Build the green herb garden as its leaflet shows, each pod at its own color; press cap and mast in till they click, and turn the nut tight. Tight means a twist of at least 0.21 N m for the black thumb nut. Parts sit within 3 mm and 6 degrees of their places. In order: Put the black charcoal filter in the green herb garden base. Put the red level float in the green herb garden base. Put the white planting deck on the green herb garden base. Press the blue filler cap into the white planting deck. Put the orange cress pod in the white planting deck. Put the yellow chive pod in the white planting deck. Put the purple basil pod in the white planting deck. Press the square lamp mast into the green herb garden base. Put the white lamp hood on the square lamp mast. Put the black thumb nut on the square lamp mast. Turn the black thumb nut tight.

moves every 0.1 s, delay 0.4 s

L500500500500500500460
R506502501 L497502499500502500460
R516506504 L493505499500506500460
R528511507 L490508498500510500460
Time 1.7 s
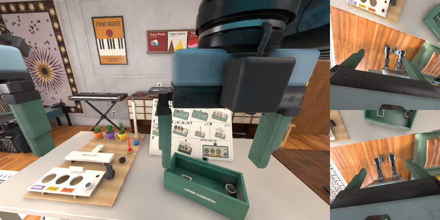C520 R515530279500600500600500501110e587503275 L442527282500600500600500501110e387488232 E500520

R538514509 L487510497500513500460
R545517511e540520491 L486511497500515500473
R548518512e541521487 L486511497500517500500
R549518511e539524486 L486510497500518500500
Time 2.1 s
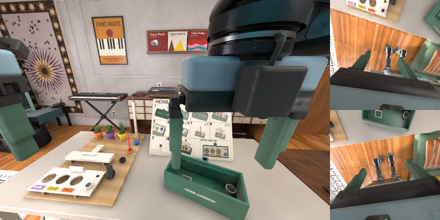C520 R520531280500600500600500501110e590505275 L441528281500600500600500495070e385489232 E500520

R549518511e538525483 L486510498500517500500
R549518512e536524480 L486510498500516500500
R549518512e533524479 L486510497500515501500
R547518511e529522478 L488509497500513501500
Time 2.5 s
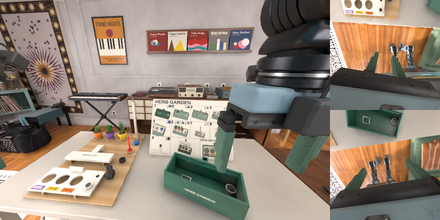C520 R539539285500600500600500501110e606514272 L434533280500600500596500471036e379495231 E500520

R544517510 L490508498500510500500
R536513509e519513480 L493505499500505500500
R526509507e513505483 L497502499
R516505504e508499487
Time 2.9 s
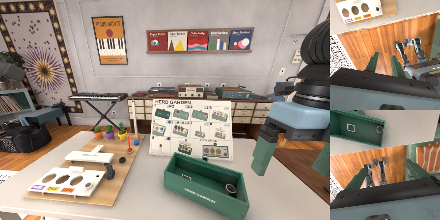C520 R560547291500600500600500501110e622525264 L428538279500600500586500450036e373502231 E500520

Re503499495 L500500500500500500500
R501500500
hold
hold
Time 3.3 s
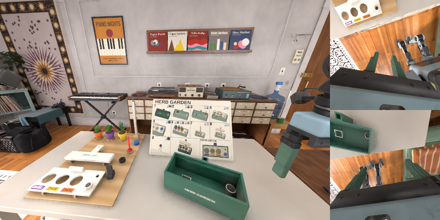C520 R574552294500600500600500501110e631531255 L426539278500600500583500444036e370505230 E500520

R500498500 L500497499
R499492499e498499504 L500492499e503486493
R499484499e498492503 L500485499e505474488
R500478499e498482500 L501478499501500500500e506468488
R501474500e498477499 L501474500e507468489
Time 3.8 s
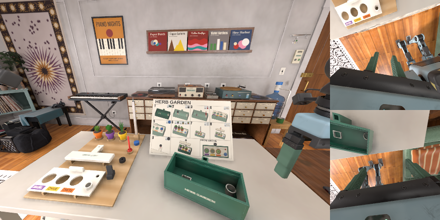C520 R575552294500600500600500501110e632531253 L426540278500600500583500444036e370505230 E500520

R500473500501500500500e498476499 L500473500e507469490
R500477500e498478498 L499477500e506472493
R500478500e498478498 L500478500e505474494
R500481500e499480499 L500481500e504476495
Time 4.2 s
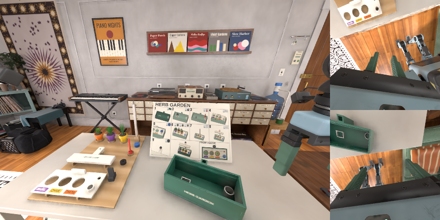C520 R575551295500600500600500501110e631532256 L426539279500600500583500444036e372502228 E500520

R500480500e499480499 L500480500e504476495
R500481500e499480498 L500480500e504476495
R500481500e499480498 L500481501e504476496
R500481500e498480499 L500481501e504476496
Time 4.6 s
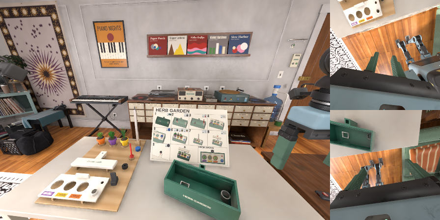C520 R575550298500600501600500501110e631531257 L426537282500600500583500444036e375498227 E500520

R500482501e498481499 L500482501e504476496
R500486501e499482498 L500487501e503477497
R500494501499500500500e500488498 L500494501e502483498
L500499501499500500500
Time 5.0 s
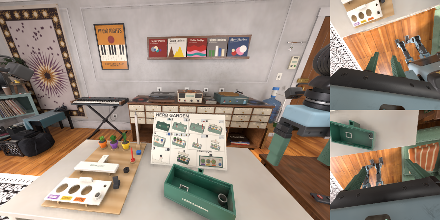C520 R575550300500600501600500501110e630532259 L426537284500600500583500444036e376497227 E500520

hold
R500499500 L500499500
hold
hold
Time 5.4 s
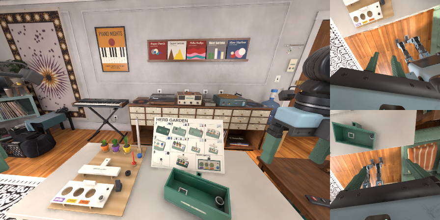C520 R575553304500600500600500501110e630533261 L426540288500600500583500444036e378496229 E500520

B500500496
B502501486
B503501473
B505501460
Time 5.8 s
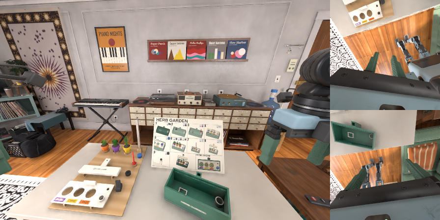C520 R575553304500600500600500501110e630533262 L426541288500600499583500444036e378496229 E500520

B506502449
B507502439
B508502432
B509502428
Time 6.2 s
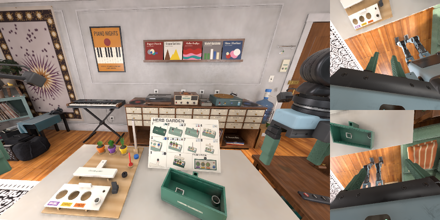C520 R575553304500600500600500501110e630533262 L426541288500600500583500444036e378496229 E500520

B509503426
B508503426
B508502428
B508502434
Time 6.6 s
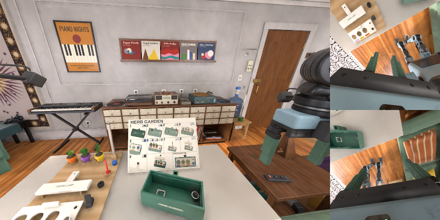C520 R575553304500600500600500501110e630533262 L426541288500600499583500444036e378496229 E500520

B507502442
B505501452
B504501464
B503501477
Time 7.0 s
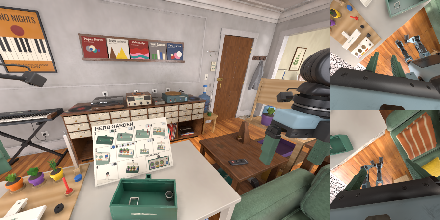C520 R575553304500600500600500501110e630533261 L426541288500600499583500444036e378496229 E500520

B501501490
hold
hold
hold
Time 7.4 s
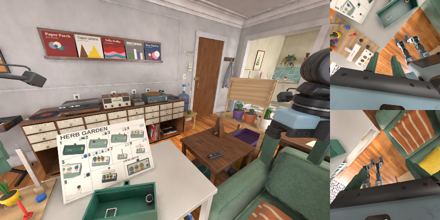C520 R575553304500600500600500501110e630533261 L426541288500600499583500444036e378496229 E500520

hold
hold
hold
R500500500
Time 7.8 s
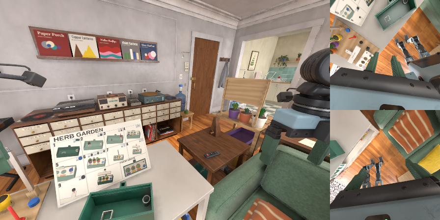C520 R575553304500600500600500501110e630533262 L426541288500600499583500444036e378496229 E500520

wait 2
E507506
E530526
E562554
E590579
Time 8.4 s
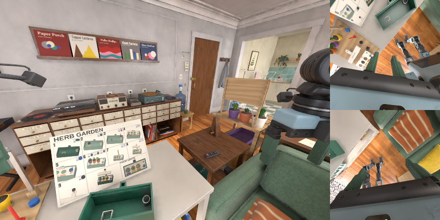C520 R575553304500600500600500501110e630533262 L426541288500600500583500444036e378496229 E500520

E603590
E595583
E566558
hold
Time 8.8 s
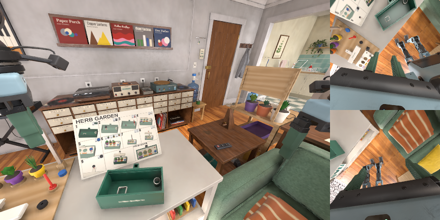C528 R586550292500600500599500486110e633530242 L436538299500600500573500432036e380493248 E509528

hold
hold
hold
hold
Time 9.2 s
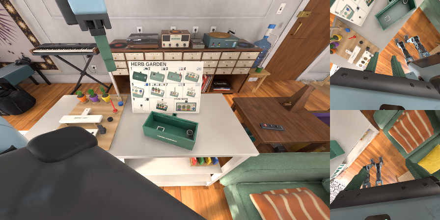C547 R603543259500600500587500451110e629524195 L467531320500600500543500410036e395486294 E530547

hold
L493499502500501500500
L485501504500502500500
L477513507500503500500
L472527509500504500500
L469535510500505500500
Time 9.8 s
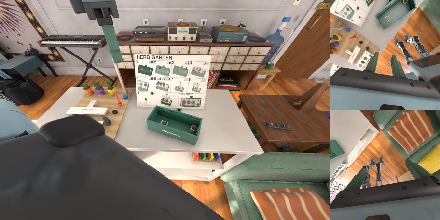C548 R604543256500600500586500448110e628523191 L469530321500600500540500408036e397486297 E532548

L469538510500506500500
L470540509500507500500
L470541509500507501500
L470541509501507501500
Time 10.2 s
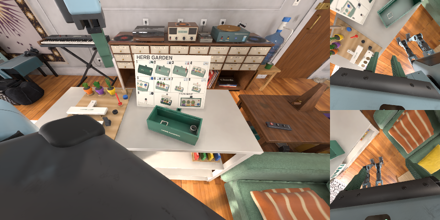C548 R604543256500600500586500448110e628523191 L460536324500600500536500407036e389494298 E532548

L472539508501507501500
L478533507500506500500
L484526505500505500500
L486523504500504501500e498541497
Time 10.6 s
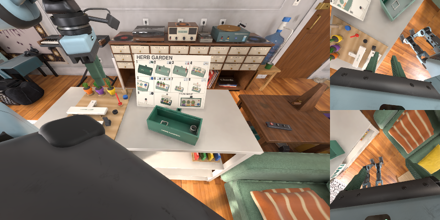C548 R604543256500600500586500448110e628523191 L447553328500600499527499404036e377515301 E532548

L484525505500504501500e496528490
L480534506500506501500e492529482
L478541507501507501500e490531476
L478545507501506501500e489524473
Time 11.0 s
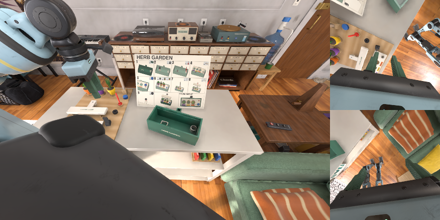C548 R604543256500600500586500448110e628523191 L438568331501600500517500401036e373545303 E532548

L481545506500506500500e489514474
L485543504500505500500e491509477
L489538504501504501500
L494530502501503501500
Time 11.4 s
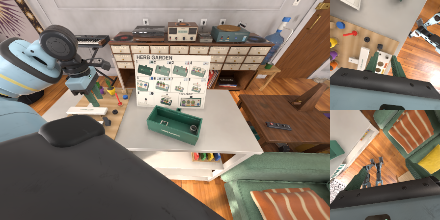C548 R604543256500600500586500448110e628523191 L429583333500600500509500400036e370559296 E532548

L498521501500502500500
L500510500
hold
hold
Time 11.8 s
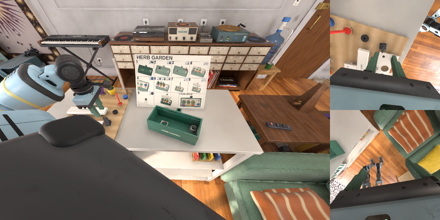C548 R604543256500600500586500448110e628523191 L423601335500600500501500400036e366564286 E532548

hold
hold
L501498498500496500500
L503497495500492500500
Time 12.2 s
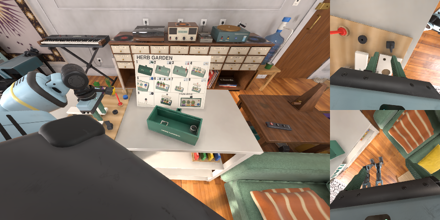C548 R604543256500600500586500448110e628523191 L422607335500600500499500400036e366566285 E532548

L506498493500488500500
L507500491500484500500
L508501490500482500500
L508502491500482500500
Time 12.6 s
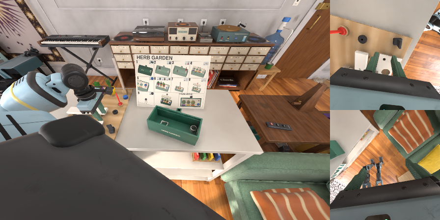C548 R604543256500600500586500448110e628523191 L422607335500600500502500400036e366566285 E532548

L507502491500483499500
L506503491500484499500
L505504493500488500500
L504504495500492500500
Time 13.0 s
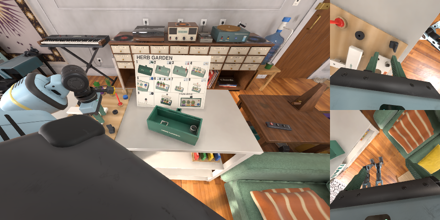C548 R604543256500600500586500448110e628523191 L425606331500600500524500403036e366567284 E532548

L502502498500496500500
L501501499
hold
hold
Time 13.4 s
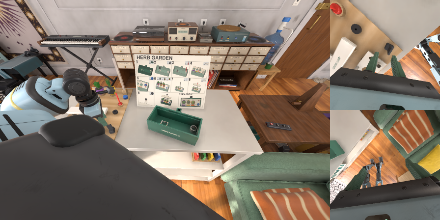C548 R604543256500600500586500448110e628523191 L428608328500600500546500411036e366568284 E532548

L502504499499503500500
L504508498499507500500
L505510498500511500500
L505512498500513500500
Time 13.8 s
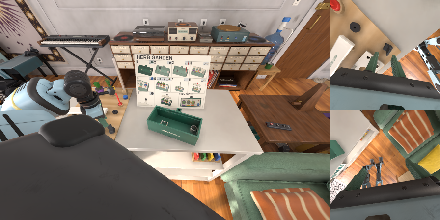C548 R604543256500600500586500448110e628523191 L428608327500600501549501413036e366568284 E532548

L503514499500513500500
L502516499500511500500
L502516499500507500500
L501515500
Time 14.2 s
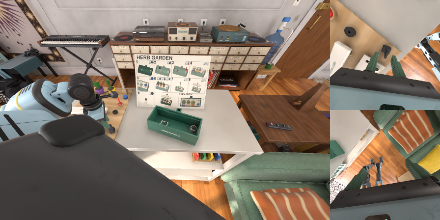C548 R604543256500600500586500448110e628523191 L430612326500600500538500407036e366568285 E532548

L500509500
L500503500
hold
hold
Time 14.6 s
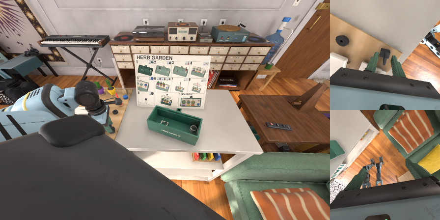C548 R604543256500600500586500448110e628523191 L431619326500600499525500403036e366567285 E532548

L500500500500500500464
hold
hold
hold
hold
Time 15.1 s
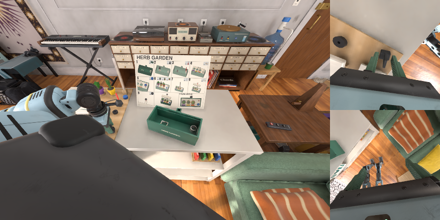C548 R604543256500600500586500448110e628523191 L431620326500600499525500403036e366567285 E532548

hold
L500498500
L500489500
L502477500500498500500
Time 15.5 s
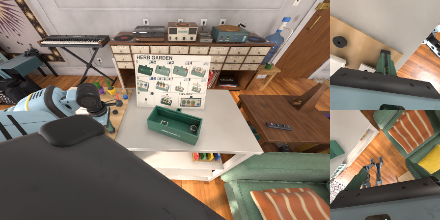C548 R604543256500600500586500448110e628523191 L431620326500600499525500403005e366567285 E532548

L509466501500493500500
L518459502500489500500
L530463504500486500500
L539471506499484500500
L543479506499482499500e526424544
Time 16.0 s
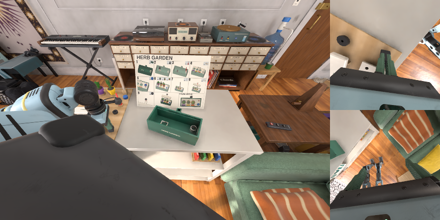C548 R604543256500600500586500448110e628523191 L431615326500600500526500403005e366567285 E532548

L544485506500482499500e535429537
L546490506500482499500
L547493507500481499500
L547496507499481498500
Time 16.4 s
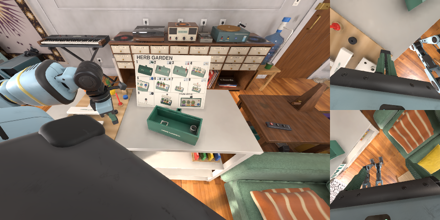C548 R604543256500600500586500448110e628523191 L443600328499600500545500411005e372548301 E532548

L548497507499481498500
L550498507500481499500
L553501507500481499500
L553508507500483499500e555493516
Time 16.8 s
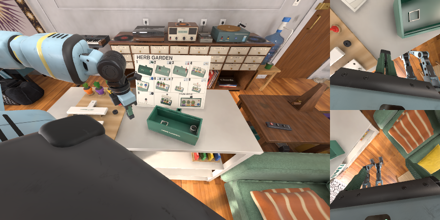C548 R604543256500600500586500448110e628523191 L462595331499600500568501427005e390519317 E532548

L549517507500485499500e549512518
L533530505500490499500e530530519
L514541503500495499500e515533515
L502540501500498499500e509524509
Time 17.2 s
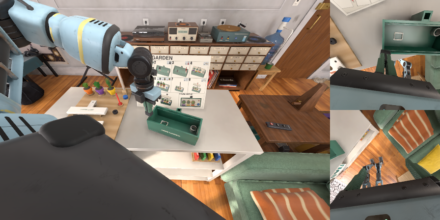C548 R604543256500600500586500448110e628523192 L484594334499600500586500449005e414508325 E532548

L499530501e504517506
L500515500e502509503
L500506500e501503501
Le500501500
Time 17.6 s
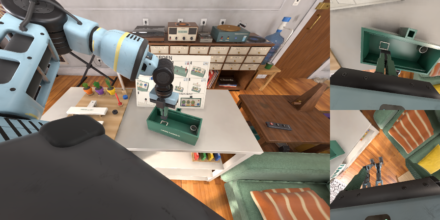C548 R604543256500600500586500448110e628523191 L498605336499600500593500463005e429517332 E532548

hold
hold
L500502501
L500504502
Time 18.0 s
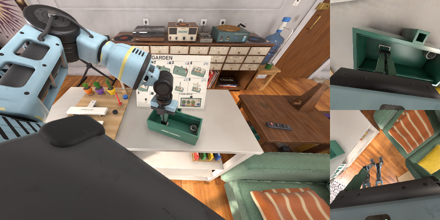C548 R604543256500600500586500448110e628523191 L498614336500600500593500464005e431521334 E532548

L499505502
L499505502500501500500
L499506502
L500506501
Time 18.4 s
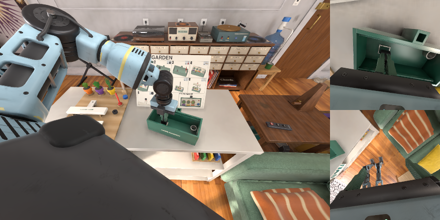C548 R604543256500600500586500448110e628523191 L498614336500600500593500464005e431521334 E532548

L500506500
L500505500
L500500500
hold
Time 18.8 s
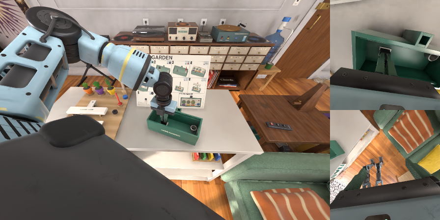C548 R604543256500600500586500448110e628523191 L497616337500600500593500463005e431522334 E532548

hold
hold
hold
hold
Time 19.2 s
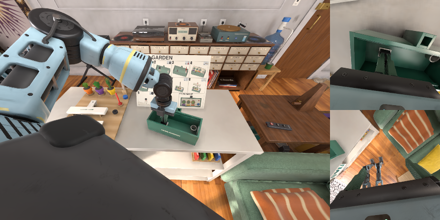C548 R604543256500600500586500448110e628523192 L497617337500600500593500463005e431523334 E532548

hold
L500498500
L499496500
L499496499
L499498499
L499502500500500501500
L499505500
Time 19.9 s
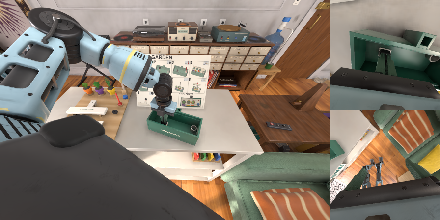C548 R604543256500600500586500448110e628523191 L497617337500600500593500463005e431522334 E532548

L500506500
L500505500
L500500500
hold
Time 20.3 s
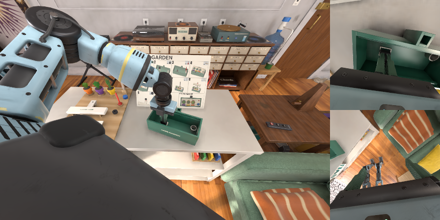C548 R604543256500600500586500448110e628523191 L497616337499600500593500463005e431522334 E532548

hold
hold
hold
hold
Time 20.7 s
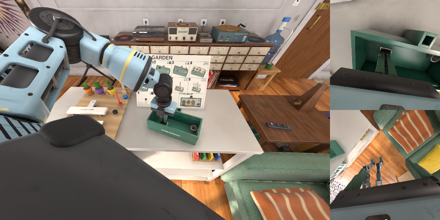C548 R604543256500600500586500448110e628523192 L497617337499600500593501463005e432522334 E532548

hold
L500498500
L500496500e496503500
L501496500500500499500e493507501
L501499500e495507501
L501501501e499504501
L501505500e502504501
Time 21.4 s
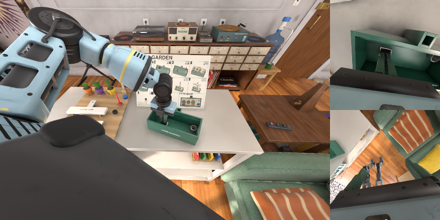C548 R604543256500600500586500448110e628523191 L497617337499600500593501463005e431522334 E532548

L501505501e501504501
L499508499e502504501
R500500501 L500500500e502500500
Le501500500
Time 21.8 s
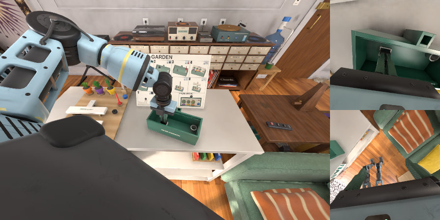C548 R604542256500600500586500448110e628523192 L497616336500600499593500463005e429525334 E532548

hold
hold
hold
hold
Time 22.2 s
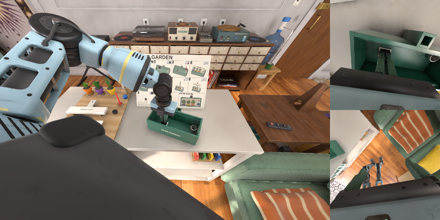C548 R604542256500600500586500448110e628523192 L497616337500600500593500463005e430525335 E532548

hold
L500498500
L499496500
L498496501
L498498501501500500500
L499502500
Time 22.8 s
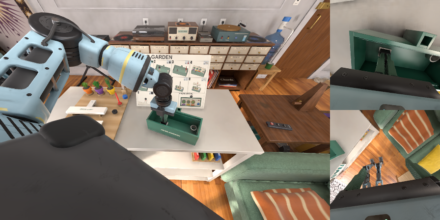C548 R604542256500600500586500448110e628523191 L497616336500600500593500463005e430525334 E532548

L500505500
L500506500
L500506500
L500500500
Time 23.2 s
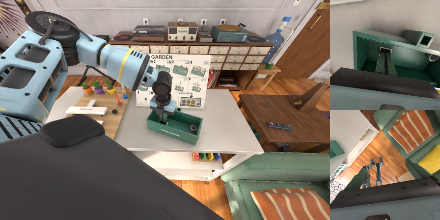C548 R604542256500600500586500448110e628523191 L497615337500600500593500463005e429524334 E532548

hold
hold
hold
hold
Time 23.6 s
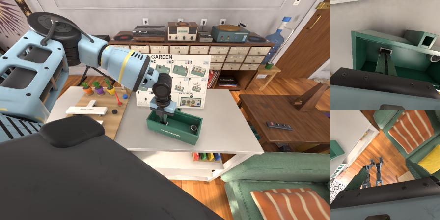C548 R604542256500600500586500448110e628523192 L497616337499600501593501463005e430524335 E532548

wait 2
L500497500
L500495499
L501496499501500499500
L501499499
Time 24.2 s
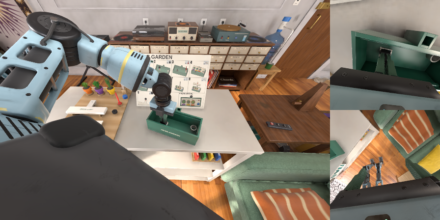C548 R604542256500600500586500448110e628523191 L497616337500600501593500463005e429524334 E532548

L501503500
L500505500
L500506500
L500506500
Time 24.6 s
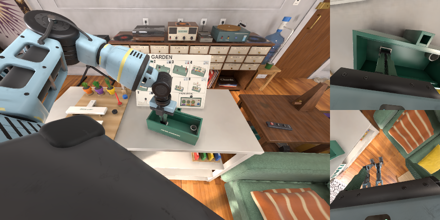C548 R604542256500600500586500448110e628523191 L497615336501600501593500463005e429523334 E532548

L500500500
hold
hold
hold
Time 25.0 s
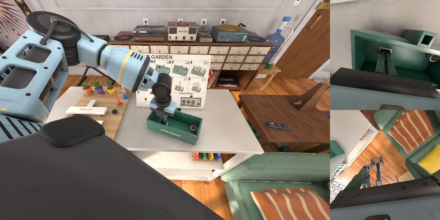C548 R604542256500600500586500448110e628523192 L497616336500600501593500463005e429524334 E532548

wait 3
L500498500
L500496500
L500496501
L499498502500500501500
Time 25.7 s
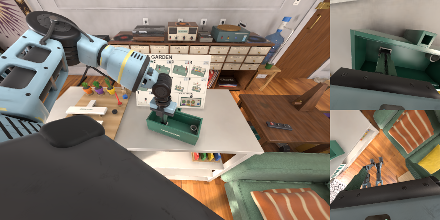C548 R604542256500600500586500448110e628523191 L497616336501600501593500463005e429524334 E532548

L499502502
L500505501
L500506500
L500506499
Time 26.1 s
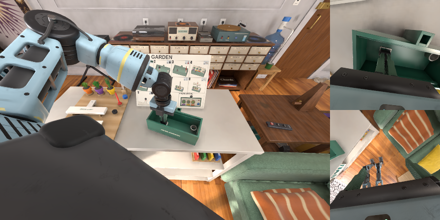C548 R604542256500600500586500448110e628523191 L497615337500600501593500463005e429523334 E532548

L500500500
hold
hold
hold
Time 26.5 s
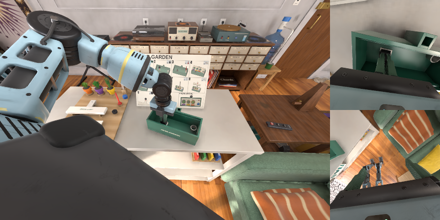C548 R604542256500600500586500448110e628523192 L497616337500600502593501463005e430524334 E532548

hold
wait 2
L500501499
hold
L500502499
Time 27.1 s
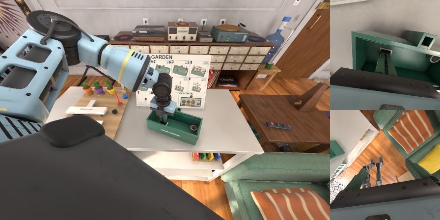C548 R604542256500600500586500448110e628523191 L497616337500600501593501463005e430524334 E532548

L501502499
hold
hold
hold
hold
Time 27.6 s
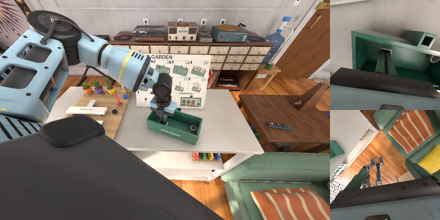C548 R604542256500600500586500448110e628523192 L497616337500600502593501463005e430524334 E532548

L500500499
L500501500
L500502500
L500502500
hold
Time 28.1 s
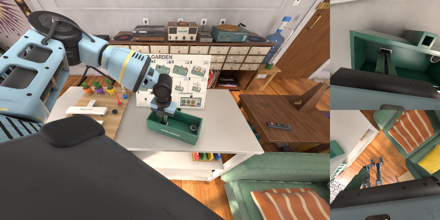C548 R604542256500600500586500448110e628523191 L497617336500600501593501463005e430524334 E532548

hold
hold
L500501500
L500503500
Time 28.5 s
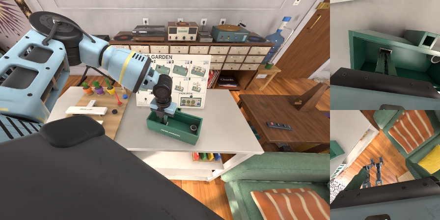C548 R604542256500600500586500448110e628523191 L497617336500600501593501463005e430524334 E532548

L500504500
L500505500
L500505500
L500500500
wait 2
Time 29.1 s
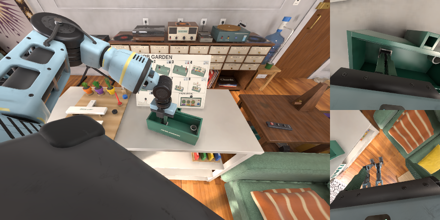C548 R604542256500600500586500448110e628523191 L497618336500600501593501463005e431525335 E532548

hold
hold
hold
L500500500500500500527
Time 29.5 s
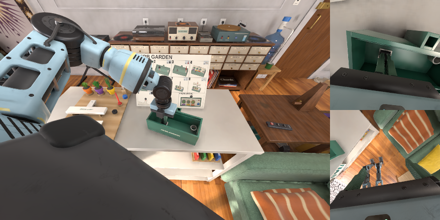C548 R604542256500600500586500448110e628523191 L497618336500600501593501463005e431525335 E532548

hold
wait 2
L500499500
L500491500
L499481500
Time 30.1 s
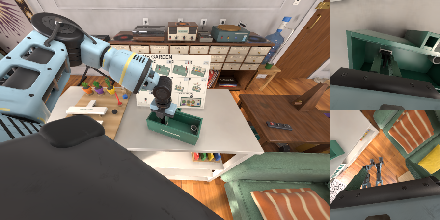C548 R604542256500600500586500448110e628523191 L497619336500600501593501463028e431525335 E532548

L496470502499501500500
L491463504499502500500
L479465511500504500500
L467473518500505500500
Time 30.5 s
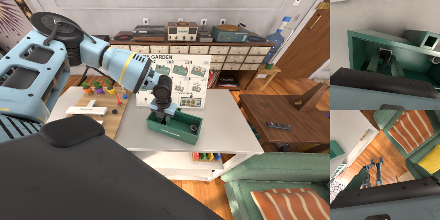C548 R604542256500600500586500448110e628523191 L497617336500600501593501463032e430524334 E532548

L460480522500506501500e458505489
L458484524500507501500e458507487
L457487525500508500500e462509486
L457488524500509500500
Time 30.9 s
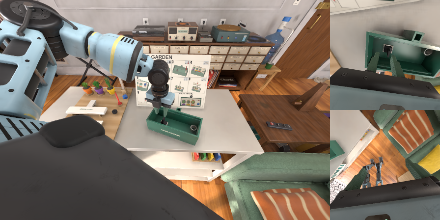C548 R604542256500600500586500448110e628523192 L492603339500600501592500460032e422518331 E532548

L456490524500509501500
L456491524500509501500
L456491524500508501500
L456492525500508501500
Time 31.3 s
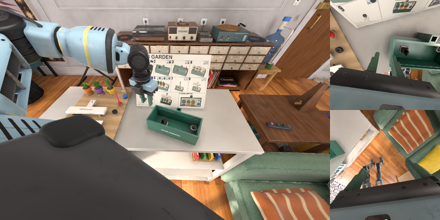C548 R604542256500600500586500448110e628523191 L474595349501600500587500451032e403520325 E532548

L456494525500508501500
L456496524500508501500
L459500523500507500500
L464505521500505500500
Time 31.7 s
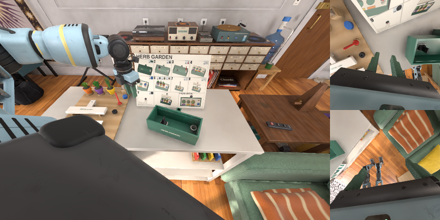C548 R604542256500600500586500448110e628523191 L455591359500600500580500439032e390525318 E532548

L474510515500503501500
L485513508501502501500
L494509503
L498503501
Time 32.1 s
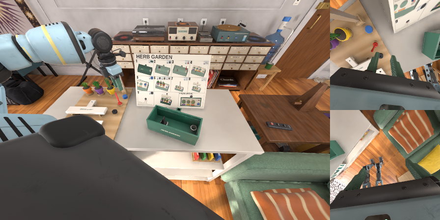C548 R604542256500600500586500448110e628523191 L436589369501600499572499431032e383530314 E532548

hold
hold
L500508499500501500500
L500516498
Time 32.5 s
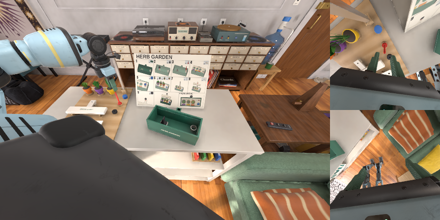C548 R604542256500600500586500448110e628523191 L428594373500600499569500428032e382532313 E532548

L499522498
L499523499e500508502
L500519499
L500514499
L500507500
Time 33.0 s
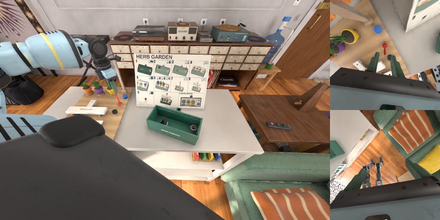C548 R604542256500600500586500448110e628523191 L428597373500600500569500427032e382533313 E532548

L500502500
hold
hold
L500500500500500500468
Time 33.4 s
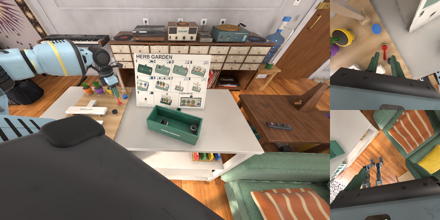C548 R604542256500600500586500448110e628523191 L428605372500600500569500427032e382535313 E532548

hold
hold
hold
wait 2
L500495500
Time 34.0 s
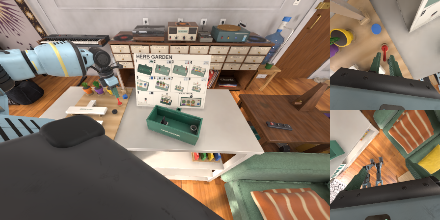C548 R604542256500600500586500448110e628523191 L428606372500600500569500427017e382535313 E532548

L500485500
L500475500
L500467500
L500468500
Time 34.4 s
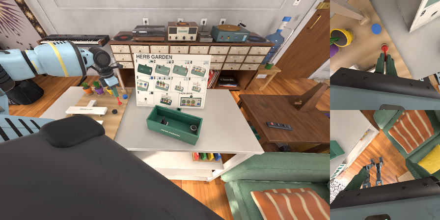C548 R604542256500600500586500448110e628523191 L428606372500600500569500427006e382535313 E532548

L500474500
L500484500
L500493500
hold
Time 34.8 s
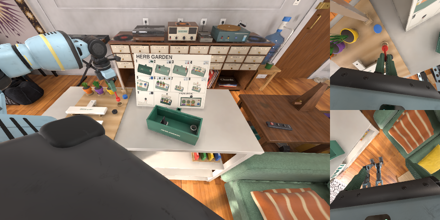C548 R604542256500600500586500448110e628523191 L428594372500600500569500427006e381534312 E532548

hold
B500499499
B497495489
B493487473
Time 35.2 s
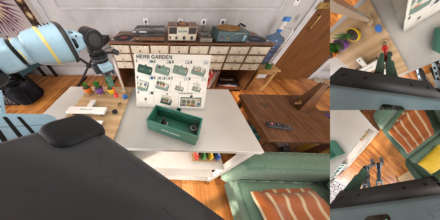C548 R604542256500600500586500448110e628523191 L428588372500600500569500427006e381532312 E532548

B488480457
B486476450
B487477453
B490484465
B495493484
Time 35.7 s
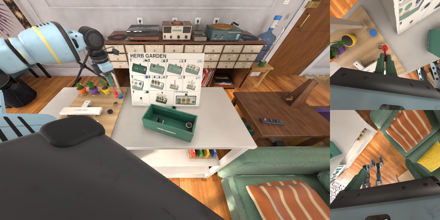C548 R604542256501600499585499448110e628523194 L428589372500600499569499427006e379532311 E532548

hold
hold
hold
hold
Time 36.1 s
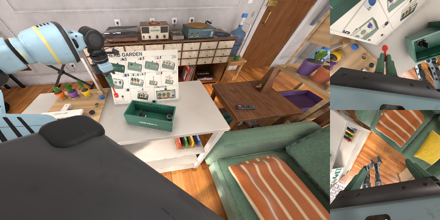C548 R604543256500600500586500448110e627523194 L428588373499600500569500427006e379532312 E532548

hold
hold
hold
L506492498500502500500
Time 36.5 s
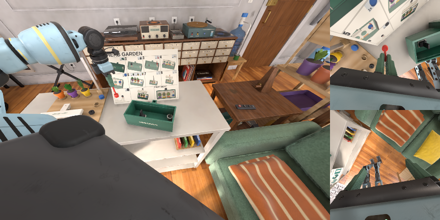C548 R604542256500600500586500448110e628523191 L428589372500600500569500427006e381532312 E532548

L514484494500505500500
L526481490500509500500
L537484486500512500500
L545488483500515500500
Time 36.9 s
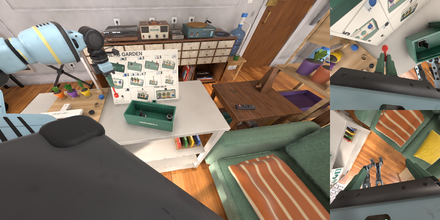C548 R604542256500600500586500448110e628523191 L428588372500600499569500427006e381532312 E532548

L548491482500517500500
L548494481500518500500
L546496482500518500500e526486514
L545498483499519499500
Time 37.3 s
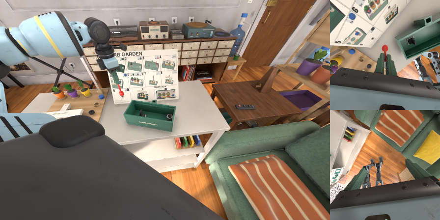C548 R604542256500600500586500448110e628523191 L441581368500600500557500418006e385527314 E532548

L545498483499519499500
L545498482500518500500
L546500482500518500500
L547502482500518499500
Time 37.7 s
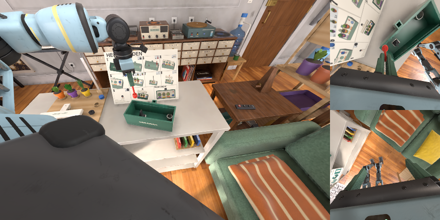C548 R604542256500600500586500448110e628523192 L462578360499600500533500405006e395519320 E532548

L548504482500517499500e538494511
L548509482500516500500e540498511
L544517483500514500500
L529528489500509499500
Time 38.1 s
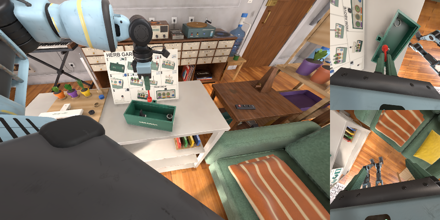C548 R604542256500600500586500448110e628523192 L482578353499600500505500400006e409513325 E532548

L514536495500505499500
L503533498
L500524500
L500513500
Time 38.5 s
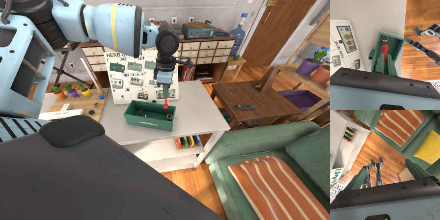C548 R604543256500600500586500448110e628523191 L501584345499600500483500402006e426512330 E532548

hold
hold
hold
hold
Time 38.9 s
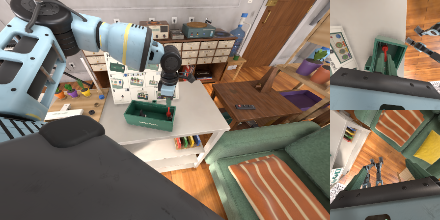C548 R604542256500600500586500448110e628523191 L503596345499600500480500402006e431517332 E532548

hold
L500501501
L502502503500500499500
L503503503499500499500
L503504503499500499500
L502504504499500499500
L502503504499500499500
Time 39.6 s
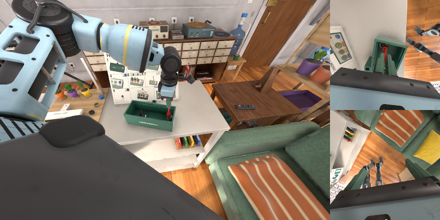C548 R604542256500600500586500448110e628523191 L503597345500600500480500402006e432517333 E532548

L502504502
L501505501
L500506500
L500506500
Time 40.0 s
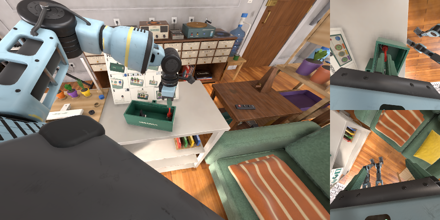C548 R604542256500600500586500448110e628523191 L504598346501600498480499402006e432518333 E532548

L500506500
L500506500
L500506500
L500505500
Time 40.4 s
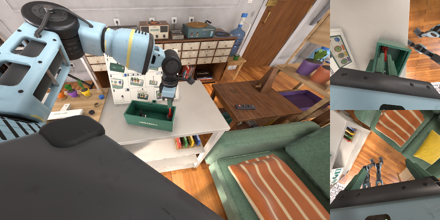C548 R604542256500600500586500448110e628523191 L505600347502600498480498402006e433520333 E532548

L500505500
L500506500
L500506500
L500506500
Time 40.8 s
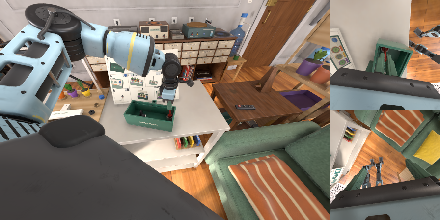C548 R604542256500600500586500448110e628523191 L505603347502600498480498402006e433521334 E532548

L500500500
hold
hold
hold
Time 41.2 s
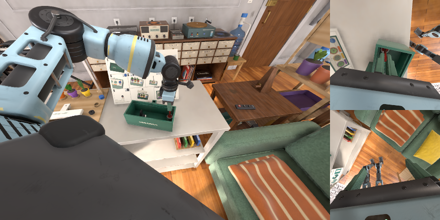C548 R604542256500600500586500448110e628523191 L505605347502600498480498402006e434522334 E532548

hold
hold
L500500500500500500526
hold
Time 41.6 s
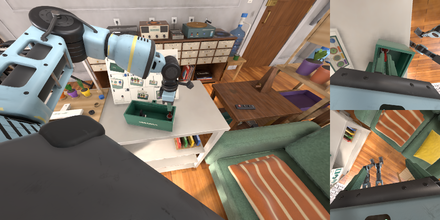C548 R604542256500600500586500448110e628523191 L505605347502600498480498402006e434522334 E532548

hold
hold
hold
L500493500
L500483500
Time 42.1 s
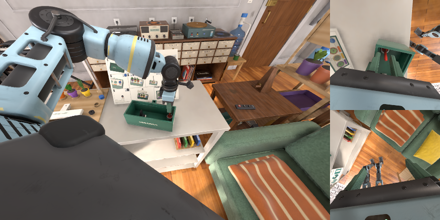C548 R604542256500600500586500448110e628523191 L505605347502600498480498402033e434522334 E532548

L494472500
L486464499500499500500
L473466498500498500500
L460475496500498500500
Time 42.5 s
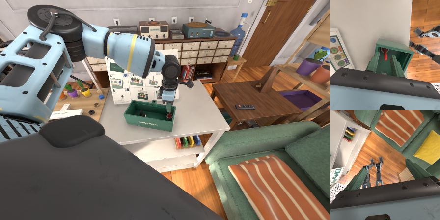C548 R604542256500600500586500448110e628523191 L505603347502600498480498402032e434521334 E532548

L451484495500497500500
L448489495500497501500
L448493495500497501500e449512482
L448496495500497501500e449520480
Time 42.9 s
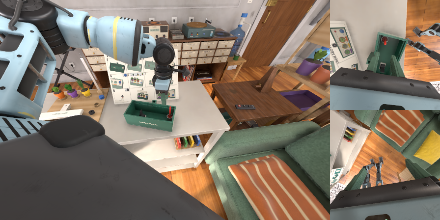C548 R604543256500600500586500448110e628523191 L496589346502600498482499402032e425515331 E532548

L447498495500496501500
L447499495500496501500
L446500495500496501500
L446502495500496501500
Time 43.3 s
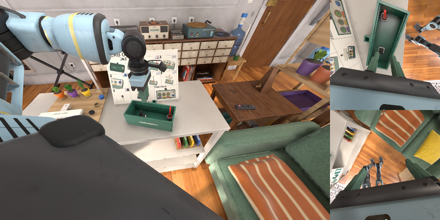C548 R604542256500600500586500448110e628523191 L474585343502600499486499401032e403517324 E532548

L446503495500496501500
L447503495500496501500
L447503495500496501500e479546466
L446504495500496502500e483542465
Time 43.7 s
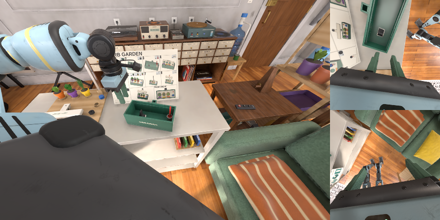C548 R604542256500600500586500448110e628523191 L451584341502600499492499400032e382529312 E532548

L446505495500496502500e486534464
L447506495500496501500e487523463
L447506495500496501500e486511461
L446507495500496501500e487501462
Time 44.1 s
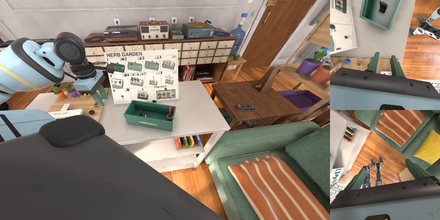C548 R604543256500600500586500448110e628523191 L429586338502600499498499400032e369551297 E532548

L446507495500496501500e487494461
L447508495500496502500e489487465
L448509495500497501500e490483465
L448510495501497501500e493485469
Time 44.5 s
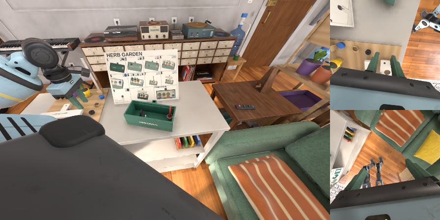C548 R604543256500600500586500448110e628523191 L406588336502600499504499400032e363562281 E532548

L449513495501497501500
L451517495500497501500
L455521496500497501500
L461525497500497501500
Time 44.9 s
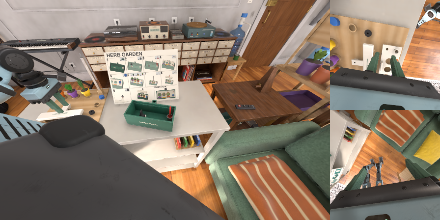C548 R604543256500600500586500448110e628523191 L383592333501600500509499400032e358557265 E532548

L472525498
L484523499501499501500
L494516499
hold
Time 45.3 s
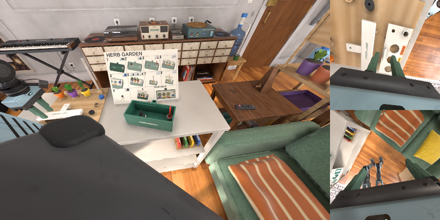C548 R604542256500600500586500448110e628523191 L362600331501600500513500401032e357557256 E532548

L500501500
hold
hold
L501507499
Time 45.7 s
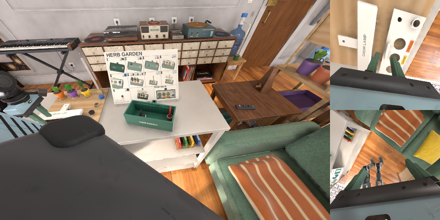C548 R604542256500600500586500448110e628523191 L356608330500600500515500401032e358559253 E532548

L503518496
L503524495499499500500
L502523497
L500515499
L500506500
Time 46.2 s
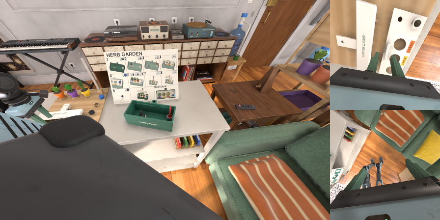C548 R604542256500600500586500448110e628523191 L356610330500600500515500401032e358559253 E532548

hold
L500500500
L500500500500500500468
hold
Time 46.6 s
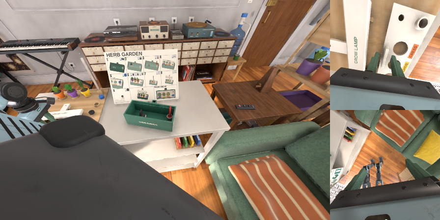C548 R604542256500600500586500448110e628523191 L357618328500600499515499401032e358561252 E532548

hold
hold
hold
L500493500
L500482500e499494499
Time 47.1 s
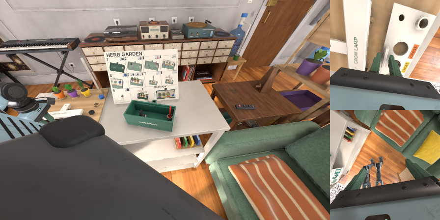C548 R604542256500600500586500448110e628523191 L357619328500600499515499401015e358561252 E532548

L507470501500501499500e498490501
L517462502500502499500
L530462505500503500500
L541468508500504500500
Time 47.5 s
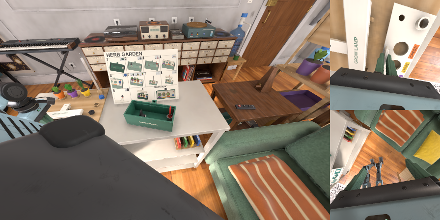C548 R604542256500600500586500448110e628523191 L357618328500600499515499401007e358561252 E532548

L548476509499504500500
L552482509499504500500
L553486509500504500500
L553488509500505499500
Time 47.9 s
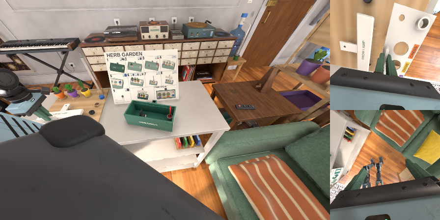C548 R604543256500600500586500448110e628523192 L364603330500600500513500401007e358558254 E532548

L554490510500505499500
L554492510500505499500
L555492509500505500500
L555493509499505500500
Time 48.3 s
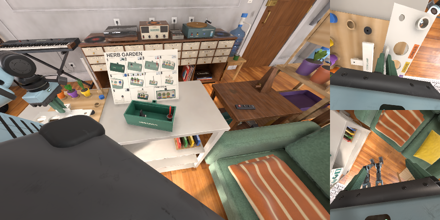C548 R604543256500600500586500448110e628523191 L386595334499600500507500400007e358556264 E532548

L555494510500505499500
L555495510500505499500
L554496509500505500500
L554496509500505499500
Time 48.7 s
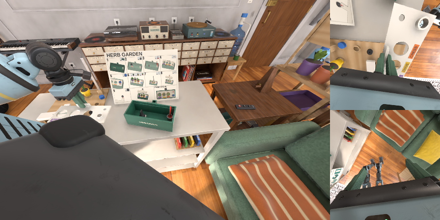C548 R604543256500600500586500448110e628523191 L410591338500600500500500400007e361552281 E532548

L555496510500505499500
L555497510500504499500e537484540
L555499509500504500500e540488538
L555500509500504500500
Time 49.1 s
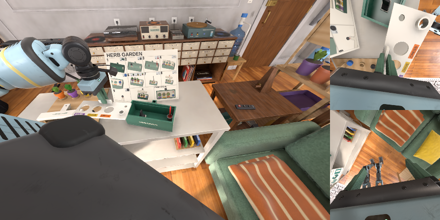C548 R604543256500600500586500448110e628523191 L433589343499600500492500400007e371544300 E532548

L553502510500504499500
L549506509500504499500
L539509507
L526512505500501500500
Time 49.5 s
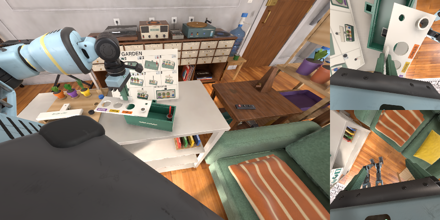C548 R604542256500600500586500448110e628523191 L457587347499600500486500401007e386536317 E532548

L512510503500501500500
L504505501
hold
hold
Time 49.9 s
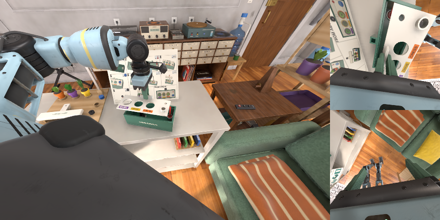C548 R604543256500600500586500448110e628523191 L478590351500600500481500402007e405532329 E532548

hold
L500501504
L501503508
L501505507500500499500
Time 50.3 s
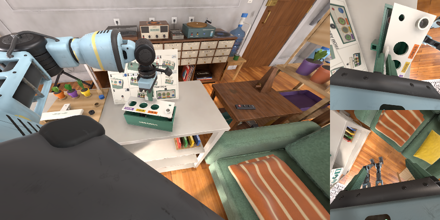C548 R604542256500600500586500448110e628523191 L481593352500600500480500402007e408532330 E532548

L501507504
L500509501
L500511500501500500500e502498501
L500511500503500501500e502496500
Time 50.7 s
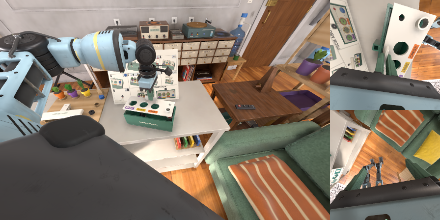C548 R604542256500600500586500448110e628523191 L482594354500600500480500402007e409532330 E532548

L500508500504500501500e502496501
L500505499503500501500
hold
hold
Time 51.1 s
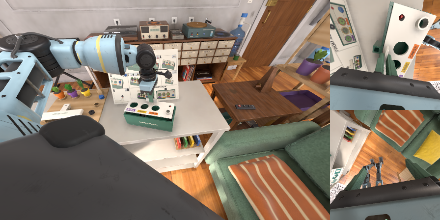C548 R604542256500600500586500448110e628523191 L482598354500600501480501402007e409533330 E532548

hold
hold
L501501501
L502504502500499500500
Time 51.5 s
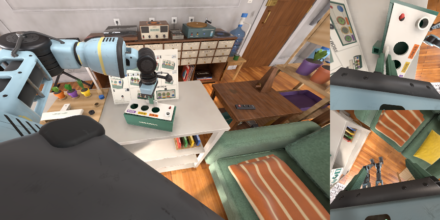C548 R604542256500600500586500448110e628523191 L482600354499600505480505402007e409532331 E532548

L502505502
L501505501
L501503499
L501502497
L501502497499500500500
L500500500500500500500
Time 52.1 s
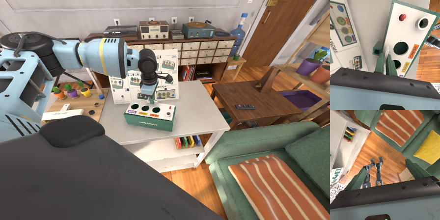C548 R604542256500600500586500448110e628523191 L482601355499600505481505402007e410532331 E532548

L501499500
L501499499
hold
L501500499
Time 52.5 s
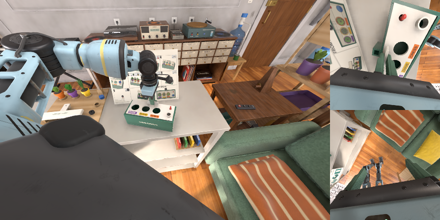C548 R604542256500600500586500448110e628523191 L483602355500600505480505402007e410533331 E532548

hold
hold
L502498498499499500500
L502495497
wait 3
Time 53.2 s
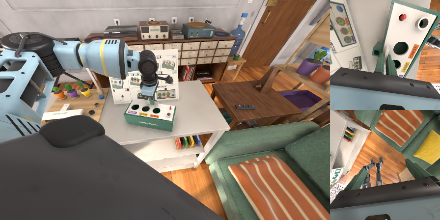C548 R604542256500600500586500448110e628523191 L482602355499600506480506402007e410532331 E532548

L503499499
L503501500499499499500
L504503501
L504505501
L501499500500500500500
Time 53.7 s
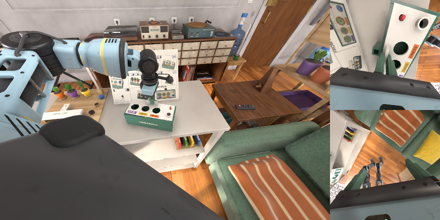C548 R604542256500600500586500448110e628523191 L482601354498600506481505402007e411532331 E532548

L502498500500499500500
hold
hold
hold
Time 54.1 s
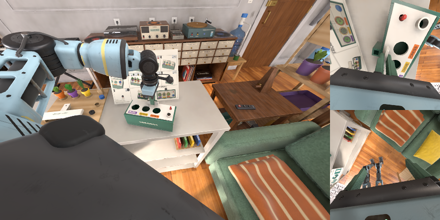C548 R604542256500600500586500448110e628523192 L483602355499600505481504402007e411532331 E532548

hold
L505500500501498498500
L506499500
L506499500
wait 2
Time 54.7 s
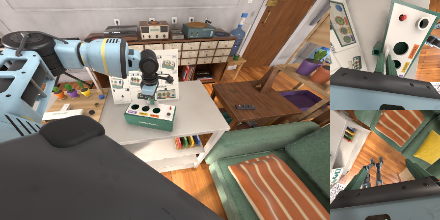C548 R604542256500600500586500448110e628523191 L483602355498600505481504402007e411532331 E532548

L506500501
L505502502
L505503502
L505505501
L505505501501498499500
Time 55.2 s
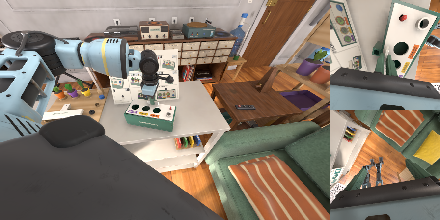C548 R604542256500600500586500448110e628523191 L483602355498600505481505402007e412532331 E532548

L501499500500500501500
hold
hold
hold
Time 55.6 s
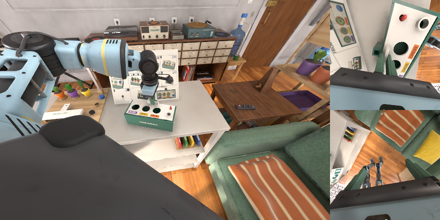C548 R604542256500600500586500448110e628523192 L483603355500600505481505402007e411532331 E532548

hold
hold
L503500500500499499500
L504499500
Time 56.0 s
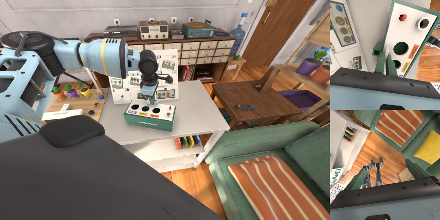C548 R604542256500600500586500448110e628523191 L482602355499600505481504402007e411532331 E532548

hold
L504499500
hold
hold
L504500500
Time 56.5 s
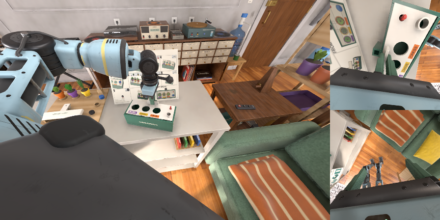C548 R604542256500600500586500448110e628523191 L483602355498600505481505402007e412532331 E532548

L504501500
L504503500
L504505500
L501499500500500500500
L501499500
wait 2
L502500500500500500500
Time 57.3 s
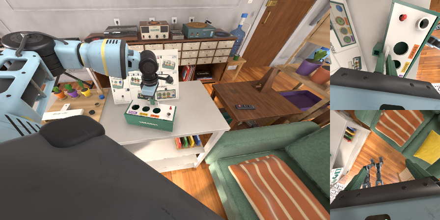C548 R604542256500600500586500448110e628523192 L483603355499600505481505402007e411532331 E532548

hold
hold
L503499499
L504499499500499500500
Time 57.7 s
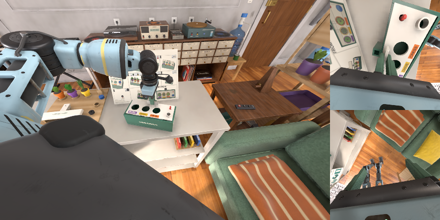C548 R604542256500600500586500448110e628523191 L482602355499600505481505402007e411532331 E532548

hold
hold
hold
hold
L504501500
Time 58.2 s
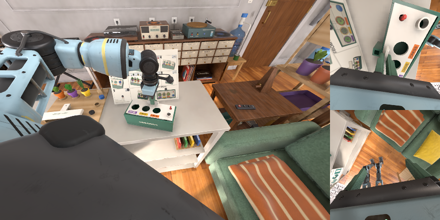C548 R604542256500600500586500448110e628523191 L483602355498600505481505402007e412532331 E532548

L504503501
L504505501
L501499500500500501500
L501498500500500501500
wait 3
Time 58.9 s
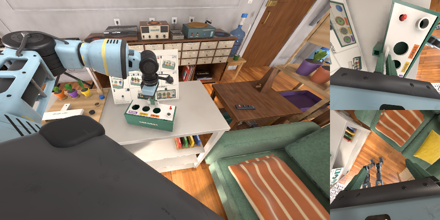C548 R604542256500600500586500448110e628523192 L483603355499600505481504402007e412532332 E532548

hold
L503500500500500499500
L504500499500499498500
hold
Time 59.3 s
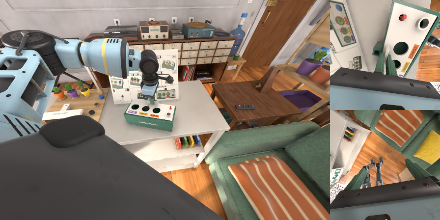C548 R604542256500600500586500448110e628523191 L482602355498600505481504402007e412531331 E532548

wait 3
L503500500
L502502500
L502504500
L503505499501499500500
L501500500500500500500
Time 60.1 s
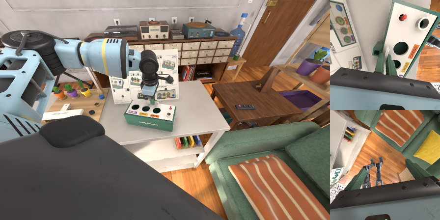C548 R604542256500600500586500448110e628523191 L483602355498600505481504402007e412531331 E532548

hold
hold
hold
hold
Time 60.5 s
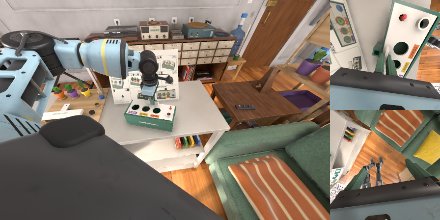C548 R604542256500600500586500448110e628523192 L483603355499600506481505402007e411532331 E532548

hold
L502499500
L503498499500499500500
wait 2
L503499499
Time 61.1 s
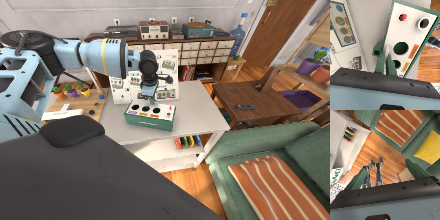C548 R604542256500600500586500448110e628523191 L482603355499600505481505402007e411532331 E532548

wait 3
L502499498500500500500
L501499497
L501500496499500499500
L501501497498500499500
L501503498496500499500
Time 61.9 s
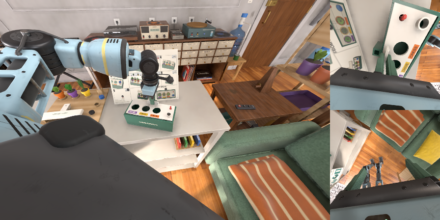C548 R604542256500600500586500448110e628523191 L483602355498600505481505402007e412531331 E532548

L501504499496500499500
L501505500496500499500
L501505500
L501505500
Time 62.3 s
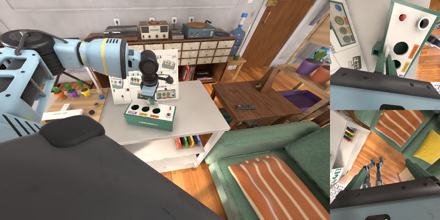C548 R604542256500600500586500448110e628523191 L482602354498600505481504402007e412531331 E532548

L501505500
L501505500
L500500500500500500500
L500500500500500499500
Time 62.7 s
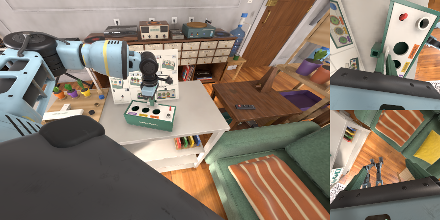C548 R604542256500600500586500448110e628523191 L482605354499600500481500402007e412532331 E532548

hold
hold
hold
hold
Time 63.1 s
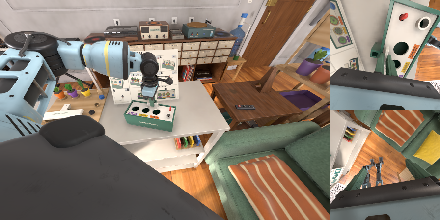C548 R604542256500600500586500448110e628523191 L482605354498600500480500402007e412532332 E532548

L501500500500500499529
hold
hold
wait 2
L500491499
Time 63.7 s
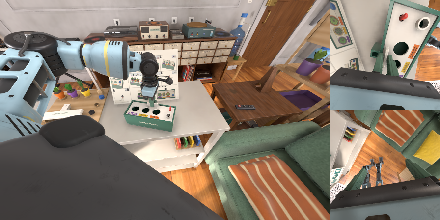C548 R604542256500600500586500448110e628523191 L482605354499600500480500402020e412532332 E532548

L499480499500499500500
L489473501500495499500
L476472502500489498500
L465480503499485497500
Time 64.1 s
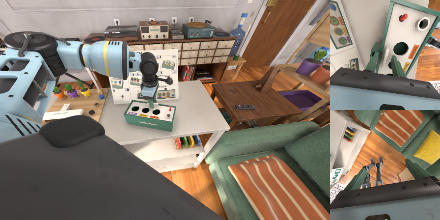C548 R604542256500600500586500448110e628523191 L482605354499600500480500402036e412532332 E532548

L458492503499483497500
L458500503500482497500
L460502503500482498500
L462504504500482498500
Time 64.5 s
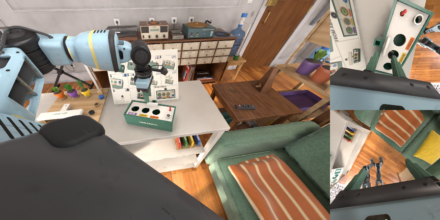C548 R604543256500600500586500448110e628523191 L476593355501600500492500400036e405529328 E532548

L464505505500482497500
L466505506501482497500
L467504507501482497500
L467504508501482498500
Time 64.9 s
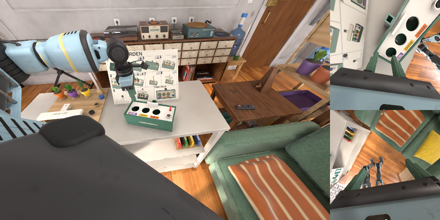C548 R604542256500600500586500448110e628523191 L458593356506600501519500402036e389533319 E532548

L468505510501482498500
L468505512501482497500
L469504512502482497500
L469504513502482498500
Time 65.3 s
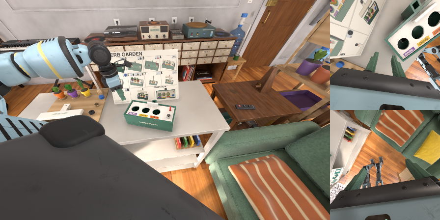C548 R604542256500600500586500448110e628523191 L443595358510599504545499411036e378539310 E532548

L469504515502482498500
L470504517502482498500
L470504518502482499500e494501493
L469505520502481499500
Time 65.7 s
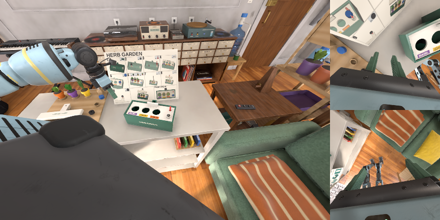C548 R604542256500600500586500448110e628523191 L429597363512599509567499426036e372544302 E532548

L468506521503481499500
L467507522503482499500
L466509523503482499500
L467513524503483499500
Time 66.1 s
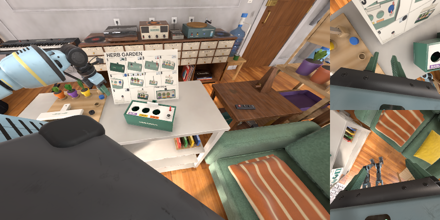C548 R604543256500600500586500448110e628523191 L416599370511598515585499447036e369547297 E532548

L469517524503484499500
L478519518502488500500
L487519511502492500500
L495513505501495500500
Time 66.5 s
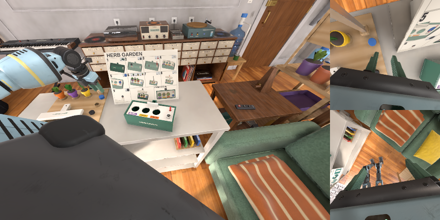C548 R604543256500600500586500448110e628523191 L401603380507597522596499473036e368547297 E532548

hold
hold
hold
L500507502500501500512
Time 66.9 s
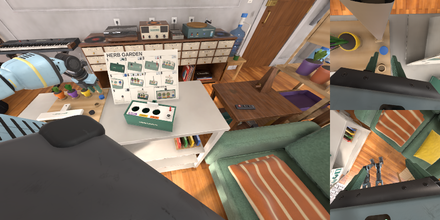C548 R604543256500600500586500448110e628523191 L392611387504597525599499489036e370546299 E532548

L500516504501501501500
L500521504
L501522504
L500519503
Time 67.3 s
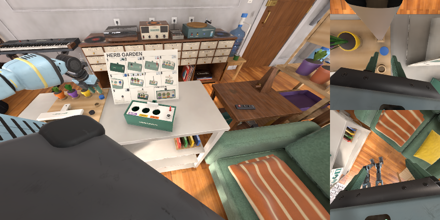C548 R604543256500600500586500448110e628523191 L392612387504597526599499490038e370546300 E532548

L500513502
L500507501
hold
hold
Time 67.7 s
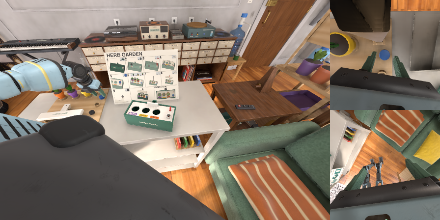C548 R604543256500600500586500448110e628523191 L392621389503596526599500489048e372545303 E532548

hold
L500499500500500500460
L500500500500500500460
L500500500500500500462
hold
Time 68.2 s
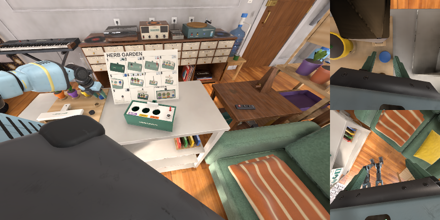C548 R604543256500600500586500448110e628523191 L392623389503596526599500489048e373545304 E532548

L500494500
L501483499
L505471496
L511462491
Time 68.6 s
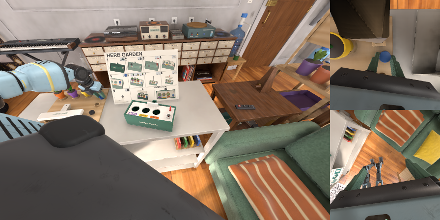C548 R604543256500600500586500448110e628523192 L392623389503596526599500489031e373545304 E532548

L521461484499501501500
L531468476
L538476471500501500500e493502491
L541483469
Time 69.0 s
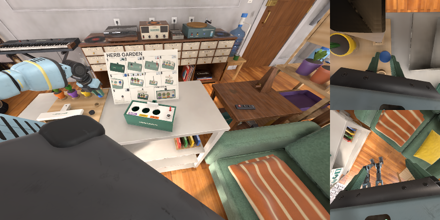C548 R604543256500600500586500448110e628523191 L393616388503596526599500489031e372546302 E532548

L543489467499502500500
L544492467
L545495467499502499500
L547496469
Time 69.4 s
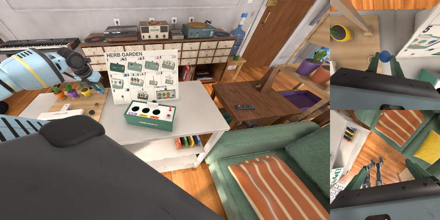C548 R604543256500600500586500448110e628523191 L406602379503596527599501488031e368547297 E532548

L548495471499501500500
L549495473499502500500
L550495475
L550495476e524483530
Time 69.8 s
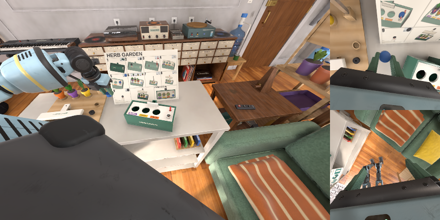C548 R604543256500600500586500448110e628523191 L425598365503596527599501486031e368547297 E532548

Re500501501 L551495478499502500500e530484532
L552495480
L553494483
L552495485500501499500
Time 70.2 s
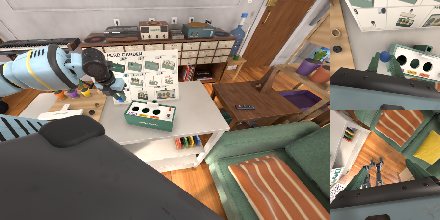C548 R604543256500600500586500448110e628523192 L446595354504596526599501484031e375541306 E532548

L553496486500502499500e550484527
L553498486e552486524
L551502486e553489520
L548506488500501500500e551494516
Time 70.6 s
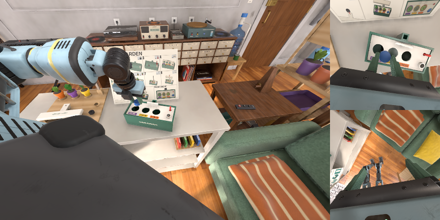C548 R604542256500600500586500448110e628523191 L468592345504597526598501482031e390532320 E532548

L538511490
L524516494500501499500
L511514497
L503507499
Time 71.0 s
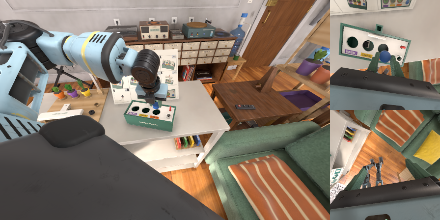C548 R604543256500600500586500448110e628523191 L491592340504596526598501481031e413526331 E532548

hold
hold
hold
L500502499
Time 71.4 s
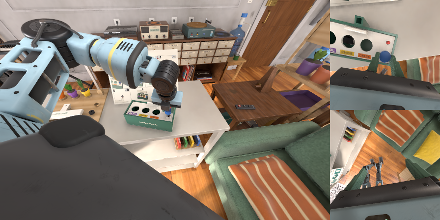C548 R604543256500600500586500448110e628523191 L503598337505596526598501480031e426527334 E532548

L500504498
L500505497
L500505497
L500505497501500501500
L500504498
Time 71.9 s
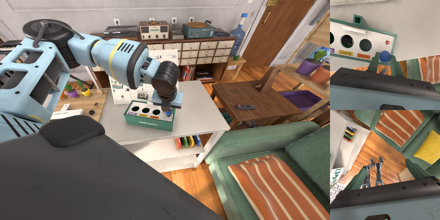C548 R604543256500600500586500448110e628523191 L503598337505596526598500480031e426527334 E532548

L500504500
L500504501
L500504501
L500504500
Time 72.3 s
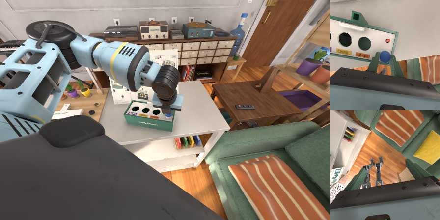C548 R604543256500600500586500448110e628523191 L503600335505596526598501479031e428527335 E532548

L500504500
L500505500
L500506500
L500506500
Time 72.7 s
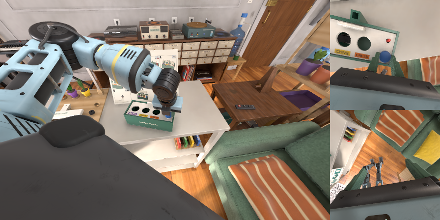C548 R604543256500600500586500448110e628523191 L503602335504596527598501479031e428528335 E532548

L500500500
hold
hold
hold
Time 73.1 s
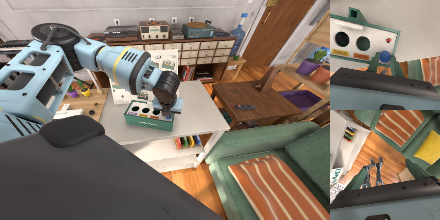C548 R604543256500600500586500448110e628523191 L503604335504596527598501480031e428529335 E532548

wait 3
L500502500
L500504500
L500506500
L500509500
L500510500
L500501501500500500500
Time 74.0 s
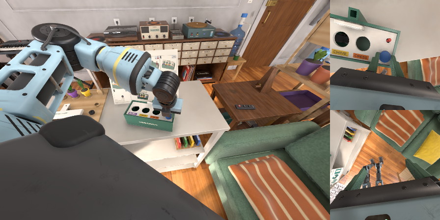C548 R604543256500600500586500448110e628523192 L503604336505596527598501480031e428529335 E532548

L500501500
hold
hold
hold
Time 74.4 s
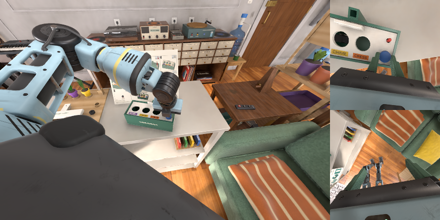C548 R604543256500600500586500448110e628523192 L503605336505596528598501480031e429529336 E532548

hold
L500500500500500500500
hold
hold
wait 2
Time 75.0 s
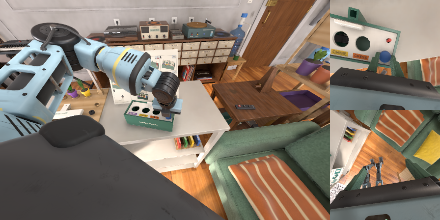C548 R604543256500600500586500448110e628523191 L503604336505596528598500480031e428529335 E532548

L500500500500500500529
hold
hold
hold
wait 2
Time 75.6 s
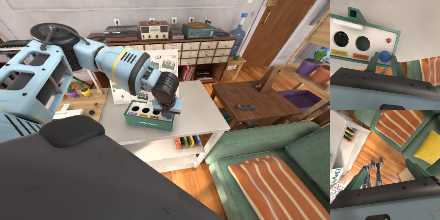C548 R604543256500600500586500448110e628523191 L503604336506596527598500480042e428529335 E532548

L500495499500500501500
L499484497
L492474498
L478468501501498500500
L465469506502497500500e460493489
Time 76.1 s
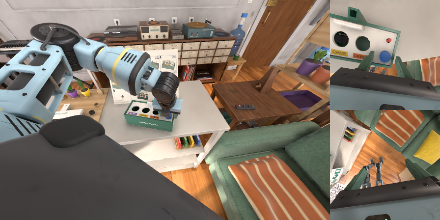C548 R604543256500600500586500448110e628523191 L503604335506596528598500480060e428529335 E532548

L455475510502497500500
L449482512502496500500
L447487513503496500500
L446490514503496500500
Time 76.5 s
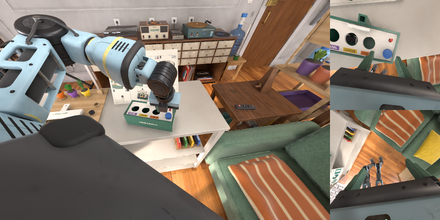C548 R604543256500600500586500448110e628523191 L498594335505596528598501481060e422524333 E532548

L445492514503495500500
L445494515503495500500
L445495515504495500500
L446496515504495500500
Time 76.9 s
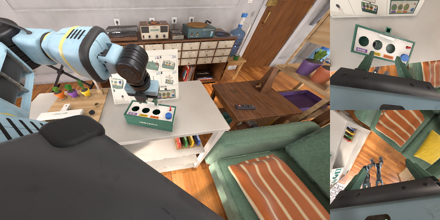C548 R604543256500600500586500448110e628523191 L478585340504595532599501486060e399525324 E532548

L445496515504495501500
L445497516504494501500e474530462
L445498516504494501500
L444498516504494501500
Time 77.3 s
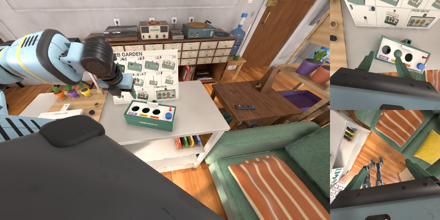C548 R604543256500600500586500448110e628523191 L454583346503593537600500493060e378537309 E532548

L445497516505494500500
L445498516505494501500e491518470
L445499516504495501500
L445500516504495501500
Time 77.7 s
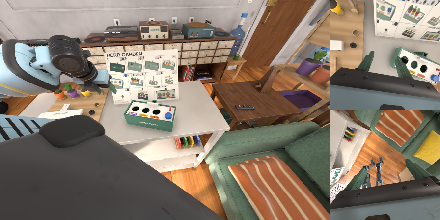C548 R604543256500600500586500448110e628523191 L430581352499591541600501501060e366550292 E532548

L445500516504494501500
L446501516504494501500
L446501516504495501500e498505487
L445502516504495501500e498502489
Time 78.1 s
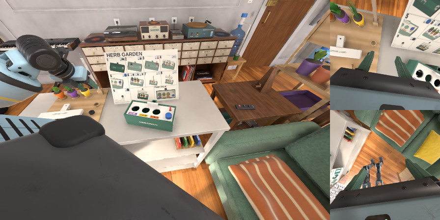C548 R604543256500600500586500448110e628523191 L406581358495588547600501509060e362559278 E532548

L445503516504495501500e499502493
L446503517504495501500
L447504517504495501500
L447507518504495501500
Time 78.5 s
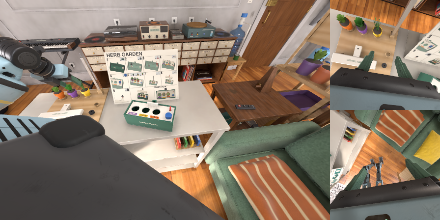C548 R604542256500600500586500448110e628523191 L382581365491586551599501516060e361564271 E532548

L448510518504496501500
L451513519503496501500
L455518519503496501500e502494514
L465520517503497501500e502494512
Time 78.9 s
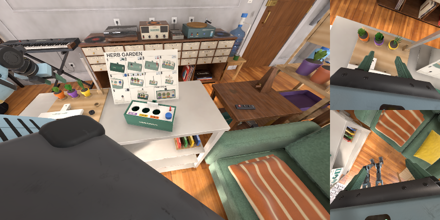C548 R604543256500600500586500448110e628523191 L358583372486583554597501524060e361565270 E532548

L478520513502498501500
L490514509
L497507505
hold
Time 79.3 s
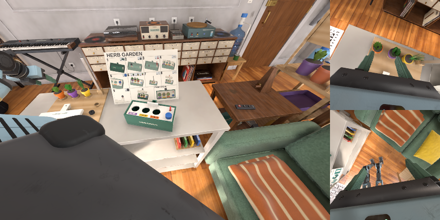C548 R604543256500600500586500448110e628523191 L336589379482580557596500529060e362563275 E532548

hold
hold
hold
hold
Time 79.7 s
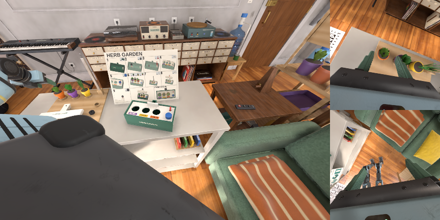C548 R604543256500600500586500448110e628523191 L330596383481579558595501531060e363563278 E532548

L501500501
hold
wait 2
L498511502500499500509
L497523506
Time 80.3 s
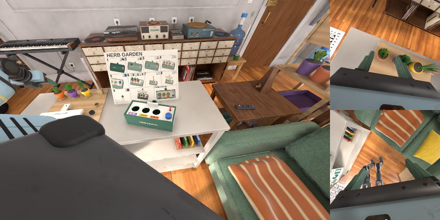C548 R604543256500600500586500448110e628523191 L330596383481579558595501531060e363563279 E532548

L496533510501500500500
L496536511
L496531508
L497520506
L498510503
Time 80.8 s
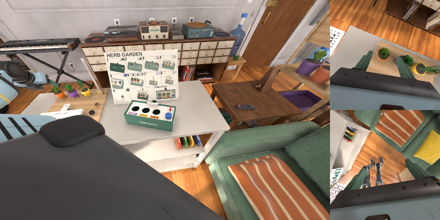C548 R604543256500600500586500448110e628523192 L329601385480579557595501532069e363563280 E532548

L500503501
hold
hold
hold
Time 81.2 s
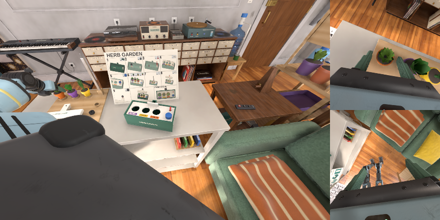C548 R604543256500600500586500448110e628523191 L328614388480579558595500531069e365564284 E532548

hold
hold
L499500499
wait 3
L500500500500499500460
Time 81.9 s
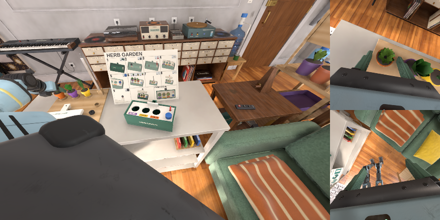C548 R604543256500600500586500448110e628523191 L328614389481579558595500531069e365564285 E532548

L500500500500499500460
L500500501500500500460
L500500500500500500460
L500500500500500500490
L500500500500500500490
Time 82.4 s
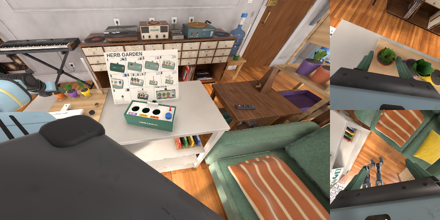C548 R604543256500600500586500448110e628523191 L328614388480579558595501532056e365564285 E532548

L501494500500500500490
L501484500
L502471500500501500500
L503458499500503500500e496489497
L507451498500504500500
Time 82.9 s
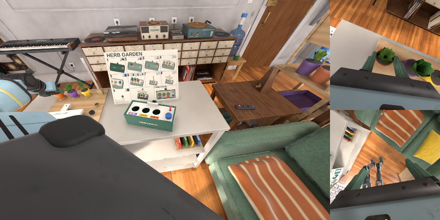C548 R604543256500600500586500448110e628523191 L328614388480579558595501532048e365564285 E532548

L513449497500505500500
L518450496500506500500
L523452494500506500500
L530456492500506500500
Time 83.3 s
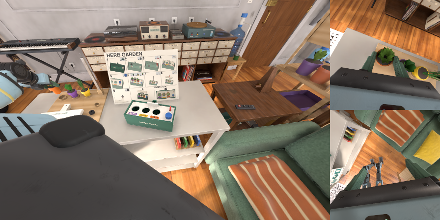C548 R604543256500600500586500448110e628523191 L329600388482579559596500529048e364561283 E532548

L536461490500506500500
L541467489500507500500e498498496
L545472488499507500500e498497496
L549478487499507499500
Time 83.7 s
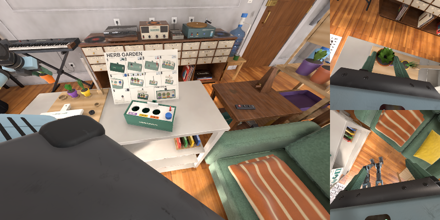C548 R604543256500600500586500448110e628523191 L337578386487579560598500521048e363559282 E532548

L551483486500508499500
L552487486500508499500
L553491486499508500500
L555494486499508500500
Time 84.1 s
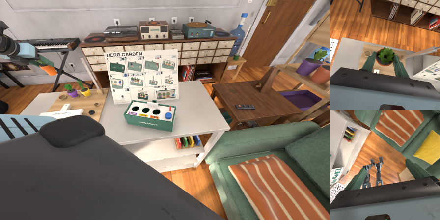C548 R604542256500600500586500448110e628523191 L355564381492579561599501512048e362558281 E532548

L555496485500508499500e500497501
L555498485500509499500
L555501485500509499500
L555503485499508499500
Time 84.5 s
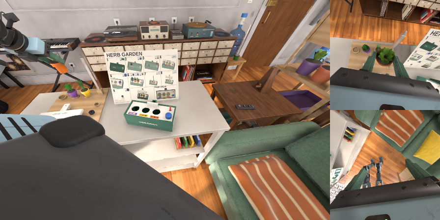C548 R604542256500600500586500448110e628523191 L378558375499579562600501500048e362559280 E532548

L554504485499508500500
L554505485500509500500
L554505485500508499500
L554506485499508499500
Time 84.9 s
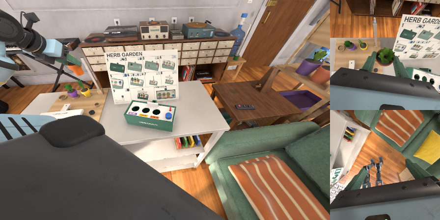C548 R604543256500600500586500448110e628523191 L401558369507578562599500488048e363558282 E532548

L554508485499508500500
L553509485500508500500
L553510485500508499500
L552512485500508499500
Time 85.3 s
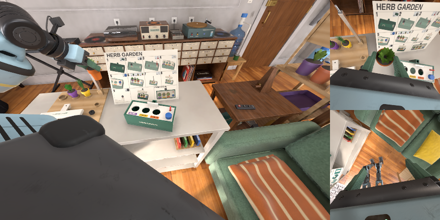C548 R604543256500600500586500448110e628523192 L425560362514579560597500477048e364555287 E532548

L551513485500507500500
L551515486500507500500
L550518486499507500500e526476531
L548522486499506500500e529481531
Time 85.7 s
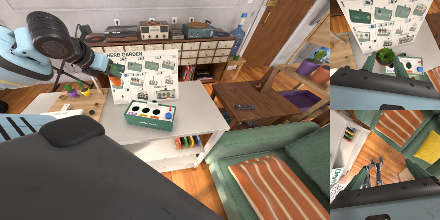C548 R604543256500600500586500448110e628523191 L448564356521579558594500466048e368547296 E532548

L546527486500506499500
L540531488500505499500
L531536491500505500500
L521534494500504500500
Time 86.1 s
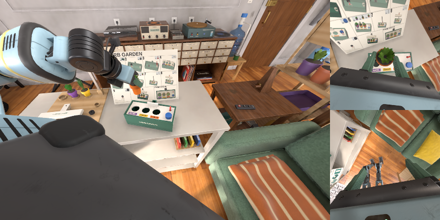C548 R604543256500600500586500448110e628523191 L470571350526579555590501457048e378536309 E532548

L511528497500503499500
L504518499
L501508500
hold
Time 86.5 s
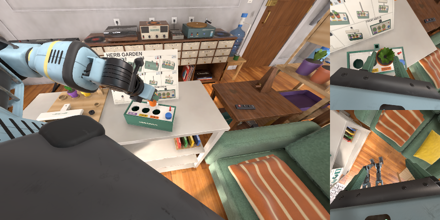C548 R604543256500600500586500448110e628523191 L486585345530579553587501450048e392531321 E532548

hold
hold
L500508500500500501500
L500518499
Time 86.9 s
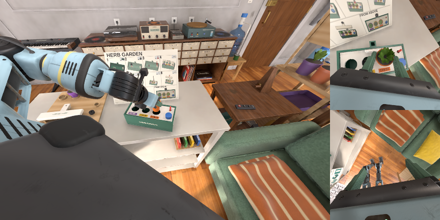C548 R604542256500600500586500448110e628523191 L488592345532579553586500448048e395532324 E532548

L500522499e505510504
Re500501501 L500522499e504511503
L500517500e503509502
L500511500e503503502
Re500500499 L500508500
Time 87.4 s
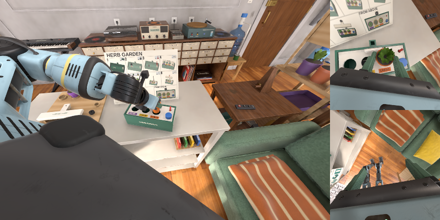C548 R604543256500600500586500448110e628523191 L488595345531579553586500448048e397533324 E532548

L500505500
L500501500
L499503500499500501500
hold
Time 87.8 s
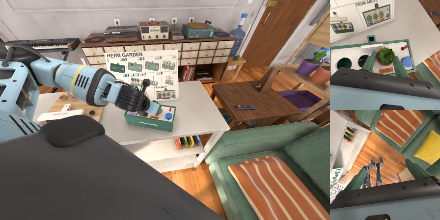C548 R604543256500600500586500448110e628523191 L488603345531579553586501448048e398537326 E532548

hold
L500501500500500500512
hold
hold
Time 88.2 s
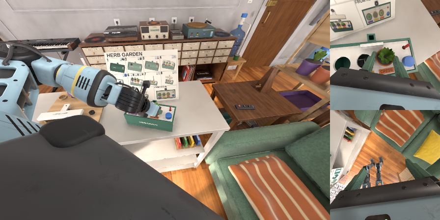C548 R604543256500600500586500448110e628523191 L488604345531579552586501448048e399536326 E532548

hold
L500498500
L499489498
L497477496
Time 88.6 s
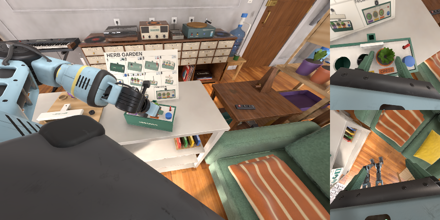C548 R604543256500600500586500448110e628523191 L488605344531579552586501448060e399536326 E532548

L495465495500499500500
L492457497500497500500
L486455507500495500500
L481459519500494500500
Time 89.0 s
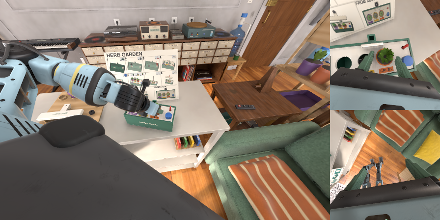C548 R604543256500600500586500448110e628523191 L487601344531579552586501448060e398536326 E532548

L476471533500493500500e479504485
L473483542500492500500
L467492543500492500500
L462495539501491500500
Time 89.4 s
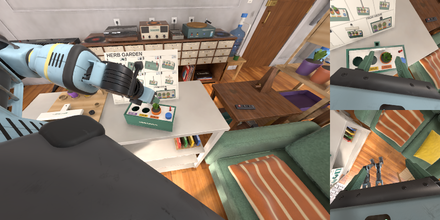C548 R604543256500600500586500448110e628523191 L483583345528579554588500453060e392530321 E532548

L456497531501491500500
L451496525500491500500
L448497520500490500500
L447498517501489500500
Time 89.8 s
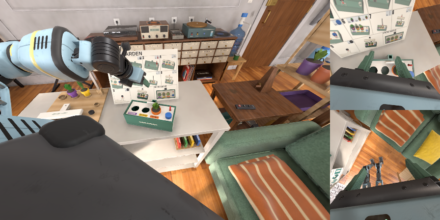C548 R604542256500600500586500448110e628523191 L470576362522580556593500463060e383532314 E532548

L446497513501489500500e482519477
L446497511500490500500e484516476
L445497509500490501500
L445497507500490501500
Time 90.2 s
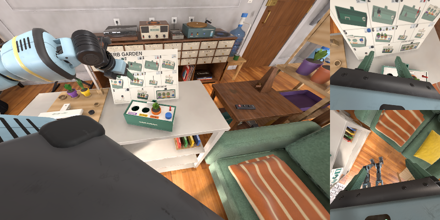C548 R604542256500600500586500448110e628523191 L448575372514579559597500477060e374540305 E532548

L445497506501490500500
L445499506501490500500
L445502506500490500500
L446505507500490500500
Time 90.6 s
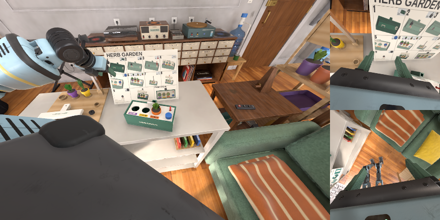C548 R604543256500600500586500448110e628523191 L424574376505579561600500492060e367548295 E532548

L447509508500491500500e496508486
L448513509500491501500e496505487
L451520511500491501500e498506491
L457527513501492500500e499505494
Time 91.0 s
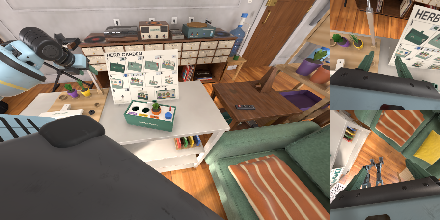C548 R604543256500600500586500448110e628523191 L400574379496579561600500507060e364556285 E532548

L466533514501493500500e500502499
L476536514500494500500e501500503
L486530512500496500500e501498504
L493522508501498500500
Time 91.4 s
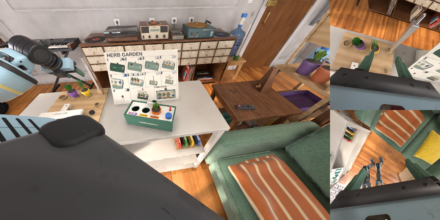C548 R604543256500600500586500448110e628523191 L379581383488579560598500519060e362559281 E532548

L498512504
L500504501500499500500
hold
hold
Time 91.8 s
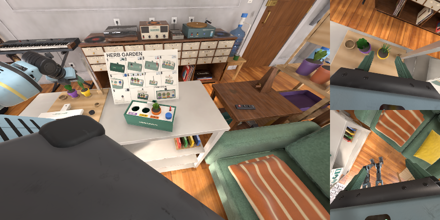C548 R604543256500600500586500448110e628523191 L369595388484579559596500527060e363559281 E532548

L500510505500500500508
L499522509
L498530511
L497533512500501501500
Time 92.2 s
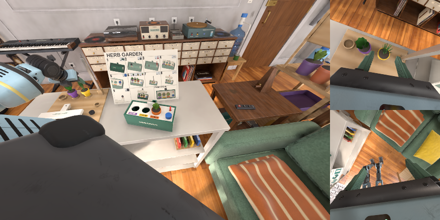C548 R604543256500600500586500448110e628523191 L369597389483579559596500528060e363559281 E532548

L498528510
L498520506
L499510503
hold
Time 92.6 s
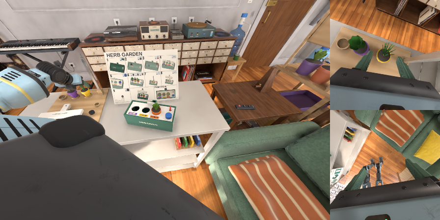C548 R604543256500600500586500448110e628523191 L368607393483579559596500528068e364558284 E532548

hold
L500500500500500499460
L500500500500500500460
L500500500500500500460
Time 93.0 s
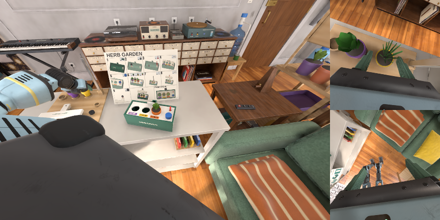C548 R604543256500600500586500448110e628523191 L367614395483579559596501527068e365557288 E532548

L501500500500500500460
L500498500500500500490
L500489500500500500490
L503478498500501500490
L513471490500505500500
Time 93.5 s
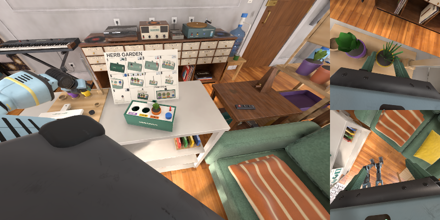C548 R604543256500600500586500448110e628523191 L367614395483579559596500527048e365557288 E532548

L525470482500509500500e494507482
L535475475500511500500e494508480
L541482471500513500500e494508478
L544487469500515500500e495508479
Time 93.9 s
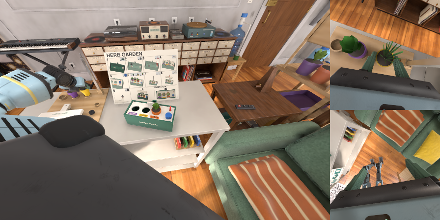C548 R604543256500600500586500448110e628523191 L368610395483579559596500526048e365557287 E532548

L546490468500517500500e496507481
L547491468500518500500e497506483
L548492469499518500500e498504488
L550493471499518500500e499502494
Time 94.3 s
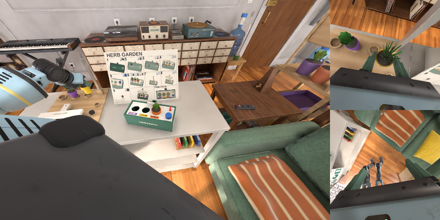C548 R604543256500600500586500448110e628523191 L382599385493579561599500511048e362561278 E532548

L552494473500519500500e500500499
L552493475500519499500e500497503
L553492477499519499500
L554492479499519500500
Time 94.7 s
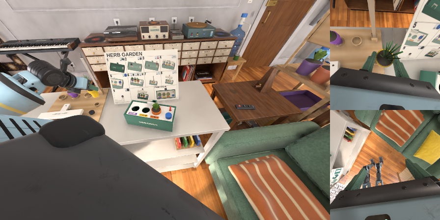C548 R604543256500600500586500448110e628523191 L402594372508578561599501485048e361564271 E532548

L555493481500519500500
L555493483500518500500
L555492485500517499500
L555493486500516499500
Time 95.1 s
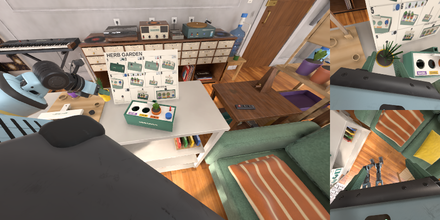C548 R604543256500600500586500448110e628523191 L424591361525579556591500459048e361563273 E532548

L554496487500516500500
L551501488500514500500
L546507489499511500500
L532513492499508499500
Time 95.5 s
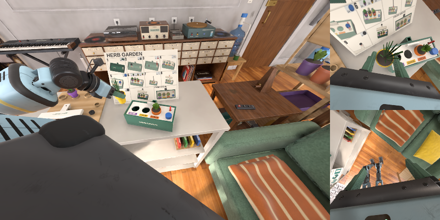C548 R604543256500600500586500448110e628523191 L448587353539579548577500436048e364557285 E532548

L517515496500505499500
L506510498
L501504499500501500500
hold
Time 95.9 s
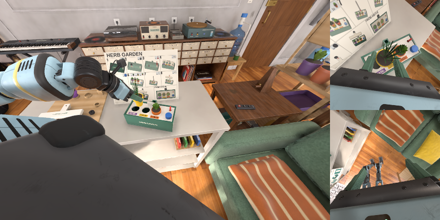C548 R604543256500600500586500448110e628523191 L470588348548579538562500422048e371545301 E532548

hold
L500509501499500501500
L500519501
L501523501
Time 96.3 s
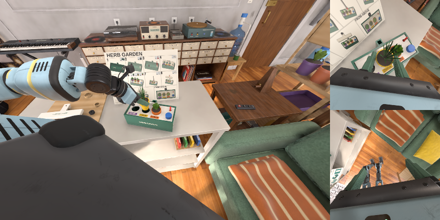C548 R604543256500600500586500448110e628523191 L475592347550579536558500419048e374542305 E532548

L500522501
L500517500
L500512500
L500507500
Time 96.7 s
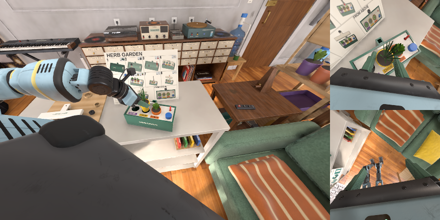C548 R604543256500600500586500448110e628523191 L475596347550579535558500419048e375542306 E532548

L500505501
L500503501
hold
hold
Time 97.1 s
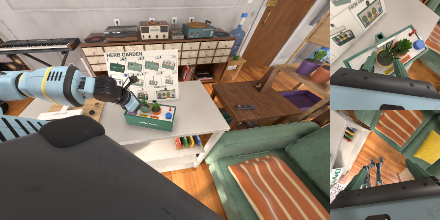C548 R604543256500600500586500448110e628523191 L475604347550579535558500419048e376542307 E532548

L500500500
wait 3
L500500501500500500512
hold
hold
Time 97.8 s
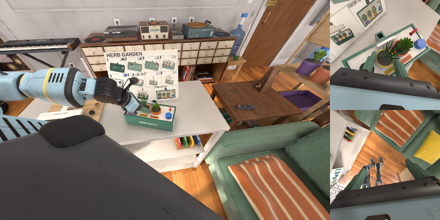C548 R604543256500600500586500448110e628523191 L475605347550579535558500419048e376542307 E532548

hold
L499497499
L495488496
L489478494
L482468493
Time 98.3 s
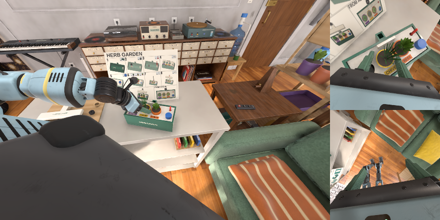C548 R604543256500600500586500448110e628523191 L475605347550579535558500419060e376542307 E532548

L474465494
L464469499499499501500
L456475505499498501500
L452481511500498500500e488526465
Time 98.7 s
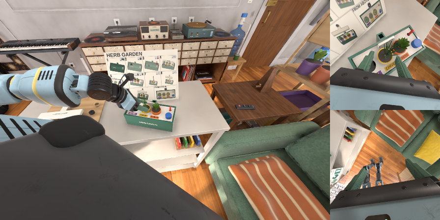C548 R604543256500600500586500448110e628523191 L472598346550579535558500419060e373544303 E532548

L450487513500497500500e491521468
L449490515500496500500e494517473
L448493517500495500500e496515477
L448495518500493501500e498511483
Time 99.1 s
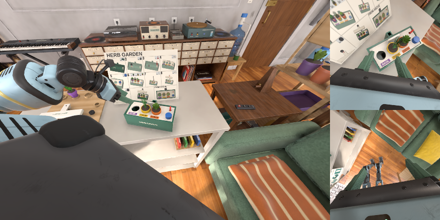C548 R604543256500600500586500448110e628523191 L455585346549580535559499420060e365556289 E532548

L449496519500491501500e497508484
L449498519500490500500
L448499519500488500500
L448500520500485501500
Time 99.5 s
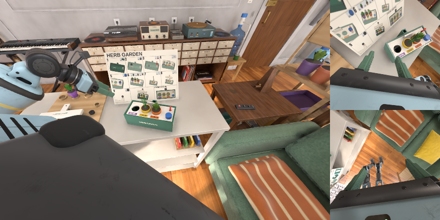C548 R604543256500600500586500448110e628523191 L433581352547580538564499423060e362564277 E532548

L449500520501483501500
L452501520501482500500
L455501519500482500500
L458502517500482501500e498495499
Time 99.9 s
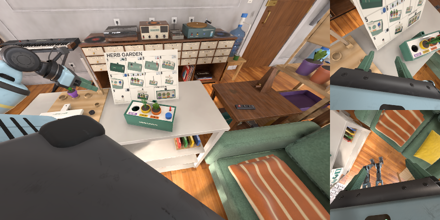C548 R604543256500600500586500448110e628523191 L411580360540580545576499435060e362568271 E532548

L461503515501482501500
L464503514501481500500
L466503514500481500500
L467505514500482500500
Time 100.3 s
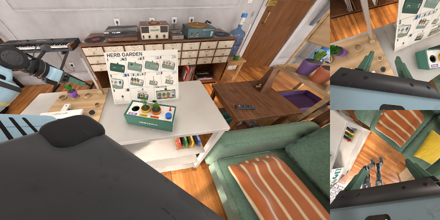C548 R604543256500600500586500448110e628523191 L390581368527580554590499457060e362569270 E532548

L468507513501482500500
L469508513501481501500
L470509513500481501500
L471511513500482500500
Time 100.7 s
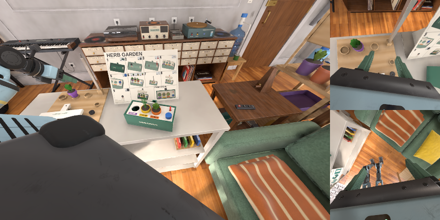C548 R604543256500600500586500448110e628523191 L374582375510580560599500483060e362567270 E532548

L472514512500483500500e500492508
L475517512500483500500e501493510
L480519511500485500500e502496510
L487517509501489501500e501496508
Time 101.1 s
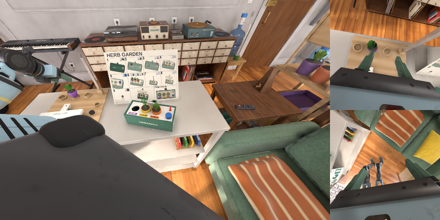C548 R604543256500600500586500448110e628523191 L361586380493579561599500511060e362566273 E532548

L493513505500493501500e501498505
L497507502500497500500
hold
hold
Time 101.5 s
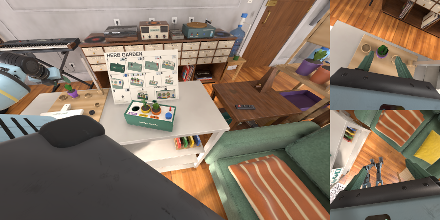C548 R604543256500600500586500448110e628523191 L351594385479579557594500534060e362563277 E532548

hold
L499511504500500500508
L498523508
L497532511
L496535511
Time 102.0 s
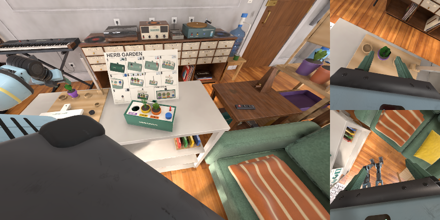C548 R604543256500600500586500448110e628523191 L350596386476579557592500538060e363563279 E532548

L496529510
L497520507
L499510503
hold
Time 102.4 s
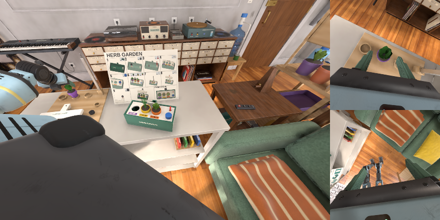C548 R604543256500600500586500448110e628523191 L349605389476579556592501538068e363563281 E532548

hold
hold
L500500500500500500460
L500500500500500500460
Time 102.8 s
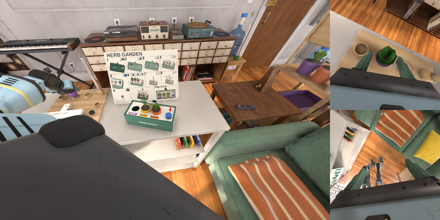C548 R604543256500600500586500448110e628523191 L348614392476579557593501538068e365563285 E532548

L500500500500500500460
L500500500500500500460
L500499500500500500490
L500490500500500500490
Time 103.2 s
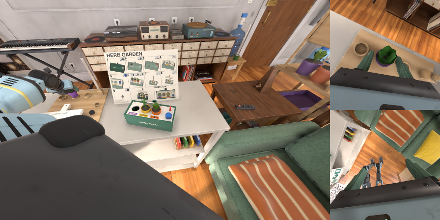C548 R604543256500600500586500448110e628523191 L348614392476579557593500538055e365563284 E532548

L502479499500501500490
L510469497500504500500e497497494
L520464493500508500500e496499490
L532467489500512500500e496502487
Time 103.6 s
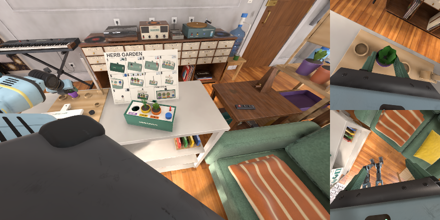C548 R604543256500600500586500448110e628523191 L348614392476579557593500538048e365563284 E532548

L541474486500514500500e496504485
L546480484500515500500
L549485482500516500500
L551488482500517500500
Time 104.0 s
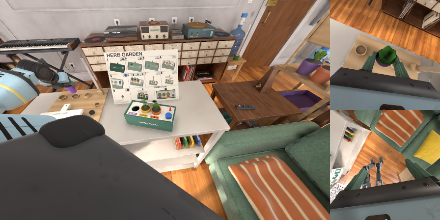C548 R604543256500600500586500448110e628523191 L354600390481579559595500530048e364562282 E532548

L551490482500518500500
L550493482500518500500
L550494482499519499500e499499497
L550495482499519499500
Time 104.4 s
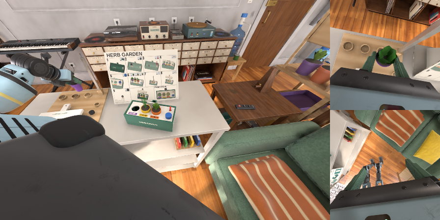C548 R604543256500600500586500448110e628523191 L374592383495579562600501508048e362565276 E532548

L549496482500518500500
L549497482500518500500
L549497482500519500500
L550498481500519499500
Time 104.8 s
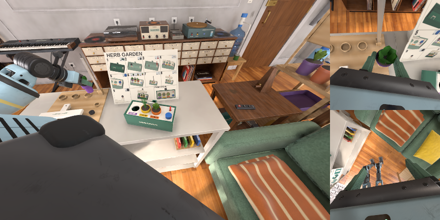C548 R604543256500600500586500448110e628523191 L395588375512579560598500480048e362566273 E532548

L550498480500518499500e501492510
L550498480499517500500
L551499480499517500500
L551501480500516500500
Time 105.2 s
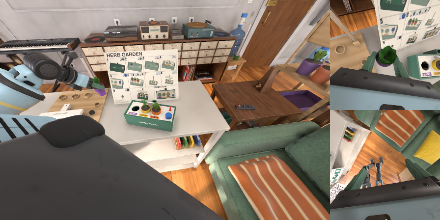C548 R604543256500600500586500448110e628523191 L417587367527579555589501455048e362566274 E532548

L549503480500515500500
L546505481500513499500
L541508483500511499500
L529512488500508500500
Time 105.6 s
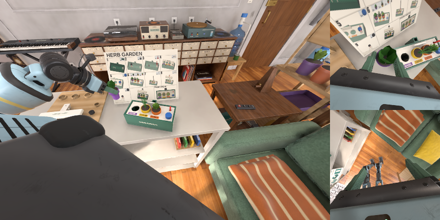C548 R604542256500600500586500448110e628523191 L439586358541579546575500433048e363562280 E532548

L517513493500506500500
L507508496
hold
L500500500
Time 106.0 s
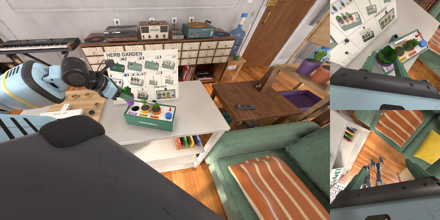C548 R604542256500600500586500448110e628523191 L458589351549579538561500421048e365556289 E532548

hold
L500501501
L500509501499500500500
L501517501498500500500
L501522501
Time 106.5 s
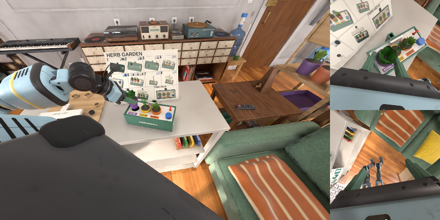C548 R604542256500600500586500448110e628523191 L461592349550579536558500419048e366554292 E532548

L500522501e502495503
L500517500
L500512499
L499508500
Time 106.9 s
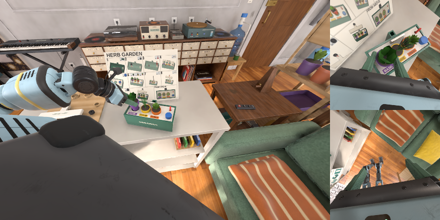C548 R604542256500600500586500448110e628523191 L461597350550579534558499419048e367553293 E532548

L500504501
L500502501
hold
hold
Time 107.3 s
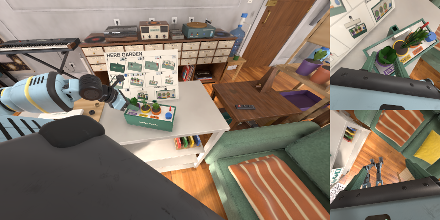C548 R604543256500600500586500448110e628523191 L461604350550580534558499419048e367552293 E532548

L500500500
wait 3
L500500501500500500512
hold
hold
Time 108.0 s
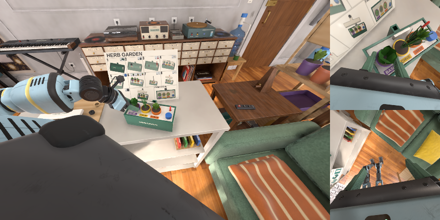C548 R604543256500600500586500448110e628523191 L461605350550579534558499419048e367552293 E532548

hold
L499497498
L494488496
L489476494499499501500
L483464491499496501500
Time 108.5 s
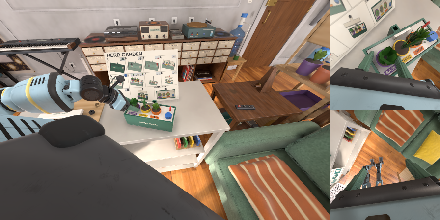C548 R604543256500600500586500448110e628523191 L461605350550579534558499419060e367552293 E532548

L478457493499493502500
L472456498498489503500
L468457506497486503500
L465460514496484504500
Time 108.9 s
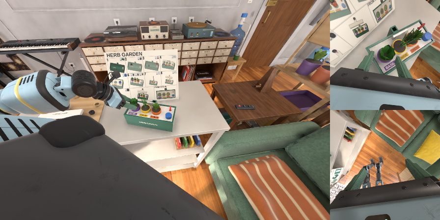C548 R604543256500600500586500448110e628523191 L458597348549580535559499419060e365555290 E532548

L463464521495483504500
L462468526495482504500e502485512
L462473529495481503500e503483513
L463477531495481503500e505483515
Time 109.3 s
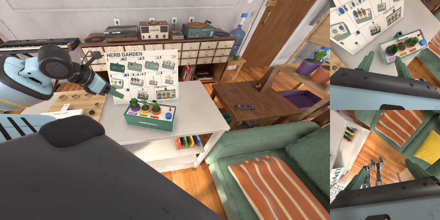C548 R604543256500600500586500448110e628523191 L445578349539583540572499431060e364559285 E532548

L464480533496481503500e506484515
L464482534495481503500
L464485535495481503500
L464486537495481502500
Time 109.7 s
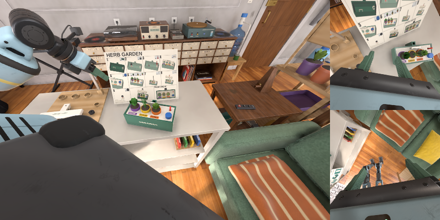C548 R604542256500600500586500448110e628523191 L428565359524588542588498453060e365553289 E532548

L463486538495482502500
L462487539495482501500
L462490540495483501500
L464495539496485501500
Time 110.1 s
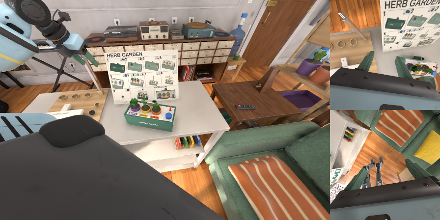C548 R604543256500600500586500448110e628523191 L413559374509591539598499479060e368546297 E532548

L470501533498488501500
L479507524499492501500e514492514
L488510515499495501500
L495507507
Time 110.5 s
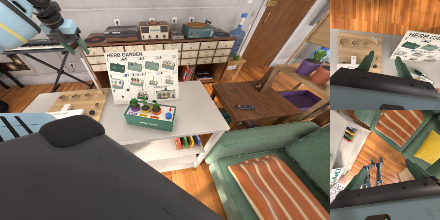C548 R604543256500600500586500448110e628523191 L396554391499595533600499504060e375536306 E532548

hold
L499501500
hold
hold
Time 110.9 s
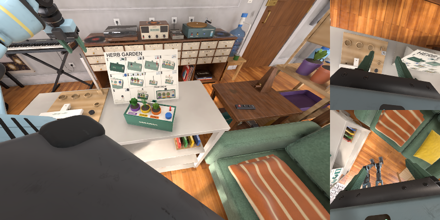C548 R604542256500600500586500448110e628523191 L388556399495595529599500515060e381531312 E532548

L500510503500497500480
L499521505501494500500
L498530506501493500500
L497533506500493499500
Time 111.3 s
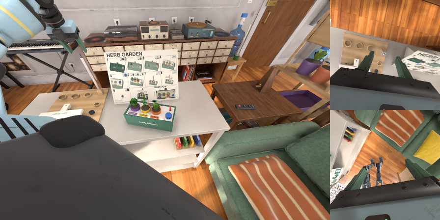C548 R604542256500600500586500448110e628523191 L388556399495595530599500515060e381531312 E532548

L498528505
L499520504
L500510502
hold
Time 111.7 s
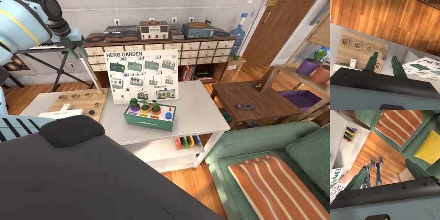C548 R604542256500600500586500448110e628523191 L388566401492595530597500523040e380533311 E532548

hold
L496501502
L494501504
L496501503500500501500
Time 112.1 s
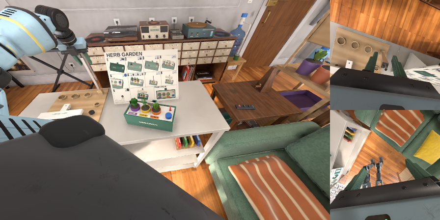C548 R604542256500600500586500448110e628523191 L387573403492595530597500525040e380534312 E532548

hold
L500500500
hold
L500500500500500500460
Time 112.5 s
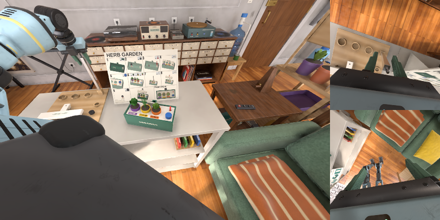C548 R604542256500600500586500448110e628523191 L386573404492595530597500525040e381534312 E532548

hold
hold
hold
L499500500
hold
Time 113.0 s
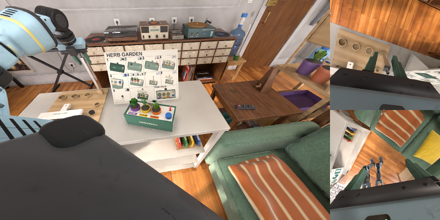C548 R604542256500600500586500448110e628523191 L385573404492595530597501525037e381534312 E532548

L499498500
L499489500
L500476499
L501462499
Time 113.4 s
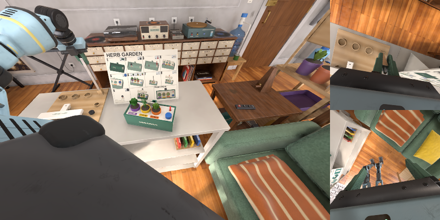C548 R604542256500600500586500448110e628523191 L386573404492595530597500525013e381534312 E532548

L502453498500501500500
L507450492499503499500
L514453485499505498500
L524466475499505498500
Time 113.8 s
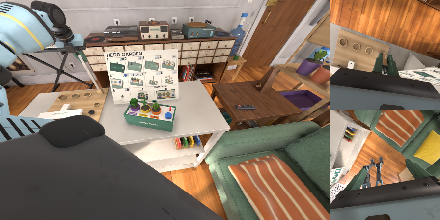C548 R604542256500600500586500448110e628523191 L385569404492595530597500525013e382533313 E532548

L534480468499506498500e488507491
L541492468498507498500e490511493
L547499471497507498500
L551501476497507497500
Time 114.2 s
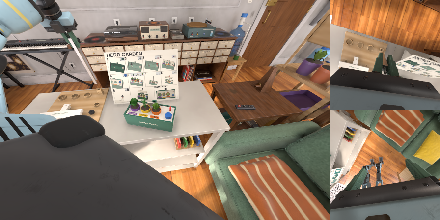C548 R604542256500600500586500448110e628523191 L388548401495595529598499521013e385525314 E532548

L554500480497507497500
L555501483497508497500
L556501485497508497500
L556501487497508497500
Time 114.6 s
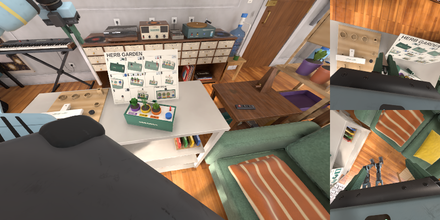C548 R604543256500600500586500448110e628523191 L406543388500596528599497512013e381528311 E532548

L556501488498508497500e518490513
L556502489498507497500e520492514
L556502490497507498500
L555503490497507498500
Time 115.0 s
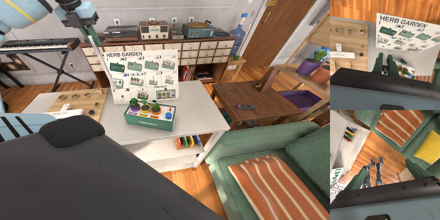C548 R604542256500600500586500448110e628523191 L429543380506597524600493501013e384525313 E532548

L554506490498506498500
L550510491498505498500
L545513492498505498500
L531516494
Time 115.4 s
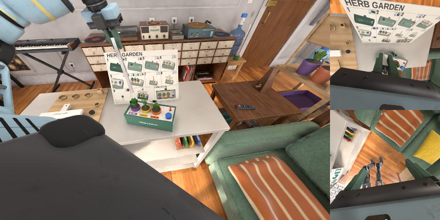C548 R604543256500600500586500448110e628523191 L453543376512597520599490491013e393520319 E532548

L517516497499502499500e508506506
L507510499
L501503500
hold
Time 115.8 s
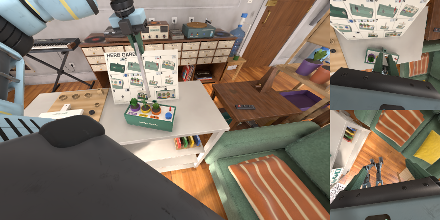C548 R604543256500600500586500448110e628523191 L475547372516598515598487483013e404516324 E532548

hold
hold
L499501502
L498502504
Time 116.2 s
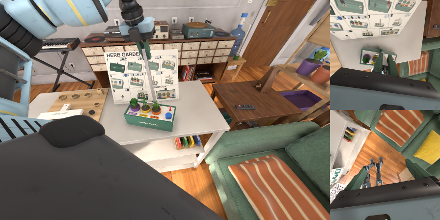C548 R604543256500600500586500448110e628523191 L480552371517598514597486481013e406517326 E532548

L498503505
L498503505
L499503503
L500503502
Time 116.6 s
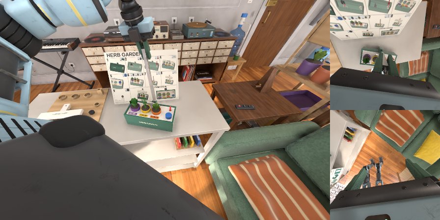C548 R604543256500600500586500448110e628523191 L479552372517598514597486481013e406518326 E532548

L500502501
L500502500
L500502499
L500502500
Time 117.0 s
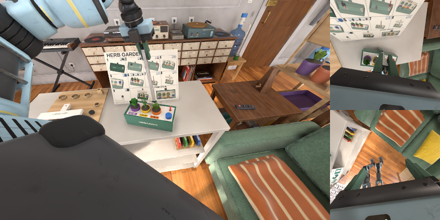C548 R604543256500600500586500448110e628523191 L479553373517598514597486482013e406518326 E532548

L500502500
L500502500
L500502500
L500502500
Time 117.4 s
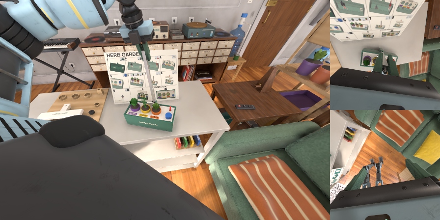C548 R604543256500600500586500448110e628523191 L479554374517598514597486481013e406518326 E532548

hold
L500501499
L500502499
L500502500
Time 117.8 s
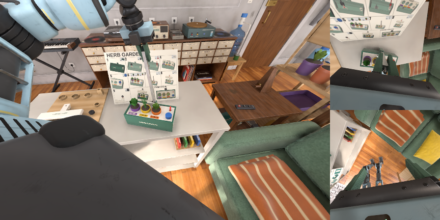C548 R604543256500600500586500448110e628523191 L479555374517598514597486481013e406519326 E532548

hold
L500502500
L500500500
hold
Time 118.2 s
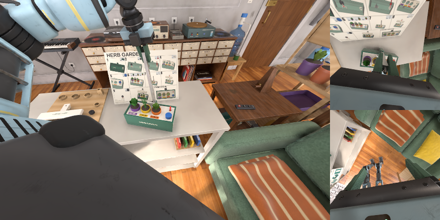C548 R604543256500600500586500448110e628523191 L479556374517598514597486481013e406519326 E532548

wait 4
L500500501
L499500502
L498500503501501500500
L498500503
L498500503
L497501504
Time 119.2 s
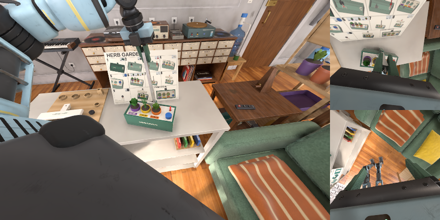C548 R604543256500600500586500448110e628523191 L478556374517598514597486482013e406519326 E532548

L498501504
L499502502
L499503501
L499502501
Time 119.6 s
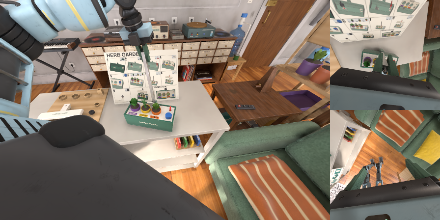C548 R604543256500600500586500448110e628523191 L478556375518597514597485481013e405519326 E532548

hold
hold
L504499494505500504500
L508499487508499507500
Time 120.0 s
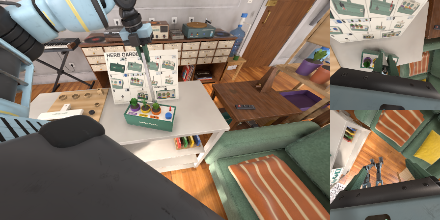C548 R604543256500600500586500448110e628523191 L477557375518597514597485481013e405520326 E532548

L510499484510499508500
L509501484509500507500
L508503487507500506500
L506506489505500505500
L504512492503500504500
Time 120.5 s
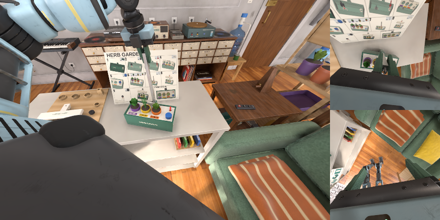C548 R604543256500600500586500448110e628523191 L479556373514597520598490481013e406518326 E532548

L502518494502500503500
L500522497
L499521499e499510503
L499519500
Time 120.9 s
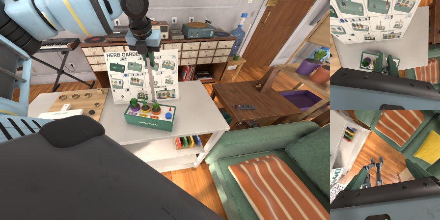C548 R604543256500600500586500448110e628523191 L483558367507595531598499480013e407516326 E532548

L499517500
L499516500
L499514499
hold
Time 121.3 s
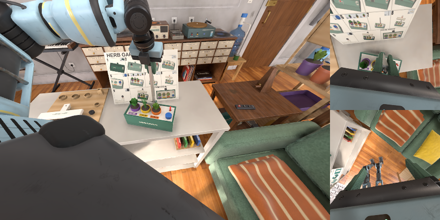C548 R604543256500600500586500448110e628523191 L484565365506594533598501480013e407518327 E532548

hold
L498509499
L498506499
L498504499
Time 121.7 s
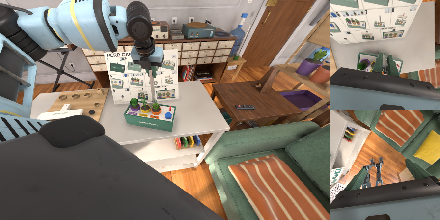C548 R604543256500600500586500448110e628523192 L484569366506594533598501480013e407520327 E532548

L498502498
hold
hold
L500500500500500500500
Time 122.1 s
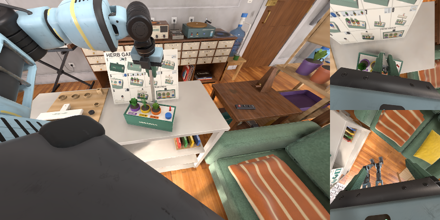C548 R604543256500600500586500448110e628523191 L484569366505594533598501480013e407519327 E532548

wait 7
L500500500500500500537
hold
hold
hold
hold
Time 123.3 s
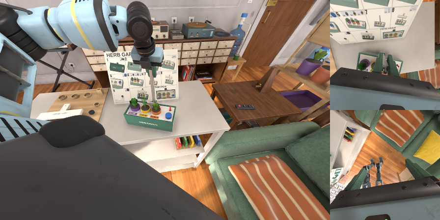C548 R604542256500600500586500448110e628523191 L484569366505594533598501480013e407519327 E532548

hold
L497494491499500501500
L494488480
L491481472
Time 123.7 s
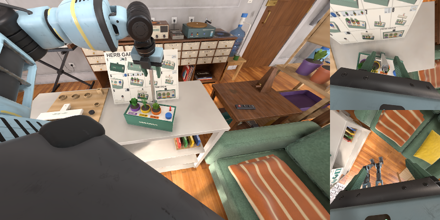C548 R604542256500600500586500448110e628523191 L484569366505594533598501480050e407519327 E532548

L485478468
L470486475500498500500
L456498485500497500500
L448506493499497500500
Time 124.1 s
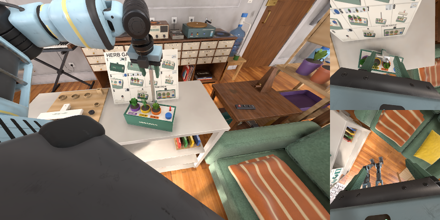C548 R604543256500600500586500448110e628523191 L483565360505595532598502480050e406518326 E532548

L446510498499497501500
L447512500500496501500
L448512500500496500500
L448513501500496500500
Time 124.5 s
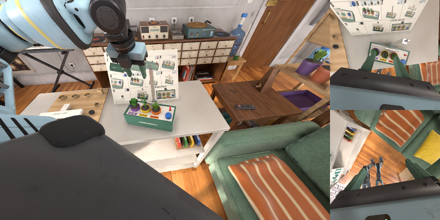C548 R604543256500600500586500448110e628523191 L468561351504594533598501483050e394520319 E532548

L448513502500496501500
L448514502499496501500
L448514503499495500500e481531467
L448514503500495500500
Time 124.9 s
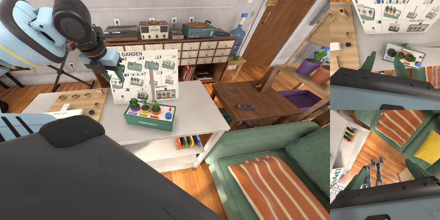C548 R604543256500600500586500448110e628523191 L445566350503595532599501488050e377534308 E532548

L448514503500495501500
L449514504500495501500
L449515504500495500500
L449516503500496500500
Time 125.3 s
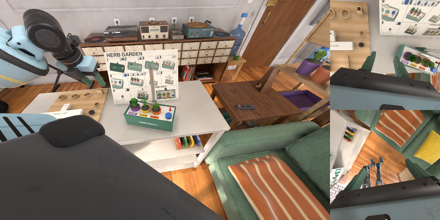C548 R604543256500600500586500448110e628523191 L423572351501595531600501494050e367550294 E532548

L449517504500496501500e496514476
L450518504500495501500e496509477
L451519504500495500500
L451520504500496500500
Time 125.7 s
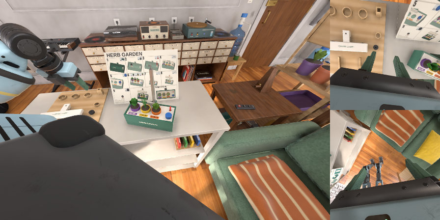C548 R604543256500600500586500448110e628523191 L400579352499595531600501501050e363561281 E532548

L452522504500496501500
L454525505500496501500
L456528506501496500500
L462530506501497500500
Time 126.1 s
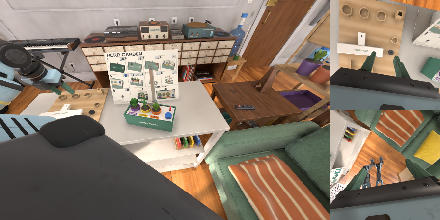C548 R604543256500600500586500448110e628523191 L379587354497595530600501507050e362567271 E532548

L469531506500498500500
L480527505500498501500
L490521504
L497511503
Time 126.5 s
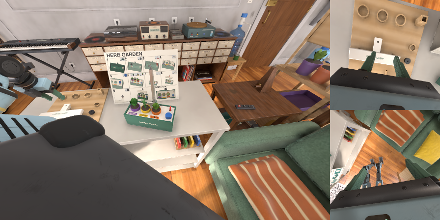C548 R604543256500600500586500448110e628523191 L359598355496595530599501513050e362570266 E532548

L500503501
hold
hold
L502508502500499499500e499498499
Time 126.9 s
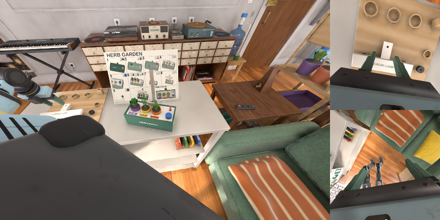C548 R604543256500600500586500448110e628523191 L351609357494595530599501515050e362572266 E532548

L503517503
L503523503
L502525504501500499500
L501521503
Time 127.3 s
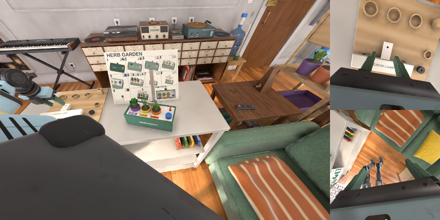C548 R604543256500600500586500448110e628523191 L351610357494595530599501515050e363572266 E532548

L501515502
L501508501
hold
hold
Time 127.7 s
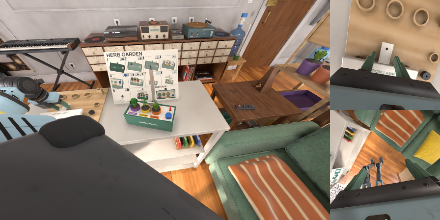C548 R604542256500600500586500448110e628523191 L352620359495595530599500516050e363573266 E532548

hold
L499500500500500500460
L500500500500500500460
L500500500500500500460
L500500500500500500465
hold
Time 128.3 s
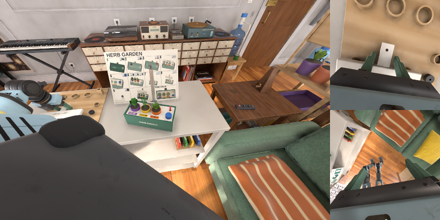C548 R604542256500600500586500448110e628523191 L353622359496595531599500516050e363574266 E532548

hold
L500494500
L500484500
L504472500
L512462500500501500500
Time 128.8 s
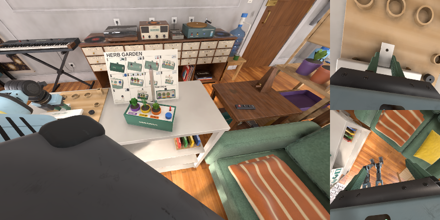C548 R604542256500600500586500448110e628523191 L353622359496595531599500516031e363574266 E532548

L522458500500502500500
L531460500499503500500
L538464499499504500500
L542467499500504500500
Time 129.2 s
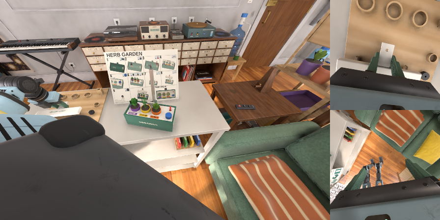C548 R604542256500600500586500448110e628523191 L353616359496595531599500516031e363573266 E532548

L544469500500503500500
L546471500499504500500e500487517
L547473500499504500500e500485518
L547474500500504499500e502485521
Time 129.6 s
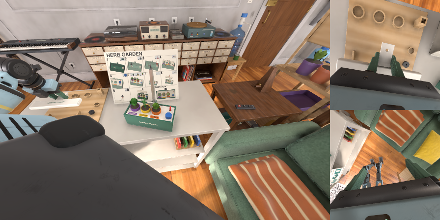C548 R604542256500600500586500448110e628523191 L365599359496595531599500512031e362570269 E532548

L548475500500504499500e504484524
L548476499499505500500e504481524
L548477499499505500500
L548478500500504499500
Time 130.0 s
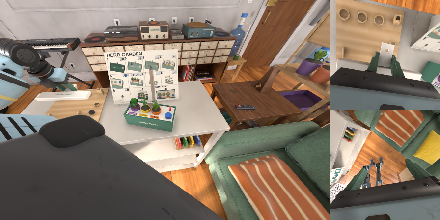C548 R604542256500600500586500448110e628523191 L385586359497595531600501507031e362565276 E532548

L549478500500504499500
L549478499500505500500
L549478499500505500500
L549479499500504500500
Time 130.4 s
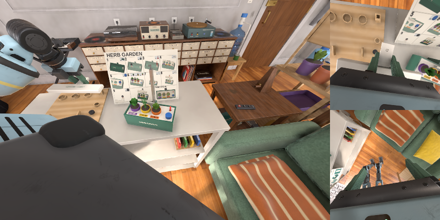C548 R604543256500600500586500448110e628523191 L406576359500595531600500500031e364557287 E532548

L549479500500504500500
L550480500500504499500
L550480499500504499500
L550480499500504500500e531469524
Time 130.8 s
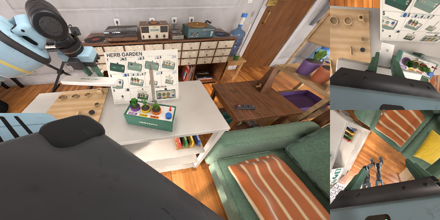C548 R604543256500600500586500448110e628523191 L427566359502595531600500494031e370544299 E532548

L550481499500504500500
L551484499499504499500
L549485500500503499500
L546489500500503500500
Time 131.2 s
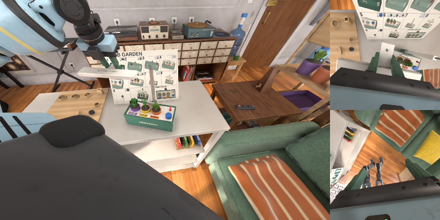C548 R604543256500600500586500448110e628523191 L448557359504595531599500488031e381529311 E532548

L538495499
L528503499
L515505500500501499500
L505503500
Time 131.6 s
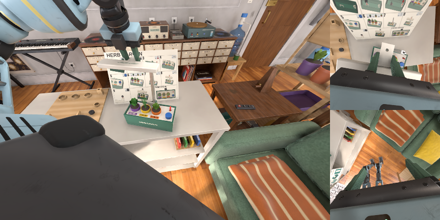C548 R604543256500600500586500448110e628523191 L470550359505595531599500483031e396516320 E532548

L500500500
hold
hold
L500501499501500501500
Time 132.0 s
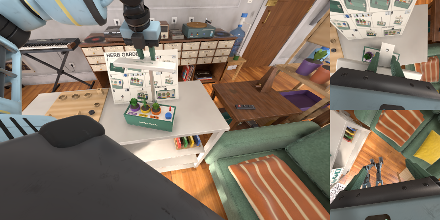C548 R604543256500600500586500448110e628523191 L483550359506595530598500481031e406511323 E532548

L499502498502500502500
L499503497502500502500
L499504496502500502500
L499504496502500502500
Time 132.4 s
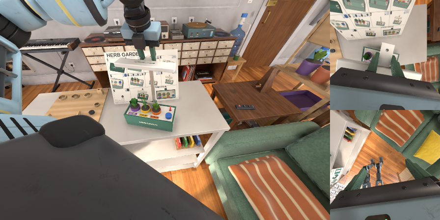C548 R604543256500600500586500448110e628523191 L483550359506595531598500481031e406511323 E532548

L500504498
L500505499e500505502
L500506499
L499506500
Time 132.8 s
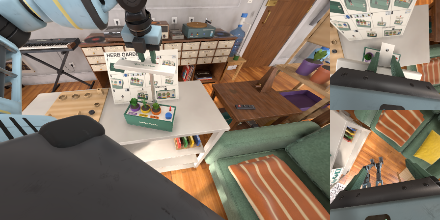C548 R604543256500600500586500448110e628523191 L483552358503594534598504481031e407511323 E532548

L500505500
L500505500
L500505500
L500505499
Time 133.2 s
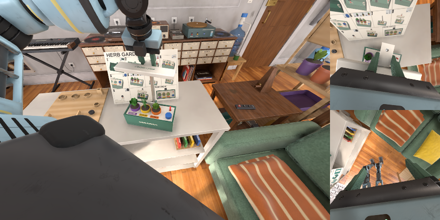C548 R604542256500600500586500448110e628523191 L483554357503594534598504481031e407512323 E532548

L501505498
L502504499
L501505499
L500506500498500499500
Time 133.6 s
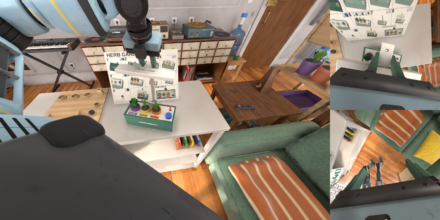C548 R604542256500600500586500448110e628523191 L483556357503594535598504481031e406512324 E532548

L500504501495500497500
L500504501495500497500
L500504501498500498500
L500505501
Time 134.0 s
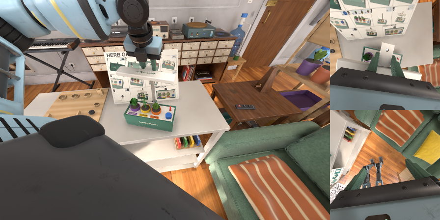C548 R604542256500600500586500448110e628523191 L483558357503594534598504481031e406513324 E532548

L500506500
L500500500
hold
hold
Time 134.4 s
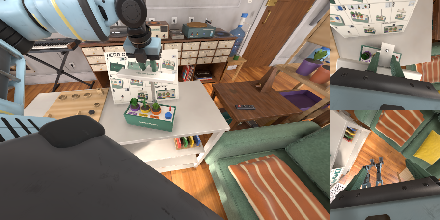C548 R604542256500600500586500448110e628523191 L483560357506595530598500481031e405515324 E532548

hold
hold
hold
L500500501500500500519
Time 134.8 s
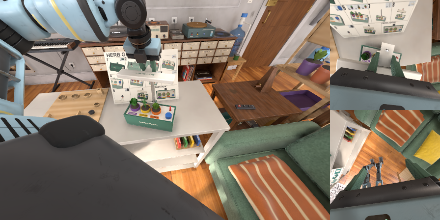C548 R604542256500600500586500448110e628523191 L483560357506595530598500481031e405515324 E532548

hold
hold
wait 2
L499492498
L499481497
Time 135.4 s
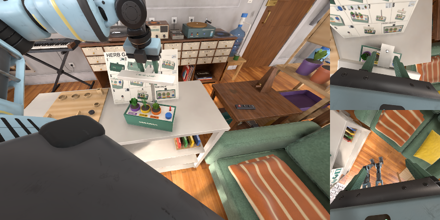C548 R604542256500600500586500448110e628523191 L483560357506595530598500481050e405515324 E532548

L494469495499498500500
L487462493499496500500
L472469494498493501500
L456484497497490501500e474509489
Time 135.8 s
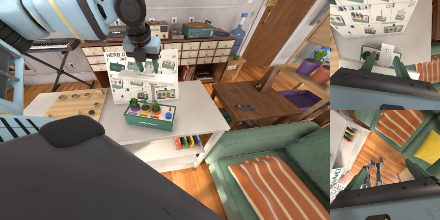C548 R604542256500600500586500448110e628523191 L482558357506595530598500481050e405514324 E532548

L447499499497488500500e467520488
L445508501497487500500e466524486
L446513501496486501500e468526485
L447517501495485501500e471529485
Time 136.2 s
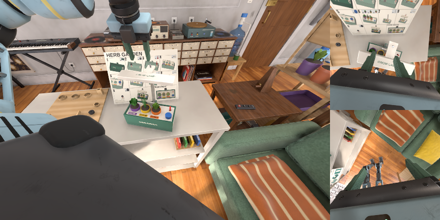C548 R604542256500600500586500448110e628523192 L474544354503596528599500489050e401510320 E532548

L448519501496484500500
L448521501496484499500
L449522502496484499500
L451525502495483500500
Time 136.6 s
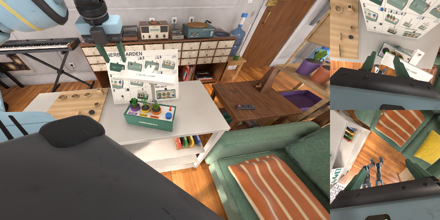C548 R604542256500600500586500448110e628523191 L450548354498597523600500509050e387520314 E532548

L453527501495483499500
L455530501496483499500
L458534501496484499500
L460536501496484498500e488525478
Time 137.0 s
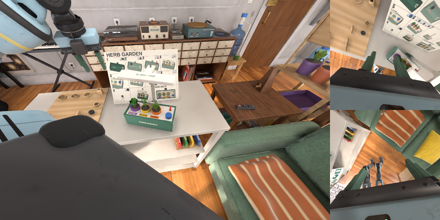C548 R604542256500600500586500448110e628523191 L428557354495599516595499533050e375534306 E532548

L464540501497484498500
L468543501498485498500
L474546501498486498500
L479549501497487498500
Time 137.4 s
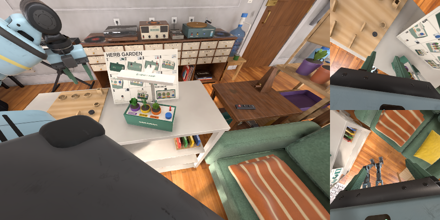C548 R604542256500600500586500448110e628523191 L409571355495600508583500555050e369548297 E532548

L485549501498488498500
L490547501499490498500
L494539500499492498500
L497529499499495499500e499502496
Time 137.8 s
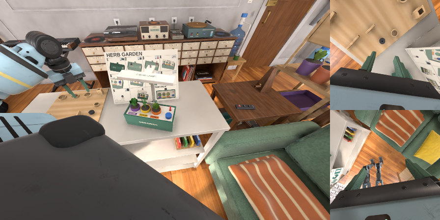C548 R604542256500600500586500448110e628523191 L396591355497600503569500572050e365557288 E532548

L499516500500497500500e499499498
hold
hold
hold
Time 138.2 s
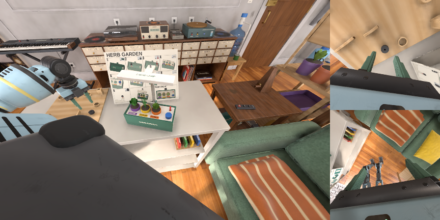C548 R604542256500600500586500448110e628523191 L392609355500600500558500581050e364562284 E532548

L501508500500500500494
L501516501
L500522501500500499500
L500523501
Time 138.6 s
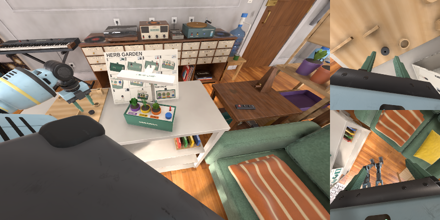C548 R604542256500600500586500448110e628523191 L392612355500600500557501582050e364562283 E532548

L500520500
L500514500
L500507500
hold
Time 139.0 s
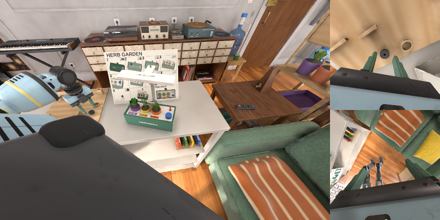C548 R604542256500600500586500448110e628523191 L392620355500600499557500582044e364563283 E532548

hold
L500499500500500500460
L500500500500500500460
L500500500500500500460
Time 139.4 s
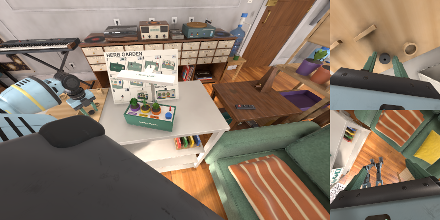C548 R604542256500600500586500448110e628523191 L392625355500600500557500582044e364563283 E532548

hold
L500498500
L501489500
L501477500
L503463500500498500500
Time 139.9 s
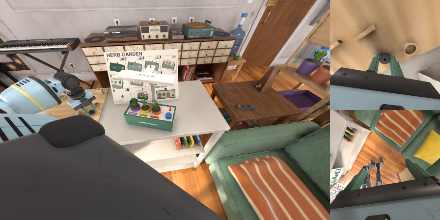C548 R604542256500600500586500448110e628523191 L392625355500600500557500582028e364563283 E532548

L506454500500497500500
L511449500500496500500e501488510
L516448500500495500500
L521449501499495500500
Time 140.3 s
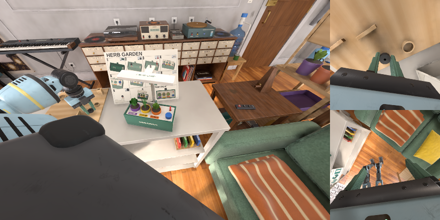C548 R604542256500600500586500448110e628523191 L392619355501600500557500582028e364563283 E532548

L525451502499495500500
L530454502499495500500
L534457501500494500500
L537460502500494500500
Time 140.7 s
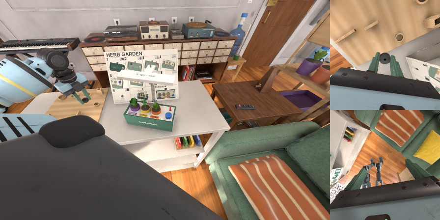C548 R604542256500600500586500448110e628523191 L397598355501600501552499586028e365559286 E532548

L539463502500494500500
L542465503499494499500
L545467503499494499500
L546469503500494500500
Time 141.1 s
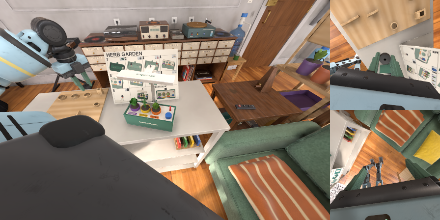C548 R604542256500600500586500448110e628523191 L409577356500600500544500590028e368549297 E532548

L547471502500494500500
L548473502500494499500
L549475503500494499500e532470518
L549476504500494499500
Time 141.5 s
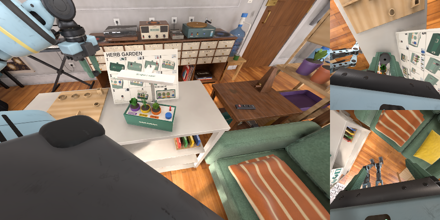C548 R604542256500600500586500448110e628523191 L427562357500600500536500593028e376533307 E532548

L551478504500494499500
L552481503500495500500
L552485502500496500500
L549495503500496499500
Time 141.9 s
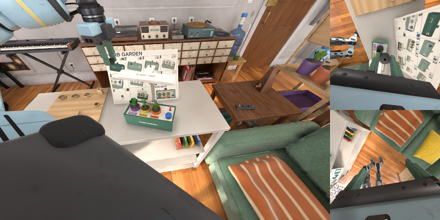C548 R604542256500600500586500448110e628523191 L448550359500600500527500596028e389518315 E532548

L543506503501496499500e534493510
L528515502501497500500e520502508
L513518501
L504512501500499499500
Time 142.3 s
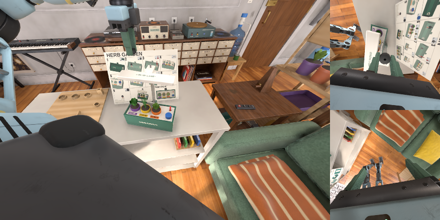C548 R604543256500600500586500448110e628523191 L470541360500600499519501598028e408506321 E532548

hold
hold
hold
hold
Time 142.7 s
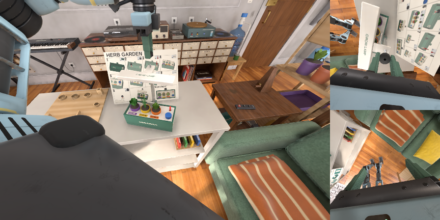C548 R604542256500600500586500448110e628523191 L484546361500600500515500599028e417505325 E532548

L499502500
L499504500
L499506500
L499506500
L499506500
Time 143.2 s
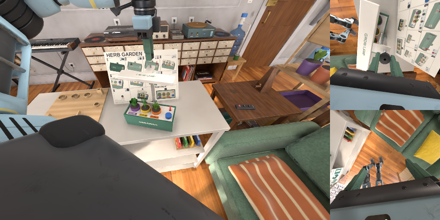C548 R604542256500600500586500448110e628523191 L484547362501600500514500599028e417505325 E532548

L499506500
L499506500
L499505500
L500505500
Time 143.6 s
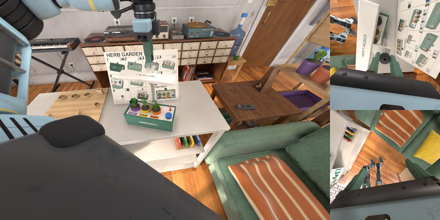C548 R604542256500600500586500448110e628523191 L483549362501600500514500599028e417506325 E532548

L500506500
L500506500
L499507500
L500506500
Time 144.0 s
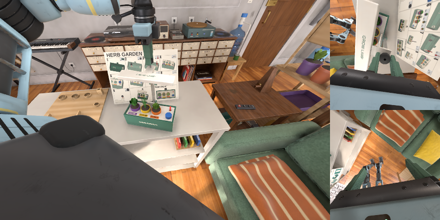C548 R604542256500600500586500448110e628523191 L483552362501600500514500599028e416507325 E532548

L499506499
L499500500
hold
hold
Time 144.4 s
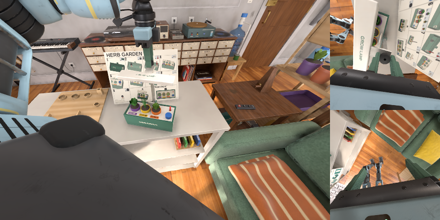C548 R604542256500600500586500448110e628523191 L483554362501600500514499599028e415508325 E532548

L499500499
hold
hold
L499500499499523501500
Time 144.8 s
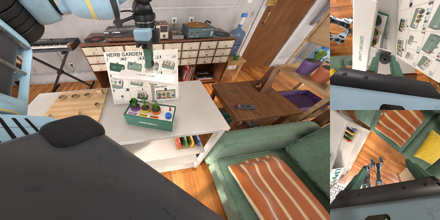C548 R604542256500600500586500448110e628523191 L483555362501600501514499599028e415508325 E532548

L499500499500547501500
L499500499500556501500
L499500499500556500500e500508504
L499500499501556500500
L499500499501556500500
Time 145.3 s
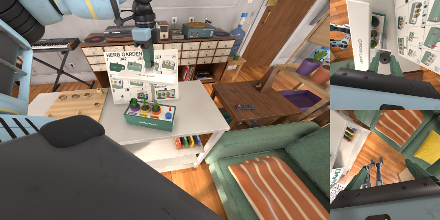C548 R604542256500600500586500448110e628523191 L483555362501600500537500593028e415508325 E532548

L499500499501557500500e500507503
L499500499501557500500
L499500499501556500500
L499500499501556500500e498508502
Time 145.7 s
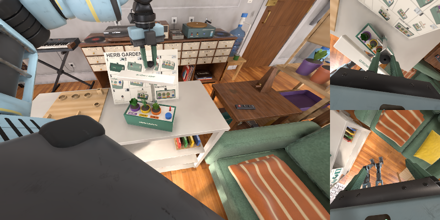C548 R604543256500600500586500448110e628523191 L483555362501600499594500535028e415511327 E532548

L498500499501556499500
L498500499501557500500
L498500499501557500500
L498500499500556500500e500505502
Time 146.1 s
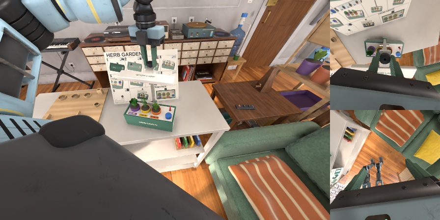C548 R604543256500600500586500448110e628523191 L483555362500600500589500454028e416513328 E532548

L498500499501556501500
L498500499501556501500e500506502
L498500499501556501500
L498500499501556500500
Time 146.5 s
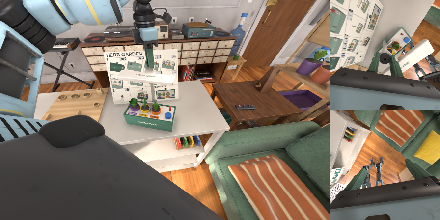C548 R604542256500600500586500448110e628523191 L483555362501600500525500403028e415515328 E532548

L498500499501557500500e500506502
L498500499502557500500
L498500500502556500500
L498500500501556500500e499505501
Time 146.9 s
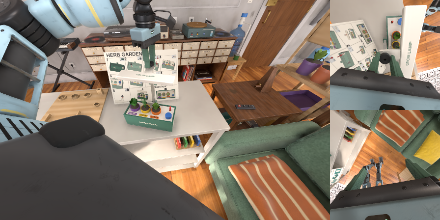C548 R604543256500600500586500448110e628523191 L483555361501600499445500416028e416517329 E532548

L498500499501556500500
L498500499501557500500
L498500499501557500500e499505501
L498500499501552500500
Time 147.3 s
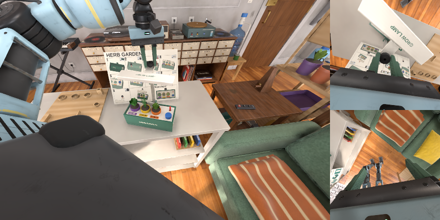C548 R604543256500600500586500448110e628523191 L483555361500600500401500485028e416519330 E532548

L499500500500533500500
hold
hold
L499500499500501500500
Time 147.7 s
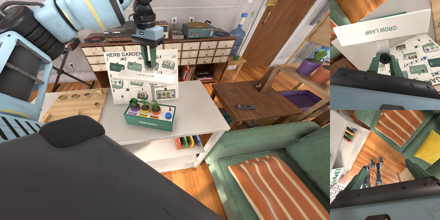C548 R604542256500600500586500448110e628523191 L483555361500600500422500563027e416521330 E532548

hold
L499500500500496500511
L499500499500477500500e498492497
L499500499499457500500
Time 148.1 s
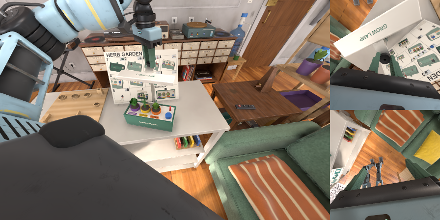C548 R604542256500600500586500448110e628523191 L483555361500600500436500577027e416521331 E532548

L500499500499448500500
L501500501499447500500
L501500500499446500500e499498499
L500500500500446500500
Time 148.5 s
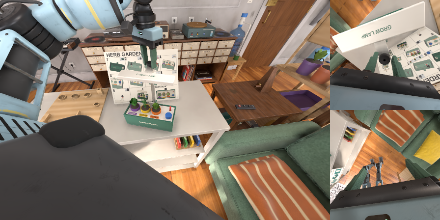C548 R604542256500600500586500448110e628523191 L483555361500600500420500560038e416520330 E532548

L500500500500446500500
L500500500499446500500e500497499
L500500500499446500500
L500500500499446500500
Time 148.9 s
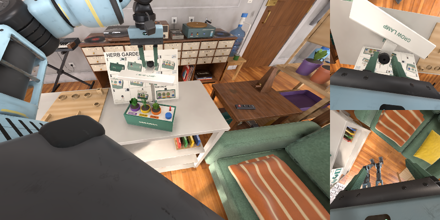C548 R604542256500600500586500448110e628523191 L483555361500600499401500484038e416517329 E532548

L500499500499446500500
L500499500499447500500e500498499
L500500500499447500500
L500501501499446500500
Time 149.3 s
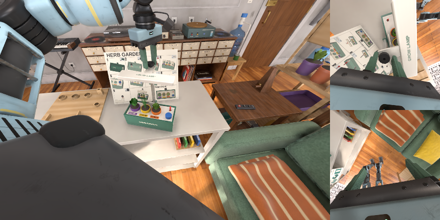C548 R604543256500600500586500448110e628523191 L483555361500600500444500417038e415516329 E532548

L500500500500446500500
L500500500500446500500e500495498
L500499500499446500500
L500500500499446500500
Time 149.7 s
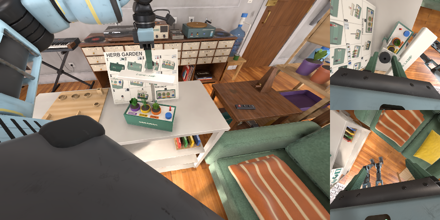C548 R604542256500600500586500448110e628523191 L483555361500600499521499402038e415514328 E532548

L500500500499446500500e499496498
L500500500499446499500
L500500500499446500500
L500500500499446500500
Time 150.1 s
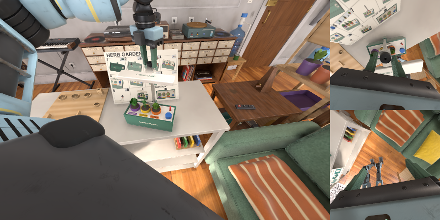C548 R604542256500600500586500448110e628523191 L483555362500600500586500449038e416511327 E532548

L500500500500446500500e500495497
L499500500500446500500
L499500500499446500500
L500499500499446499500e501493497
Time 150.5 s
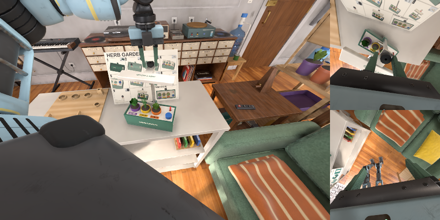C548 R604543256500600500586500448110e628523191 L483555362500600499596500527038e416508326 E532548

L501500500499446500500
L500500500499450500500
L500500500500469500500
L500500500500489500500
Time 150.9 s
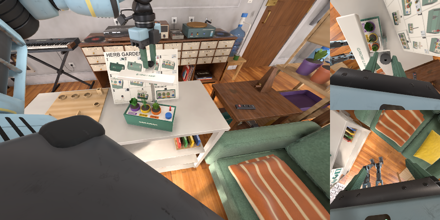C548 R604542256500600500586500448110e628523191 L483555362500600500546500589038e416505324 E532548

L500500500
hold
L500500500500504500477
L500500500501523500500e498506503
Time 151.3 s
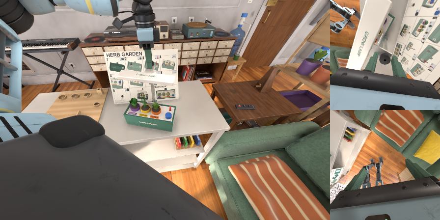C548 R604542256500600500586500448110e628523191 L483555361500600500490500600038e416502323 E532548

L500500500501543500500
L500500499501553500500
L500500499501555500500
L500500499501555500500e498509504
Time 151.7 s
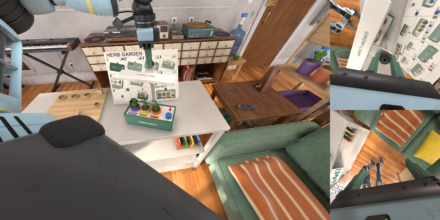C548 R604542256500600500586500448110e628523191 L483555362501600500496500600029e417502323 E532548

L500501499501554500500
L500501499501554500500
L500501499501555500500
L499501499501555499500e497509503
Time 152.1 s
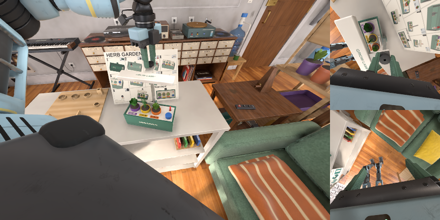C548 R604542256500600500586500448110e628523191 L483555362501600499567500574028e416505324 E532548

L499501499501554499500
L499501499501554499500
L499501499501555500500e498508503
L498501498501555500500
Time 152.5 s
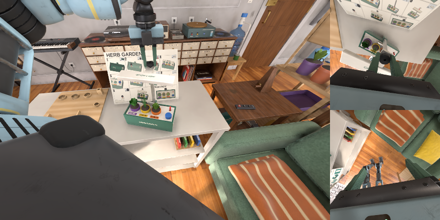C548 R604543256500600500586500448110e628523191 L483555362500600499600500502028e416508326 E532548

L498501498500555500500
L497501499500554501500
L497501499500554501500e500507503
L497501499501554500500
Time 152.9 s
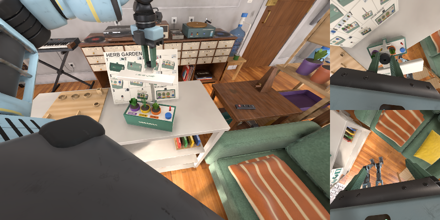C548 R604542256500600500586500448110e628523191 L484555362501600500570500428028e416511327 E532548

L497501499501554500500
L497501499501555501500
L497501500502555501500e499507502
L497501500502554500500
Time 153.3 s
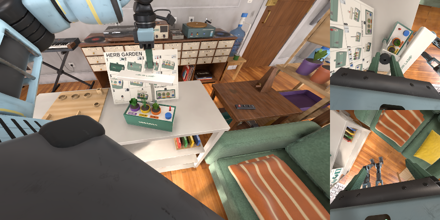C548 R604543256500600500586500448110e628523191 L484555362501600499496499400028e415514328 E532548

L497501500502554500500
L498501500502555500500
L498501500502555500500e500505502
L498501500501554500500
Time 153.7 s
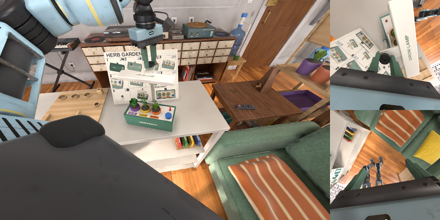C548 R604543256500600500586500448110e628523191 L484555361501600499424500435028e415516329 E532548

L498501501501554500500
L498501500501554500500e500506502
L499501500501551500500
L499501500501532500500
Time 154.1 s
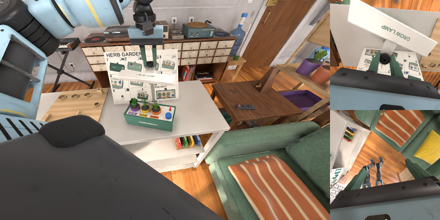C548 R604542256500600500586500448110e628523191 L483555361500600500401500511028e416517329 E532548

hold
L499501500500502500500
hold
hold
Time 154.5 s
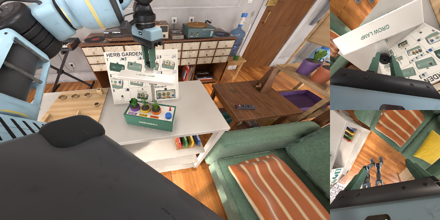C548 R604542256500600500586500448110e628523191 L483555361500600500435500576028e416519330 E532548

L499501500499477500510
L500501500499454500500e498500499
L500500500499446500500
L500500500499446500500
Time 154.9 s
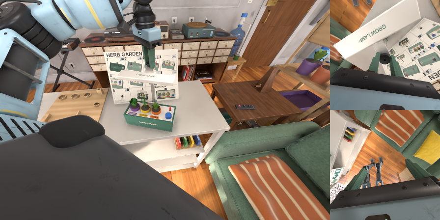C548 R604542256500600500586500448110e628523191 L483555361500600500438500579028e415519330 E532548

L501499500499446500500
L501499500499446500500e500497499
L500500500500446500500
L500501500499445500500
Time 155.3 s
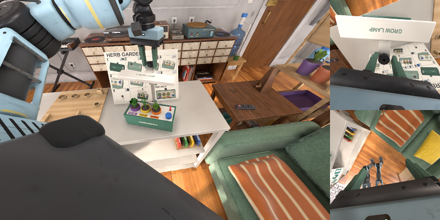C548 R604542256500600500586500448110e628523191 L483555361501600500403501526038e415519330 E532548

L500500500499445500500e501496499
L500499500499446500500
L500500500499446500500
L500500500499446500500e501496499
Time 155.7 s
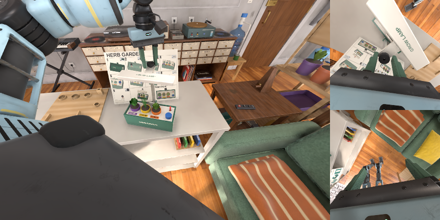C548 R604543256500600500586500448110e628523191 L483555361501600500415501448038e415517329 E532548

L500500500499446500500
L500500500499446500500
L500500500499446500500e500495498
L500500500499446500500
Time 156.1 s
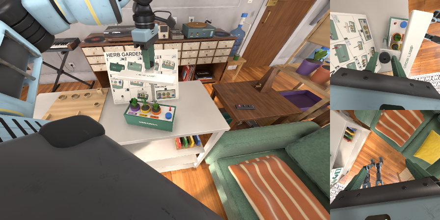C548 R604542256500600500586500448110e628523191 L483555362501600500480500402038e415514328 E532548

L500499500499446500500
L500500500499445500500e500495498
L500500500499445500500
L500500500499446500500
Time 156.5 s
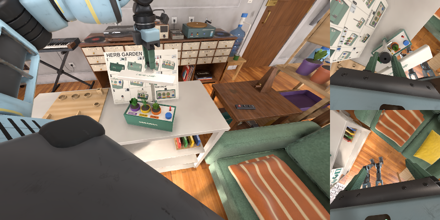C548 R604542256500600500586500448110e628523191 L483555361501600500558499418038e415512327 E532548

L500500500499446500500e501495498
L500500500500446500500
L500500500500446500500
L500499500499446500500e500495497
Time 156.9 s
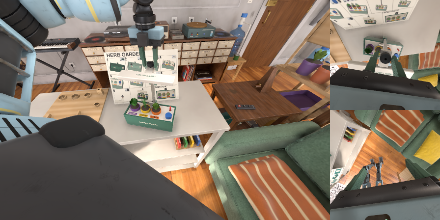C548 R604543256500600500586500448110e628523191 L483555362501600500599499487038e415510326 E532548

L500500500499446500500
L500501500499446500500
L500500500500445500500
L499500500500449500500e500494497
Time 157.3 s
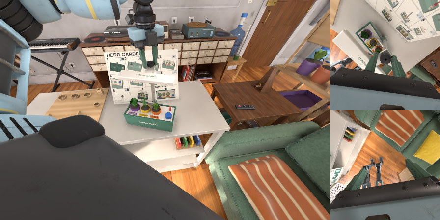C548 R604542256500600500586500448110e628523191 L483555361500600500578500563038e416507325 E532548

L500499500500469499500
L500500500500489499500
hold
hold
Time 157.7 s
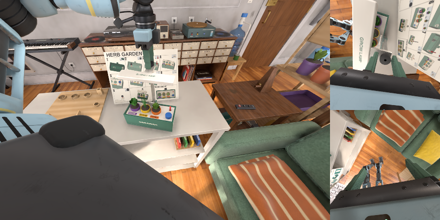C548 R604542256500600500586500448110e628523191 L483555361500600500507500600038e416504323 E532548

L500500500500523501477
L500500500500546501500
L500500500500554500500
L500500499501555500500e498510505
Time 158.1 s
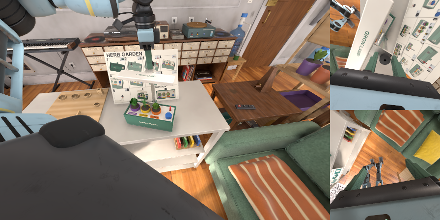C548 R604542256500600500586500448110e628523191 L483555361501600500489500599038e416503323 E532548

L500500499501555500500
L500501499501555500500
L500501499501554500500
L500501499501554500500
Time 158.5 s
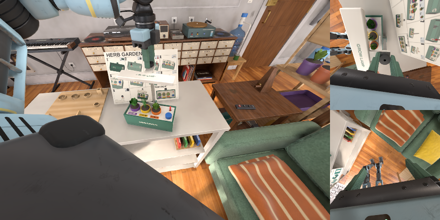C548 R604542256500600500586500448110e628523191 L483555362500600500550500587028e416505324 E532548

L500501499501555500500e498509503
L499501499500555499500
L499501499500555499500
L499501499501555500500
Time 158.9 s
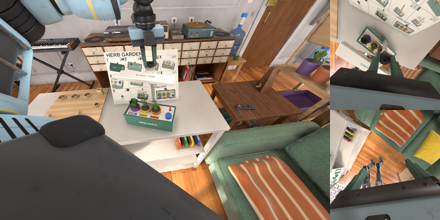C548 R604543256500600500586500448110e628523191 L483555362500600500597500523028e416508325 E532548

L498501498501555500500e498508503
L498501498500554500500
L497501499500554500500
L498501499500555500500
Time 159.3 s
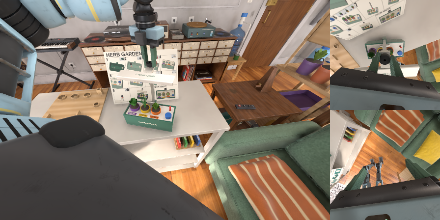C548 R604542256500600500586500448110e628523191 L483555362500600500583500444028e415510326 E532548

L498501499501555501500e499509503
L498501499501555500500
L497501500501554500500
L498501500502554500500
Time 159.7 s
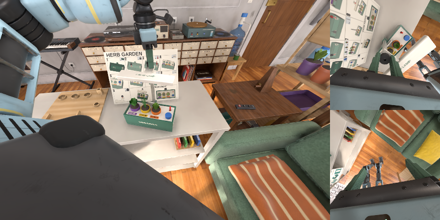C548 R604542256500600500586500448110e628523191 L484555362501600500516500401027e415513327 E532548

L498501500502555500500
L498501500502555500500e498508502
L498501500502554500500
L498501500502554499500
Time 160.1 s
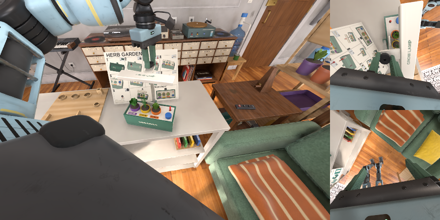C548 R604542256500600500586500448110e628523191 L483555361501600499439499421027e415515329 E532548

L498501500502555499500
L498501500502555499500e497506501
L499501500501555499500
L499501500501551499500
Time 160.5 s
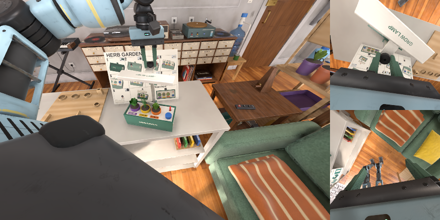C548 R604543256500600500586500448110e628523191 L483555361500600499400500491027e416518330 E532548

L499501500501532499500
hold
L499501500500502499500
hold
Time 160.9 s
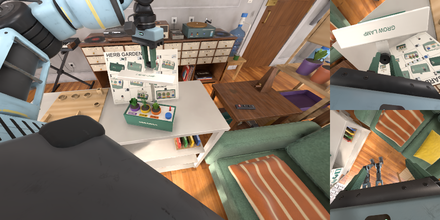C548 R604542256500600500586500448110e628523191 L483555361500600499425500566027e416519330 E532548

hold
L500500500500500500500
hold
hold
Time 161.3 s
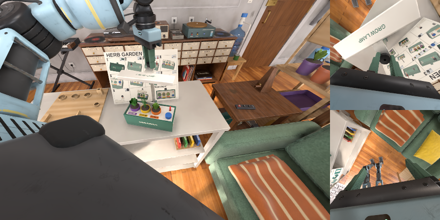C548 R604542256500600500586500448110e628523191 L483555361500600500440500580027e416519330 E532548

hold
L499500500500476499511e496492496
L499501500500453499500
L499501500499445500500
L500500500499445500500
L501500500499446500500
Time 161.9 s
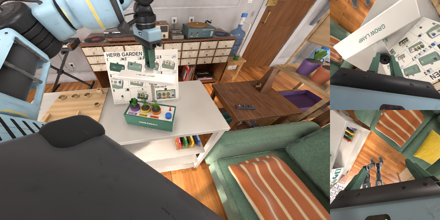C548 R604542256500600500586500448110e628523191 L483555361500600500437500577027e416519330 E532548

L501500500499446500500e500495498
L500500500499445500500
L500499500500445500500e499496498
L500500500500446500500
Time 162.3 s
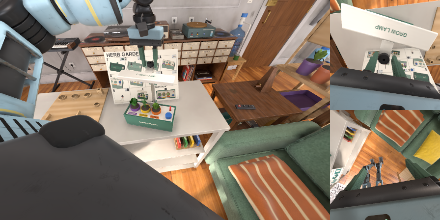C548 R604542256500600500586500448110e628523191 L483555361500600500400500507038e415515328 E532548

L500500500499446500500
L500500500499446500500e500496498
L500500500499446500500
L500500500499445500500
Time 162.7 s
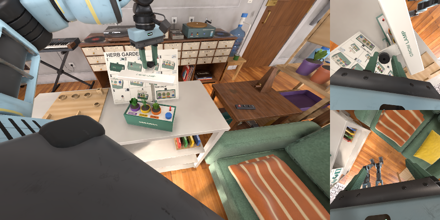C548 R604542256500600500586500448110e628523191 L483556361500600500427500431038e415513327 E532548

L500499500499445500500
L500500500499446500500e500496498
L500500500500446500500
L500500500500445500500
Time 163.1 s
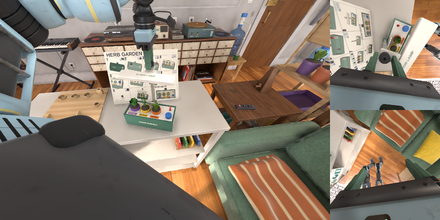C548 R604542256500600500586500448110e628523191 L483555361500600500500500400038e415510326 E532548

L500500500499445500500e501495498
L500500500499447500500e500499500
L500500501499448500500
L500500500499447499500
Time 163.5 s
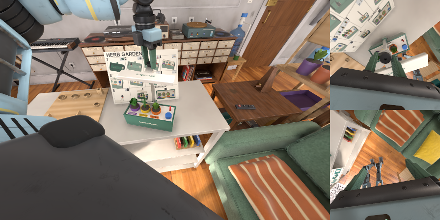C548 R604542256500600500586500448110e628523191 L483555361500600500573500432038e416508325 E532548

L500500500500446499500
L500500499499446500500e501494497
L500500500499446500500
L500500500499445500500
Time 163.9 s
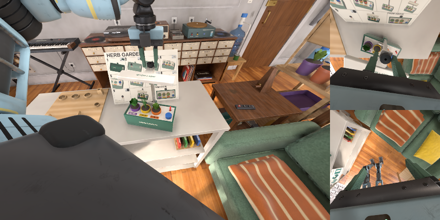C548 R604543256500600500586500448110e628523191 L483556362500600500600500506038e416506325 E532548

L500499500499445500500
L500500500499446500500e502493496
L500500500500448500500
L499501500500466500500
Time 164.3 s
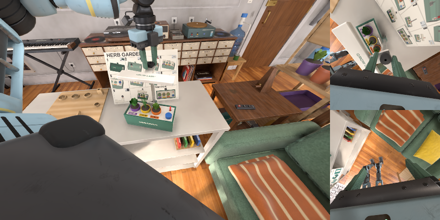C548 R604543256500600500586500448110e628523191 L483556362500600500564500577038e416503323 E532548

L500499500500487500500
L500500500
hold
L500500500500503500477
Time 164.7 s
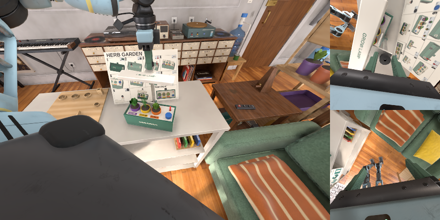C548 R604542256500600500586500448110e628523191 L483556362500600500492500600038e418499321 E532548

L500500500500521500500
L500500500501542500500
L500501500501552500500
L500501499501554500500e497512506
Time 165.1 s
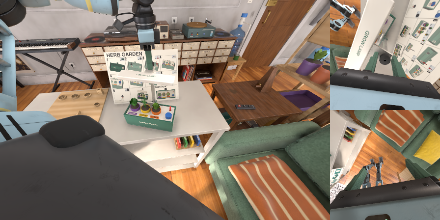C548 R604542256500600500586500448110e628523191 L483556361500600500488500599038e418498321 E532548

L500501499501555500500
L500501499501555500500
L500501499501554500500
L500501499501554500500
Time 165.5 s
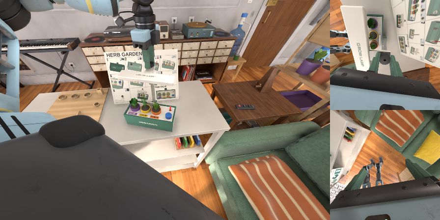C548 R604542256500600500586500448110e628523191 L483555362501600500547500588027e417500322 E532548

L500501499501554499500
L499501499501554499500e496510504
L499501499501555499500
L499502499501555499500
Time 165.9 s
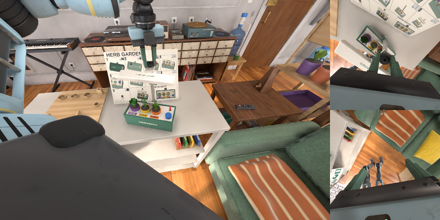C548 R604542256500600500586500448110e628523191 L483555362500600499596500526027e416504324 E532548

L499501499501554499500
L498501499501554499500e495510503
L498501499501554499500
L497501499500555500500
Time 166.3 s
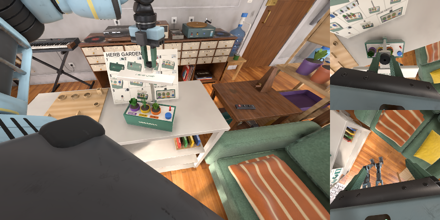C548 R604542256500600500586500448110e628523191 L483555362500600499585500448027e416507325 E532548

L497501499501555500500
L497501499501554500500
L497501500501554500500e498508503
L497501500501554500500
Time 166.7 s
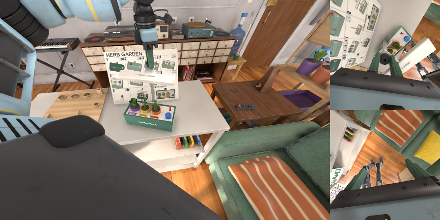C548 R604542256500600500586500448110e628523191 L484555361501600500520500402027e415510326 E532548

L497501500502554500500
L497501500502554500500
L497501501502554499500e497508502
L498501501502554499500
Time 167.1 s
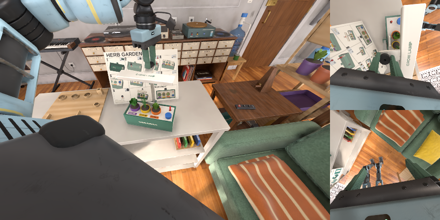C548 R604543256500600500586500448110e628523191 L484556361500600499442499418027e416513328 E532548

L498501501502554499500
L498501501502555499500
L499501501502554499500e497509502
L499501501501551499500
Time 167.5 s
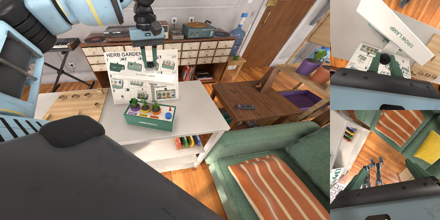C548 R604543256500600500586500448110e628523191 L483556361500600499401500486027e416515328 E532548

L499501501501534499500
L500501500501513499500
hold
hold
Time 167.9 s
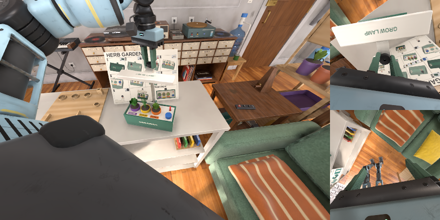C548 R604542256500600500586500448110e628523191 L483556361500600499421500562027e416517329 E532548

L500501500500478499511
L500501500500455499500
L500501500500446499500e499497499
L500500500499446499500
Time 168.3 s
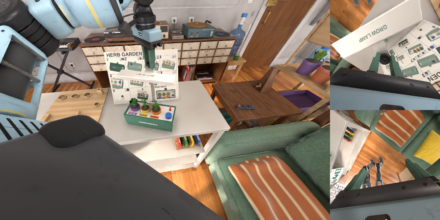C548 R604542256500600500586500448110e628523191 L483556361500600500436500577027e416518329 E532548

L500500500499446500500
L500499500499446500500
L501499500499446500500e500498499
L501500500499446500500
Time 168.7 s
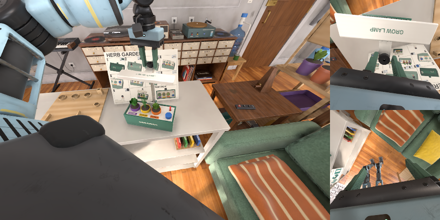C548 R604542256500600500586500448110e628523191 L483556361500600500403500524038e415517329 E532548

L500501500499446500500
L500500500499446500500
L500500500499446500500e500495498
L500499501499446500500
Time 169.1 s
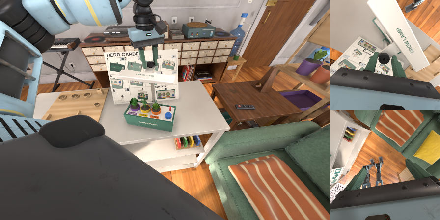C548 R604542256500600500586500448110e628523191 L483556361501600500416500446038e415514328 E532548

L500500501499446500500
L500500500499446500500e500496498
L500500500499446500500
L500500500499446500500
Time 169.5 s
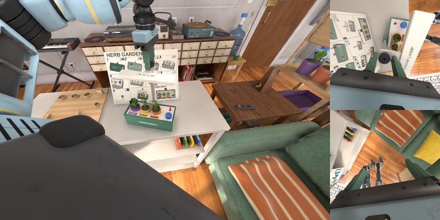C548 R604542256500600500586500448110e628523191 L483556361501600500482500402038e415512327 E532548

L500499500499446500500
L500500500499446500500e501495498
L500500500499446500500
L500500500499446500500
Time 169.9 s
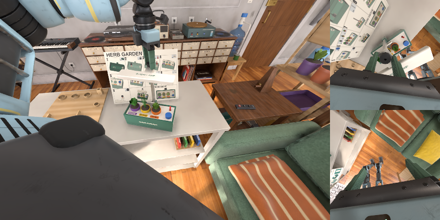C548 R604542256500600500586500448110e628523191 L483556362501600500559499419038e415510326 E532548

L500500500500446500500e501493497
L500500500499446500500
L500500500499446500500
L500500500499446500500e501494497
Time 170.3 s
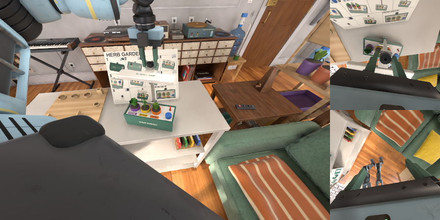C548 R604542256500600500586500448110e628523191 L483556361501600499599499488038e416507325 E532548

L500500499499446500500
L499500500499446500500
L500500500500446500500
L500500500500450500500
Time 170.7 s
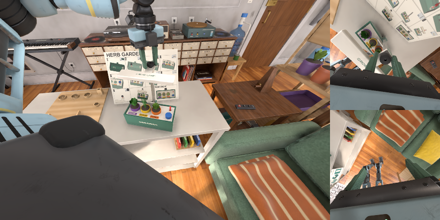C548 R604542256500600500586500448110e628523191 L483556362500600500577500564038e416503323 E532548

L500500500500469500500
L500500500500489500500
L500500500500498500500
hold
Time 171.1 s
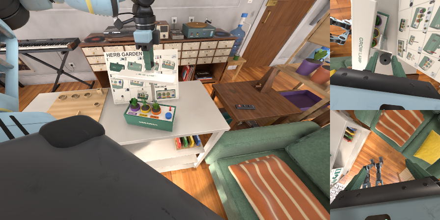C548 R604542256500600500586500448110e628523191 L483556361500600500507500600038e417500321 E532548

L500500500500504500477
L500500500500523500500e497508504
L500500500500543500500
L500500500500552500500
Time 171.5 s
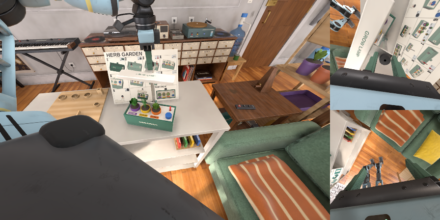C548 R604542256500600500586500448110e628523191 L483556361500600500488500599038e418498320 E532548

L500500499501554500500
L500500499501555500500
L500501499501555500500
L500501499501554500500e497510505
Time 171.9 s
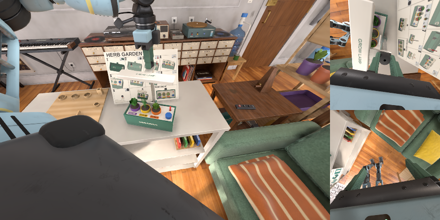C548 R604542256500600500586500448110e628523191 L483556362500600500530500595027e417500322 E532548

L500501499501554499500
L500501499501554499500
L500501499501554499500
L499501499501554499500e496510503
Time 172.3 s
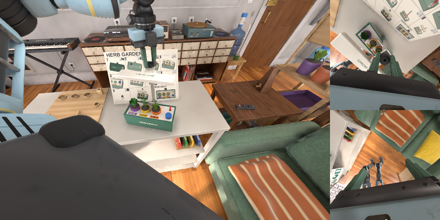C548 R604542256500600500586500448110e628523191 L483556362500600499590500543027e417503323 E532548

L499501499501554499500
L498501499501554499500
L498501499501554499500
L498501499500554500500
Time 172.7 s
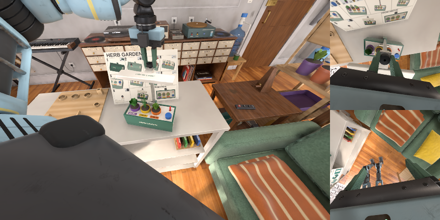C548 R604543256500600500586500448110e628523191 L483556362500600500593500464027e416507325 E532548

L498501499500554500500e499509504
L497501499501554500500
L497501500501554500500
L497501500501554500500
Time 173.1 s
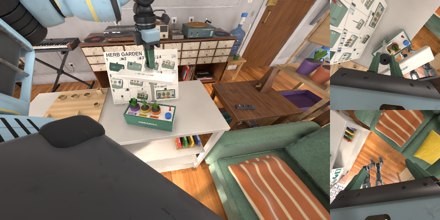C548 R604542256500600500586500448110e628523191 L484556361500600500538500407027e415509326 E532548

L497501500501554500500e498507502
L497501500502554499500
L497501500502553499500
L500500500499480500500
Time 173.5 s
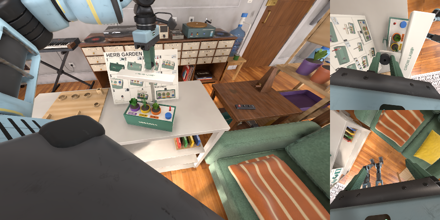C548 R604543256500600500586500448110e628523191 L484556361500600499459499409027e416512327 E532548

L500500500499458501500
hold
L499500500
hold
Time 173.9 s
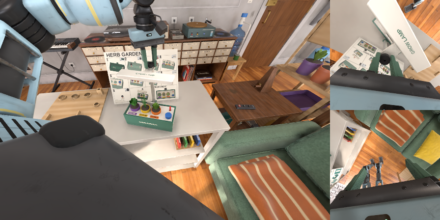C548 R604542256500600500586500448110e628523191 L484556361501600499410500456027e415514328 E532548

L499500500499504501500
L499500500500513501500e501504502
L499500500500515501500
L499500500500509500500
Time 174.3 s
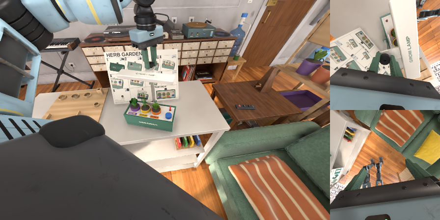C548 R604542256500600500586500448110e628523191 L484556361501600499432500427027e416513328 E532548

hold
hold
L499500500500501500517
hold
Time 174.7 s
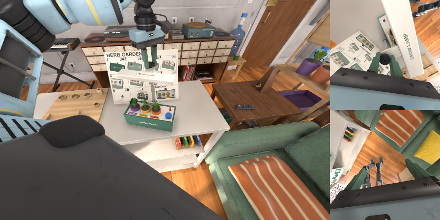C548 R604542256500600500586500448110e628523191 L484556361500600499423500437027e416514328 E532548

hold
hold
L501498500
L501490500
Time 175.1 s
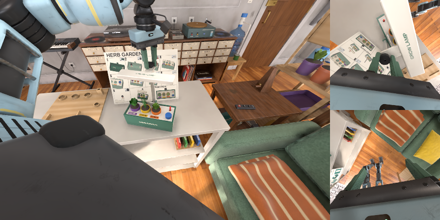C548 R604543256500600500586500448110e628523191 L484556361500600499422500437035e416514328 E532548

L500480500
L496470499
L490467499
L475475499
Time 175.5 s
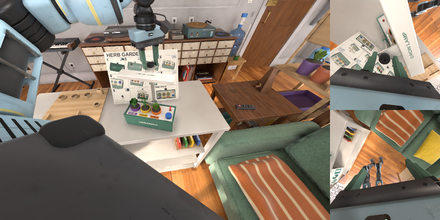C548 R604543256500600500586500448110e628523191 L484555361500600499422500438044e416514328 E532548

L459487498500500501500e470493485
L450495498e463496482
L450497497e463502482
L455500497e467506484
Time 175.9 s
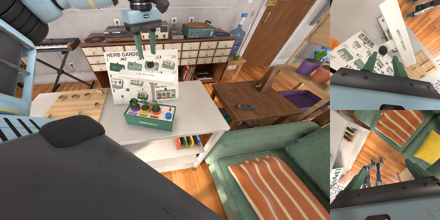C548 R604543256500600500586500448110e628523191 L480543361501600499422500438044e416509326 E532548

L460500498e472507485
L469500499e479504487
L478501499
L489500499
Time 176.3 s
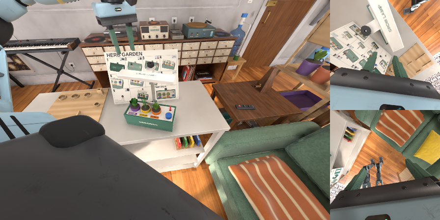C548 R604542256500600500586500448110e628523191 L460541360500600499422500438044e402508319 E532548

hold
hold
hold
hold
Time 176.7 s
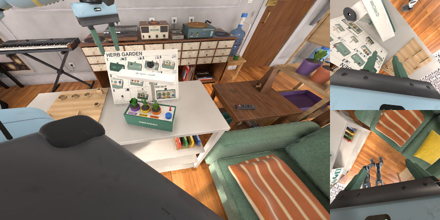C548 R604542256500600500586500448110e628523191 L448541359500600499421500438044e392511314 E532548

hold
hold
L500500500
hold
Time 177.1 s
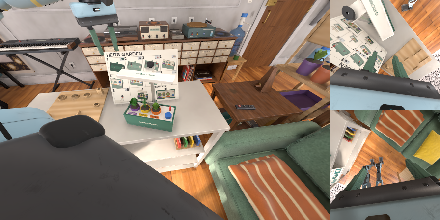C548 R604542256500600500586500448110e628523191 L447541359500600499421499438044e391511314 E532548

hold
hold
hold
hold
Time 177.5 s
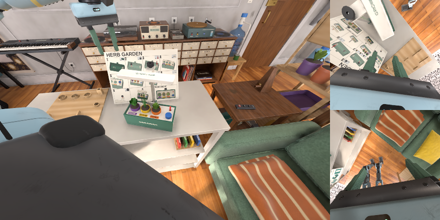C548 R604542256500600500586500448110e628523191 L447541359500600499421499438044e391511314 E532548

hold
hold
hold
hold
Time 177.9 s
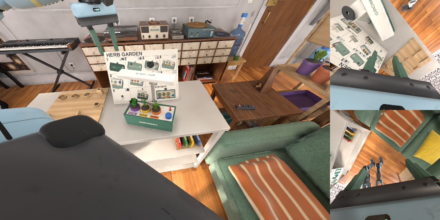C548 R604542256500600500586500448110e628523191 L447541359500600499421499438044e391511314 E532548

done
